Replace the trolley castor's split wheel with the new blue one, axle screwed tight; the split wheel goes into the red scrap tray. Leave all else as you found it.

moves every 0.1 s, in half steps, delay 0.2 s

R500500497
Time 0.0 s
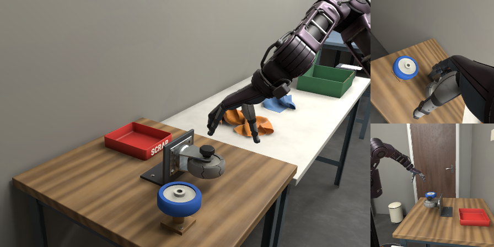C523 R526581429500600500406500533081t513490603i518589604m503590605r489590602l476588586e590518472

hold
Ri501500500r500491501l500498501
Rm501500500r500464495l502480506
Ri502500500m502500500r502447472l505455497
Rr502458456l506449473
Rr502482464l503469461
Rl502491469
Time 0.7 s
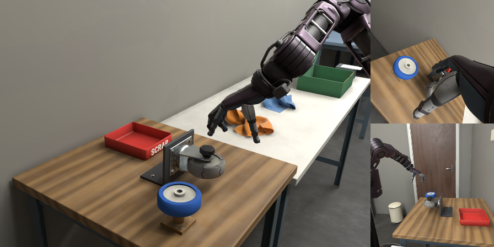C523 R526581429500600500406500533081t513490603i519589604m504590605r489551595l478564591e590518472

Rl500500489
Rr500500496l501500496
Rr500500498 B504499497
Rr500500498l500501498 B516496488
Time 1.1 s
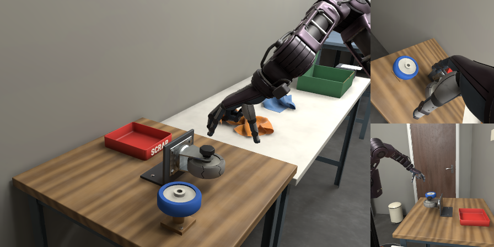C523 R526581429500600500406500533081t513489603i520589604m505590605r491533559l482532552e590518472

Rr500500499 B531491477
B544486467
B553484460
B555483458
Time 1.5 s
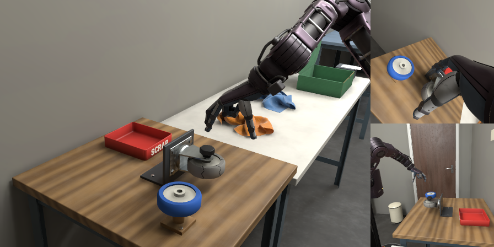C523 R524581435499600500407499536081t513489603i520589604m505590605r492533556l482533550e588518477

B552484461
B544486467
B532491476
B516495487
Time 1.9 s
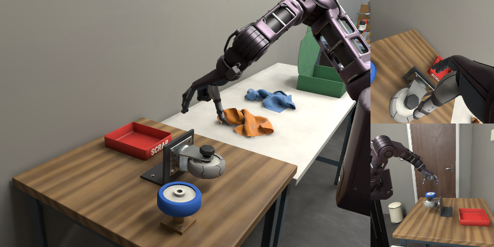C523 R510582463500600500412500547081t513489603i520589604m505590605r492533556l482533550e580518496

hold
hold
hold
hold
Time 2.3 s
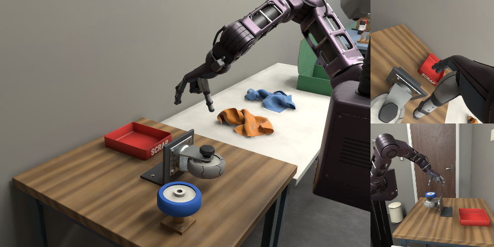C523 R507582474500600500414500551081t513489603i520589604m505590605r492533556l482533550e578518504

hold
hold
hold
R503502493500510500500t500502501i500498501m500498500
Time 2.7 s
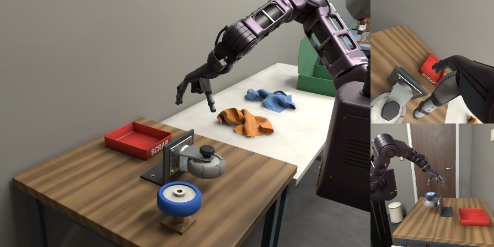C523 R507582473500600500414500551081t513489603i520589604m505590605r492533556l482533550e578518504

R504508492500520500500t500512501i500485501m500488500
R508514490500530500500t500511501i500486501m500488500
R509516489500536500500t500513500i500490500m500488500
R510516486502540499500t500508500i500497500m500493500e478478452
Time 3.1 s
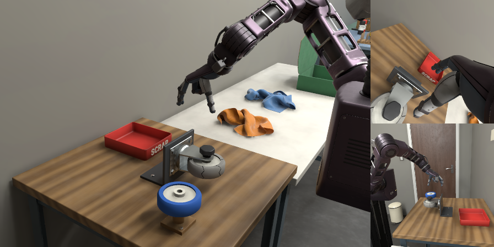C523 R507582473500600499417500556078t513493604i520584606m505585605r492533556l482533550e577518502

R510516486502540499500t500512500i500495500m500494500r500500499l500500499e479470439
R510516486503540500500t500505500i500497500m500496500l501500500e479474442
R511518488500540500500i500497500m500496500e476488456
R509518489500540500500t500510499i500496500m500494499
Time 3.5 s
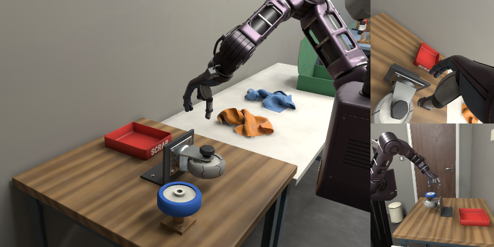C523 R509585471500600500434500575052t513508605i520572606m505573605r492533556l482533550e572514494

R509518489500540500500t502525495i499488499m500488498r500500498l500500498
R508518487500540500500t500497500i500500499m500501500r500501500l500500501e477494453
R511518488500542500500m500504501r500500501l500500501e480490443
R511516488500540500500i501506500r500500501e479494449
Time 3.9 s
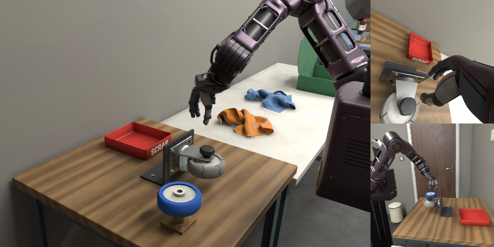C523 R511589469500600500456500590032t513521603i519566606m505565604r492533555l482533549e568512486

R511516488502540499500e476504463
R509516489500540500500e471516483
R509518489500540500500e468524493
R509518489500540500500e474518487
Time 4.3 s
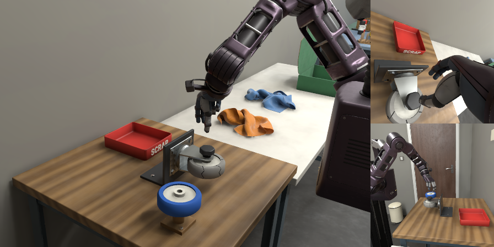C523 R513592467500600500482500598046t513510604i520569605m505569605r492534556l482533550e563511477

R511518488500540500500e479512473
R511518488500540500500e482506464
R511516488500540500500e483506465
R508514490500534500500e485506471
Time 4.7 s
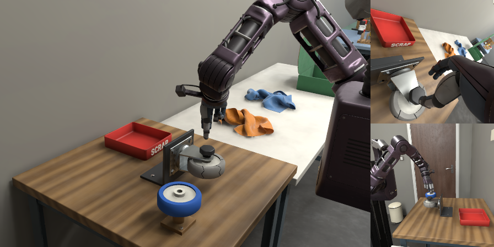C523 R515596465500600500510500600047t513509604i520569605m505569605r492534556l482533550e558515474

R506512491500528500500e490506478
hold
R503502498500506500500
hold
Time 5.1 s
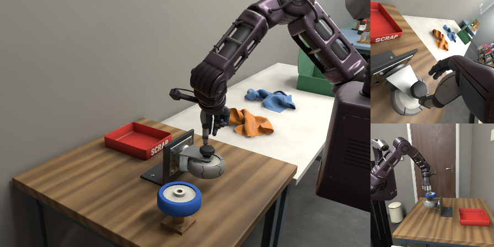C523 R516599463500600500533500594047t513509604i520569605m505569605r492534556l482533550e556516468

hold
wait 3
R500498497
hold
hold
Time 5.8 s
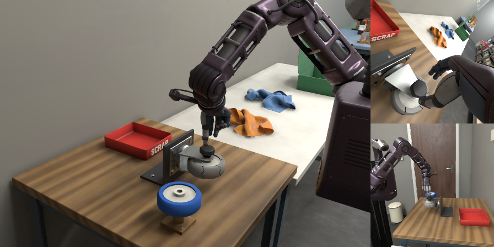C523 R517599463500600500535500594047t513509604i520569605m505569605r492534556l482533550e555516467

hold
R502506499
R502518499e499518498
R500534497e499536498
R500544497e500548500
R500542500e502546499
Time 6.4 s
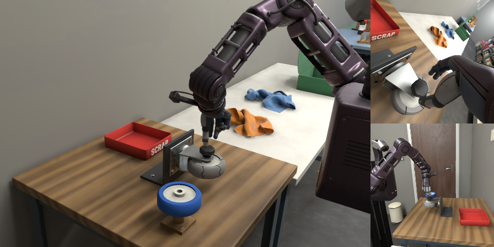C523 R517602463500600500535500594047t513509604i520569605m505569605r492534556l482533550e555517467

R500530500e502532499
hold
hold
hold
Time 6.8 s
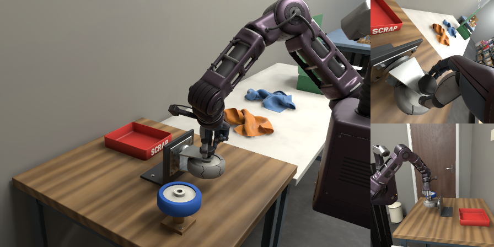C523 R517609463500600500535500594047t513509604i520569605m505569605r492534556l482533550e556525467

hold
hold
Rt500506500i500495500m500495500
hold
Ri500495500m500495500
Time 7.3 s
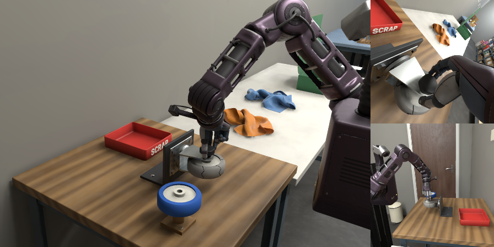C523 R517609463500600500535500594047t513510604i520569605m505569605r492534556l482533550e555525467

Rt500504500i500495500m500495500
Rt500504500i500495500m500495500
Rt500499500i500501500m500495500
Rt501513498i499494499m500494498r500500499l500500499
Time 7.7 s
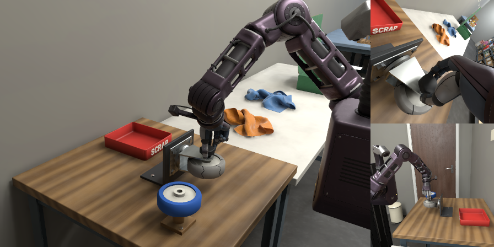C523 R517609463500600500535500594035t513515605i520563605m505562606r492534556l482533550e555525467

Rt503529491i498486497m500487495r500500498l500500498
Rt503533489i498484496m500486494r500500497
Rt503532489i498482496m499484494l501500498
Rr500500498l501500498
Rr500500498
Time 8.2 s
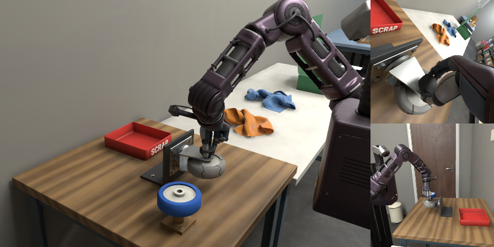C523 R517609463500600500535500594031t512517604i520563605m505560605r492534553l482533548e555525467

R499500498500498500500t504532488r500500498l500500498
R499502498500494500500
R497502500500488500500i498482495r500500498l500500498e500504510
R497502500500480500500t504535486i497480494m501484493r500500498e501504519
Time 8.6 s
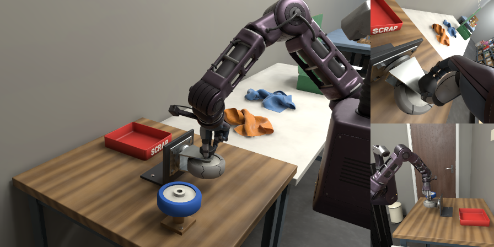C523 R517609463500600500535500594031t512517604i520562606m504559605r492533551l482533546e555525467

R497502500500472500500t504539483i497477493m501482492r500501498l500501498e501504526
R497502500500468500500t504542479i497475492m501480491e503504529
R496502501500464500500r500501499e506504533
R496502501500460500500t500542479l500501499e505506535
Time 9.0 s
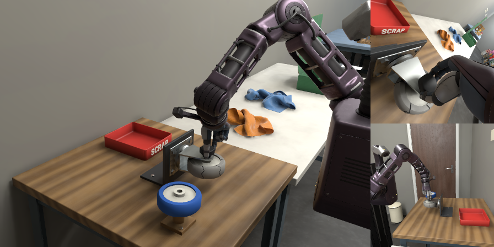C523 R517609463500600500521500598030t516518604i519563606m504558605r492534549l482534544e556526470

R493502500500456500500r500501499
R493502500500456500500e516490513
R490502500500444500500t495542479m500483492e526480506
R492502499500418500500e537480528
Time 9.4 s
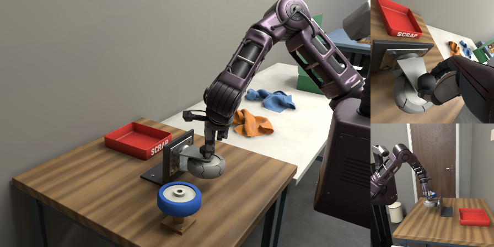C523 R518609463500600500496500600029t520518604i518563605m505557605r492535548l482535543e557526476

R492502499500392500500t495542479r499501499e543494568
R493502497499380498500e544518606
R497502495499378498500t503541480i499475492m500479491e548538625
R499502496500378500500
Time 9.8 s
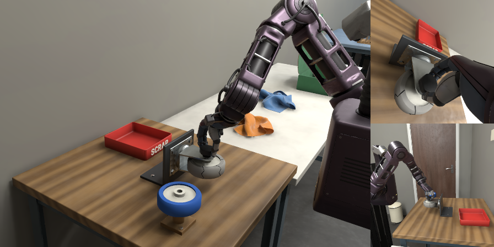C523 R517609463500600501444499583030t509519604i519563606m505560605r491536547l482535543e564523482

R501502494498380501500t510539481m499477490
R503502493500382500500e562538586
R504502495499386498500t516539482i494479493m496476490
R505502494499398498500
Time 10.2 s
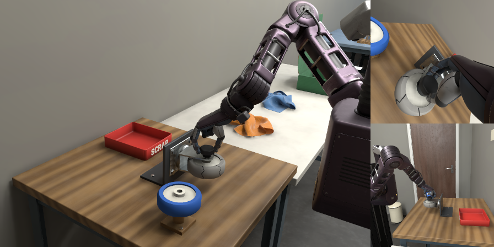C523 R516609464500600500402500518027t502520603i524560605m508561605r491536547l482535543e574531504

R504502495500410500500t517539481i494478492e523540543
R503502493500418500500t516540480m502479490e506580557
R503502493500414500500e492622569
R504502492499408498500t514541479i496475491m504482491e480636558
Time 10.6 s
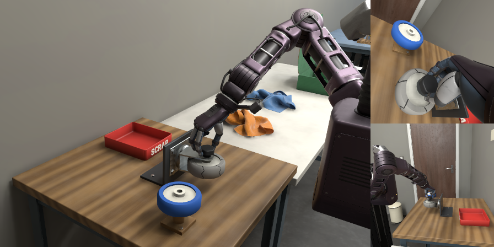C523 R516609464499600501411500454028t506519604i521562605m500558605r491536547l482535543e582536514

R505502494499400498500e466618531
R507502493499390498500e449590504
R509502491497408500500e453556492
R511502492497448500500e469528490
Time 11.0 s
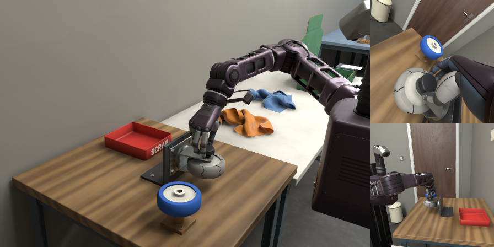C523 R515609464499600501454500411029t511519604i521563605m503558605r491536547l482535543e579558524

R513502494499482498500
hold
hold
R503498498500500500500
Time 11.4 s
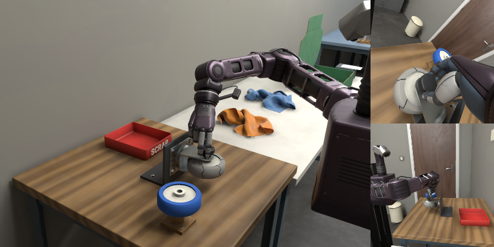C523 R515609463499600500484499401029t511519604i521563605m503558605r491536547l482535543e572565523

hold
hold
hold
R502500499500500500500
hold
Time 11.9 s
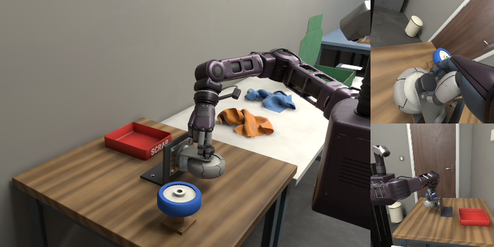C523 R514608464499600500484500401029t512519604i521563605m504558605r491536547l482535543e572565522

hold
Rt507540480i496472490m500482492
R500500497500500500500
hold
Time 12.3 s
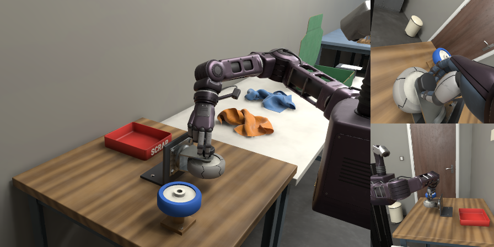C523 R514609464498600500484500401029t514519604i521563605m504557605r491536547l482535543e572565522

hold
hold
Rt505541480m502485493
R507500495t502523493i496485497m501492497
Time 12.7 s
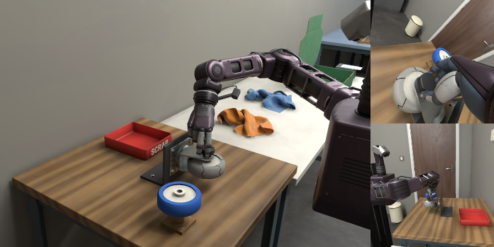C523 R514608464498600500484500401028t515519604i522563605m503556604r491536547l482535543e572566522

R513502494500502497500t499500500i500499500m499500500
R517502493t500498500i500502500m499502500
R514502492500502497500t501497500i501504500m500503500
R509502496499502498500t502491500i500510500m501509500r500500501l500500501
R503500498499504498500i499506500m501509500r500498505l501498502
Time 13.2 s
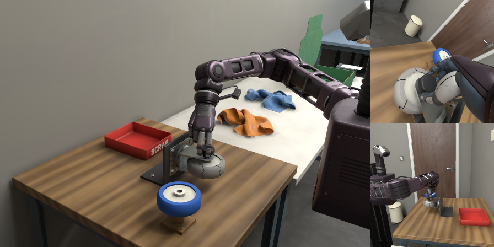C523 R515609463499600500483500401033t512516604i522564606m502559605r491536547l482535543e572565523

R500500497500528500500t499496500i498500500m502508500r500499504l501498504
R498500497502570499500t499501500m503502500r500498503l500499503
R500498497501600502500t499502500r500500504e552430505
R502496496498602501500t499502500r500500504l500500503e546408490
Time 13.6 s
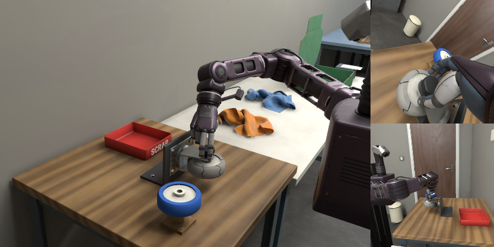C523 R516609463500600500477500403049t514508604i521571606m503569605r491534550l482533545e574565523

R502494496498596501500
R502498496499594498500e511428470
R500498497500592500500l501500501e493460476
R499498498500594500500
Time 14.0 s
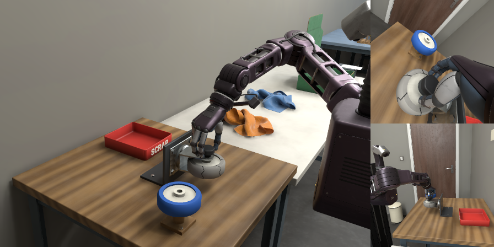C523 R516609463500600500423500437046t513510604i520569606m506569605r491534555l482533549e582550522

R496496498501606502500l500500501
R498498497500616500500l500500501
R498498494501624502500e431438409
R499498496500624500500e441410366
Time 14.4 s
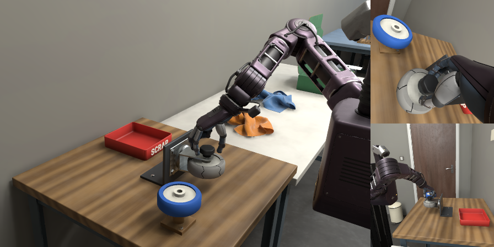C523 R516609463501600500400501495046t513510604i520569606m506568605r491534555l482533549e578542516

R499496498501626502500e450410347
R500496497503626500500e458430346
R502498499502626499500e460462367
R499498498500624500500e454498410
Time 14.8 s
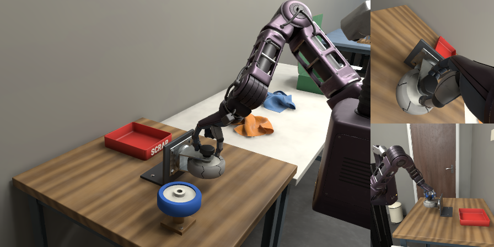C523 R516608463500600500428500570046t513510604i520569606m506568605r491534555l482533550e566528494

R499498498500624500500e457512425
R499500498500612500500e468508422
R500498497500574500500
R501498494
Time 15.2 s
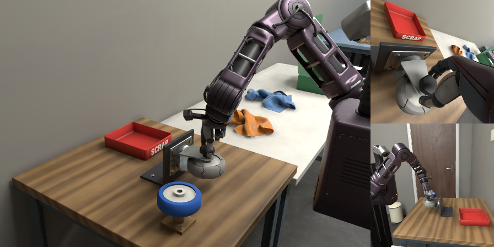C523 R516608463500600500504500600046t513510604i520569606m506568605r491534555l482533550e558525474

hold
hold
R500500500t500501500i499499500m500499500
Rt500507500i499492500m500492500
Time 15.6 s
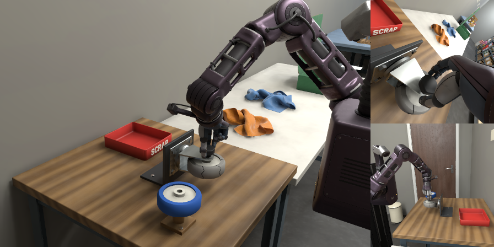C523 R516608463500600500536500593046t513510604i520569606m506568605r491534555l482533550e556525467

R502500499500498500500t501512499i499494499m500495499l500500499
R502500499500496500500t500504500i500496500m500497500l501500500
Rt500502500i500497500m500499500
R502500499500496500500t501519496i499488498m499490498r500500499l500500499
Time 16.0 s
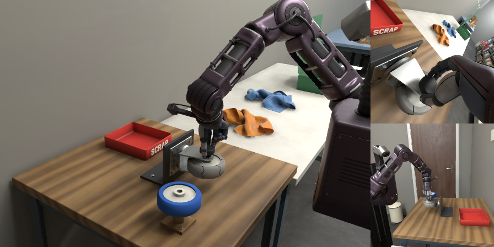C523 R516608463500600500535500594035t513516604i520564606m506563605r491534555l482533550e556525467

R502500499500488500500t503535487i498480495m499482494r500500497l500500498
R502500499500452500500t505542480i498476492m499480492e509500538
R502500499500410500500l501500498e521498566
R500500500500384500500t504542479i497475491m500479491r500500498l501500498e540482557
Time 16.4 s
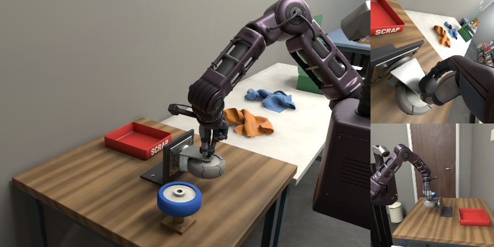C523 R516608463500600500531500595032t513517604i520562606m505561605r491534554l482533549e556525467

R499500498500376500500t503539481i497476492m500480492r500500498
R499500498500376500500t503534486i497480494m500483494r500500498l500500498e551492579
R499500498500378500500t502527491i498484496m501487496r500500498e551518611
R499500498498376501500t501521494i498487497m501490497r500500498l500500498
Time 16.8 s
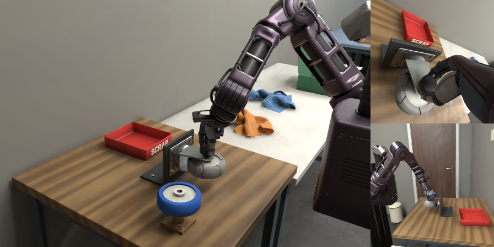C523 R516608463500600500464500593030t513518604i520562605m504561605r491534551l483533546e563522478

R499500496498378501500t501517496i499489498m501491498r500501498e562538610
R499500496500376500500t501514497i498490498m501493498r500501498l500501498
R501500494500380500500t501514497i498491498e558534576
R502500496500392500500t502518495i498488497m500490497r500501499
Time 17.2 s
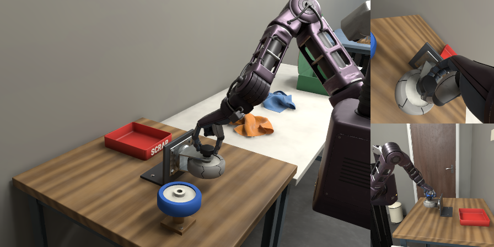C523 R516608463500600500407500537032t512517604i521562605m505562605r492534549l482533544e574527499

R502500496500408500500t504528491i498483496m500486495l500501500e526534545
R499500496500416500500t506539483i498477493m499479492e511570561
R499500496500416500500t506541480i498476492m500478491r500501500e497612576
R502500496499412498500t507541481m500480492e483638570
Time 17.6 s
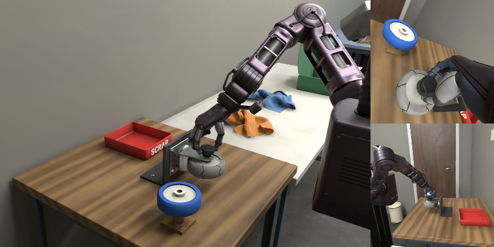C523 R516608463500600501406500466032t511518604i520562605m505562605r492535547l482534543e582533511

R502500496499406498500t506538484i497480494m500482493
R502500496499392498500t505534487i497482495m499484494r500500499
R504500495499396498500t504526491i498486496m499488496l500500499
R504500495497430500500t503520495i499489498m500491498
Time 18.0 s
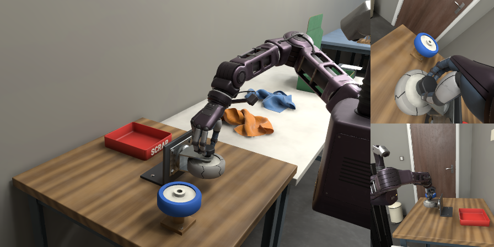C523 R516608463500600501440500420031t512518604i520561605m506561605r492536547l482535543e580555523

Rt502515496i499492498m500494498
Rt502512498i499493499m501495499
Rt501513498
R500498497500500500500t503521495i499489498m500491497r500500501l501500501
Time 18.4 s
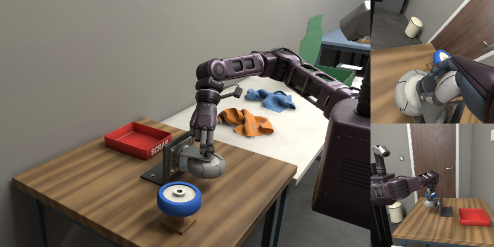C523 R516608463499600499484499401032t513517604i520561606m505561605r492536547l481535542e573565523

Rt504530490i498485496m500487495
hold
R502500496i498484495m499486495
Rr499500499
Rt502515497i499492499m500493498
R502500496502502499500t501500500i500500501m501500500r501500500
R502502496502528499500t500498500i500502500m501502500r501500500
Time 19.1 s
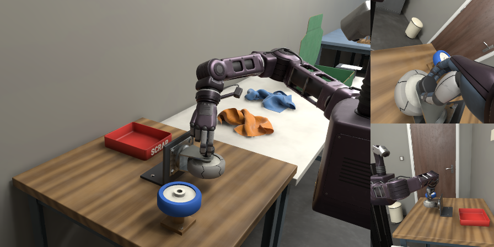C523 R516608463499600499485499401031t512517604i520561605m505561605r491536547l482535543e572565523

R503502498502572499500t500496500i500504500m501504500
R503500498502600499500t501495500i500507499m500507500r500499501l500500501e552434505
R503496498500602500500m500507500r500497503l500499503e546410490
R501496494498596501500t500498500i500502500m499503500r499499505l500499502
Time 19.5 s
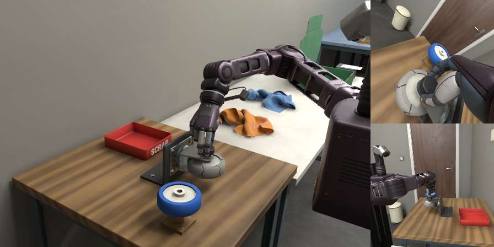C523 R516608463500600500456500410039t512513605i520565606m506565605r492536547l482535543e576563524

R501498494498594501500r499499504l500499504
R502500496499590498500m500499500e498452472
R499500498500592500500m500499500r500500502l500499503e479482480
R497500500500604500500r500500502
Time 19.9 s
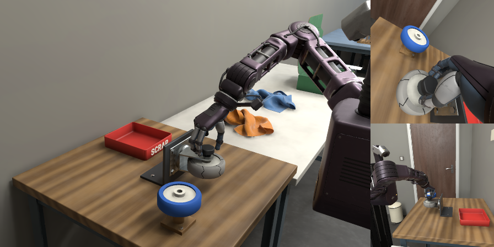C523 R517608463500600500411500454046t513510605i520568606m505569605r492534552l482533547e582546520

R496498498500618503500e442460441
R498498494501624502500r500500502l501500501e434428402
R498498494501626502500e438408365
R499498498500626500500e447414351
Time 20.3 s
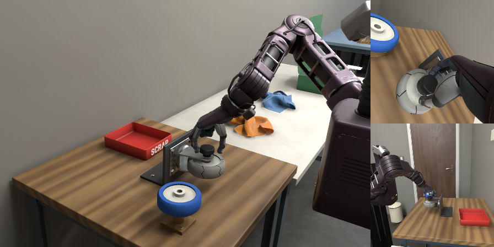C523 R516608463500600500402500522046t513510605i520568606m505569605r492533554l482533549e576541513

R500498500500628500500e456434350
R500498500502628499500e458462366
R499498498502626499500e450500408
R499500496500624500500e455512424
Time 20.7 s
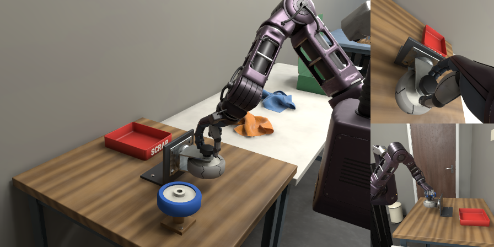C523 R516608463500600500451500587046t513510605i520568606m505568605r492533556l482533550e565525488

R500502497500616500500e467508421
R500500497501578502500
R499498496500534500500e494500470
R502500499
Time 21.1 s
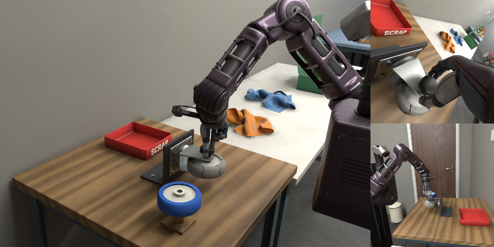C523 R516608463500600500529500596046t513510605i520568606m505568605r492533556l482533550e557525470

hold
hold
Rt500510500i500490500m500490500
R502498499500496500500t501511499i500495499m500495499r500500499
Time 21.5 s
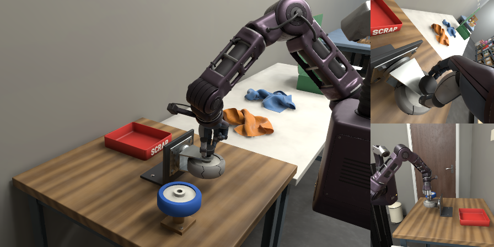C523 R516608463500600500536500593046t513510605i520568606m505568605r492533556l482533550e556525466

Rt500503500i500496500m500496500r500501500
R502500499500496500500t500508499i500494499m500496499
Rt502525493i499485497m500487497r500500498l500500498
R500500497500488500500t504540483i498478493m499481492e500502510
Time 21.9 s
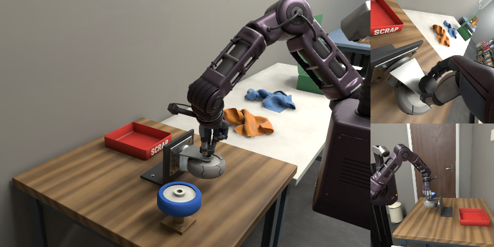C523 R516608463500600500534500594036t513515605i520564606m505563605r492534555l482533550e556525466

R502500499502452499500t505542479i497476492m499480491r500500498e507504544
R500500500500410500500t505542479i497474491m499479491r500500498l501500498e521498568
R500500500500384500500t504539482i497476492m500481492r500500498e541480559
R499498498498378501500t503536485i497478494m501483494r500500498l501500498
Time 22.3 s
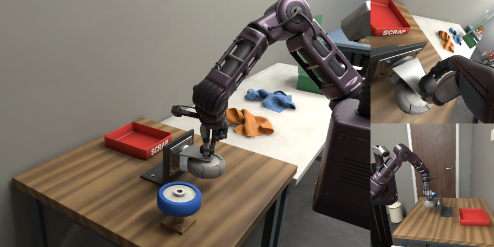C523 R516608463501600500514499599031t513518604i520562605m504560605r492534553l482533548e557525469

R499500498500376500500t503532488i497481495m502486495r500500498l500500498
R498500497500376500500t501524493i498485497m501490497r500500498l500500498e552516610
R499500496500376500500t501518496i499488498m501492498r500500498l500500498
R499500496498378501500t500513497i499490498m501493498r500500498l500501498
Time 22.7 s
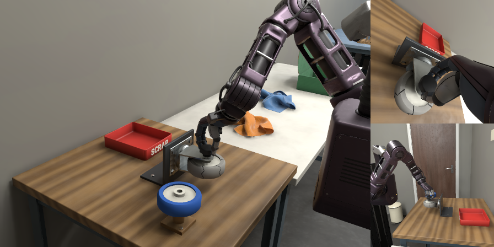C523 R516608463500600500437500578031t513518604i520562606m505561605r492534551l483533545e565522482

R501500494500376500500t501510498i499491498m501495499r500501498e563540600
R501502494500380500500
R501500494500392500500t503518496i498487497m500490497l500501500
R502500496499408498500t504528491i497482495m500485495r499501500e526536545
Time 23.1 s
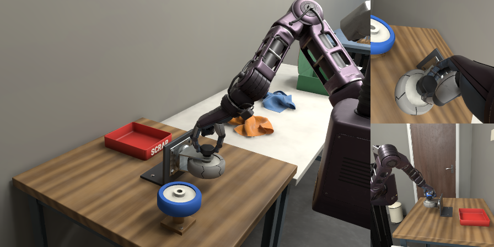C523 R516608463500600501400500507033t511517604i521562606m505562605r492534548l482534543e577529504

R501500494498418501500t506538484i497477493m500480492e512566555
R501500494497418500500t507537484r500501499e497610573
R502500496499412498500i498479494m499481493r500501499e483638570
R502500496500406497500t508534487i497482495m499483494r500501499
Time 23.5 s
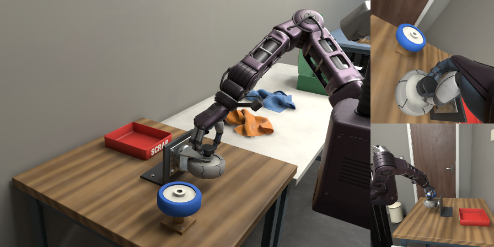C523 R516607463499600501415499448031t510517604i520561605m505561605r491535548l482535543e583537514

R502500496500394497500t507530489i497483495m499485495l500501499
R504500495499396498500t505523493i498486496m500489496
R504500495496430498500t503518496i499489498m501492498
Rt502514497i499491498m501494498
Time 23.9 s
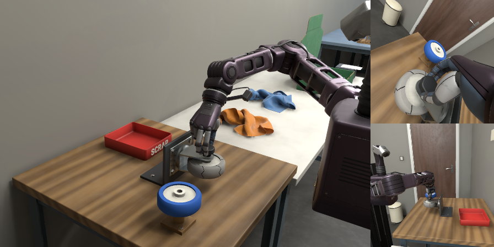C523 R516607463499600501464501407031t513517605i520562606m504561605r492536547l482535543e577559523

Rt502513498m501495499
Rt502514497
R500498497500500500500t503522494i499488497m500491497l500499501
Rt504529491i499485496m500487496
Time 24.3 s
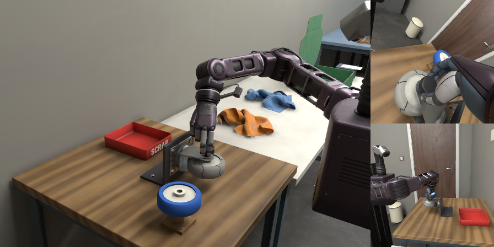C523 R516607463499600499484499401033t512516605i520561605m505561605r492536547l482536542e572565522

hold
Ri498484496
Rl500500499
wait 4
R503500498t502518496i499490498m500492498
R505502497502510499500t500503500i500498500m500499500
R505502497502550499500t500498500i500502500m500502500
R505502497502590499500t501497500i500504500m500504500e551450511
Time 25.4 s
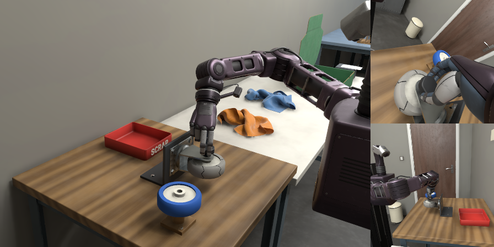C523 R516607463499600499484499401032t513516605i520561606m505561605r491536547l481535542e572565522

R503500498500606500500t501493500i500508500m500507500r500499501l500500501e553420499
R500498497498600501500t501495499m500506499l500499503
R499496496498594501500t500497500i500503500r500499505l501499505
R501498494500590500500t500501500m501500500r500499504l501499503
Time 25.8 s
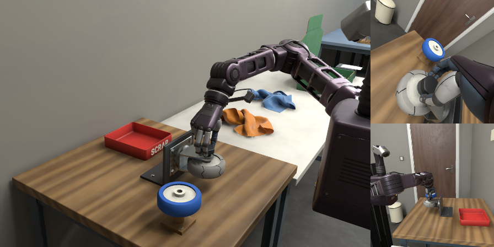C523 R516608463500600501441501419041t513512605i520566606m505566606r492536547l481535543e580557524

R500500497500590500500t500501500i500499499e490466475
R499500498500598500500i500499500m500499500r500498503l500500501
R497498500498612501500r500499503
R498496497500620500500r500500502l500500501e436450425
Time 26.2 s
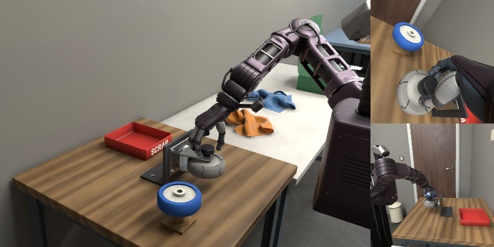C523 R517608463500600501406501467046t513510605i520569605m506569605r492534551l482533547e581543518

R498498494501624502500r500500501l500500501e432426392
R499500496502626499500r500501502l501499502e442408355
R499500498503626500500e453418345
R500498500501628502500e459444353
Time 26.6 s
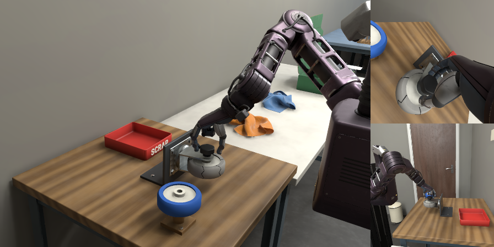C523 R516608463501600500409501542045t513510604i520568606m505568605r492533554l481533548e571535505

R499498498501626502500l500500501
R499498498500624500500
R500502497499624498500e459510421
R500500497500598500500e477500421
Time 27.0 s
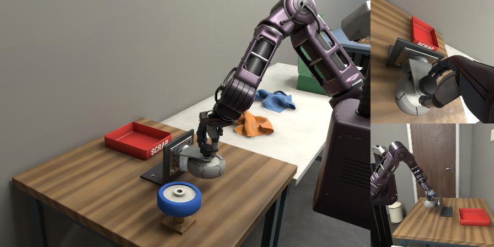C523 R516607463499600500471499596045t513510604i520568606m505568605r492534556l482532550e562524479

R499498496501554502500
R502498496500518500500
hold
hold
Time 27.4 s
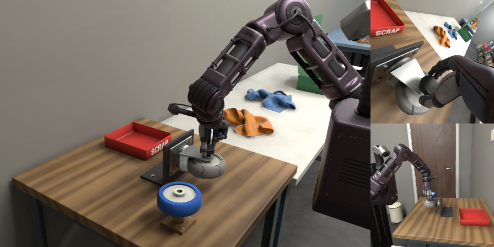C523 R516607463500600500535500594045t513510604i520568606m505568605r492534556l482533550e556525466

R500500500500496500500t500505500i500494499m500494500
Ri500490499m500490500
R502500499500496500500t500505500i500495500m500495500
R500500497500496500500t500504500i500501500m501500500
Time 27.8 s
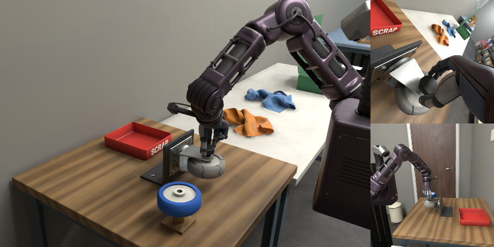C523 R516607463500600500535500594043t513511604i520567606m505567605r492534556l482533550e556525466

Rt500507499i499497499m500496499r500500499
R500500497500490500500t501523494i498487497m500487496r500500498l500501498
R502500499500452500500t503537485i498478494m499479492r500500497l501500498e508502543
R500500500500410500500t504540482i498476493m499478491l501500498e522500570
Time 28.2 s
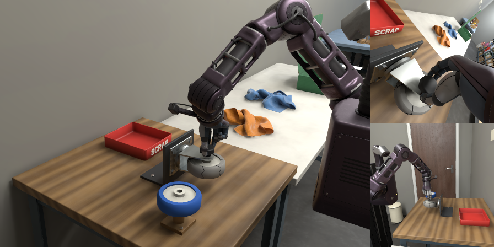C523 R516607463500600500533500594035t513516604i520564605m505563605r492534556l482533550e556525466

R499500498500382500500t504541481i497475492m499477490r500500498l501500498e541484562
R499500498500376500500r500500498
R500500497500376500500t504539483i497479494m501480492r500500498l500500498
R500500497500376500500t503533487i498482495m502483493r500500498l500500498e552516613
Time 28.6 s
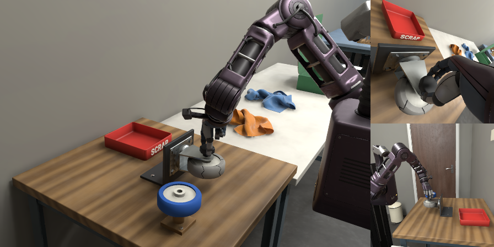C523 R516607463500600500485500599030t513517604i521561605m504560605r492534553l483533548e560524476

R500500497500374500500t502525492i498485497m502487496r500500498
R499500496500376500500t501518495i498489498m501489497r500500498l500500498
R501500494500376500500t501514497i498491498m501492497r500500498e564540599
R501502494499378498500t501510498i498493499m501493498r500501498l500501499
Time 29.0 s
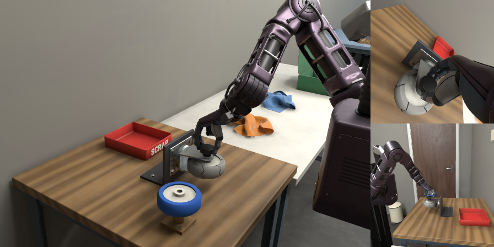C523 R516607463500600500417500555031t513518604i521562605m504560605r492534550l482533545e571525494

R504502495499392498500t501511498i498491498m501492497l500501499
R502500496500408500500t502519495i498487497m500488496
R501500494498418501500t504530490i498482495m500482494r499501499l500501500e510570559
R501500494498416501500t506539483i497477493m500478491l500501500e497616576
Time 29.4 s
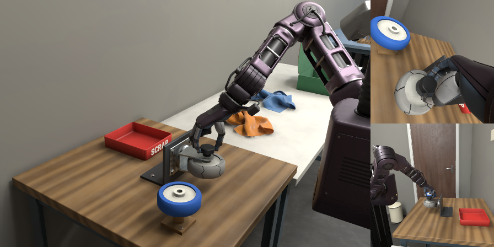C523 R516607463500600500402500479032t512517604i520562605m505562605r492535548l482534544e581532510

R502500496499410498500t507540482e482644571
R504502495500402497500t507537485i497480494m500481492r500501499
R504502495500392497500t506534487i497481495m500482493
R504502495498398497500t505530489i497484495m500484494l500500499
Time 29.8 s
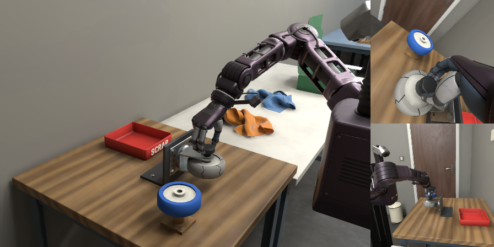C523 R516607463499600501429499430031t511517604i521561605m505560605r491535548l482535543e581550522

R505500497498434497500t504523493i498487497m500488496
Rt503517496i498490498m500491497
R507502495t502514497i499492498m500493498
Ri499491498
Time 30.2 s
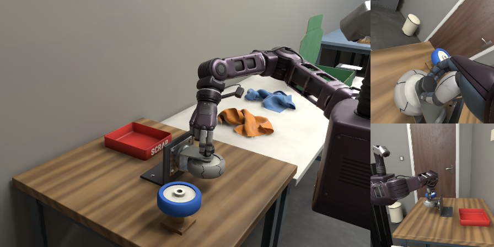C523 R515607463499600500482499402031t513517604i520561605m505560605r491536547l481535543e573565523

R502498499500500500500t502519495i499489497m501490497
Rt503521495
Rt502520495
Ri498488497
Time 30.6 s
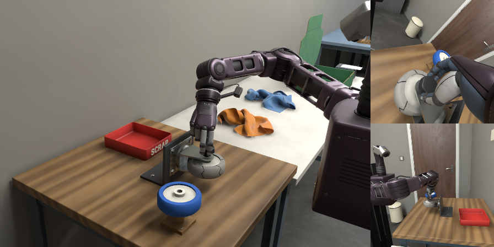C523 R515607463498600500484499401032t513516604i521561605m504560605r491536547l481535542e573565522

R500500497500500500500m500489496
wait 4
R503500498500502497500t501511498i499493499m500494498
R507500495501510494500t500501500i500499500m500499500
R507502495501548494500t500498500i500502500m500502500
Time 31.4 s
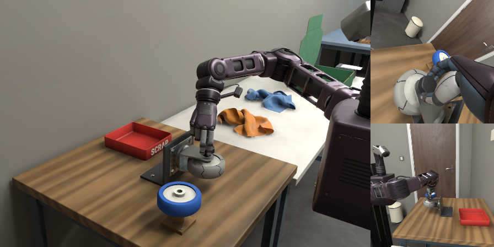C523 R515607463498600499485499401032t513517604i521562605m505560605r491536547l481535542e573565523

R505502497500588497500t501496500i500504500m500504500e550454512
R505500497500606500500t501495500i500507500m500507500r500500501l500500501e556426503
R502496496500602503500i499505500m501506500r500499504l501498502e543408485
R499498496498596501500t500498500i499502500r500497504l500499504
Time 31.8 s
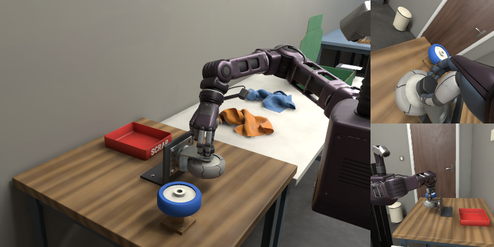C523 R516608463501600501458501409037t513514604i521564605m505564606r491536547l481535542e577561524

R501500494500594500500m501501500r500498505l501499505
R500500497500594500500m500499500r500500503e488466476
R499498498500600500500t499500500r500500503l501499503
R497498500498614501500
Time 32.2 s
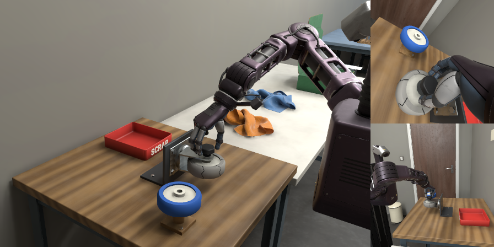C523 R516608463500600500411500454046t513510604i520568605m505569606r491534551l482534546e582545519

R498498497498622501500r500500502e437442420
R498498494501624502500l500500501e437412378
R499498496503624500500r500500501e446404350
R499498498503626500500e452424348
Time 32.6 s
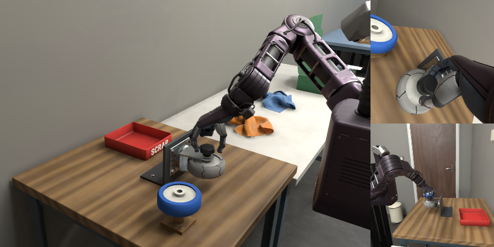C523 R516608463500600499403501525045t512510604i520568605m505568606r492534554l482533549e574539511

R500498500500628500500e458450356
R500500500500626500500
R499500498500626500500
R500500497502624499500e459512421
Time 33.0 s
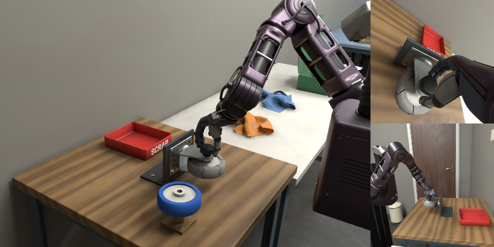C523 R516607463500600500453500588045t512510604i520568605m505568606r492534555l482533550e564524483

R500500497500594500500e476502427
R499498496500550500500
hold
R503500500500502500500
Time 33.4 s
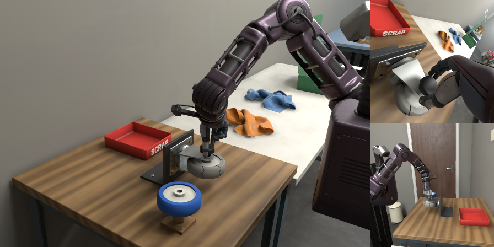C523 R516607463500600500529500596045t512510604i520568605m505568606r492534555l482533550e557525467

hold
hold
R499500498500498500500t500507500i500495500m500494500
R499500498500496500500t500510500
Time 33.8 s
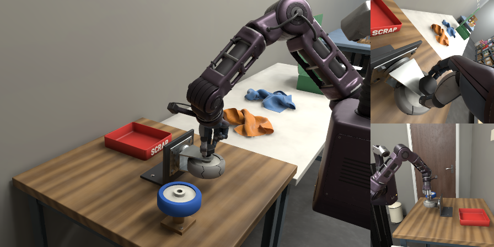C523 R516607463500600500536500593045t512510604i520568605m505568606r492534555l482533550e556525466

R502500499500496500500t500505500i500495500m500494500
R502498499500496500500t500499500i500495500m500494500
R502498499500496500500t501508499m500495499
R500500497500488500500t502526493i499489498m500489496r500500498l500501498
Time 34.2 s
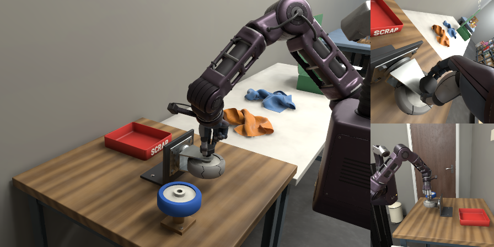C523 R516607463500600500534500594035t512516605i520564605m505563606r492534555l482533550e556525466

R500500497500452500500t504541483i498481495m499482492l501500498e508504543
R502500499500410500500t505543479i497479493m499480490r500500497l501500498e522500570
R500500500500384500500t504542479i497476492m499477490l501500498e541484562
R500500500500376500500t504540481i497477493m500479491r500500498
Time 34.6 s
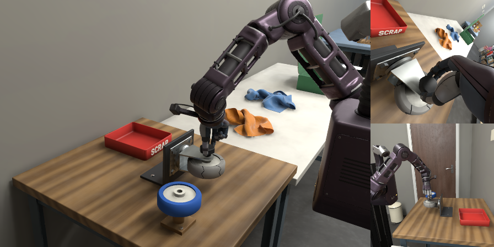C523 R516607463500600500522500597031t513518604i521562606m505561606r492534554l482533548e557524468

R500500497500376500500t503537484i498480494m501481493r500500498l500500498
R500500497500378500500t502531489i499483496m502484495r500500498l500500498e551518611
R500500497500376500500t500524493i499486497m501487496r500500498
R500500497500378500500t500518495i499489498m501489497r500500498l500500498e559540615
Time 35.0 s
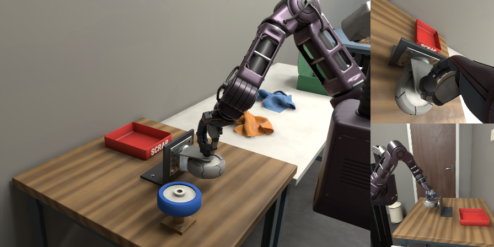C523 R516607463500600500446500584031t513518604i519563605m504561605r492534551l483533546e566522482

R499500496500376500500t500514496i499491498m500491497r500501498l500501498
R501502494500378500500t500511498i499493499m500493498e558538579
R502502496500392500500t502514497i499492498m500491497
R502500496500406500500t503523494i498487497m500486496r500501499l500501500e526540548
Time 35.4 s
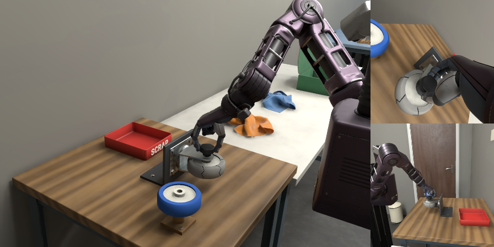C523 R516607463500600500401500517032t511518604i520563606m505562606r492534549l482533544e577529504

R499500496500416500500t505533487i498481495m500481493e509578565
R499500496499414498500t506539483i498479494m500478491e493622578
R500500497499410498500t507539483r499501499e480638565
R502500496499400498500t506537485i497482495m499481492
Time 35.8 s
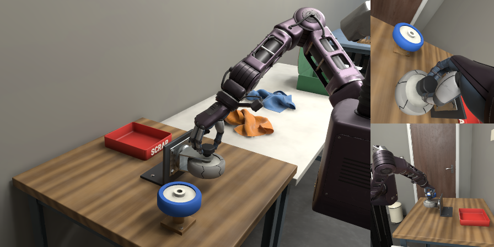C523 R516607463499600501412500452031t510518604i520562605m505562606r492535548l482535543e583538515

R502500496499388498500t506533487i497484495m499483493
R504500495499398498500t505527491i498486497m500485495l500500499
R502500496497438500500t504522494i499489498m501488497
R504500495t503519495i499491498m500490497
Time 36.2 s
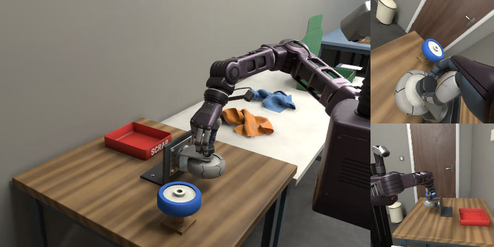C523 R516607463499600501459500409031t511518604i520562605m504561605r491536547l482535543e577561524

Rt503516496i499492498m500491497
Rt502515497i499493499m500492498
R500498497500500500500t503521495i499490498m500489497
Rt504523494m500489496
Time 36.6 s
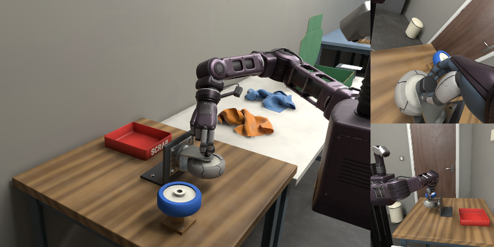C523 R516607463499600499485499401032t512517604i520562605m505561606r491536547l481535542e573565523

hold
Rt503522494i498489497
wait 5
R502500496500502500500t502511498i499495499m500494498
R504500495502510499500t499500500i500499500m500499500
R504500495502550499500t500498500i500502500m500502500
R503500498502590499500t501496500i500504500m500504500
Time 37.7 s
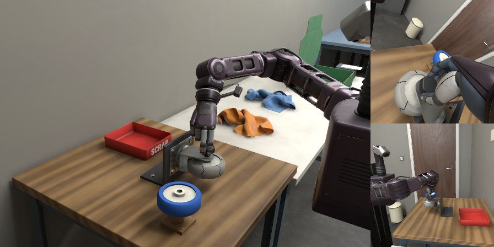C523 R516607463499600499484499401032t512517604i520562605m505561606r491536547l481535542e572565523

R503500498500606500500t502494500i500507500m500507500r500500501l500500501e554426501
R500498497498602501500t501496500m501506499r501497503l500499502e541404481
R499498496498598501500i500502500m501503500r500498505l501498505
R501500494499594498500r500499503l501499503e505434469
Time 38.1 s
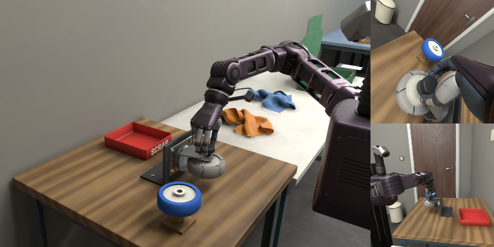C523 R516607463500600501441500419042t512512605i520566605m505566606r491536547l481535543e580558524

R500500497500594500500m500499500r500500502e485474479
R499498498500602500500t500501500r500500502l500500501
R496498498498614501500e447464449
R498498497500622500500r500500502l500500501e436438415
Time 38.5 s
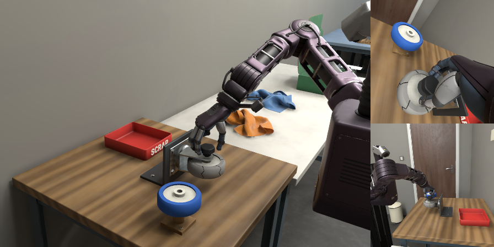C523 R517607463501600501405501470046t512510605i520568605m505569606r492534551l482533546e581544518

R498498494501624502500r500500502l500500501e439410374
R499498498503626500500l500500501e447406351
R500498500503626500500r500500502l500500501e452426348
R500498500502626499500l500500501e457454362
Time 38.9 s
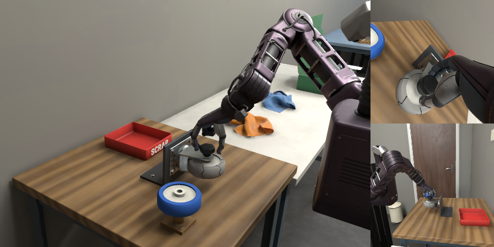C523 R516607463500600499411501545045t512511605i520568605m505568605r492534554l482533548e571534504

R499500498500626500500l501500501
R498500497500626500500e454510420
R500500497500624500500l501500501e463510419
R500500497500590500500e478502427
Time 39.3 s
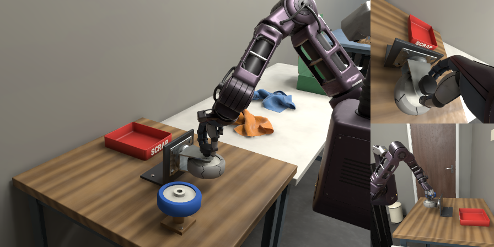C523 R516607463500600500475500597045t512511605i520568605m505568605r492534556l482533549e562523478

R499498496500544500500
hold
hold
hold
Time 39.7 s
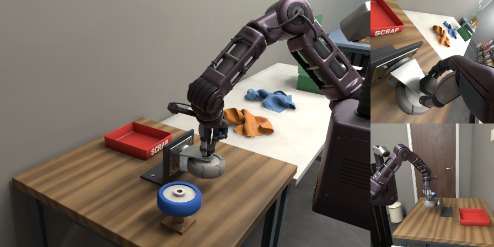C523 R516607463500600500535500594045t512511605i520568605m505568605r492534556l482533550e557525466

hold
Rt500502500i500498500m500498500
R502500499500498500500t500504500i500495500m500495500
R502500499500496500500t501512499i500494500m500494499r500500499l500500499
Rt500504500i500496500m500496500l500499500
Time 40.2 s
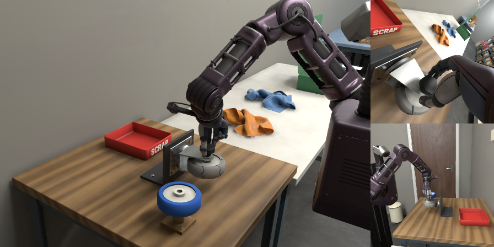C523 R516607463500600500535500594044t512511605i520568605m505568605r492534556l482533550e556525466

R502498499500496500500t500499500i500499500m500495500
R502500499500488500500t501511498i499494499m500495499e502500510
R502500499500450500500t503529491i499486497m500488496r500500498l500501498e508502543
R499500498500410500500t505542481i498478494m499481492l501500498e521498568
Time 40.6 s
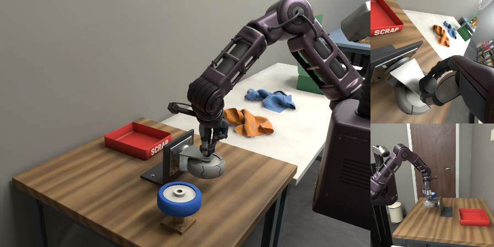C523 R516607463500600500533500594036t513515605i520564605m505563605r492533555l482532550e557525466

R500498500501384502500t504541480i498477493m499481492r500500497l501500498e541482559
R500500500501376502500t505542479i497476492m500479491l501500498
R499500498500376500500t505541480m500480492r500500498
R499500498499376498500t505538482i498477493m500481492r500500498l500500498e551518611
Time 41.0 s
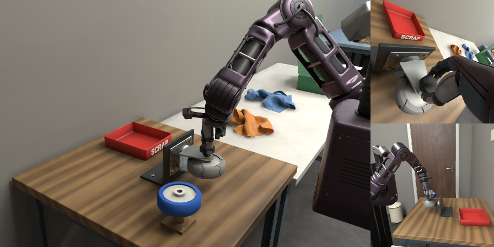C523 R516607463500600500484500599031t512518604i520563605m504561605r492533553l483533548e561523475

R498500497500376500500t504533487i499481495m500484494r500500498l500500498
R499500496500378500500t503528490i499484496m501487495r500500498
R499500496500376500500t502524492i498486497m500489496r500500498l500501498e563542600
R501500494500380500500t503520494i498488498m500490497r500501498
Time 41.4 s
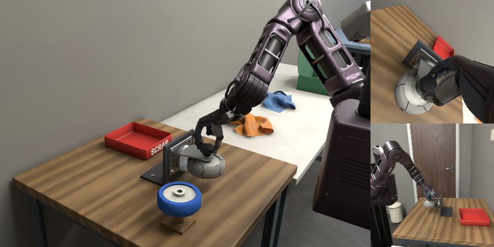C523 R516607463500600500417500555031t512519604i520563605m505561605r492533550l482533545e571525494

R501500494500392500500t503519495
R501500494500406500500t504520494i499486497m501489497l500501499e526544550
R500500493498414501500t504525492i499483496m501486496r500501499e506580561
R500500493497414500500t505533488i498480495m500483494e494620575
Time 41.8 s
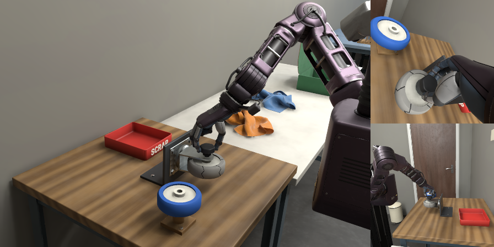C523 R516607463500600501402500480032t511519604i519564605m504562605r492534548l482534543e582532510

R501500494499408498500t507536485i498480495m500482494e477638565
R504500495500400497500i498482495m500484494r499501500
R504500495500390497500t506534487
R505500494499402498500t505532488i498483495m500486495
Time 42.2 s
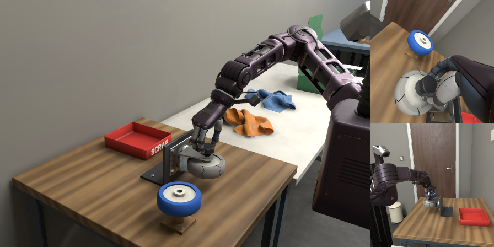C523 R516607463499600500430500429031t511518604i520562605m504561605r492535547l482535543e581552522

R505500494496438498500t505529490i498484496m500487496r500501499
R505500494499476498500t505525492i499487497m501490497
Rt504523493i499488497m501491497
Rt504521494i499489497m501492497
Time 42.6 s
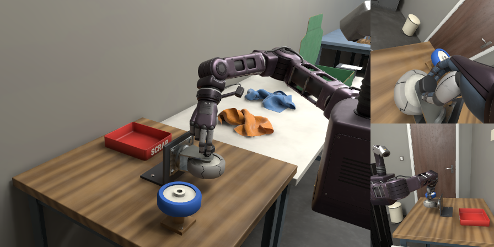C523 R516607463499600499483499402031t511518604i520562605m504561605r491536547l482535543e573565523

R502498496500500500500t504520495i499490498
hold
hold
Ri498489498
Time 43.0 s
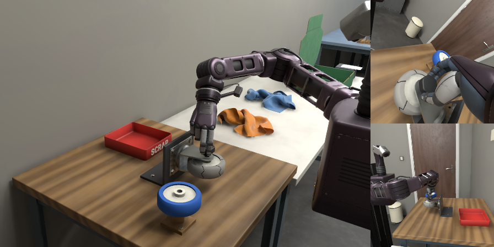C523 R515607463498600500485499401032t512517604i520562605m505561605r491536547l482535543e573565523

R500500497500500500500
hold
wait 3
R504500495500502497500t502510498i499494499m500496499
R505500494501510494500t500501500i500500501m500499500
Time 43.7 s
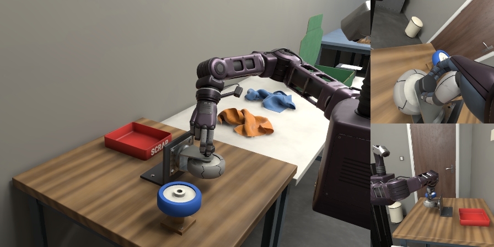C523 R515607463497600499485499401032t512517604i520563605m505561605r491536547l482535543e573565523

R507500495501548494500t500498500i500502500m500502500
R505500497500590497500t501497500i500505500m500504500e554452514
R505500497500606500500t502494500i500507499m500507500r500500501l500500501e556426503
R502498496498602501500t501495500i500504500m500506500r500497503l500499504
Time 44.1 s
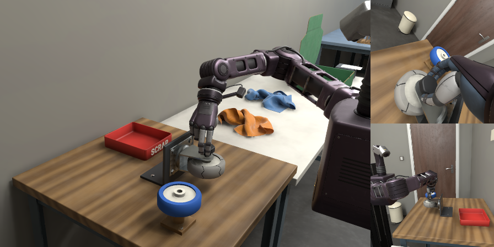C523 R516607463500600500466500406036t511515604i520564606m505563605r491536547l482535543e574564523

R499498496498596501500t500497500i500501500m500503500r500498505e524410471
R499498496500594500500i500499500m501500500r500499503
R502498496500594500500m500499500r500500502l501498503e488454469
R500500497500604500500r500500502l501499503
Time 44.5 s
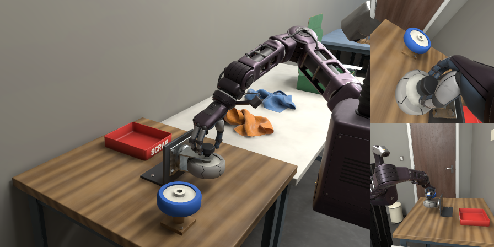C523 R516607463500600500414500448047t512510604i520569606m505569605r492534551l482534546e582549521

R496498498498616501500t500501500
R496498498501624502500r500500502e433450422
R498498494501624502500r500500502l500500501e436420384
R499500496502626499500e444410356
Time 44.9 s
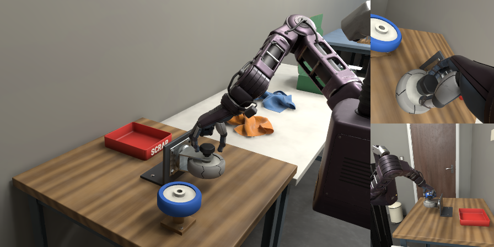C523 R516607463500600500401500516046t512510604i520568605m505568605r492534553l482533549e577540514

R499498498502626499500r500500502e454422347
R500498500502626499500r500500501e462446351
R499498498501626502500e457486393
R500498497501624502500e453510423
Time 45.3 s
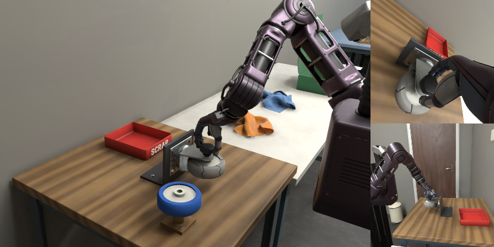C523 R516607463501600500446500584045t512510604i520568605m505568605r492534555l482532550e566526489

R502502499500622500500e462510421
R499500498500590500500e478502427
R499498496500546500500
R502498496500512500500
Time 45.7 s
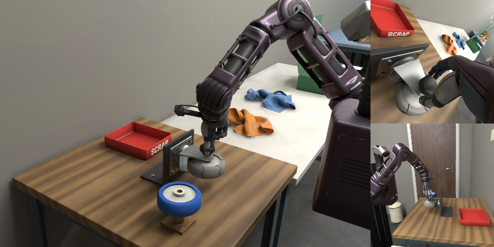C523 R516607463500600500525500597045t512511604i520568605m505568605r492534555l482532550e558524471

hold
hold
Rt500505500i500492500m500492500
R499500498500498500500i500490500m500490500
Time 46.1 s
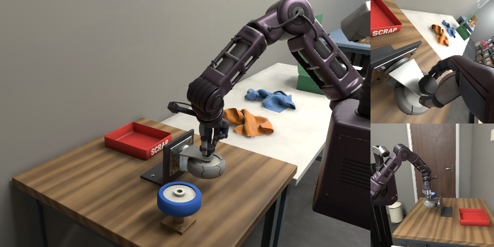C523 R516607463500600500536500593045t512511604i520568605m505568605r492534555l482532550e557525466

R500500500500496500500t500505500i500495500m500495500
R502500499500496500500t500504500i500501500m500501500
R500500497500496500500t500507499i499495499m500496499
R500500497500488500500t502524494i498485497m500487496r500500498l500501498e500500510
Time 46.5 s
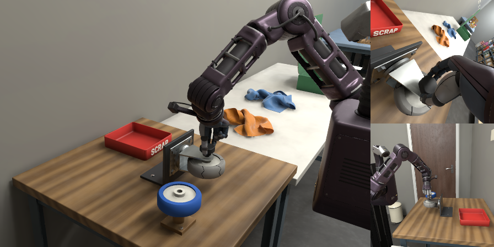C523 R516607463500600500534500594035t513514605i520563606m505562605r492534555l482532550e557524466

R502500499499452498500t504537485i498477493m499479492l501500498e508502546
R502500499500410500500t505541481i498475492m499478490r500500497l501500498e521498568
R499500498500384500500t504542480i497474491m499477490l501500498e541482559
R499500498500376500500t504541481i496476492m500478491r500500498
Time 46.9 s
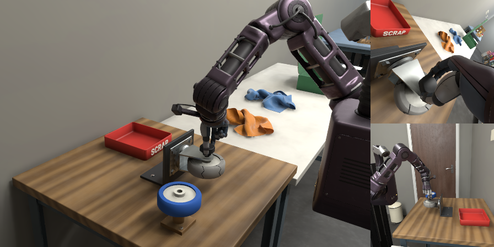C523 R516607463501600500514500599031t514517604i521561605m504560605r492534554l482533548e557524469

R499500496500376500500t503537484i496478493m502482493r500500498l500500498
R499500496500376500500t502531489i497481495m503486495r500500498l500500498e551518611
R499500496498378501500t501522493i498485496m502489496r500500498
R499500496500376500500t500515496i498488497m501491497r500500498l500501498e561542619
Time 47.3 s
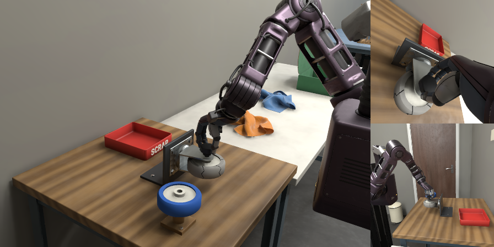C523 R516607463500600500437500578030t513518604i521562606m503560605r492534551l482533546e566522482

R501500494500376500500t500511498i498490498m502493498r500501498
R501502494500378500500t500508499i498492499m502494499e556540580
R504502495499392498500t502514498i498489498m501491498l500501499
R504500495499408498500t504523494i497485496m500487496r500501499e524542549
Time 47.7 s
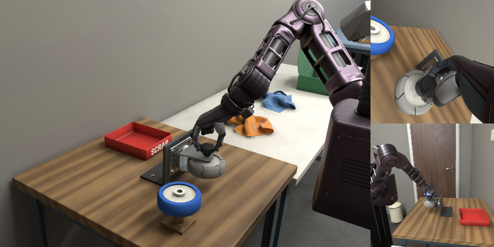C523 R516607463500600501400500506032t511517604i521562606m504561605r492534549l482534544e577529504

R501500494499416498500t505529490i497481494m500482493e510580566
R502500496497414500500i498482495e493624578
R502500496497408500500r499501499e479642568
R503502498499400498500t506531489
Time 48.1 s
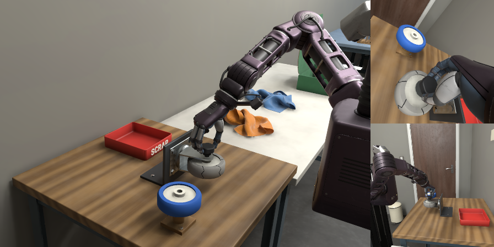C523 R516607463499600501416500446031t510517604i520561605m505561605r492535548l482535543e583538515

R503502498500390497500t505529490m500484494
R504500495499400498500t505527492i497484496m500485495
R504500495496440498500t504525492m500486495
R505500497499478498500t504524494i498486497m500487496
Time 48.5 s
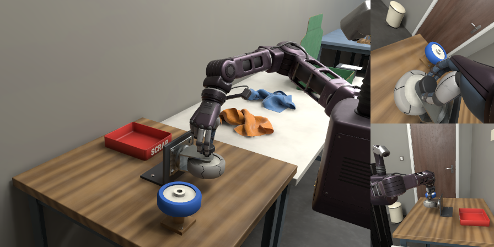C523 R516607463499600501468501405031t511517604i521561605m505561605r491536547l482535543e577560524

Rt503522494i498487497m500489496
Rt503520495
R500498497500500500500t503519495i498489497m500490496
Rm500490497
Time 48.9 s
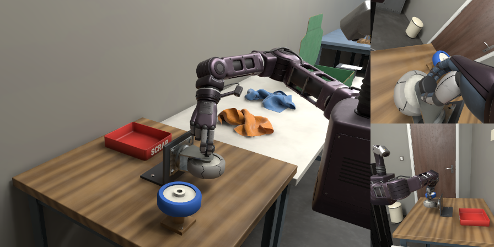C523 R516606463498600500485500401032t512516604i520561606m505560605r491536547l482535543e572565522

hold
hold
R500500497500500500500
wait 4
R503500498500502497500t501510498i499494499m500495498
R505500497500512497500t500501500i500500501m500499500
R503502498500550497500t500498500i500502500m500502500
R503502498502590499500t501496500i500504500m500504500e554452514
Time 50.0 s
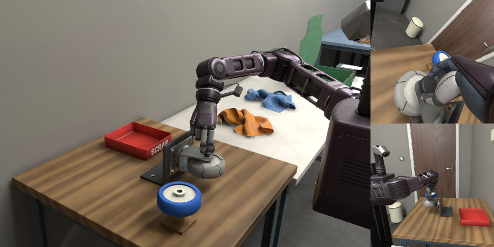C523 R516607463499600500485499401032t512516604i520561605m505560606r491536547l482535543e572565522

R503500498500606500500t501494500i500507499m500507500r500500501l500500501e556426503
R502496496498602501500t501496500i500506499m500507499r501497503l501498502
R499496496498598501500t501499500i500503499m501504499r500498505l500498504e525408470
R501498494500596500500m501500500r500499503l500499503
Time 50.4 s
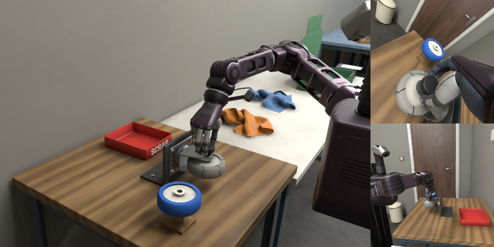C523 R516607463500600501441501419042t512511604i520566606m505566606r491536547l482535543e579557524

R502500496500594500500i500499500r500500502e488454469
R500500497500602500500m500499500r500500502l501500501
R497498500498614501500l501500501
R496498498500622503500r500500502l500500501e433452425
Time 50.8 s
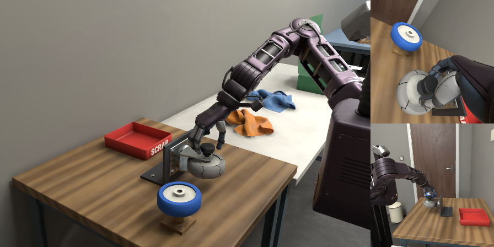C523 R517607463501600501405501470046t513510604i520569605m506569605r492534552l482533547e581543518

R497498495501624502500r500500502l500500501e434422385
R498500497502626499500l500500501e442412355
R500498497502628499500r500500502l500500501e454422344
R502500499502628499500l500500501e461446349
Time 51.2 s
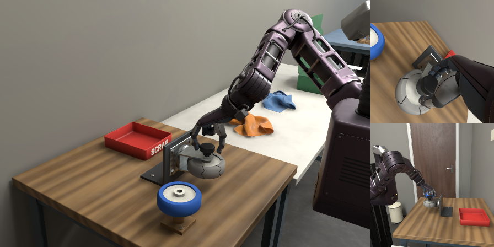C523 R516607463500600500411500545045t513510604i520568605m505568605r492533554l482533548e570534505

R499498498501628502500l500500501e455484390
R499500498501626502500e452508421
R500502497500622500500e461510423
R500500497500588500500e478502430
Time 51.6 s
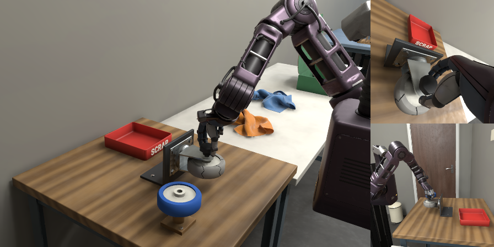C523 R516607463500600500475500597045t513510604i520568605m505568605r492533556l482533549e562523477

R499498496500544500500
hold
hold
hold
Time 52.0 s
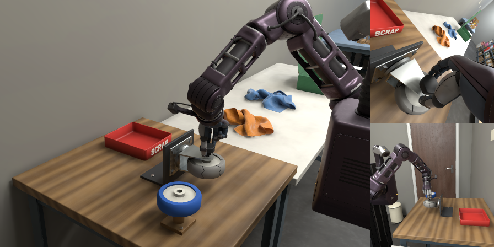C523 R516607463500600500535500594045t513510604i520568605m505568605r492533556l482533550e556524466

R500500497500498500500t500505500i500495500m500492500
Rm500490500
R502500499500496500500t500505500m500495500
R502498499500496500500t500504500i500496500m500501500
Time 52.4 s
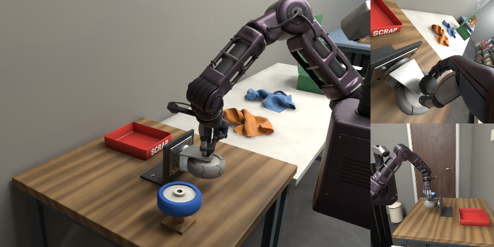C523 R516607463500600500535500594043t513511604i520567605m505566605r492533556l482533550e556525466

R500498497500496500500t499500500i500501500m500499499
R500500497500488500500t501517497i499493499m499490497r500500498l501500499
R502500499500452500500t502530491i498486497m499484495l501500498e508502543
R500498500500410500500t503530489i499484496m500484494r500500497e522498570
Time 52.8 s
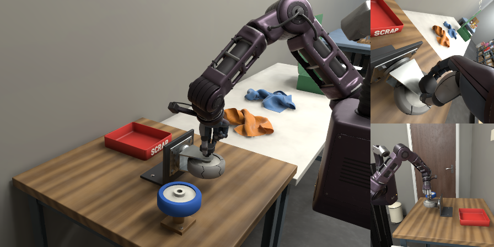C523 R516607463500600500533500594036t513515604i520564605m505563605r492533556l482533550e557524466

R500496500500384500500t502531489i499482496m500482494l501500498e542482561
R499496498500376500500t503535486i498480495m500481493r500500498l501500498
R499496496500376500500t504539482i498479494m499479492r500500498e554492581
R499496496500378500500t504540481i498478493r500500498l500500498e552516613
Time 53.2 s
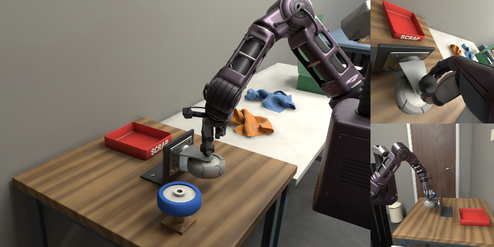C523 R516607463500600500485500599031t513517604i520562605m505561605r492533553l482533547e561523476

R499496496498376501500t503536485i498479494m500480492r500500498l500500498
R499496496498376501500t503532487i498483495m501483493r500500498e563538615
R501496494500378500500t503526491i498486497m501485495r500500498l500501499
R501496494500380500500t502521494i499489498m501488496r500501498l500501499
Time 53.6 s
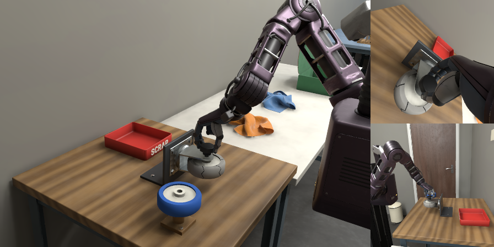C523 R516607463500600500417500555031t512518604i520562605m503560605r492533551l482533545e571525494

R501498494500392500500t502517496i499490498m501490497e546534558
R501496494498404501500t501514496i499492498m501491497l500501499e528546554
R500496493498410501500t502513497i499491498r500501499e510584566
R501496494497408500500t504518496i499489498m500489497e492628576
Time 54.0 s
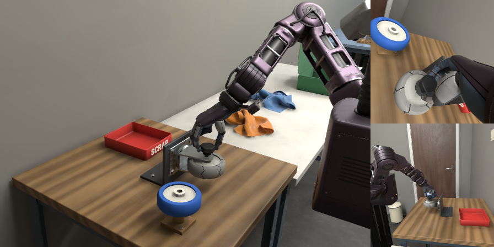C523 R516606463500600501402500479032t512518604i520563605m505561606r492534548l482534544e582532510

R503500498499406498500t506530490i499485496m500484494e476640560
R503500498500396497500t507540482i498480494m500480491r499501500
R502500496502386499500t506540482m500480492
R504498495500406500500i497479494m499479492r499501499
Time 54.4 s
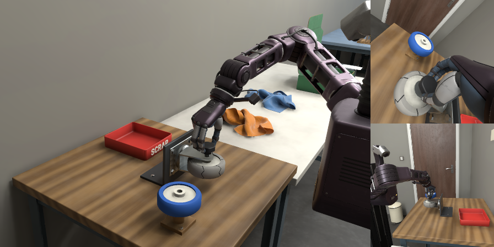C523 R516606463499600500431500427032t512517604i520561605m505560605r492535548l482535543e581552523

R504498495498448501500t506538484r500501499
Rt506533487i498482495m500482493
Rt505527491i499486496m502486495
R504500495502500499500t503520495i499490498m502490497
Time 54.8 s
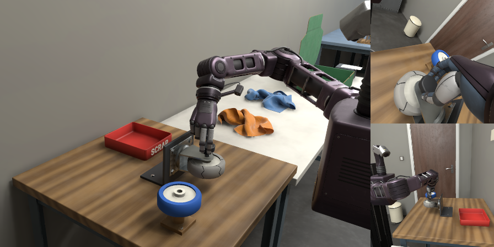C523 R516606463499600499484499401031t512517604i520561605m503560605r491536547l482535543e572565523

R505498497t503520495
R505490497502504499500t504523494i498489498m500489497
R503480498502510499500t504525493i498488497m500488496
R503464498500518500500
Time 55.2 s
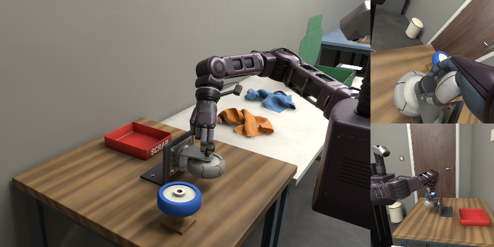C523 R516606463500600499485499401032t512516604i520561605m505560606r492536547l482535543e572565522

R503450498500526500500
R502438496500534500500e526452499
R503432500502538499500
R508446514497538492500
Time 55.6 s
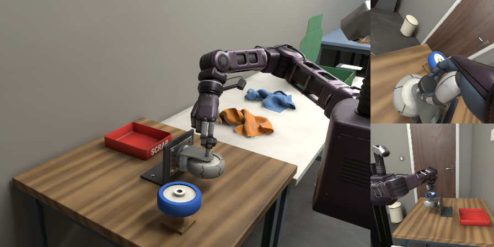C523 R516600463500600499475499403032t513516604i519561605m505560606r492536547l482535543e574562523

R513468530495536486500
R519488541489534481500
R522496546488534479500
R523498547486534480500
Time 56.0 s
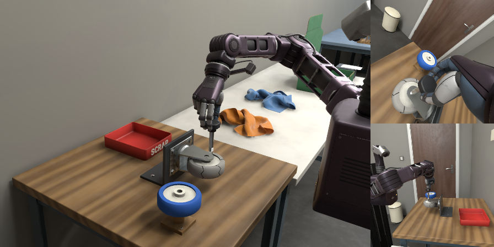C523 R518590466504600497452499413032t513516604i519561605m505559606r492536547l482535543e581555523

R523500547485532481500e547510518
R523500547485530481500e549510517
R523500547483532483500
R524500549483532483500
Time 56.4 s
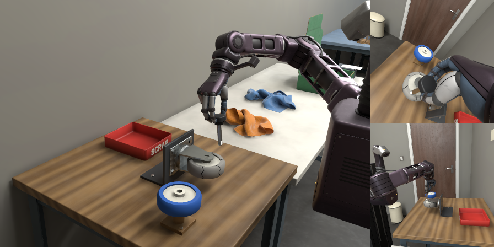C523 R522590475515598486433499426032t513516604i519561605m505559606r492536547l482535543e589557527

R524500549481532484500
R524500549480532485500
R524502549479532488500
R526504548479532488500
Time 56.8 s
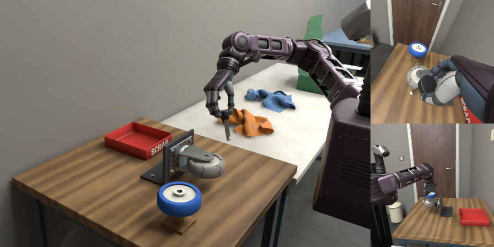C523 R527590484521593470419500442032t513516604i519561605m505559606r492536547l482535543e598560530

R525512546478530489500
R520530540474526487500
R516550533469520487500e538536505
R510574522466514487500e521542505
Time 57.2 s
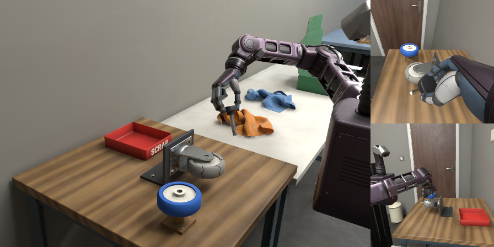C523 R532590493520585452408500460032t513516604i519561605m505559606r492536547l482535543e609565532

R505594514465508488500e506548505
R502612506462504488500e489556505
R500612503463502489500t501525493i499488497
R498600501469500490500
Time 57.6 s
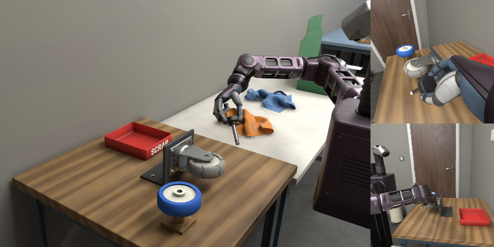C523 R535603498521570432404500470032t513516604i519561605m505559606r492536547l482535543e613573533

R500578500475500493500e482564498
R500554497e491554497
R500534497496500498500
R500520500500500500500
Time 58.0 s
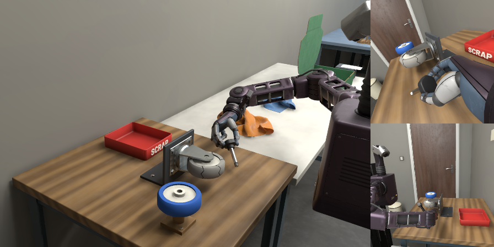C523 R535622498525552418404500471032t512516604i520561605m505560606r492536547l482535543e609585533

R498514504
R498512504e499516498
R498514504e499516498
R500514503e499516498
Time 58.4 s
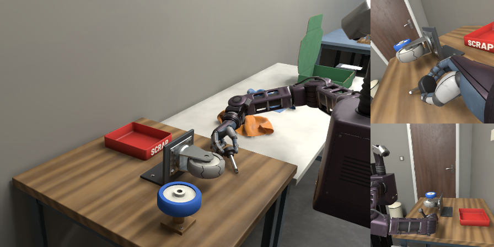C523 R534628499525550417404500471032t512516604i520561605m505560606r492536547l482535543e608589533

R500512503e496516498
R498512501e496514498
R498512501e499506498
hold
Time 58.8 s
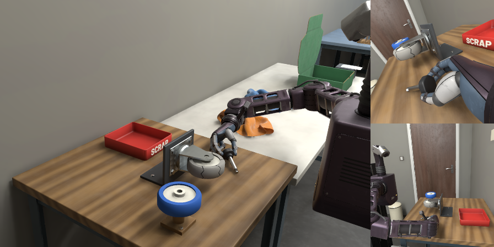C523 R534630500525550417404500471032t512516604i520561605m505560606r492536547l482535543e608593533

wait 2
Rt502517496i499491498m500492497
Rt500505499i500497499m500498499
Rt500499500i500501500m500501500
Rt500497500i500503500m500503500
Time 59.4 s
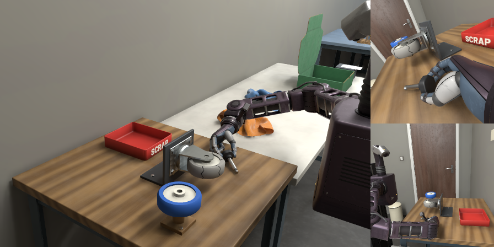C523 R534632500525550417404500471032t513516604i520562605m505560606r492536547l482535543e607593532

Rt500495500i500505500m500506500
Rt500486499i500516500m500517499r500500501l500498502
Rt500489500i500511500m500514499r500498505l500499504
Rt500494500m500508499r500499504l500499504
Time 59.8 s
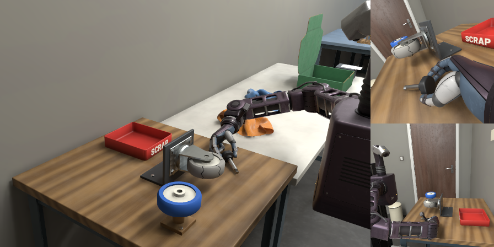C523 R534632500525550417404500471039t512513604i520565605m505563606r492536547l482535543e607593532

Rm500501500r500498504
Rr500498503
Rr500499503l500500501
Rl500500501
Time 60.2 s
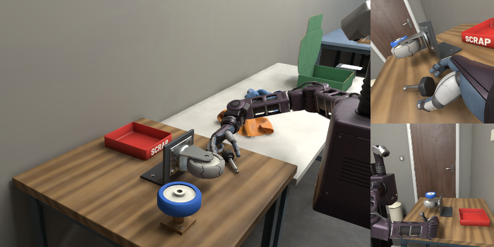C523 R534632500525550417404500471061t512503604i520576605m505576605r492534552l482533547e607593532

R500498497l500500501
Rr500501501l501500501
R500492500l501500501
R500470503r500500501l500500501
R496446505501498502500l500500501
R491422497508494504500
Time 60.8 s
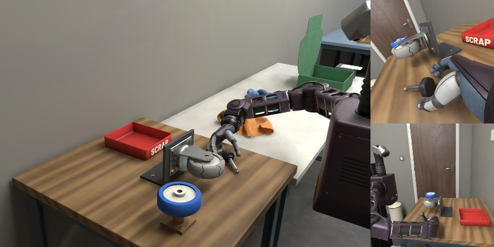C523 R534631501525550417404500471061t512503604i520576605m505576605r492534555l482533549e607593532

R486414483516488506500
R484428467525484507500
R482448454530480511500
R482462449531478513500
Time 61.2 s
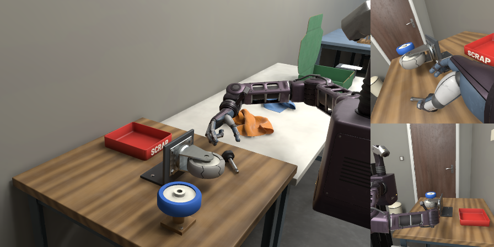C523 R532617500528557422406499466061t512503604i520576605m505576605r492534556l482533550e607588533

R482464447530478515500e466464500
R482464447529478517500
R482466447529478517500
R483468448527478518500
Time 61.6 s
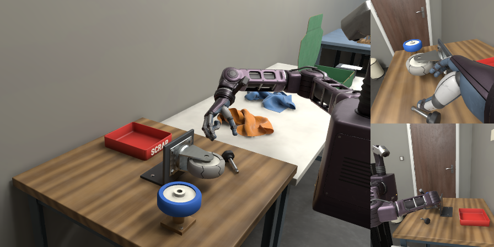C523 R529610491532573440412500453061t512503604i520576605m505576605r492534556l482533550e601582533

R483472448528478519500
R483480448527478521500
R483488451527478521500
R484494453525478522500
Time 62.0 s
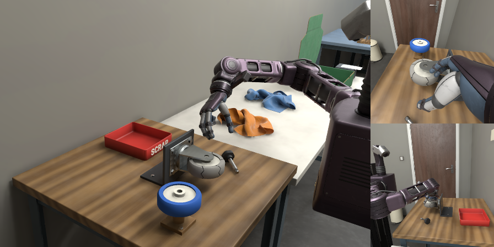C523 R525604482530587460420500440061t512503604i520576605m505576605r492534556l482533550e594576532

R484498453524478524500
R484500453523478526500e469478487
R484502453523478526500
R484502453523476526500
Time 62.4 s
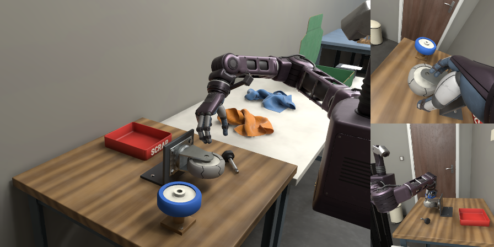C523 R522604474520596479430500429061t512503604i520576605m505576605r492534556l482533550e587572530

R485502454520478525500
R487500460516482523500
R491500470513486518500
R495500482
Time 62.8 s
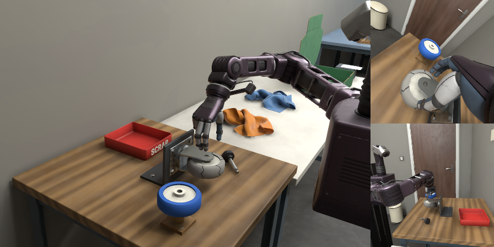C523 R518604466506600496441500419061t512503604i520576605m505576605r492534556l482533550e581568527

hold
R500500497
R502500499500500500500
hold
Rt500499500i500502500
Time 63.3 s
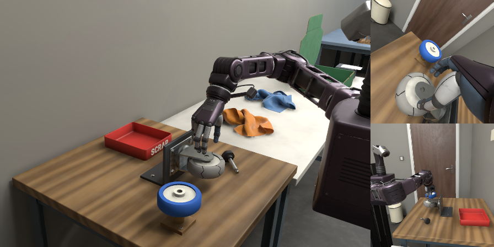C523 R517605463500600500445500416061t512503604i520576605m505576605r492534556l482533550e578567526

Rt500490499i499512497m500507498r500500506l500500502
Rt498477494i498524491m499519494r498510527l501499514
Rt500472488i498528487m498528489r497542540l497520535
Rt499477487i498522488m498526488r496569527l491554531
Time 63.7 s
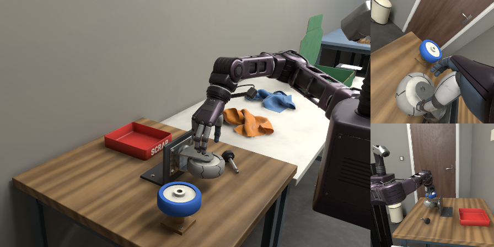C523 R517605463500600500445500416072t512497604i520583603m505580604r492533560l482533551e578567526

Rt501487490r499560506l489570504
Rr502533493l494551485
Rt501498497r502515492l500522484
Rt500500499i500498501m500499501r501507497l503504495
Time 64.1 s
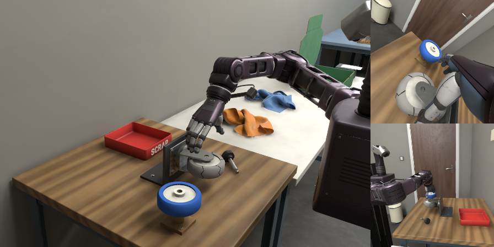C523 R517605463500600500445500416081t512469591i518610590m503609592r488600594l473593582e578567526

R500510497t500504503i500498501m500499500r500501501l503499501
R499528498i500497502m500499501
R499546498t501502502i500497503m500497503
R499558498t501502501i500499501m500499501r500499501e501526504
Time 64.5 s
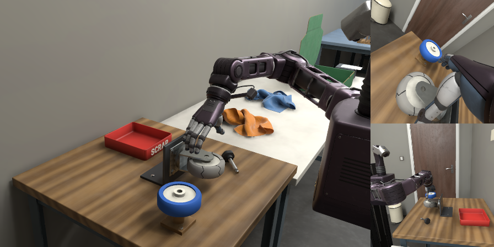C523 R517606463500600500445500416081t512471591i517608591m503609592r490608591l475602574e578568526

R499554498t500509505i500495502m500497501e500522503
R499542498t500501501i500498502m500499501e498518501
R500524497t500505504i500496503m500497502e501510502
Rt500496498i500501500m500500501
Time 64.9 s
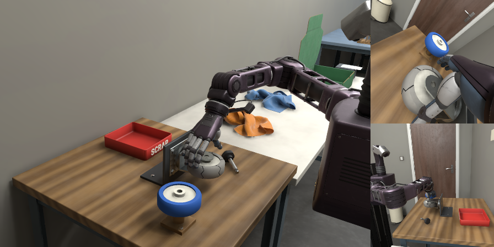C523 R516616463500600500445500416081t513476595i517604594m503606594r490606592l475601574e578572527

Rt500497498
hold
hold
hold
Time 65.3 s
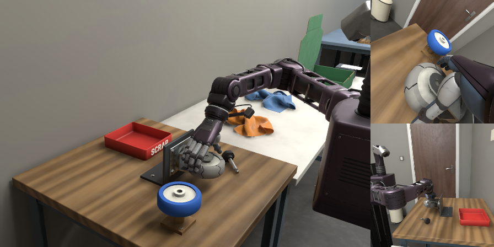C523 R517618463500600500445500416081t513474593i517605594m503606595r490606592l475601575e578574527

Ri500499501m500498501r500498501l500499501
Rt500504503i500495504m500494504r500494504l501495505
hold
Ri500494504m500495504r500495504l500495504
Rt500502502i500494504m500495504r500495503l500495504
Rt500502501i500494503m500495503r500494503l500496503
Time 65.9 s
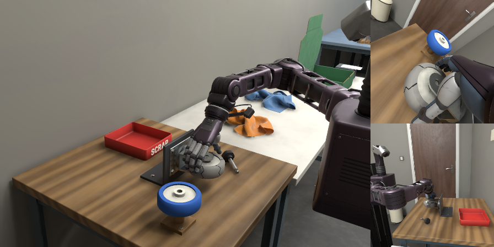C523 R517618463500600500445500416081t513477596i517600598m503601599r490601596l476597579e578574527

Rt500503501i500497501m500494503r500494503l500495504
Rt500504502i501500500m500494503r500496503l500495503
Rt500504503i500501500m500495503r500496502l500495503
Rt500503502m500499500r500495502l500497502
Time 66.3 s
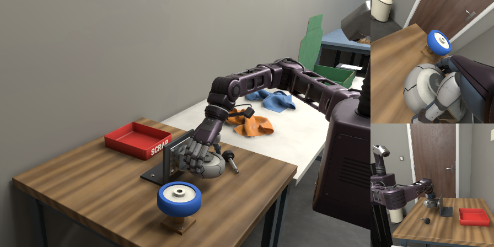C523 R517618463500600500445500416081t513480598i517595600m503594603r490594600l476591584e578573527

Rt500501500i500499500m500499500l500500501
Rt500506502i500495502m500497501
Rt500512503i500492502m500494501r500497501
Rt500515504i500492503m500493501r500496501
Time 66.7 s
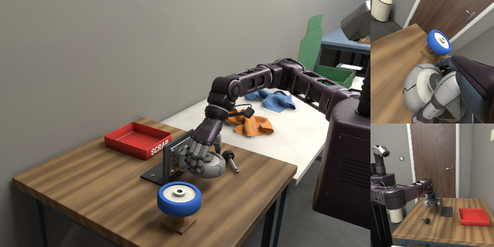C523 R517618463500600500445500416081t513483599i518595601m503593604r490590602l476587586e578573527

Rt499512503m500492501r500495501
Ri500492503
Rt497510502m500491501
hold
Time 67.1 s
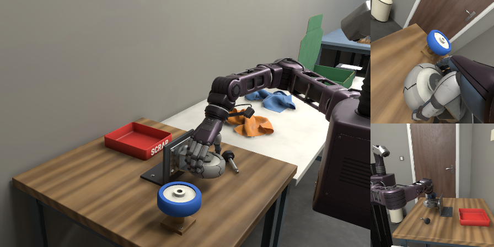C523 R517618463500600500445500416081t514486601i518594601m503593604r489590602l477586587e578573527

hold
R505500494
R516500489
R534500476t497509502m501491502
R556498461
R571488451
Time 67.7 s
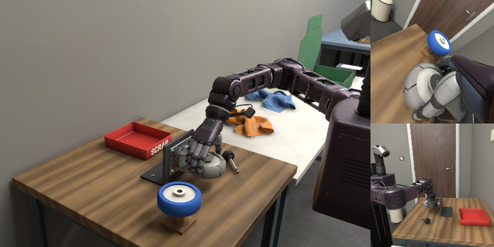C523 R518618462500600500445500416081t513487601i518594601m503593604r489590601l476586587e578573527

R575468450
R557436463
R530404479e513442494
R495392503499504498500e514440492
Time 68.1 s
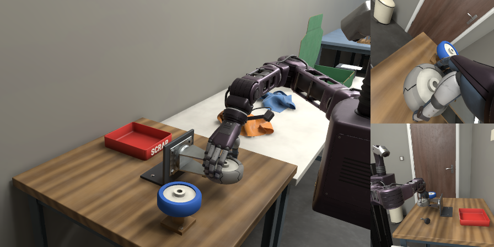C523 R529616455500600500445500416081t513486601i518594601m504593604r489590601l476586587e581571528

R466400528499512498500t497509502i498491503r502495501
R443430552500520500500
R427462570500526500500
R417488580500530500500
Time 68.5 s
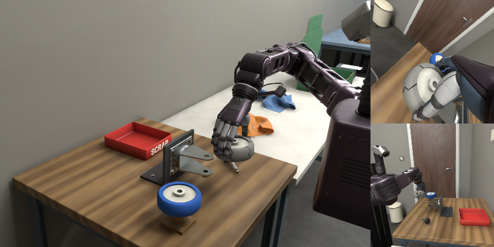C523 R531598455500600500443500418081t513486601i518594601m504593604r489590602l476586587e584561526

R413498585500530500500e492506499
R413500585501530502500
R412500583503532500500
R412500583503532500500t497508501m500491501
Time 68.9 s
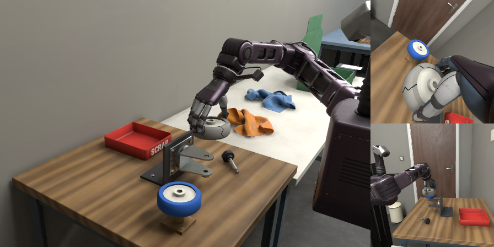C523 R516593470500600499429500430081t513486601i518594601m504593604r489589602l476586587e583561526

R412500583503532500500
R415500584501532502500e464500484
R415500584501532502500e458498478
R415502584501530502500e452500473
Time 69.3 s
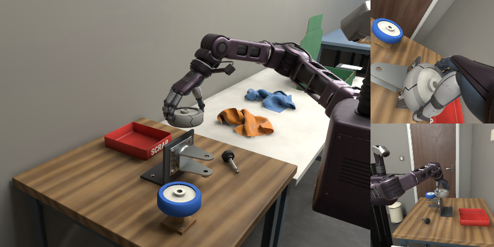C523 R499593486501600499416500446081t512486601i518594601m504593604r489589602l476586587e578562524

R415504581503530500500
R416520578503530500500
R423542571503528500500
R434570563501524502500
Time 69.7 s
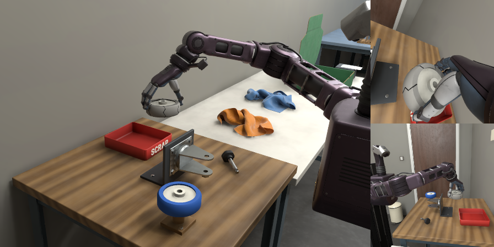C523 R483593503501600499406500465081t512486601i517593601m504593604r490589602l476586587e568562519

R446588552502520503500
R460592540504516502500
R469582529503512500500
R480556517503508500500
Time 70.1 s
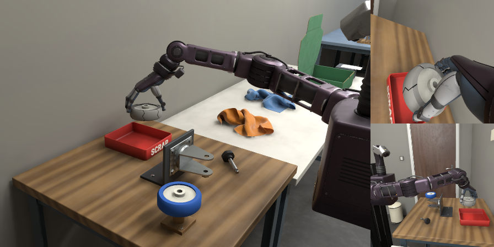C523 R469605516500600498402500480081t512486601i517593601m504593604r490589602l476586587e557570512

R489526505t498507502r502495502
hold
hold
hold
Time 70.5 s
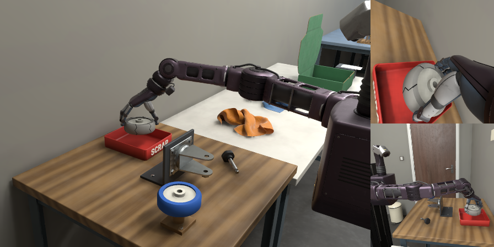C523 R465617521500600499401500486081t512486601i517593601m504593604r490589602l476586587e551577508

hold
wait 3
R499510496
R498526497
R496544498
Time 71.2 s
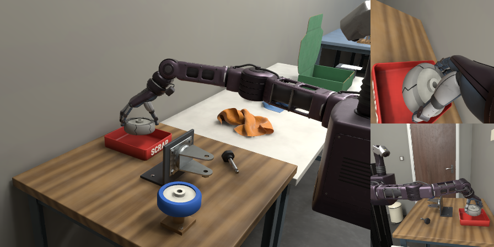C523 R465617521500600500401500486081t513485601i517593602m504592604r490589602l476586587e551577507

R496548498
R496540498
R499526498500502500500
R500512497
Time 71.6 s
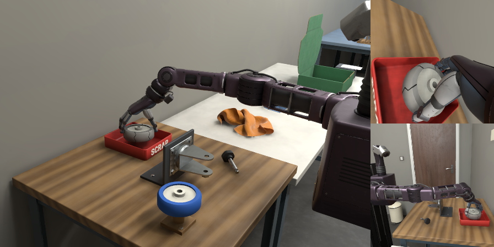C523 R464625521500600500401500486081t513485601i517593602m504592604r490589602l476586587e550581506

hold
Rt499509502m499491502
hold
hold
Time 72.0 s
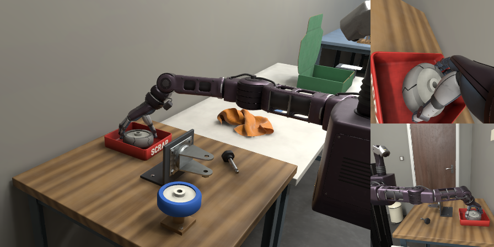C523 R463629521500600500401500487081t513485601i517593602m504592604r490589602l476586587e549583505

R500498497t498504501i500496501m500495500r501498501
Rt499500500i500499500m500500499r500501500l500501500
Rt499498499i500502499m500502499r500502499l500502499
Rt499496498i500504498m500504498r500504498l500503498
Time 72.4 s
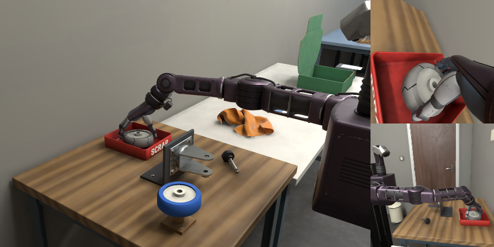C523 R463629521500600500401500487081t514485601i517593601m503593605r490589602l476586587e549583505

Rt499493496i500509494m500509494r500511493l500510493
Rt499493495m500509494r500509494
Rt498496497i500504498m500505496r500508495l500507495
Rt500499498l500504496
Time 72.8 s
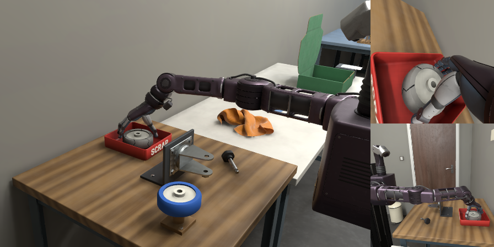C523 R463629521500600500401500487081t513480599i518598598m503598601r490595600l477590584e549583505

Rl500504497
Rt501500500i500499500r500501499
hold
hold
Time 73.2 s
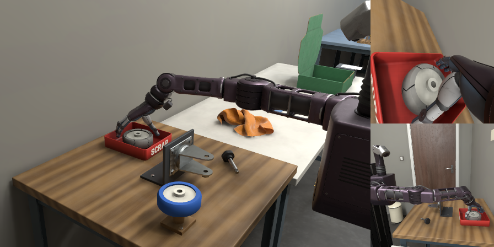C523 R463629521500600500401500487081t512477596i518602596m503603598r490603595l476599577e549583505

R502484496
R502458496
R503428493e505456504
R507404485e511440509
R511396470500498500500
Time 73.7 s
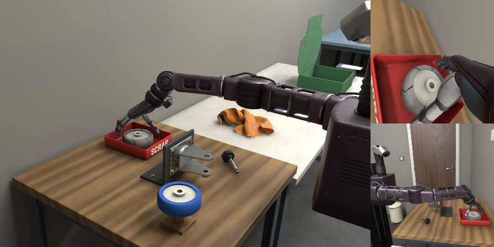C523 R463626521500600500401500487081t513476596i518602596m503603598r489603594l476598578e549582506

R518398453500496500500
R525416431500490500500
R534444413500482500500
R538470398500476500500
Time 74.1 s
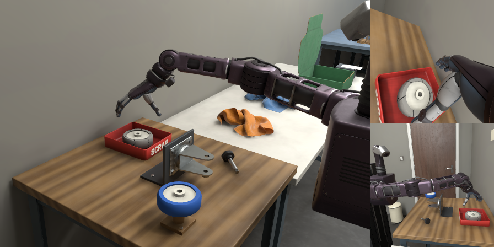C523 R465607516500600500401500486081t513476596i518602596m503603598r489603594l476598578e553570508

R543488390500472500500e529478521
R541496388499470498500
R541500388499470498500
R541500388497470500500
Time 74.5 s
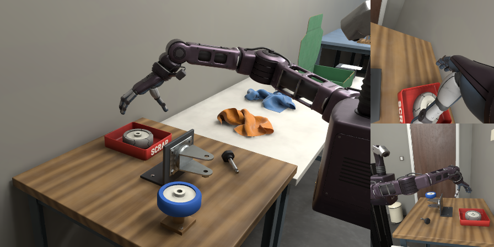C523 R472599498499600501404500472081t513476596i518602596m503603598r489603594l476598578e559564513

R541500388498470501500
R541500388500470500500
R542498385499468498500e488490486
R541498388499470498500e482488481
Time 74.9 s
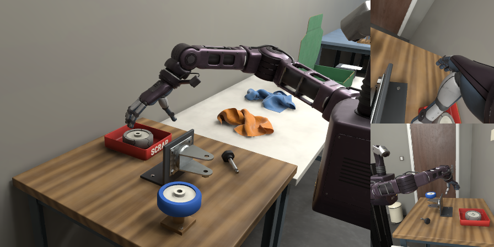C523 R480599477500600500411500454081t513476596i518602596m503603598r489603594l476598578e561562514

R541500388499470498500e480490478
R541502388500470500500e473494472
R541504388500470500500e471494469
R540508389500470500500e469496466
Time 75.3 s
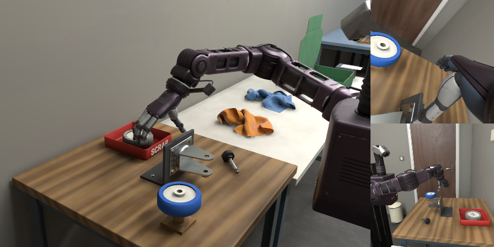C523 R488599456500600500422500437081t513476596i518602596m503603598r489603594l476598578e558560511

R539518392500472500500e465502461
R536526402497474500500e466508462
R530528418497480500500
R521522446500486500500
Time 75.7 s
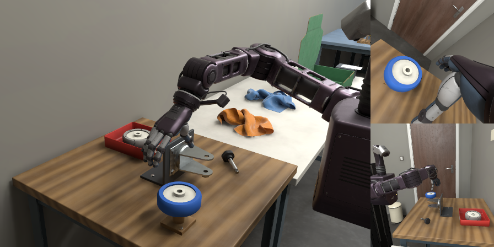C523 R495601435500600501437500423081t513476596i518602596m503603598r489603594l476598578e552559504

R512512472
hold
hold
hold
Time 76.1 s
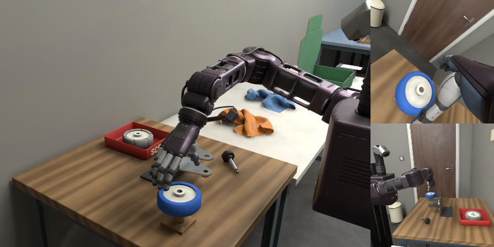C523 R500605423500600500445500416081t513476596i518602596m503603598r489603594l476598578e547561499

hold
hold
R500502500
hold
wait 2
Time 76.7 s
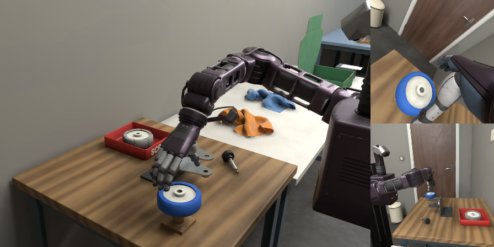C523 R500606423500600500445500416081t513476596i518602596m503603598r489603594l476598578e548561499

R500516497t500497498i500503498m500503498r500503498l499504496
R500534497
R502550499m500502498
R502552499
R502544499
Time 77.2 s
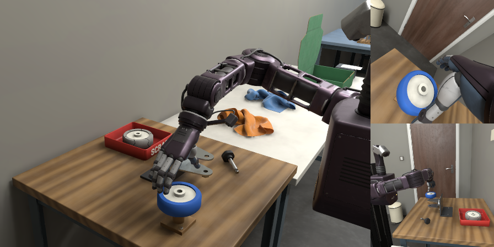C523 R500609423500600500445500416081t513474594i518604595m503605596r489605593l476601575e547563499

R502532499
R502518499
hold
hold
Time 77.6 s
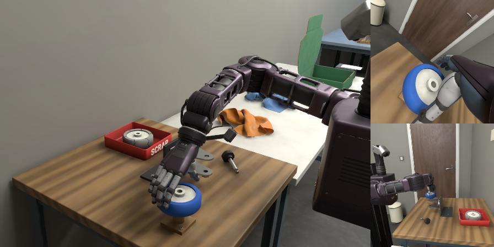C523 R500617423500600500445500416081t513473594i518605594m503605595r489606592l475602574e546567500

hold
Rt500505504i500495504m500495504r500494504l501495505
hold
Ri500494504m500495504r500494504
Rt500502501i500493504m500495504r500495503l500496504
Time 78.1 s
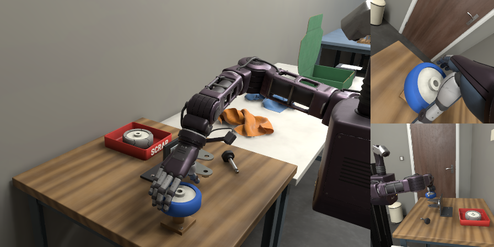C523 R500618423500600500445500416081t513474595i518604595m503604596r489605593l476601575e546568500

Rt500502500m500494503r500495503l500496504
Rt500502501m500494503r500495503l500495504
Rt500504502i500501499m500494503r500496503l500495503
Rt500504502i500502499m500495503r500496503l500492505
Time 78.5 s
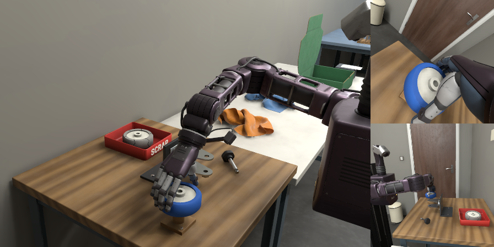C523 R500618423500600500445500416081t513479598i518596600m503597602r490597598l476595581e546568500

Rt500504502m501500500r500495502
Rt500504502m500500499r500494501l500495503
Rt500504501i500497501m500496500r500498501l500503498
Rt500510503i500494502m500493502r500498501
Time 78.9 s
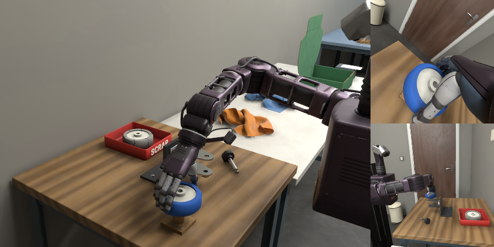C523 R500618423500600500445500416081t512483600i518597599m503594604r490592602l477584588e546568500

Rt500516504i500491503m500491502r500497501
hold
Rt499514503m500490502r501496501
Rt498513503
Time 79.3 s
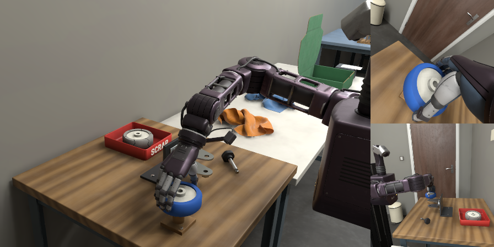C523 R500618423500600500445500416081t513486601i518594600m503594604r489591602l477584588e546568500

Rm501489502
Rt497512502i499493503
R499494498
R499480498
R499462498
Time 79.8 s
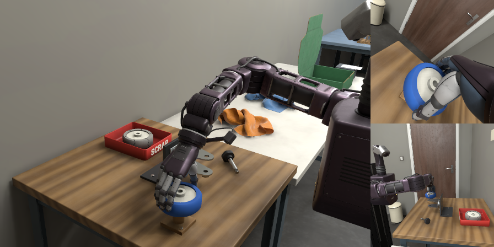C523 R500618423500600500445500416081t514487602i518595600m503594604r489591602l477585587e546568500

R502448499t496511502i500491503m501488502e506470498
R503452498e506472498
R502472496e503484498
R500490497e502494499
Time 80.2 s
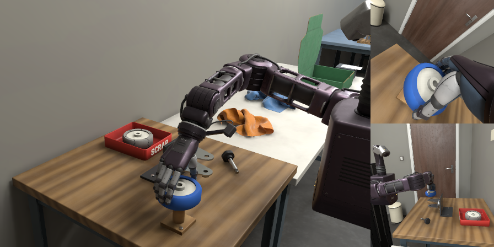C523 R500612424500600500445500416081t514487602i518595601m503594604r489591602l477585587e547565500

hold
hold
R523502508
R547506518499500498500
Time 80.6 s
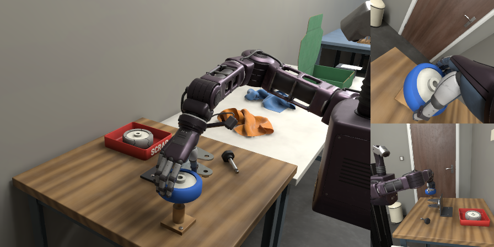C523 R500609423500600500445500416081t512487601i518594601m504594604r490591602l477585587e547563499

R575508533
R589510540
R595514546e562494561
R595518553t498510502i498493502m500488502r501494501e570504566
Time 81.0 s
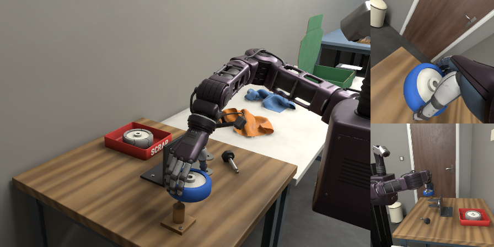C523 R507610427501600499445500416081t512487601i518594601m504594604r490591602l477586587e552563505

R586520564499500498500e581510568
R573520573
R552522581r501493502
R528520583
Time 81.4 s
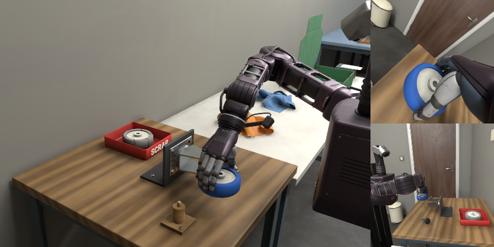C523 R525613437500600499445499417081t513487601i518594601m503594604r490590602l477586587e565563518

R495514567
R470504545
R463500524
R470498513
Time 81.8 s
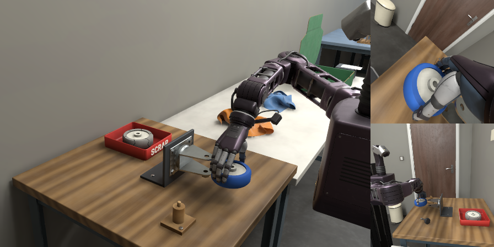C523 R531617453501600498445499417081t513487601i517594601m503593604r489590602l477586587e581569527

R486498508
hold
hold
Rt496510502i500493503r502494502
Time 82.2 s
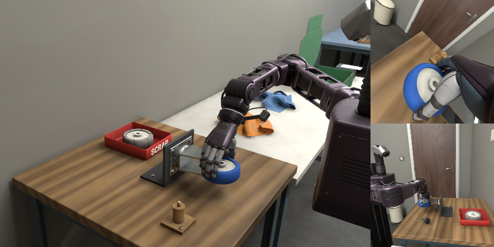C523 R526618457501600499445499416081t513487601i517594601m503593604r489590602l477586587e580570527

hold
R498498497503500500500
R496498498504500502500
R494498499
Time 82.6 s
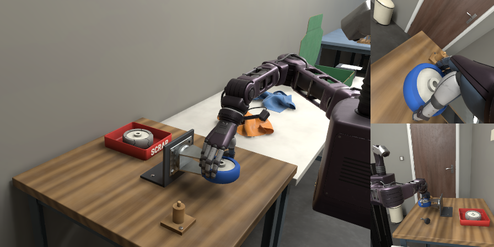C523 R526618457501600499445499416081t513487601i518594601m503593604r490590602l477586587e580570527

R494498502502500503500
R491498504
R489498505
R489498505
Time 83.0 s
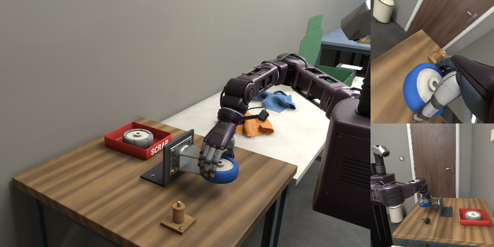C523 R525618457500600501445500416081t512486601i518594601m503593604r490590602l477586587e580570527

R491498504
R491498504
R491498504e499494498
R489498505
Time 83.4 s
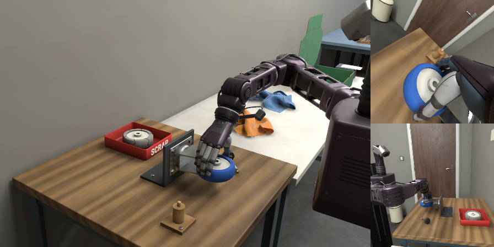C523 R522617459499600501445500416081t512486601i518594601m503593604r490590602l477586587e579570527

R488498504
R490498502
R491498504
R489498505
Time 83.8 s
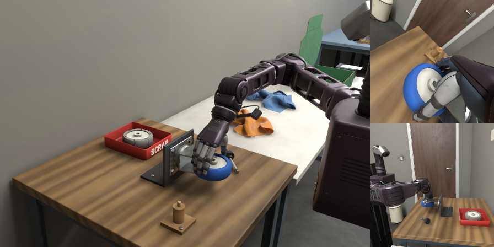C523 R520618460499600501445500416081t512486601i518594601m503593604r490590602l477586587e579570527

R489498505
R491498504t498510502i499493502m501488502
R491498504
R492498503
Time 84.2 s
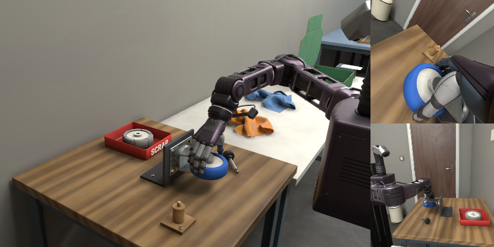C523 R518618462499600501445500416081t512486601i518594601m503593604r490590602l477586587e578570526

hold
R499500498
R500502497
hold
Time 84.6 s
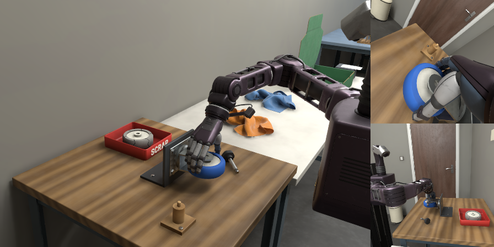C523 R517618463499600501445500416081t513486601i518594601m504593604r490590602l477586587e578571526

hold
R500502497t499505501i499497501m500494501r500497501
Rt500500501i500500501m500500501r500500501l500501500
Rt500498499i500502499m500502499r500502499l500502499
Rt497497498i500503497m500504497r500504497l500503498
Rt500494496i500509493m500510492r501511493l500509493
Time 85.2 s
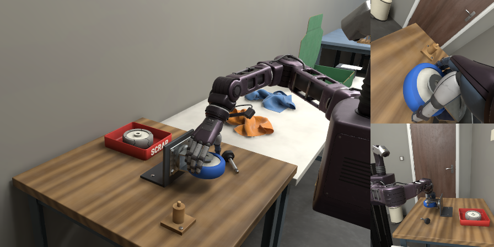C523 R517618463499600501445500416081t513483601i518596601m504594604r490591603l477587587e578571526

Rt500491493i500510493r500508494l499512490
Rt500494496i500504498r500508494
Rt500498498m500501499
R500486497l499503497
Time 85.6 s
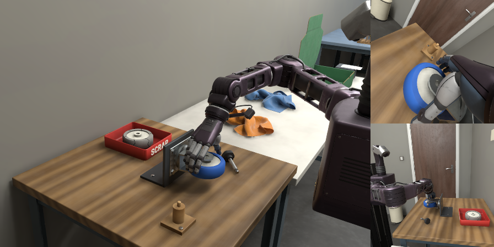C523 R517618463499600501445500416081t513476596i518604594m503604597r490600596l477595580e578571526

R500464497l499503497
R500444497
R500436497
R500448497
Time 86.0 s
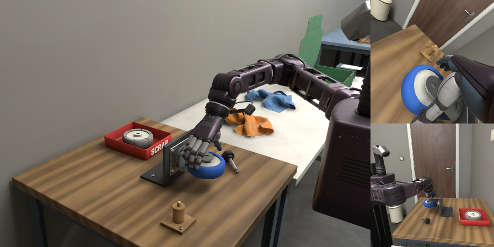C523 R517614463499600501445500416081t513475595i518603595m503604597r490604593l476598578e578570526

R500470497
hold
hold
hold
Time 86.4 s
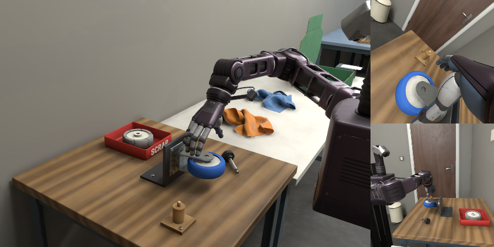C523 R517606463499600501445500416081t513475595i518603595m503604597r490604593l476599577e578566526

hold
Rt500503502i500496503m500498501r500493503l500501499
Rt500508506i501491507m501493505r499465505l501483510
Rt499512507i502488508m502489507r501437484l504451508
Rt502511506i502489506m502489507r502442463l506437484
Rt500507503m501492504r504469463l505455464
Rr502493480l504484467
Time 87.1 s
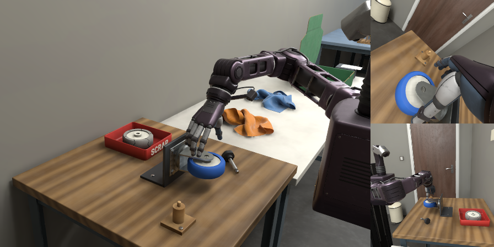C523 R517606463499600501445500416081t513482600i519596601m504597601r487564596l477577588e578566526

Rr500499494l500499486
Rr500500495l501500495
R502500503498502497500t500512501i500489501m500488500e506496501
R505500514493506490500i500488501
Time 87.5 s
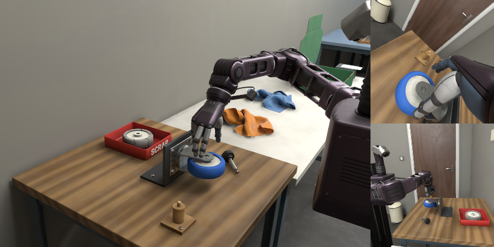C523 R517606463499600501445500416081t513489603i520589604m505590605r492534559l482533552e578566526

R509500528489514484500t500514501i500488500m500488500
R512500538484518477500t500503500i500501500m500499500
R514500544480522475500t500510500i500497500m500495500r500500498l500501499
R515500546479522473500t500502500i500499500m500499500r500500499l500501500
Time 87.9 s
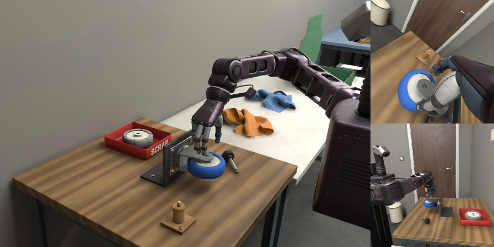C523 R518606465505600496442500419063t513501604i520576606m505578605r492534556l482532550e580566526

R517502545477522474500t500508500i499494500m500495500r500500499l500500499
R517500545476522476500t500501500i500501500m500499500r500500501l500500501
R517500545476522476500t500508500i500498500m500496500r500500499l500500499
R516500547475522478500t500497500m500499500r500500501l500500501e534512510
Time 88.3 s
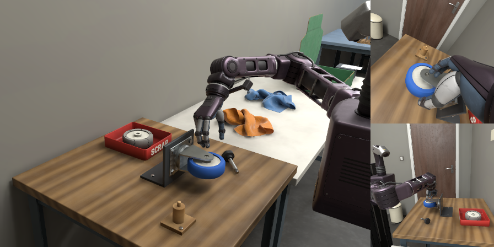C523 R521606474520596481430500428054t513508605i520574606m505574605r492534555l482533550e586570529

R518504546475522478500e537518511
R518508546473522479500m500501500e536518509
R518514546473522479500e535524508
R518522546472522481500
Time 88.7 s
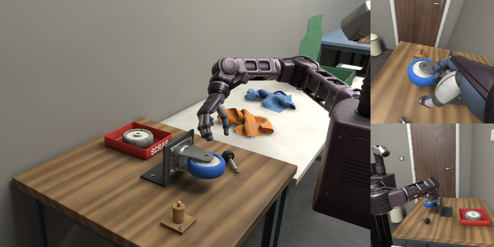C523 R525606483529587461420500440051t513509605i520572606m505572605r492533555l482533550e593574531

R518532546471522483500t500499500
R519542545470522485500
R519550545470522485500
R519554545471522486500
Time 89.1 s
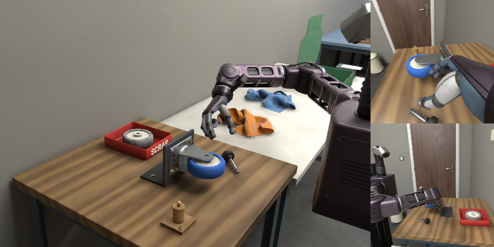C523 R528610491532574440412500452053t513507605i520572606m505573605r492534556l482533550e600579533

R517552542473520489500
R515544536477518492500
R510530522484512494500
R506516508492506496500
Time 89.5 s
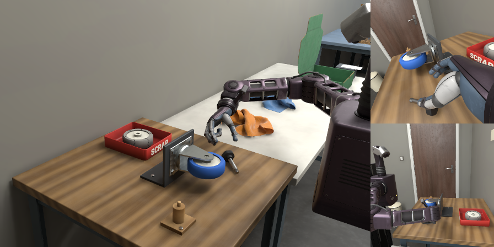C523 R532619500528557423406500466054t513506605i520572606m505573605r492534556l482533550e605587533

R502504499
hold
hold
hold
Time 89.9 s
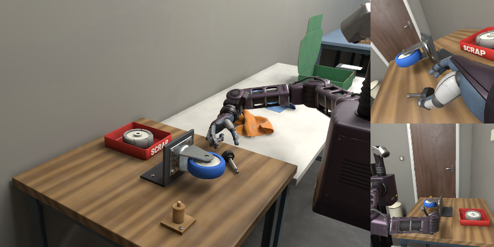C523 R533623503525550417404500471054t513506605i520572606m505573605r492534556l482533550e607590533

R504518492t500503500i500497500m500497500
R507538485500498500500t500504500i500499500r500500499l500500499
R507546483t500502500i500498500r500501500
R506538484t500506500i500497500m500497500r500500499
R505522489t500500499i500501500m500499500r500500501
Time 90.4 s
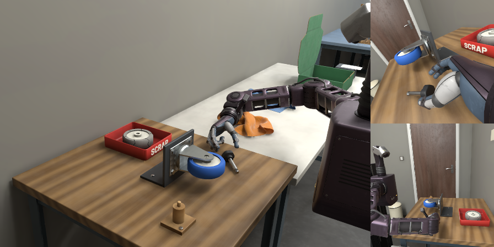C523 R534626502526550417404500470050t513508605i520571606m505571605r492534556l482533550e607591533

Rt500499500i500500499r500500501
Rm500501500r500500501
hold
Rr500500499
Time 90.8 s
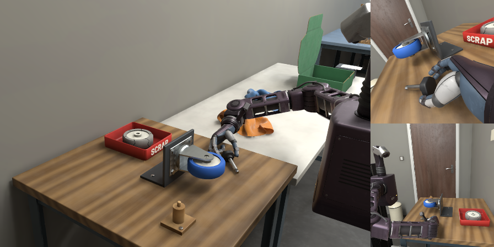C523 R535632500526550417405500470047t513510604i520570605m505569605r492534556l482533550e607593533

Rt500512500i500488501m500488500
hold
Rt500501499i500498500m500498499
Rt501513497i499496499m500496498r500500499
Rt503530490i498488496m499488495r500500498l500500498
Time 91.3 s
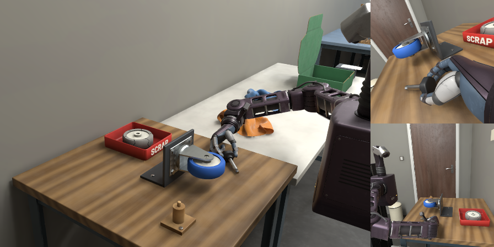C523 R535631500526550417405500470034t512515605i520562606m505562606r492534555l482533550e607593533

Rt505542481i498479493m499480492r500500497l501500498
Ri498478493m499479492
Rt505540481i498476492m500477491r500500498l501501498
R500484497504500502500t505540481r500500498
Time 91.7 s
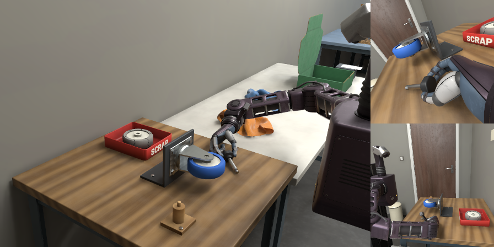C523 R535632500526550417405500470031t513519604i520562605m504562605r492534553l482533548e607593533

R500456497509500503500m500478491r500500498l500500498
R499422496516500506500t504536485i497481494m499482493r500500498l500500498
R500392493523498508500t504530489i497484496m500485495r500500498e521444505
R496384488530498511500t503526492i497487497m500487496r500500498l500500498
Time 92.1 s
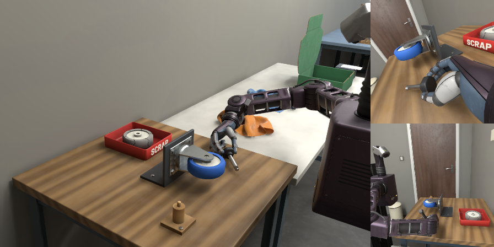C523 R535627500525553419405500470031t512518604i521561605m505561605r492534551l482534546e608592533

R493396480535496512500t503523494i498488498m500489497r500501498l500501498
R488418469538494512500t502520495i498489498m500490497
R486440463539492514500t502519495
R483456458539490514500t503520495r499501499
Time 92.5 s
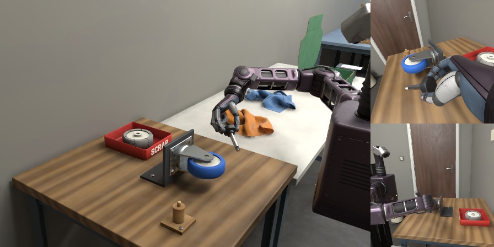C523 R534607498522571433405500468032t512517604i520561605m505562605r492534548l482534543e612581533

R483462458539490514500t504529491i499485496m500486495
R482464457538490515500t504536486i498481494m499482493r500501499
R483466458536490516500t504537485i498480494m499481493r500501500
R485466457536490516500
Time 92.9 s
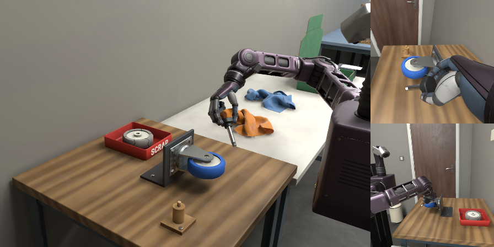C523 R530599492519587455407500462032t513517604i520561605m505561605r491535547l482535543e608574533

R485466457539492517500i498481494m500482493e473452489
R485466454537492518500t504535486i497482495m500483494e471450486
R485466454537490518500t504532488i498484495m500485494e472450485
R485468457535490519500t503528491i498486497m500487496
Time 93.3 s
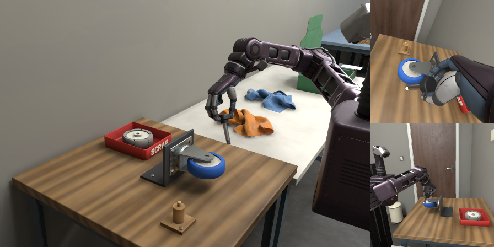C523 R527593485510597480410500457031t512517604i521561605m505561605r492536547l482535543e602566532

R485470457535490519500t502525492i498487497m500488496
R481478448535488519500t502523493i498488497m501489496
R473490433534484520500t502521494i499489497m501490497
R467504425530482518500
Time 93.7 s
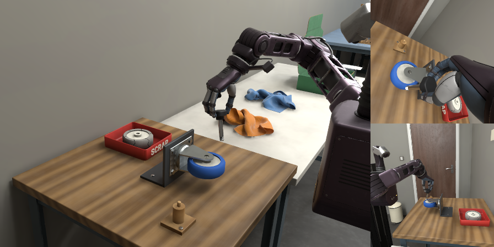C523 R523587477498600504413500451032t513517604i520561606m504561605r492536547l482535543e596557528

R468518427522482514500t502527491i498486496m500487495
R477520446514486510500t503532488i498484495m499484494
R489518471t504534487i498482495m499483494
R496510491t504536485i498481494m499482493
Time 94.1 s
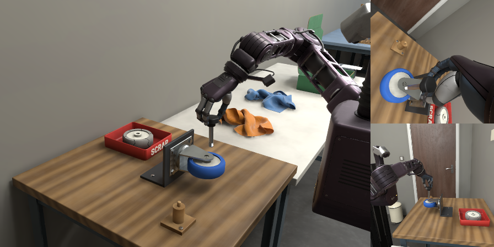C523 R517588465486597521419501441032t513517604i520561605m506561605r492536547l482535543e584550522

R500504497
Rt504535486i497482495
Rt503534487m500483494
Rt503531488i498484495m500485494
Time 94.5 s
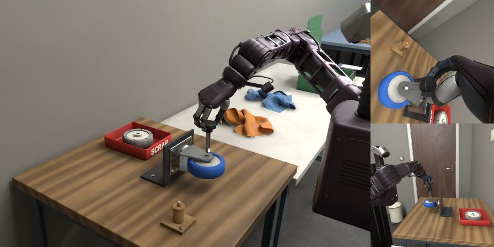C523 R516590463484596522420501440031t513517604i521561605m505561605r492536547l482535543e581550521

Rt502527491i498486496m500487495
R499502496504500499500t502525493i498487497m500488496
R495506493507500500500t502524493e490488490
R494510492509500499500
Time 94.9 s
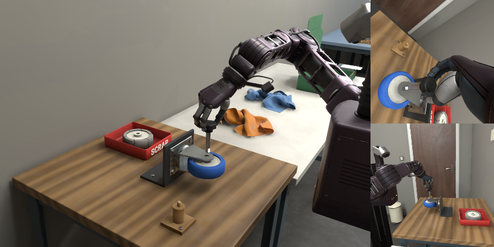C523 R516590463484596522420501440032t513517604i520561605m505561605r492536547l482535543e581550521

R495512493505500497500i499488497m500489496
R499512496503500498500t503532489i499484496m500485495
R500512497t503535487i498482495m500483494
R500512497t503535486
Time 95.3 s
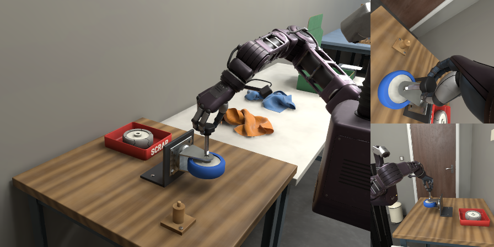C523 R515592462486595526420505440032t513517604i520561605m505561605r492536547l482535543e579549519

R500512497
R502510499t504534487
R500508503
R498506504t504532488i498483495m499484494
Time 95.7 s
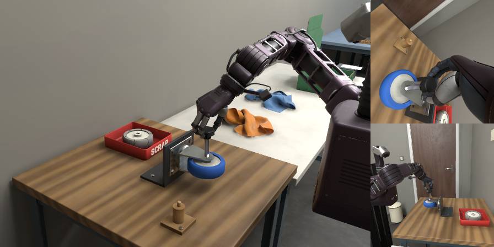C523 R515595462486595527420505440031t512517604i520561605m506561605r492536547l482535543e578550519

R498504504t503529490i498485496m499485495
R500502500t503527491m500486495
R504500495t502526492i499486497m500487496
R506500491502500499500
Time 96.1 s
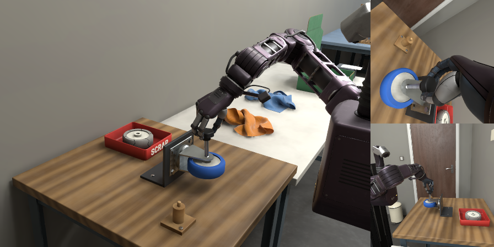C523 R515596463486595527420505440032t513517604i519561605m505561605r492536547l482535543e578551520

R504502492t501525493i499487497m500488496
R501502494t501524493
R498502497t502526491i498486496m500487495
R498502497t502528491i498485496m500486495
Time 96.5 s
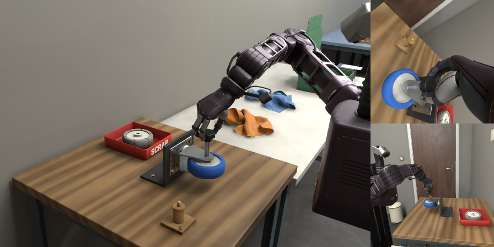C523 R516596462486595527420505440032t513517604i520561605m505561605r492536547l482535543e578550520

R497502495t503532488i498483495m500484494
R497502495t504536485i497482494m499483493
R498502497498500501500
R499502498497500502500
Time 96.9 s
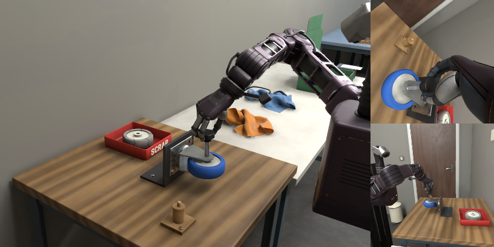C523 R515597462486595527420506440031t512517604i521561605m506561605r492536547l482535543e577551520

R503502500496500505500t505535486i498482495
R504502499496500505500
R506504501496500505500t505532489i499484496m501485495
R506504501t504529490i499485496m501486495
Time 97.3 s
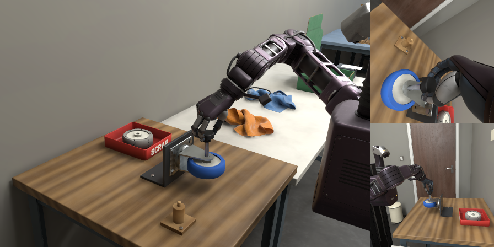C523 R515597462485595526420503440031t511517604i519561605m504561605r492536547l482535543e578551520

R504504499t503527492i499486497m500487496
R505502497500500503500t502525493i498487497m500488496
R503502493t502524493i498488497
R501504494t502523493m500489496
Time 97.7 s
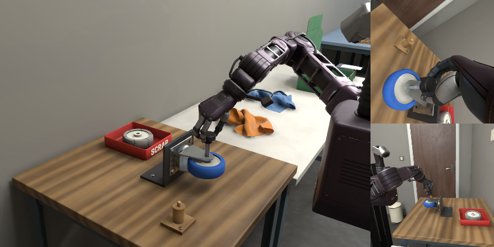C523 R516598462483596524420501440032t512517604i520561605m505561605r492536547l482535543e579553522

R499506498t503526492i499487497m500488496
R497508502t504533488i498483495m500484494
R498508501t504536486i498482494m500483493
R499510498t504535486
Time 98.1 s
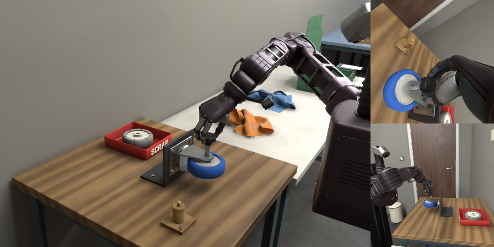C523 R516599462482595524420500440032t512517604i520561605m505561605r492536547l482535543e579553522

R500510497i498482495
R500512497i498483495
R500510497t504534487m499484494
R500510497t504532488i497484495m499485494
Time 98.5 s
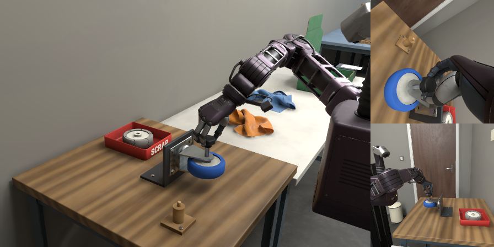C523 R516601462482595524420500440031t512517604i521561605m506561605r492536547l482535543e579555522

R500510497t504530490i497485496m499486495
R500512497t503527492i498487497m499487496
R500510497t503526492m499488496
R500510497t503525492i498487497
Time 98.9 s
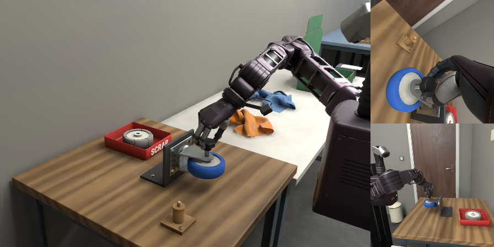C523 R516603462482595524420500440031t513517604i520561605m506561605r492536547l482535543e579556523

R499510498t502524493i498488497
R499510498t503528491i498485496m500486495
R500510497t503533488i498483495m500484494e500500500
R500510497
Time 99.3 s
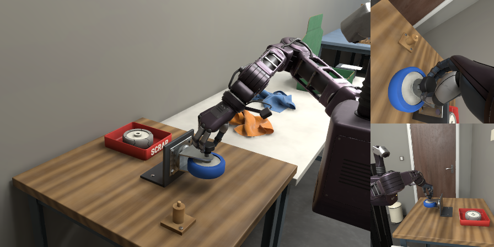C523 R516605463482595524420500440032t513517604i520561605m505561605r492536547l482535543e578557523

hold
hold
R499500498
hold
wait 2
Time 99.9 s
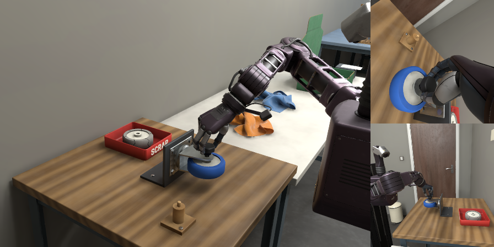C523 R516606463482595524420500440031t513517604i520561605m505561605r492536547l482535543e578557523

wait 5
R499502498t501521495i499490498m500490497
R499504498499500498500t500504500i500498500m500498500
Rt500498500i500502500m500502500
R499504498497498495500t500497500i500504500m500504500
R500502500489494491500t500492499i500508500m500508500r500499501l500500501
R498498501482490485500i500508500m500507500r500499504l501498502
R497496502479490483500t500496500i500503500m500503500r500499503l500498504
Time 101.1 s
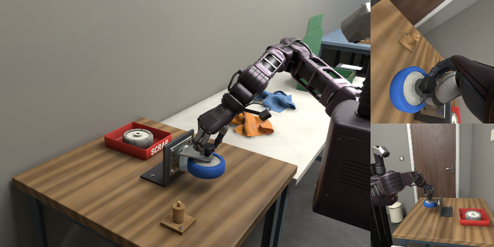C523 R516607463483596523420500440037t513514605i520563605m505563605r492536547l482535543e578558523

R497496502479490483500t500501500r500499506l500499503
R497496502480488482500r500499504
R497498500480482482500r500500504l500500501
R497498500488456486500r500500502l500500501
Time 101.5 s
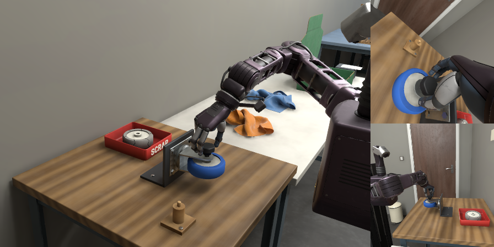C523 R516607463492599509424500435048t512508604i520569605m505569605r492534552l482533546e580561525

R499500498495428493500l500500501
R500500497500408500500l501500501
R500500497498408501500l501500501
R500498497498438501500l500500501e464518484
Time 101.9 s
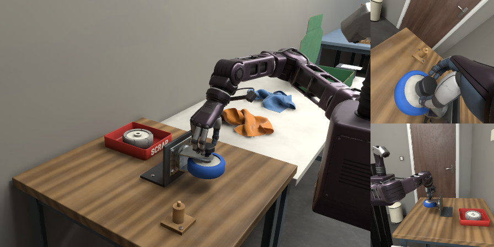C523 R516606463501600500444501417047t513510604i520569605m505569605r492534555l482533548e577567525

R500500497500472500500l500500502
hold
hold
hold
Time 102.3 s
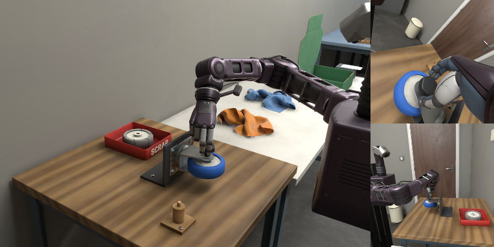C523 R516606463501600499484499401047t513510604i520569605m505569605r492534556l482533549e571571523

Rt500511500i500489500m501489500
R500500497501502502500t501512499i500495500m500495499r500500499l500500499
R500498497501504502500t500504500i500497500m500497500r499500500l501500500
R500498497500504500500t500505499i500496499m500496499
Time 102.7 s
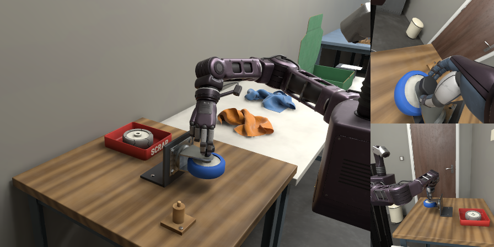C523 R516606463501600500485500401036t513514604i520563606m505563605r492534556l482533550e571571523

R500498497500504500500t502522494i499486497m500487496r500500498l500500499
R500500497500512500500t504537485i498479494m499480492l500500498
R500500497502548499500t505542481i497478493m499479491
R500500497502590499500t506542480i497477492m500479491r500500498l501500498
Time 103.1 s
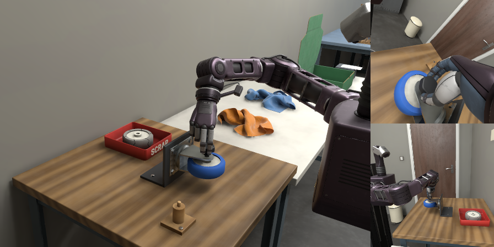C523 R516606463500600500482500402032t512516604i520561605m505561605r491534554l482533549e571571523

R500500497500612500500r500500498e554444514
R500500497498614501500t505539483i497478493m500480492r500500498l501500498
R502500496500612500500t506535486i496481495m498482494r500500498l500500498
R502500496500612500500t506529490i496485496m498485495r500500498
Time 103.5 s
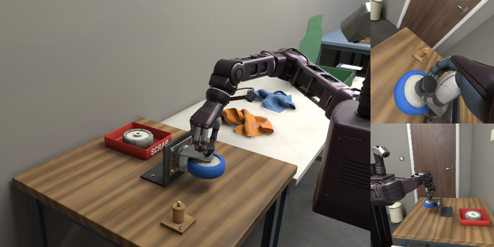C523 R516606463501600500431501428031t511517604i522560605m507561605r492534552l483533547e578565525

R500500497500616500500t506520495i497489498m499489497r500500498l500500498
R500500497500620500500t506514497i498492498m500492498r500501498e450432442
R501500494500624500500t505511498i498493499m500494499r500501498l500501498e441398409
R501500494502626499500t504510499l500501499e444370371
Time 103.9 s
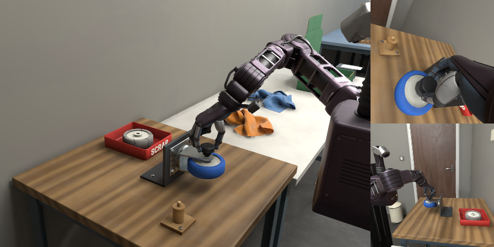C523 R516606463501600499400501494032t511517604i521561605m505561605r492533550l482533544e578555522

R501502494503624498500t504518496i498490498m500491498r500501499e452368341
R502502496503626498500t504529491i498484496m500485495l500501500e462382319
R502500499503626500500t505536486i498480494m500481493r500501500e465422334
R502500499503628500500t505537484i497479493m500480492r500501499e460468369
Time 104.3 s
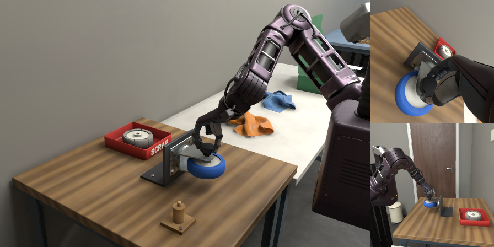C523 R516606463500600499428501569032t513517604i520561606m504562605r492535548l482534543e568533500

R502500499502626499500t505536485
R502500499500624497500t504533487i497481494m500482493e458512415
R500500497500594500500t503530489i498483495m500484494e475504425
R499500496501550502500t501526491i498486496m501487495
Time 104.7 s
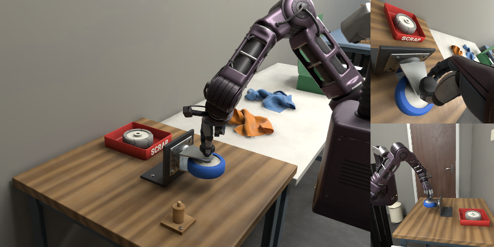C523 R516606463499600499504501600031t514517604i520561605m504561605r492536547l482535543e560524475

Rt501521494i498488497m501490497
Rt501517496i498490498m501491498
Rt501515497m500492498
Rt501518496i498489498m500490497
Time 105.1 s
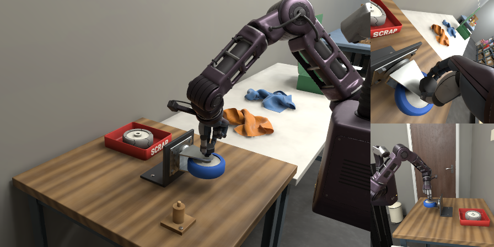C523 R516606463499600500536501593032t514517604i521561605m505561605r492536547l482535543e557525466

Rt501521494i498488497m500489496
R500500497t500510498i499494499m500494499
R500500497499498498500t500499500i500501500m500501500
R500500497500468497500t500497500i500503500m500503500e506500525
R502502499502424499500t500496500i500504500m500504500e515502563
R500500500501390502500t500493500i500506500m500506500r500500501l500500501e536484562
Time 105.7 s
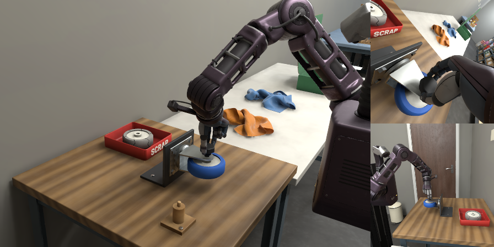C523 R516606463500600500534500594035t514515604i521563606m505563606r492536547l482535543e557525466

R500498500498378501500t499495500i499504500m500504500r500499503l501498503e552474557
R502498496500376500500t499498500r500497504l500498505e553486573
R502500496500374500500r500499505l500499503e546522619
R500500500498376501500e547546640
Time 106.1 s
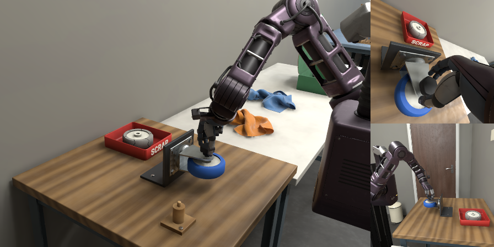C523 R516607463500600500464500593046t513510604i520568606m505569606r492535549l482533545e563522476

R498500501498378501500t500501500r500501503l501500501
R500500500500378500500r500500502
R500500497500378500500l500500501
R500500500500384500500m500499500r500500501l500500502e554546570
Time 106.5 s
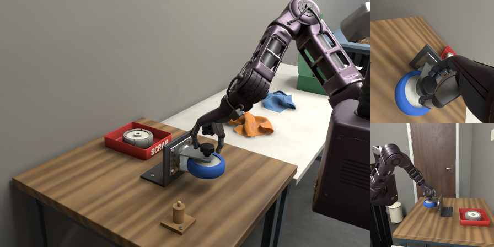C523 R516607463500600499407501536046t513510604i520568606m505569606r492534554l482533548e573528499

R497500500498394501500e535550556
R496498498500404503500e515578560
R496498498498406501500e493618566
R498500501500404500500e476632553
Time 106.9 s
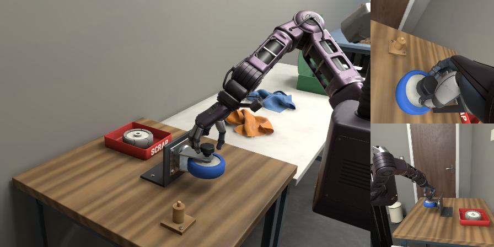C523 R516607463501600500407501462045t513510604i520568606m505568606r492534555l482533550e582538514

R500502503500396500500
R502502499501386502500
R501500494501398502500
R500498493498438501500
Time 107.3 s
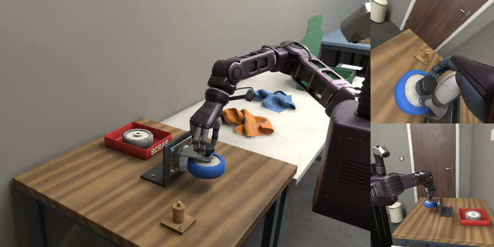C523 R516607464501600500450500413045t513510604i520568606m505568606r492534555l482533550e579560524

hold
hold
hold
Rt500505500i500495500m500495500
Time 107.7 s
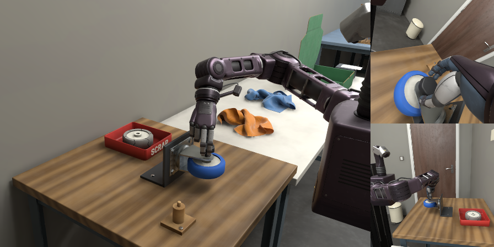C523 R516606463500600499485499401045t513510604i520568606m505568606r492534555l482533550e572567522

R499500498503502500500t500510500i500490500m500494500
R499500498503504500500t500505500i500495500m500494500
R500500497500504500500t500499500i500494500m500494500
R500500497500504500500t501515497i499491498m500492498r500500499l500500499
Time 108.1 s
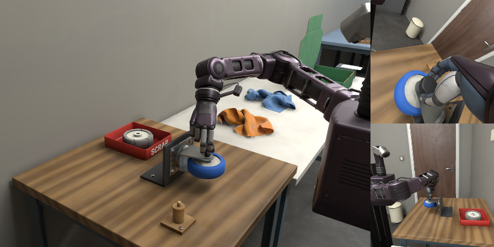C523 R516606463500600500484500401035t513515605i520563606m505563606r492534555l482533550e572567522

R502500499500512500500t503533489i498484495m500486494r500500497l500500498e509490503
R500500500502548499500t504536487i498483495m500485494l501500498
R502500499500588500500t503531489i498485495m500487494l501500498
R500500497500608500500t504532488i498484495m499485494r500500498l501500498e556426503
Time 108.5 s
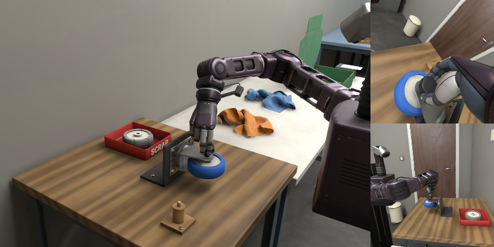C523 R516607463500600500478500403032t512517604i520561605m505561605r492534553l482533549e572566523

R500500497498604501500r500500498l500500498
R500498497500600500500t504532488i498482495m499484494r500500498l500500498e525406470
R500500497500598500500t504533487r499500498l500500498e504430468
R500500497500600500500t504531488i498483495r499500498e482460471
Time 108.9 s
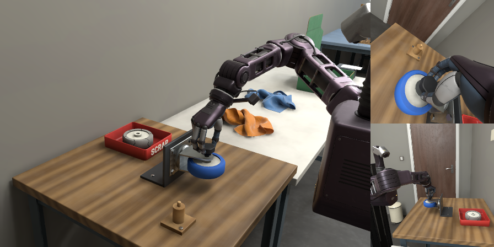C523 R516607463500600500421500438031t512518604i520561605m505561605r492534551l483533546e581554523

R500500497500610500500t504529490i497484496m500486495r500501498l500501498
R499500496500620500500t504527491i497485496
R499500496500624500500t504526492m500487495r500501499e436426401
R499500496500624500500t504525492i498486496r500501499l500501499e446396360
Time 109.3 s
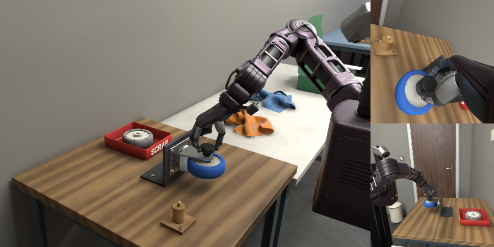C523 R516607463501600499400501502031t512518604i520561605m505562605r492535548l482534544e579544517

R500500497503626500500t504524493m500488496e454398340
R500498497503626500500e454436354
R500500497502626499500t504527491i499485496m500487495e458464366
R499498498500626500500t504528490i499484496m500486495e454496406
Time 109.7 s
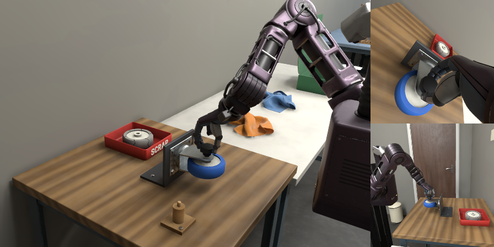C523 R516607463500600500434500575032t513517604i520562605m505561605r492536547l482535543e568527494

R499498498500624500500t504530490i498484496e455510422
R499500498500616500500t504530489i497483496m500485495e464508420
R500498497500578500500m500486495
R500498497500536500500t504529490i498484496e493500466
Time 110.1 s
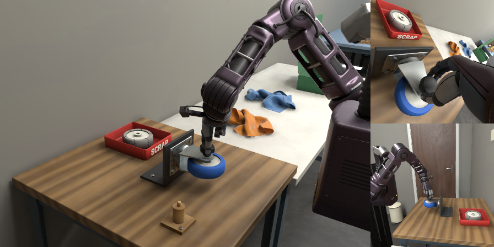C523 R516607463500600500511500599031t513517604i520561605m505561605r492536547l482535543e559525474

hold
R500498497500500500500t504526492i498485496m500487496
Rt503519495i499489497m500491497r499501499l500501500
Rt501510498i499494499m500495499
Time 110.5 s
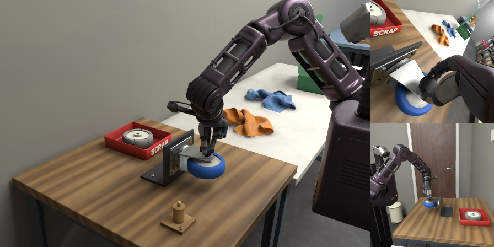C523 R516607463500600500535500593031t513517604i520561605m505561605r492536547l482535543e557525465

R499500498500498500500t499500500i500499500m500499500r500499500l500499500
R500500500500472500500t500498500i500502500m500502500r501499501l500499500e504500527
R502500499500428500500t500497500i500504500m500504500e514502566
R500500497500394500500t500493500i500507500m500507500r500500501l500500501e534488566
R500500500500378500500r500499503l501499504e549478556
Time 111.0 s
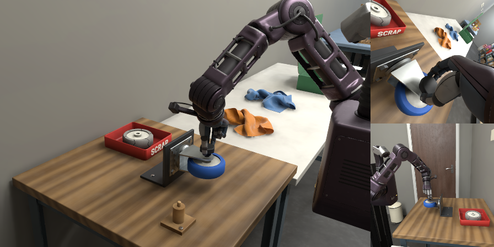C523 R516607463500600500524500597036t513515604i520564606m505564606r492535547l481534543e557525466

R502498499500376500500t500497500i500502500m500502500l500499503
R502498496500374500500r500499506e549516615
R500500497500376500500t500501500l501499503e545546642
R498500501498376501500r499500504l501500504
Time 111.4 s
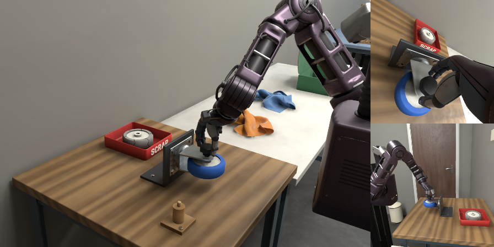C523 R516607463500600500447500585047t513509604i520569606m505569606r492534550l482533546e565522479

R498500501498376501500l501500503
R500500497500378500500r500500501e562548593
R500500497500384500500l500500501
R497500500500394500500
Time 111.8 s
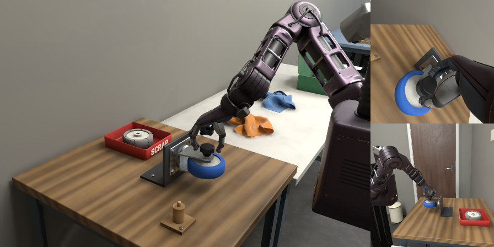C523 R516607463500600499402501518046t513510604i520569606m505569606r491534555l482533549e575531504

R496498501498404501500e516576562
R497500500498404501500e495614567
R500500500500402500500e480632558
R500502500501396502500
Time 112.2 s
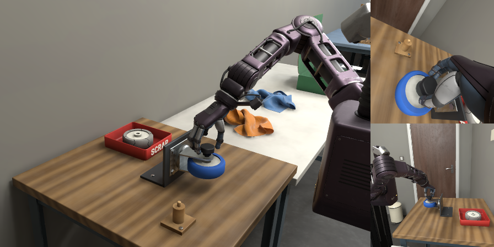C523 R516607463501600500413500450046t513510604i520569606m505569606r492534555l482533550e583541517

R499500498501388502500
R499500496498396501500
R499498496498436501500
R500500497
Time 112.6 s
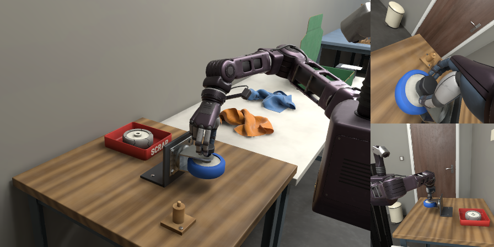C523 R516607463501600500466500406046t513510604i520569606m505569606r492534555l482533550e576563524

hold
R503500498502500499500
hold
hold
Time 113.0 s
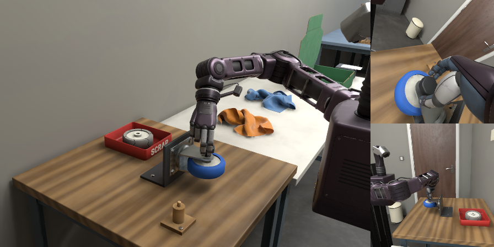C523 R516607463500600499485499401046t513510604i520569606m505569606r492534555l482533550e572567522

Rt500504500i500496500m500496500
R500500497500502500500t500510500i500490500m500495500
R500500497500504500500t500505500i500495500m500494500
Rt500504500i500494500m500494500
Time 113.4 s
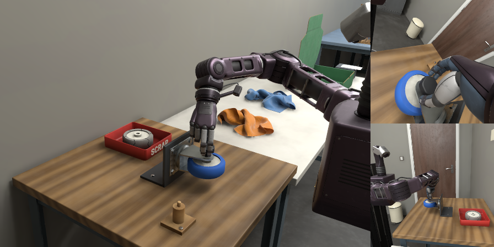C523 R516607463501600500485500401042t513512604i520566606m505566606r492534555l482533550e572567522

R500500497501504502500t500499500i500498500m500497500
R500500497501512502500t501517496i499490497m500493497r500500499l500500499
R499500498500550500500t503534488i498482495m499485494r500500497l500500498e531472510
R500500500500588500500t506544479i497477492m499480491
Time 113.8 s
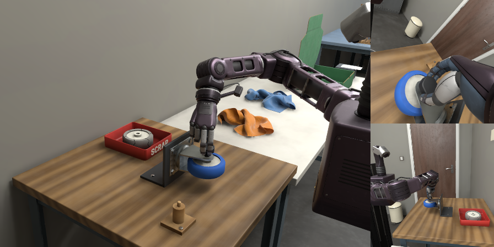C523 R516607463500600500482500402035t512514605i521562606m505562606r492534555l482533550e572567522

R499498498500606500500t506542480l501500498e554424501
R500498497500604500500t506542480i496475491m500479491r500500498l501500498
R499498496500600500500t505539482i496477492m500480492r500500498
R500500497500598500500t504534486i495480494m500483494r500500498l500500498
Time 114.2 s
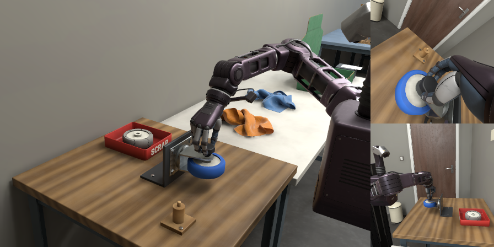C523 R516607463501600500433500426031t512518604i522561605m505561605r492534553l482533548e579558524

R500500497500598500500t505527491i495485496m499487496r500500498l500500498e485458471
R499500498500606500500t505518496i497489498m499491498r500500498
R499500498500616500500t505512498i498491499m500493499r500500498l500500498
R500500497500622500500t503509499i498492499m501495499r500501498e436432408
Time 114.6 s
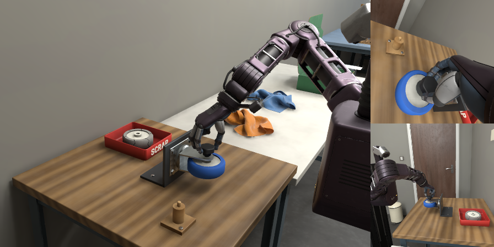C523 R516607463501600500402501482031t511517604i521561606m505562605r492534550l482533545e581545518

R499500496500624500500t501508499i498493499m501496499l500501499e442400365
R500500497500626500500t501513497i498491498m500494498r499501499e452398341
R500500497503626500500t503521495i498488497m500491497r499501500l500501500e453434352
R502500499502626499500t504529490i497483495m500486495e457462364
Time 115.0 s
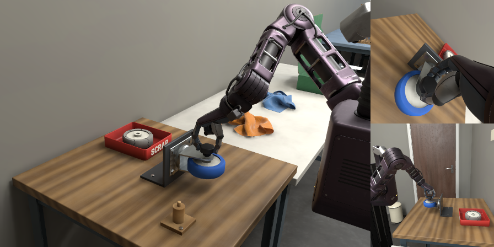C523 R516607463500600499419501558033t512516605i521561606m505562605r492535548l482534544e570533502

R500500497500626500500t505533488i497481494m500484494r500501499
R500500497500624500500t504533488l500501499e455510422
R500500497500618500500e463512423
R500500497500582500500t504530489i497482494m500486495e480504436
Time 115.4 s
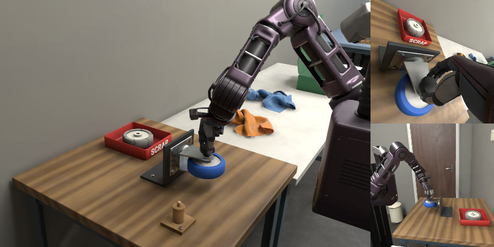C523 R516607463500600500489500599031t513517604i520561606m505561605r491536548l482534544e562523476

Rt503527491i498484495m500488496
R500498497500508500500t503524493i498486496m500489496
Rt503522494m500489497
Rt503521494i497487497m500490497
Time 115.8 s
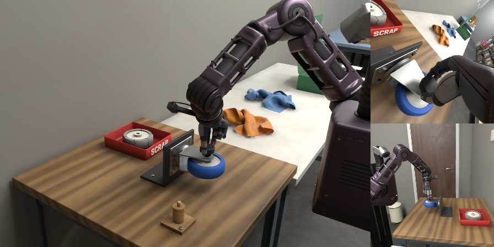C523 R516607463500600500535500593031t513517604i521561606m505562605r492536547l482535543e557525465

R500500497500498500500t502512498i498493499m500494499
Rt500501500i500499500m500499500
R502500499500476500500t500498500i500502500m500502500e505498521
R502500499500434500500t500497500i500504500m500504500e514500561
R502500499500396500500t500492499i500507499m500507499r500500501l500500501e531488566
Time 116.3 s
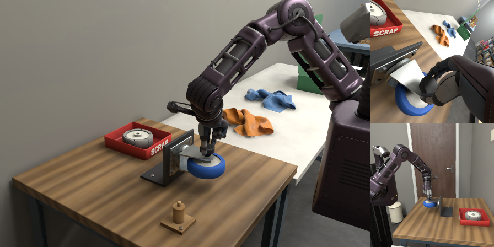C523 R516607463500600500535500594033t513516605i521562606m505562606r492536547l482535543e557525465

R502498499498378501500t500494500r500499503l500499503e549476556
R502498496500376500500t500497500i499503500m500502500l501497503
R502498496500376500500t500501500i499500500r500499505l500499503e548514608
R499500498500376500500e545546642
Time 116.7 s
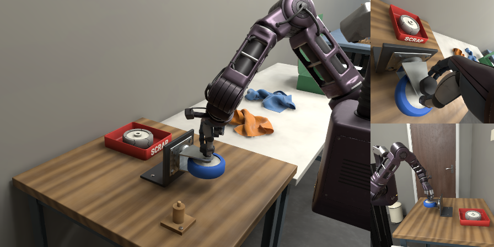C523 R516607463500600500478500597046t513510604i521568605m505569605r492535548l481535544e562523476

R498500501498376501500r500500503l500500501
R498500501498378501500l500500501
R502500499500376500500r500500502l500500501e565548596
R502502499500382500500l500500501
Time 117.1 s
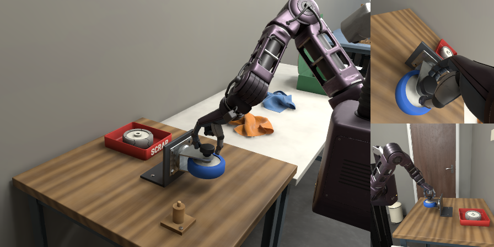C523 R516607463501600499413501549046t513510604i520568605m505569605r492534553l481534547e572528498

R499500498500394500500l500500501
R496498498500402503500l501499502e518572561
R494498499500404503500e498610567
R498500501500404500500e481634560
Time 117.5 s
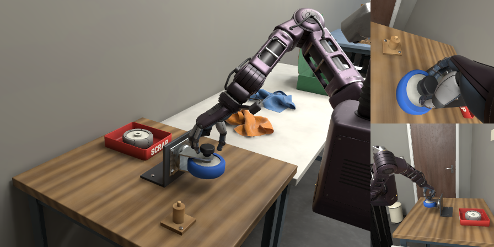C523 R516607463501600500404501473046t513510604i520568605m505569605r492534555l481534548e582537513

R500502503500398500500
R500502500500388500500
R499500496500392500500
R500498493498428501500
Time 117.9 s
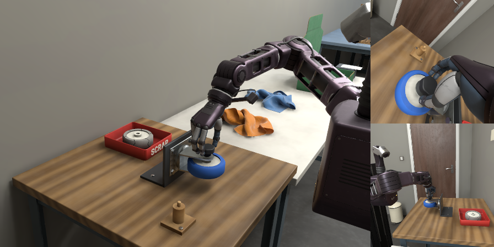C523 R516607463501600500439501421045t513510604i520568605m505569605r492534555l482533550e580559524

hold
hold
hold
Rt500503500i500498500m500497500
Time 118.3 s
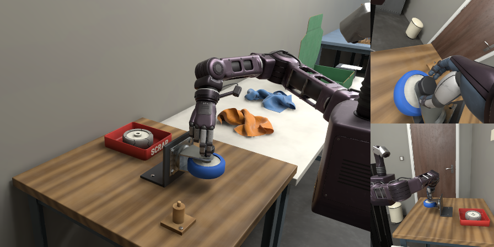C523 R516607463500600499485499401045t513510604i520568605m505569605r492534555l482533550e572567522

R500500497502502499500t500505500i500495500m500490500
R500500497502504499500t500505500i500495500m500495500
Rt500504500i500495500m500495500
R500500497501504502500t500499500i500495500m500499500
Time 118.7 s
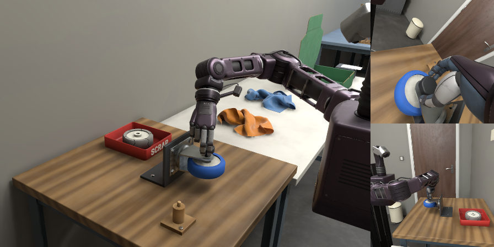C523 R516607463500600499484500401040t513513604i520566605m505565605r492534555l482533550e572567522

R500500497501512502500i500495500
R500500500500550500500t501516497i499493499m500492497r500500499l500500499e535472512
R500500500500588500500t503532490i498486496m500484494r500500497l500500498
R502498499500606500500t503534488i498484495m499483493l501500498e554424501
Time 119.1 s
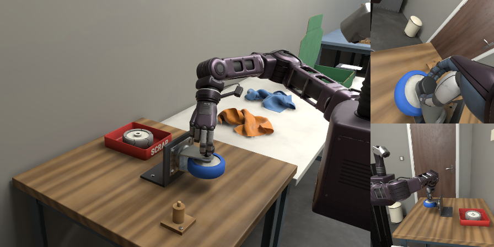C523 R516607463500600500480500402036t513513604i520561605m505562606r492534555l482533550e572566523

R500498497500606500500t504535487i497481494m499481493l501500498
R500498497500602500500t505538484i497479493m499479491r500500498l501501498
R500500497501598502500t505539483r500500498l500500498
R500500497500596500500t504535486i498481494m500482492r500500498l500500498e485458471
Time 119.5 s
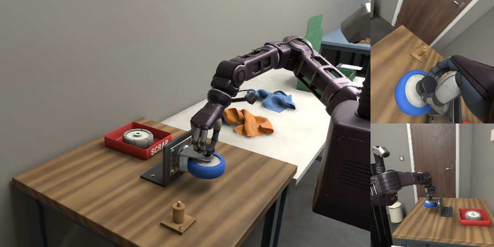C523 R516607463501600500427501432031t512517604i520561605m505561605r492534552l483533547e581554523

R500500497500606500500t504531489i498483495m500483494r500500498l500500498
R500500497498616501500t504527491i498485496m500485495r500500498
R500500497501624502500t503523493i498489497m500488496r500501498e436430408
R500500497500626500500t502519495i498491498m501490497l500501499e442404368
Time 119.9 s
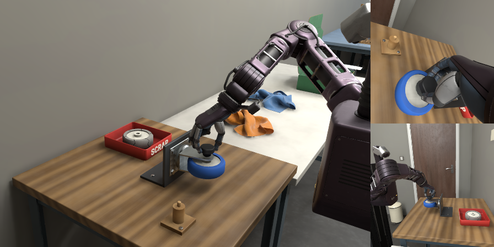C523 R516607463501600500400501491031t512517604i521561605m504561605r492534550l482533545e579544517

R500500497502626499500t502518496i498490498r500501499e450404347
R500498497502626499500t502521494i498488497m500488496r499501499e453432352
R500500497500624500500t503526492i498486496m500486495l500501499e458458363
R500500497501626502500t504529491i498485496m500485495
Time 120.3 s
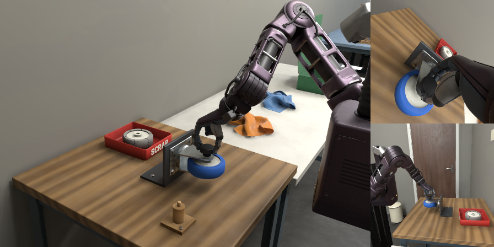C523 R516607463500600499426501567032t512516604i520561605m505561605r492535548l482534544e568529495

R500498497501626502500t504533488i498483495m500483493r500501499e456510419
R500500497500618500500i498482495m499482493e463510423
R500498497500580500500i498483495m499483493e480502436
R499498496500538500500t505532489
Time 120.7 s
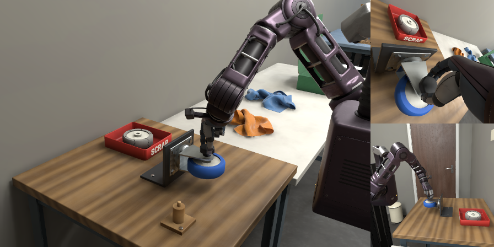C523 R516607463499600500500500600031t512517604i520561605m506561605r491536547l482535543e559525474

Rt505530490i498484496m500484494
Rt505528491i498485496m500485495
Rt505527492i498486496m500486495
Rt502515496i499492498m500492497
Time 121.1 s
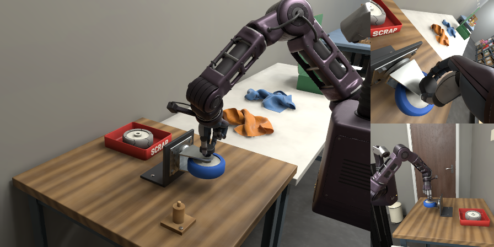C523 R516607463499600500536500593031t512517604i520560605m505561605r491536547l482535543e557525466

R500498497500496500500t500501500i500499500m500499500
R500500497500474500500t500498500i500502500m500502500e507500520
R502500499500432500500t500496500i500503500m500503500e514502559
R500500497500396500500t500493500i500507500m500507500r500500501l500500501e530490564
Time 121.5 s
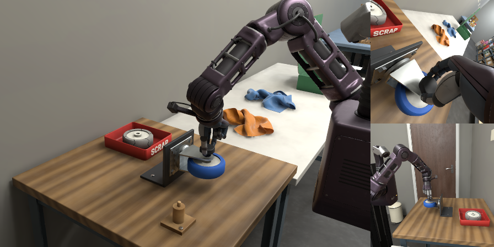C523 R516607463499600500534500594034t512515604i521562605m505562606r491536547l482535543e557525466

R500498500500378500500t500494500i499507500r500498503l500499503e547476557
R500500497500374500500t500497500i499503500m500503500r500498506l500498505
R502500496500376500500t501500500r500499503l500499503e548512608
R500500497500376500500r500500502e547544640
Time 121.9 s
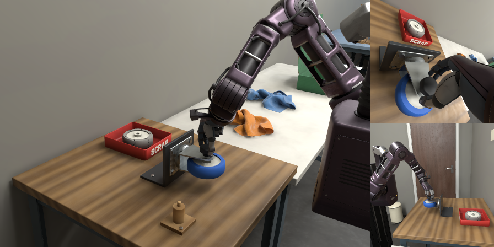C523 R516607463500600500468500595047t512509604i520569605m505569606r491535549l482534545e562523476

R500500503500376500500r500500502l501500501
R500500503500378500500t500501500
R500498497500376500500l500500501e565548596
R500500497500382500500r500500502l500500501
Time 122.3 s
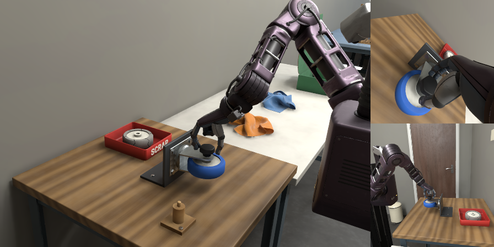C523 R516607463501600500408501540046t513510604i520569605m505569606r492534553l482533547e572528498

R499500498498394501500l500500501
R497500500498408501500l500500501e518566558
R496498498498408501500r500499501l500500501e497604563
R497500500500404500500e484628560
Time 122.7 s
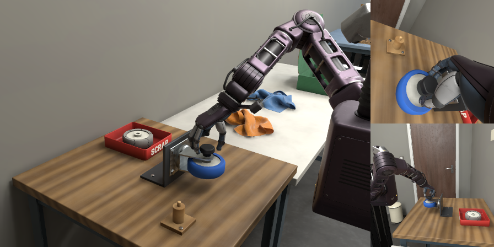C523 R516607463501600500406501466046t513510604i520569605m505569606r492534555l482533549e582537513

R498502501500398500500l501500501
R500500500500390500500
R501500494501390502500
R501500494498426501500
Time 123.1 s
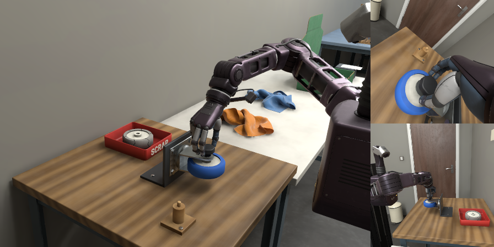C523 R516607463501600500445500416046t513510604i520569605m505569606r492533556l482533550e580558524

R502500496498466501500
R502498499
hold
Rt500501500i500499500m500498500
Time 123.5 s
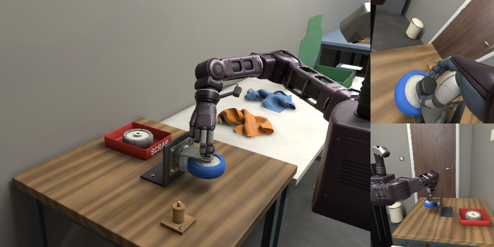C523 R516607463501600499485499401046t513510604i520569605m505569606r492533556l482533550e572567522

Rt500505500i500490500m500489500
R500500497503502500500i500490500m500495500
R500500497503504500500t500505501i500494500m500494500
Rt500504500i500500499m500499499
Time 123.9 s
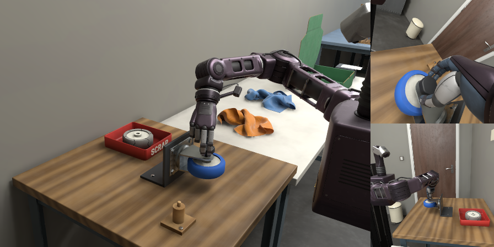C523 R516607463500600499485499401038t513513604i520563606m505563606r492533556l482533550e572567522

R502500499500504500500t501509499i499494499m500494498r500500499
R502500499500504500500t502526492i498485496m500486495r500500498l500500498
R500500497500532500500t504539483i498477493m499479491r500500497
R499500498500576500500t505541481i497476492m499478491e545460512
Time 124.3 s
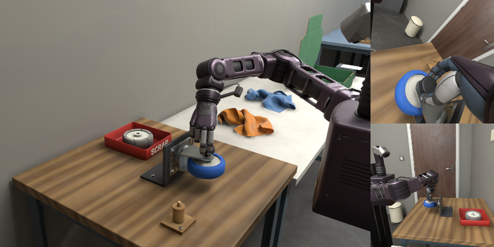C523 R516607463500600500482500402033t513516605i520562605m505562605r492533555l482533550e572566522

R500500497500602500500t505542480i497475491m500477490r500500498l501500498
R500500497500604500500t505540482i497475492m501478492r500500498e548412491
R500500497500598500500t504535486i497479494m500481493r500500498l501500498
R500500497500596500500t506528491i495485496m498485495r500500498l500500498
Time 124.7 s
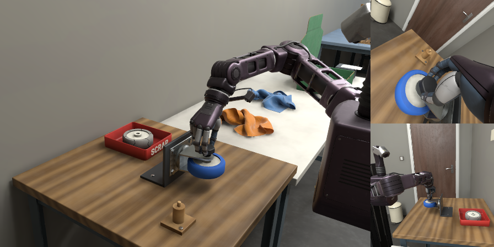C523 R516607463500600500438500421030t511517604i522560605m506561605r492533552l482533547e579560524

R502500499500596500500t507519495i496489497m498488496r500500498e494454475
R502502499500602500500t507512498i498492498m499492498r500500498l500500498
R500502497500612500500t506508499i498493499m499493499r500501498
R500500497500618500500t504507499i498493499m500495499l500501499e438450429
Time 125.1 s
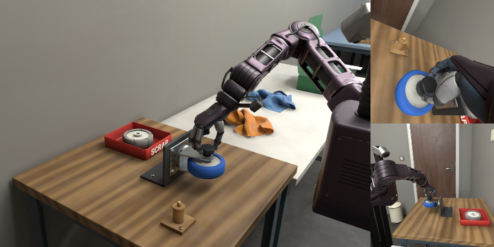C523 R516607463501600500403501474032t511517604i521561606m505561605r492533550l482533545e582545519

R501500494500624500500t503512498i498491498m500493498e437420388
R502500496502626499500t503520495i498487497m500489497r500501500e441408360
R502500496502628499500t503530490i498483495m500485494e448420349
R502500496502626499500t504534488i497481494m500483494r500501499e455444351
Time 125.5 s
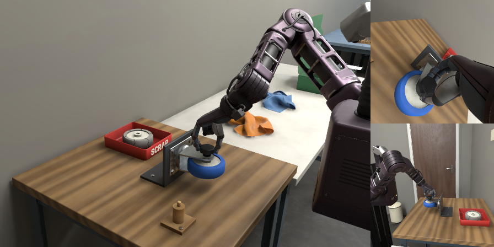C523 R516607463500600498413501549032t514515605i520560606m505560605r492534548l482534544e572536507

R502500496502626499500t504533488l500501499e457472372
R500500497502626499500t504532488m500484494
R500500497502624499500t503529490i498483495m500486495r499501499e456512419
R499500496500604500500t503526492i499485496m500487495e469506424
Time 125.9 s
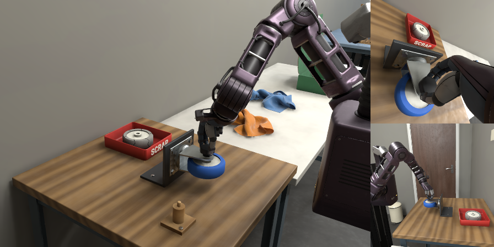C523 R516607463499600500478500598031t514517604i520560605m505560605r492535548l482535543e563524479

R499500496500560500500t503524493i499486496m500489496
Rt503521495i498488497m500489497
R499500496t503519495i498489497m500490497
R499500496499500498500t503518496
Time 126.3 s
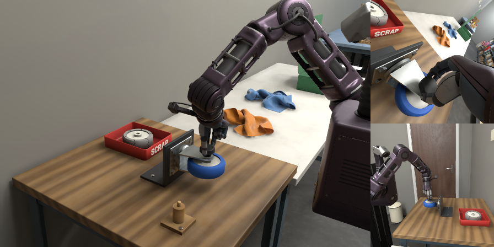C523 R516607463499600500535500594031t512516604i521560605m505560605r491536547l482535543e557525466

Rt503517496m500491497
Rt503515497i498491498m500492498
Rt501506499i499497499m500497499
R499500496500492500500t500499500i500501500m500501500
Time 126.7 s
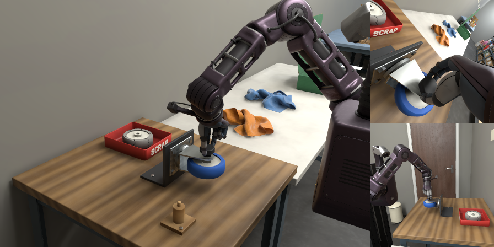C523 R516607463500600500535500594032t513516604i521560605m505561606r491536547l482535543e556525466

R500500497500456500500t500497500i500503500m500503500e510500535
R500500497500412500500t500495500i500504500m500504500e521498566
R500500497500384500500t500494500i500507500m500507500r500498502l500500502e542482561
R502500499500376500500t500497500i500505500m500505499r500498505l500498504e552474554
R503498498500376500500i499502500m500502499r500498505l500499503e553494583
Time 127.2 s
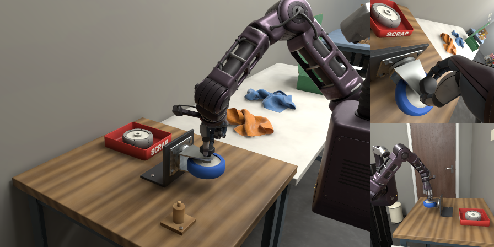C523 R516607463500600500509500600039t513513604i521564606m505564606r491536547l482535543e558525472

R502500496499376498500r500500502l501499504e544530630
R500500500498376501500r500500502l501499503
R497500502498376501500
R500500500500378500500r500500502
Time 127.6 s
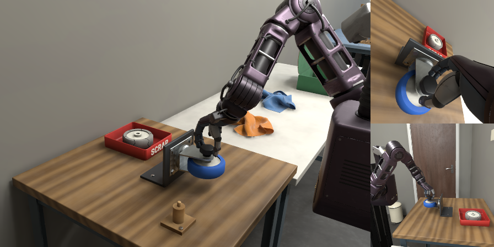C523 R516607462501600500432501574046t513510604i520568606m505569605r491533552l482534547e568524488

R500500497500378500500r500500502l500500501
R499500498500388500500l500500501e548540562
R497498500498400501500e529550553
R496498498500410503500e510582559
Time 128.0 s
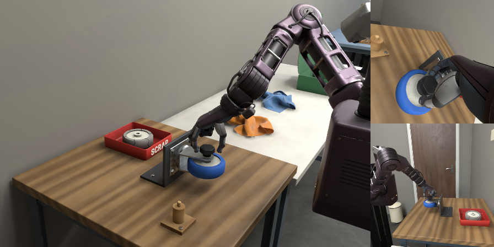C523 R516607463501600500400501500046t513510604i520568606m505569605r491533554l482533549e579534510

R496498498500406503500e491622567
R498502501500402500500e478626552
R501502502500392500500
R500500497500384500500r500500501
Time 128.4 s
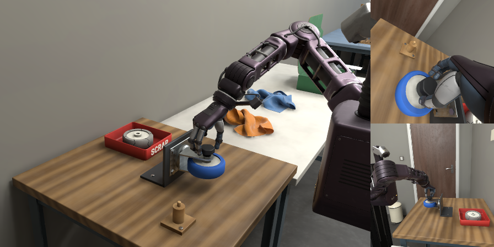C523 R516607463500600500420500440046t513510604i520568606m505569605r491533555l482533550e582549521

R501498494498404501500
R501498494498448501500
R500500497501484502500
hold
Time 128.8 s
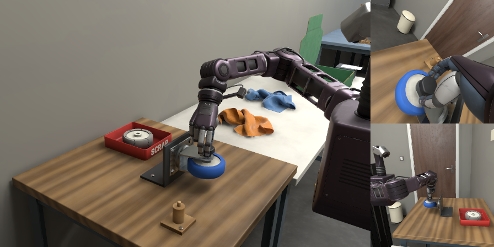C523 R516607463501600499478500403046t513510604i520568606m505569605r491533556l482533550e573566523

hold
R500500497t500508500i500493500m500493500
R500500497500504500500t500505500i500498500m500498500
Rt501520497i499491499m500492499r500501498l500500499
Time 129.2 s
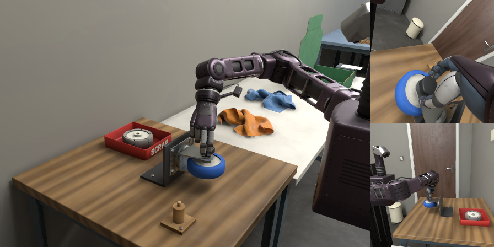C523 R516607463500600500485500401046t513510604i520568606m505569605r491533556l482533550e572567522

R500500497500504500500t500499500i500494500m500496500r500501500l501500500
R500500497502504499500i501500500m500496500
R499500496502512499500t501515497i500492499m500494499r500500499
R500500497502548499500t504534489i498485496m500488496r500500497l500500498e531474510
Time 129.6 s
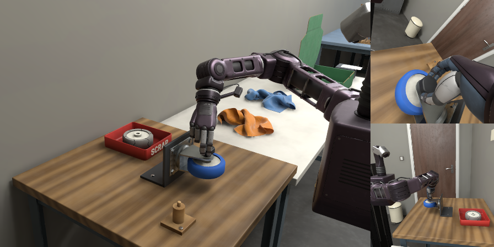C523 R516607463500600499483499401034t512516604i519563606m505563605r491534555l482533549e572567523

R502500499501588502500t506545479i497479493m499482492
R502498496501606502500i497479493m499482492r500500498l500500498e556424503
R502498496498602501500t506540482i498478493m500482493r500500498l501500498e541412486
R499500496497596500500t506541480i498476492m500481492r500500498
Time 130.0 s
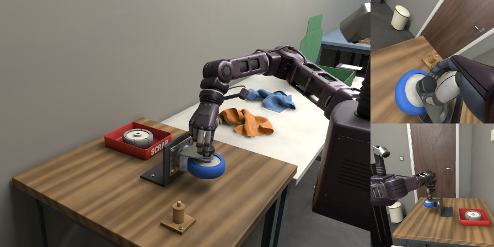C523 R516607463501600501455501411031t512518604i520562605m505561605r491534553l482533548e577562524

R499500496500596500500t506537484i498479494m500483494r500500498l500500498
R499500496500598500500t505531489i498483496m500486496r500500498l500500498e485462471
R499500496500606500500t505523493i498487497m501490497r500500498
R498500497500616500500t505518496i498490498m501492498r500501498l500501498
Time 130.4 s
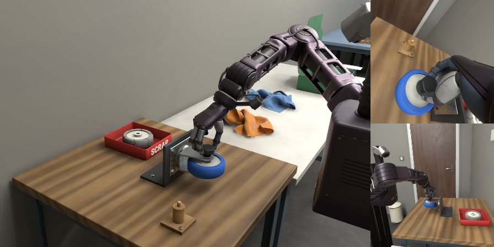C523 R516607463501600500410500457031t511518604i520562605m504561605r492534551l483533546e582546520

R499500496502624499500t505514497i498491498m501494498r500501498e434436412
R499500496502624499500t504513497i498492498e438406370
R499500496503626500500t504517496i498491498m500493498r500501499l500501499e444410356
R499500496503626500500t505526492i498486497m500489497e450432355
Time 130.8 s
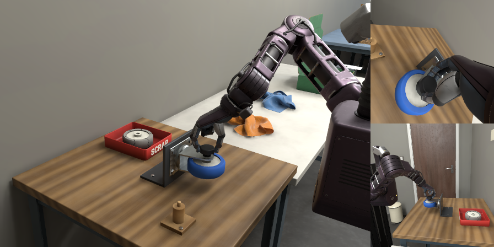C523 R516607463501600499404501529032t512517604i520562606m505562605r492535548l482534544e573539510

R500500497503628500500t506538484i498480494m500483493l500501500e456454357
R499498498502626499500t507543479i498476492m500480492
R498498497502626499500r500501500e454508417
R499500498500624497500t508541481i497477493e460510418
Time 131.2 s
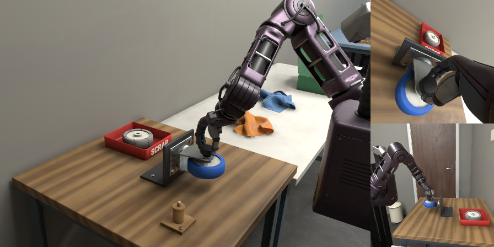C523 R516608463499600499457501590031t512517604i520562605m505561605r492535547l482535543e564524483

R498500497502588499500t508538484i497480494m499483494e477504428
R499498496500544500500t508532489i497484496m499487496r499500499l500500499
Rt508524493i497488497m499490497
Rt507518496i498490498m500493498
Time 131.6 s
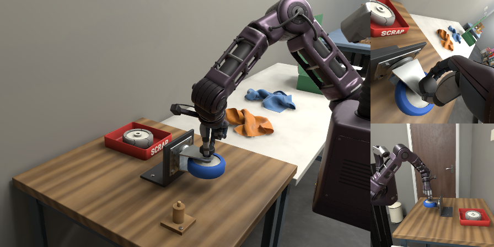C523 R516608463499600500531500595031t510518604i521561605m506561605r492536547l482535543e557525467

Rt506513497i499493498m500495498
Rt503508499i499495499m500497499
R499500498500498497500t500502500i500499500m500499500
R499500498500480497500t499499500i500501500m500501500e502500513
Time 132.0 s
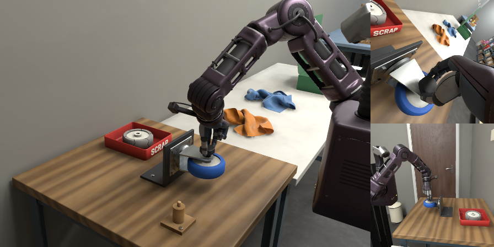C523 R516607463499600500535501594032t513516605i520562606m505561605r491536547l481535542e557525466

R499500498500438497500t500498499i500504500m500504500e509502552
R499500498500400500500t500492499i500508500m500508500r500500501l500500501
R500500497498380501500m500509500r500499503l500499503e546478556
R502500496500376500500t500496500i500502500m501503500r500498506l501498505
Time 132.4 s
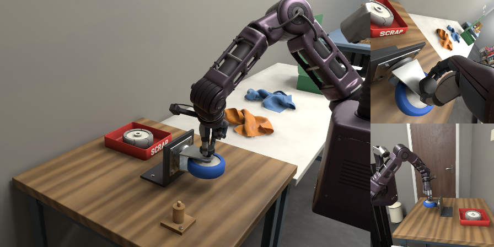C523 R516607463500600500520500598037t512514605i520564606m505563605r491536547l481535542e557525470

R502498496500374500500t500501501m501499500r500500504l501499503e548508600
R500500497500374500500r500500502l501498503e545542642
R498500501498378501500r500500502l501499502
R498500501500378500500l501499502
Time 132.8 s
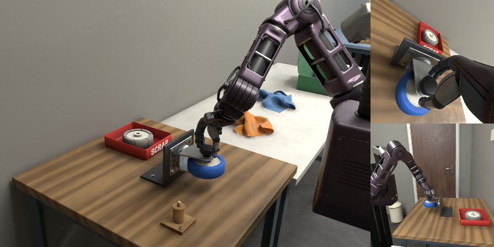C523 R516607463500600500441500581048t512508604i520569606m505569605r491534552l482534547e566523484

R500498497500378500500r500500502e565546596
R500500497500380500500r500500502l500500501
R499500498498392501500
R497500500498406501500e522562556
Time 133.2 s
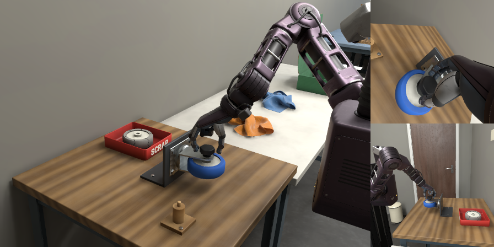C523 R516608463501600500401501512046t512510605i520569606m506568605r491534554l482532549e577533507

R496498498498410501500e502598562
R497500500500404500500e485630562
R498500501500398500500e468628542
R500502500501390502500
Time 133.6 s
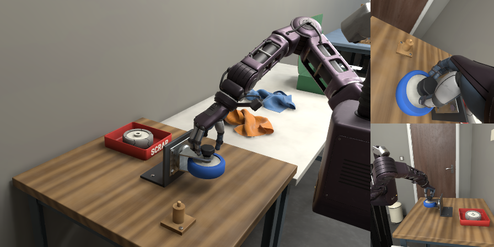C523 R516607462501600500415500448046t512510605i520569606m506568605r491534555l482532550e582545519

R500500497500390503500
R501500494498422501500
R501498494500464500500
hold
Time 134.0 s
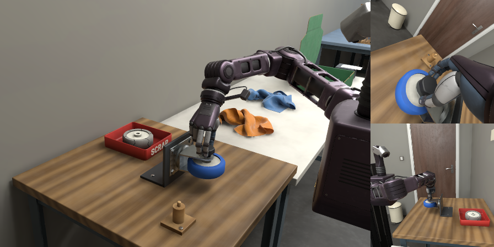C523 R516608463500600500469500405046t512510605i520569606m506568605r491534555l482532550e574566524

R502498499
R499500498500500500500
R499500498
hold
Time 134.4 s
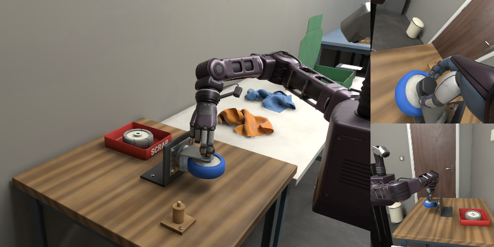C523 R516607463500600500485500401046t512510605i520569606m506568605r491534555l482532550e571568522

Rt500510500i500489500m500490500
R500500497501502502500t501509499i500495499m500495499
R500500497501504502500t500503500i500496500m500496500
R500500497500504500500t501509498i500494499m500496499
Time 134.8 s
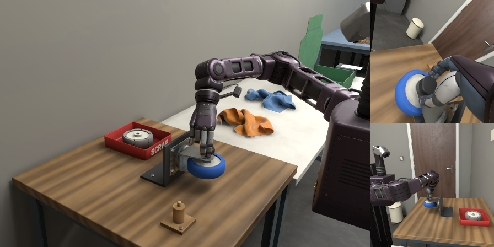C523 R516607463501600500485500401041t512512605i520566606m506566605r491534555l482532550e571568522

R500500497500504500500t502526492i499485497m499487496r500500498l500501499
R500500497500504500500t505540483i498478493m499480492l501500498
R500498497502528499500t505542480i497477492m499479491r500500498l501500498
R500500497502570499500t505543479i497476492m499478491r500500498l501501498e544462513
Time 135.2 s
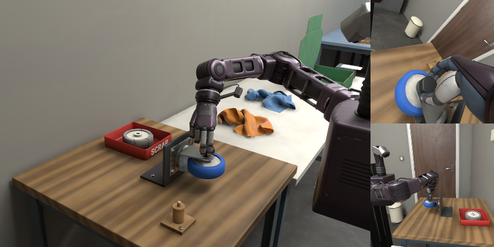C523 R516608463500600500482500402032t512516604i520561605m505561605r491534555l482533549e572568523

R500500497500602500500t505541481m499479492r500500498l501500498
R500500497500608503500t505537484i496479493m500482493r500500498l500500498e550416494
R500500497500602500500t505530489i496483495m501485495r500500498l500500498
R500500497499598498500t505522494i497488497m501489497r500500498l500500498
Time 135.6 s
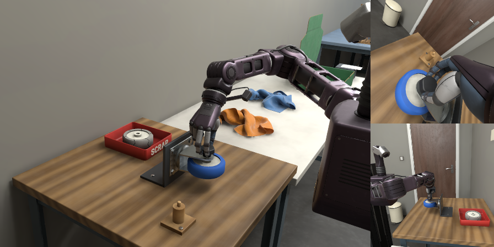C523 R516608463500600500447501416030t511518604i522560605m504561605r491534552l483533547e578561524

R500500497499598498500t504516496i498491498m500492498r500501498e490456475
R500500497500606500500t504512498i498493499m500494499r500501498l500501499
R500500497500614500500t504509499i498493499m500495499r500501498l500501499
R499500496500622500500t504513497i498491498m500493498e437438420
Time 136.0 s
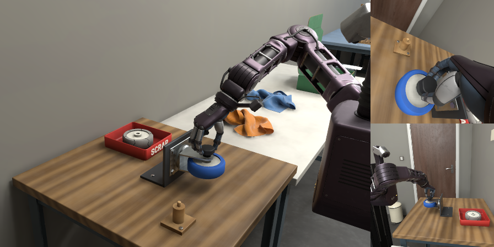C523 R516608463501600500406501466031t511517604i521561605m505561605r492534549l482533544e581547520

R501500494500624500500t504521495i497487497m500489497l500501500e439404377
R500500497502626499500t505531489i497482495m500485494r500501500l500501500e446392345
R500500497503628498500t506537485i497480494m500482493e451418346
R500500497503628498500i497479494r500501499e456448353
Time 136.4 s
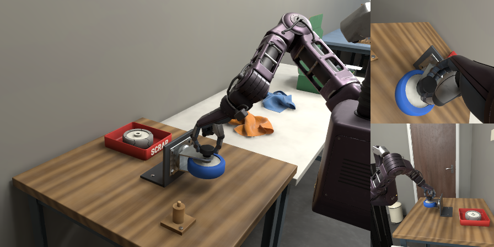C523 R516608463500600498409501542032t512516604i520561605m505561605r492535548l482534543e571536506

R500500497502626499500l500500499e455478380
R500500497502626499500t506534486i498481494m499484494
R500500497502624499500t505530490i498483495m500486495e458512422
R500500497500600500500t504523493i498487496m500489496e471506427
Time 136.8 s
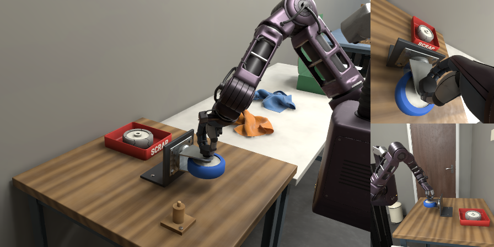C523 R516608463500600499471500596031t512517605i520561606m505561605r492536547l482535543e562524479

R499498496500554500500t503519496i498490498m500492498
Rt504515497i498491498m500494498
Rt503513497i498492498
Rt503516497i499491498
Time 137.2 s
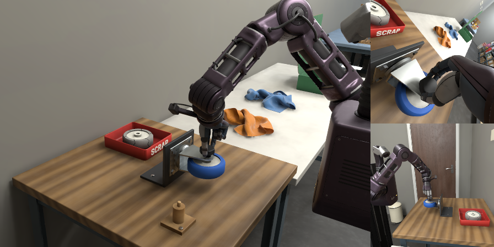C523 R516608463499600500534500594032t512517604i520561605m505561605r492536547l481535542e557525466

R499500496500500500500t503515497i499492498
Rt501505500i500497500m500498500
R500500497500490500500t500499500i500501500m500501500
R502500499499452498500t500496500i500503500m500503500e509500540
R500500497500410500500t500495500i499504500m500505500e523498567
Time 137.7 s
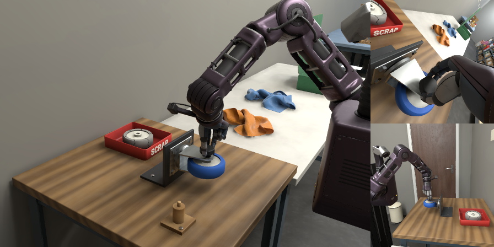C523 R516608463499600500535500594033t512516605i520562606m505562605r492536547l481535542e556525466

R499500498500384500500t500493500i499506500m500507500r500499503l500499503e541482562
R500502500500374500500t500496500i500504500m500504500
R503500498500376500500t500499500r500498506l501499505e551496587
R502502496500374500500m501499500r500500503l501500502e546532629
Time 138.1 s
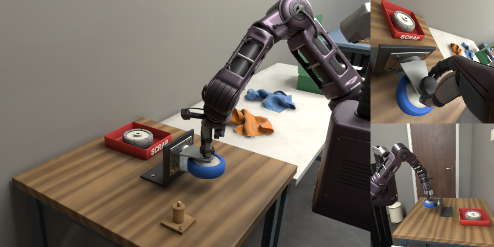C523 R516608463500600500486500599043t512511605i520566606m505567605r492536548l481534543e560524475

R500500500498376501500t500501500r500501503l500500501
R498500501498378501500r500500502l500500501
R500500500500378500500
R500502497500378500500i500499500e557546582
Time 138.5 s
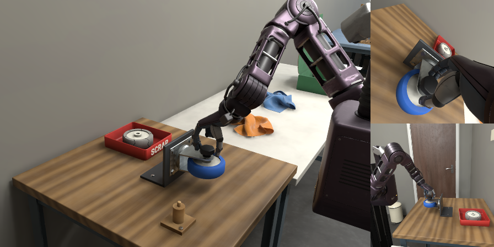C523 R516608463501600499417501556046t512510605i520569606m505568605r492535552l482534547e570528496

R499502498500388500500r500499501l500500501
R497500500498402501500l500500501e527550552
R496498498500410503500l500500501e509586562
R496500498500408503500r500500501e493622566
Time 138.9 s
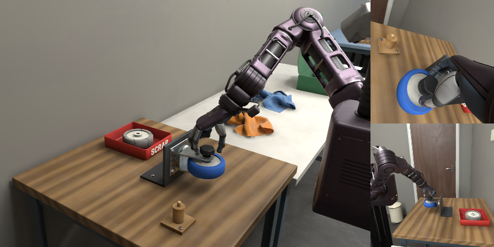C523 R516608463501600500402501479045t512510605i520568606m506568605r492534554l482533548e581536512

R498502501500404500500l501499501e478632552
R498502501500398500500
R500500497500386500500
R501500494498406501500
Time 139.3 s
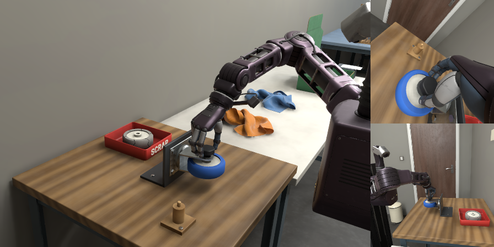C523 R516608463501600500432500427045t512510605i520568606m506568605r492534555l482533549e580556523

R501500494498446501500
hold
hold
hold
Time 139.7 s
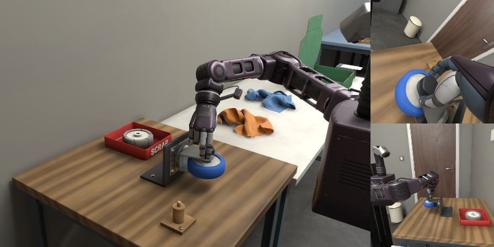C523 R516609463501600499484499401045t512510605i520568606m506568605r492534556l482532550e572568523

Rt500505500i500495500m500495500
R499500498503502500500
R500500497503504500500i500495500m500495500
R500498497500504500500t500504500i500494500m500495500
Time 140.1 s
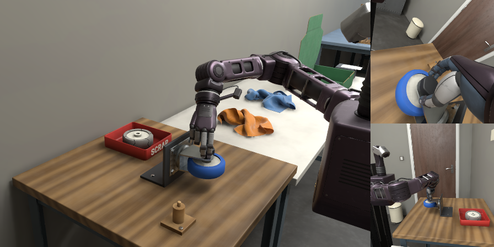C523 R516609463500600499485499401043t512511605i520567606m506567605r492534556l482532550e572568522

R500498497500504500500t500500499i500494500m500495500
R500500497500504500500t501509499i499495499m499496499
R502500499500504500500t503526493i498488497m499489496r500500498l500501499
R502500499500504500500t505541484i498480493m499482492l500500498
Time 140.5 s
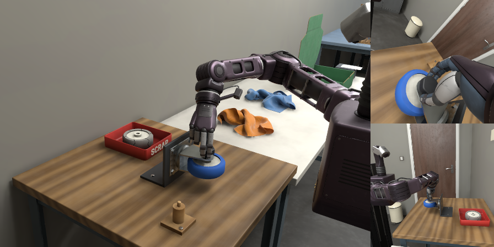C523 R516608463500600500482500402036t512513605i520562606m506562606r492534556l482532550e572567523

R500500497500504500500t506543480i498478492m499480491r500500497
R500500497500512500500t506544479i497475491m499477490l501500498
R500500497502548499500r500500498l501500498
R500500497502588499500m501479491r500500498e548448510
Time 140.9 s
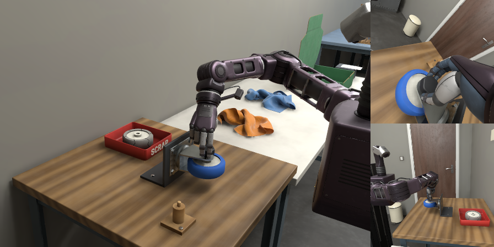C523 R516609463500600500480500402031t512516604i521560605m505561605r492534554l482533548e572567523

R500500497501606502500r500500498l500500498e550418499
R500500497498604501500
R500500497498598501500r500500498l500500498
R502502496500596500500
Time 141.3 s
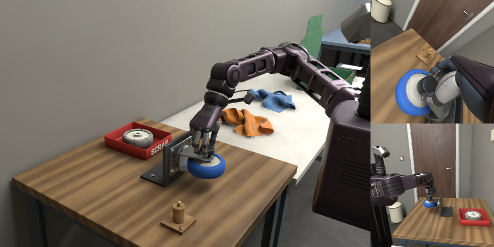C523 R516609463500600501438501422030t511517604i521560605m503559605r492534551l483533546e579559524

R502500496500596500500r500500498l500501499e481464472
R500502497500606500500
R500502497500614500500
R499500496501596502500t508543479r499501499l500501499e444456437
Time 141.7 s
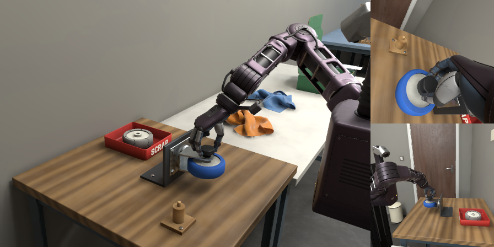C523 R516609463500600500403500475030t510517604i521560605m503560605r492534549l482533544e580546519

R499500496503566500500e463454440
R500500497502542499500e481454448
R500500497502534499500e486456449
R500500497500534500500t509543479i495475491r500501499l500501500e487458450
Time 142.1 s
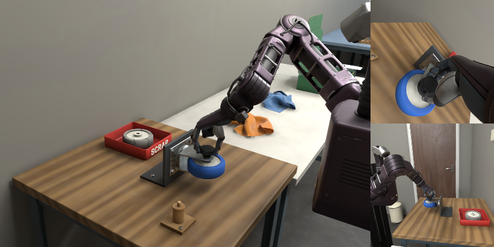C523 R516609463499600499406500535030t510517604i521560605m503560605r491534548l482534543e571539509

R500500497500534500500
R500500497500534500500e486472456
R500500497502532499500e489470449
R502500496502532499500
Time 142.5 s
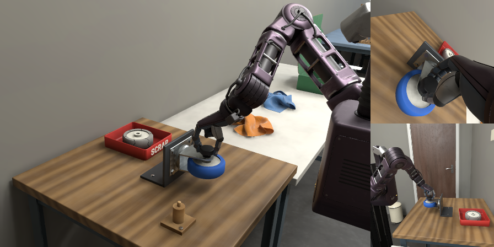C523 R516609463499600499417500556031t509517604i517561606m503560605r491535547l482535543e569532500

R502500496502534499500
R502500499499528498500e487492475
R503500498499520498500
R503500498500514500500
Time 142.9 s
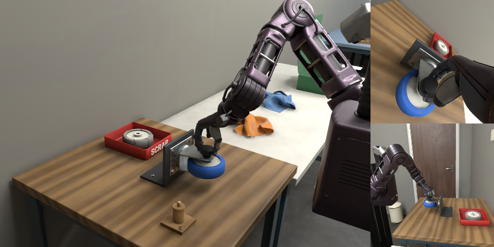C523 R515609463499600500431500572031t507517604i517561605m503560605r491535547l482535543e566528492

R503500498500512500500t513543479m501478490r500501500
R503500498500512500500
R503500498499514498500
R502500496500514497500
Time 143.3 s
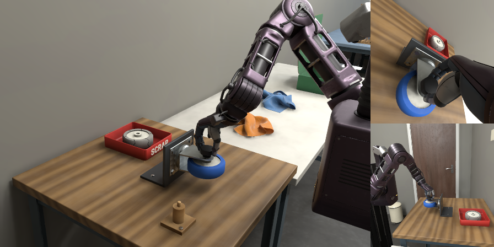C523 R515609463499600500438500579031t506517604i517561605m504560605r491536547l482535543e565527489

R502500496502512499500t515543479e496496483
R502500496500512500500
R502500496500512500500e499490481
R502500496499512498500
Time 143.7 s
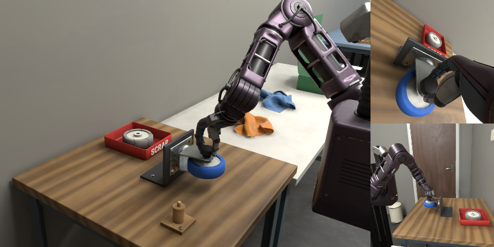C523 R515609463500600500445500583031t506517604i517561605m505560605r492536547l482536543e564527487

R502500496499514498500e497490478
R502500496499514498500
R500500497500496500500t515544478e501502504
Re502506513
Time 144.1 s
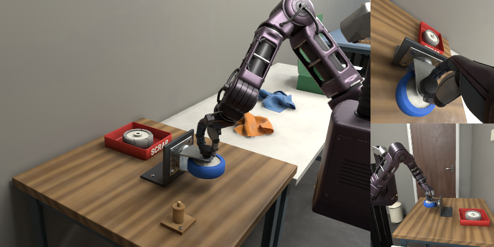C523 R516609463500600500450500587031t507517604i517561605m505561605r492536547l482536543e564525484

hold
R500500497
hold
Rt510531489i500483495m500485494
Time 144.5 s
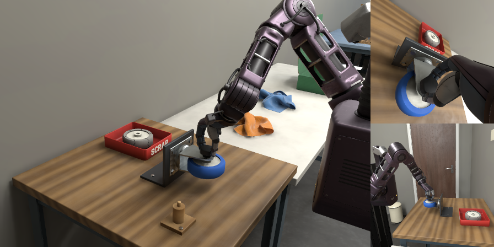C523 R516609463499600500448500585031t509517604i517561605m505560605r492536547l482536543e564525485

Rt502508499i500496499m500496499
Rt500499500i500502500m500501500
Rt500497500i499503500m500503500
Rt501492499i499506500m500506500r500500501l500500501
Rt503483499i500518499m500517499r500498503l500498502
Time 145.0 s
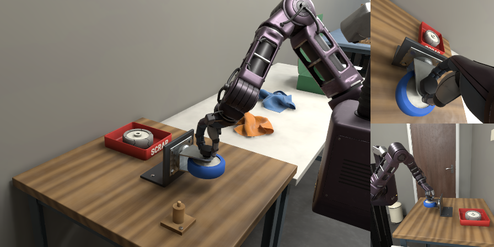C523 R516609463500600499449500586036t509515604i517563606m505563605r492536547l482536543e564525485

Rt503488500i502514500m500514500r500499503l501497503
Rt502495500i503506500m500506500r500499505l500499503
Ri502498500r500499504l500500503
Rt501502500i501497500r500499504l500500503
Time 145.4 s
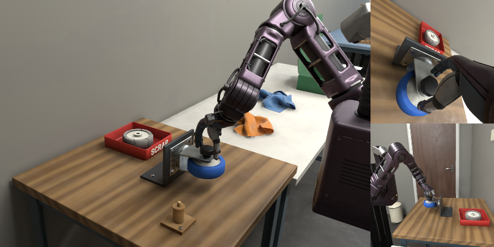C523 R516609463500600499449500586065t511501604i518578605m505577605r492535550l482533546e564525485

R500498497r500500502l500500501
Rr500500502l500500501
R500492497l501500501
R502470499
R505444497e534474496
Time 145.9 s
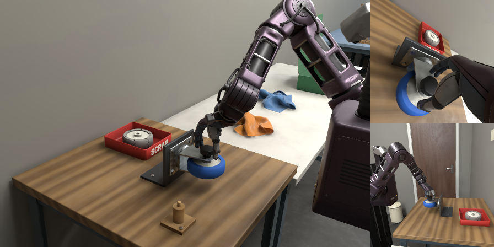C523 R516608463500600499449500586061t512503604i519576605m505576605r492534555l481533548e564525485

R516420489l500500501e555454481
R528412481e563450475
R532422475
R527442479
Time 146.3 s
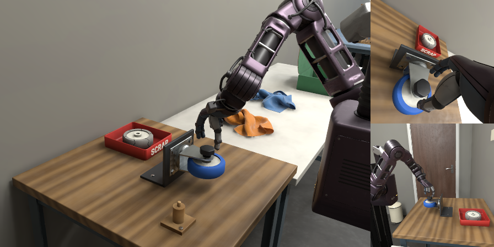C523 R517599462500600500449500586060t512503604i519576605m505576605r492534556l482533549e570520484

R516470489
hold
hold
hold
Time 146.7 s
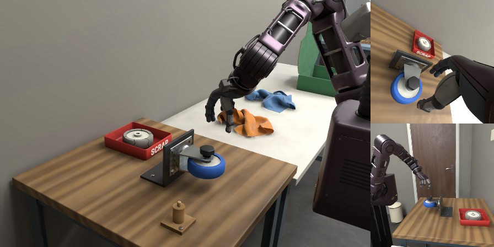C523 R522587459499600500449500586060t512503604i519576605m505576605r492534556l482533550e579515482

hold
hold
hold
hold
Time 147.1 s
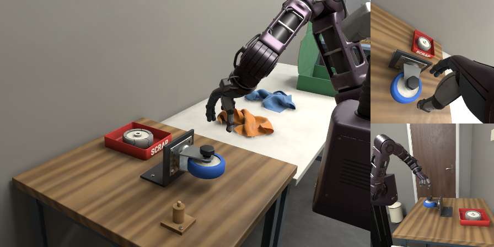C523 R522587459500600500449500586060t512503604i519576605m505576605r492534556l482533550e579515482

hold
hold
hold
hold
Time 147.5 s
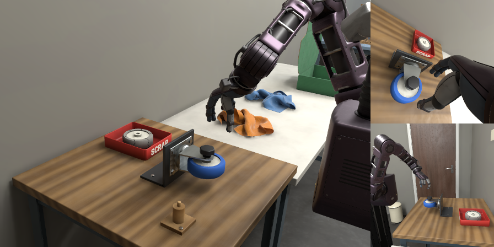C523 R522587459500600500449500586060t512503604i519576605m505576605r492534556l482533550e579515482

done
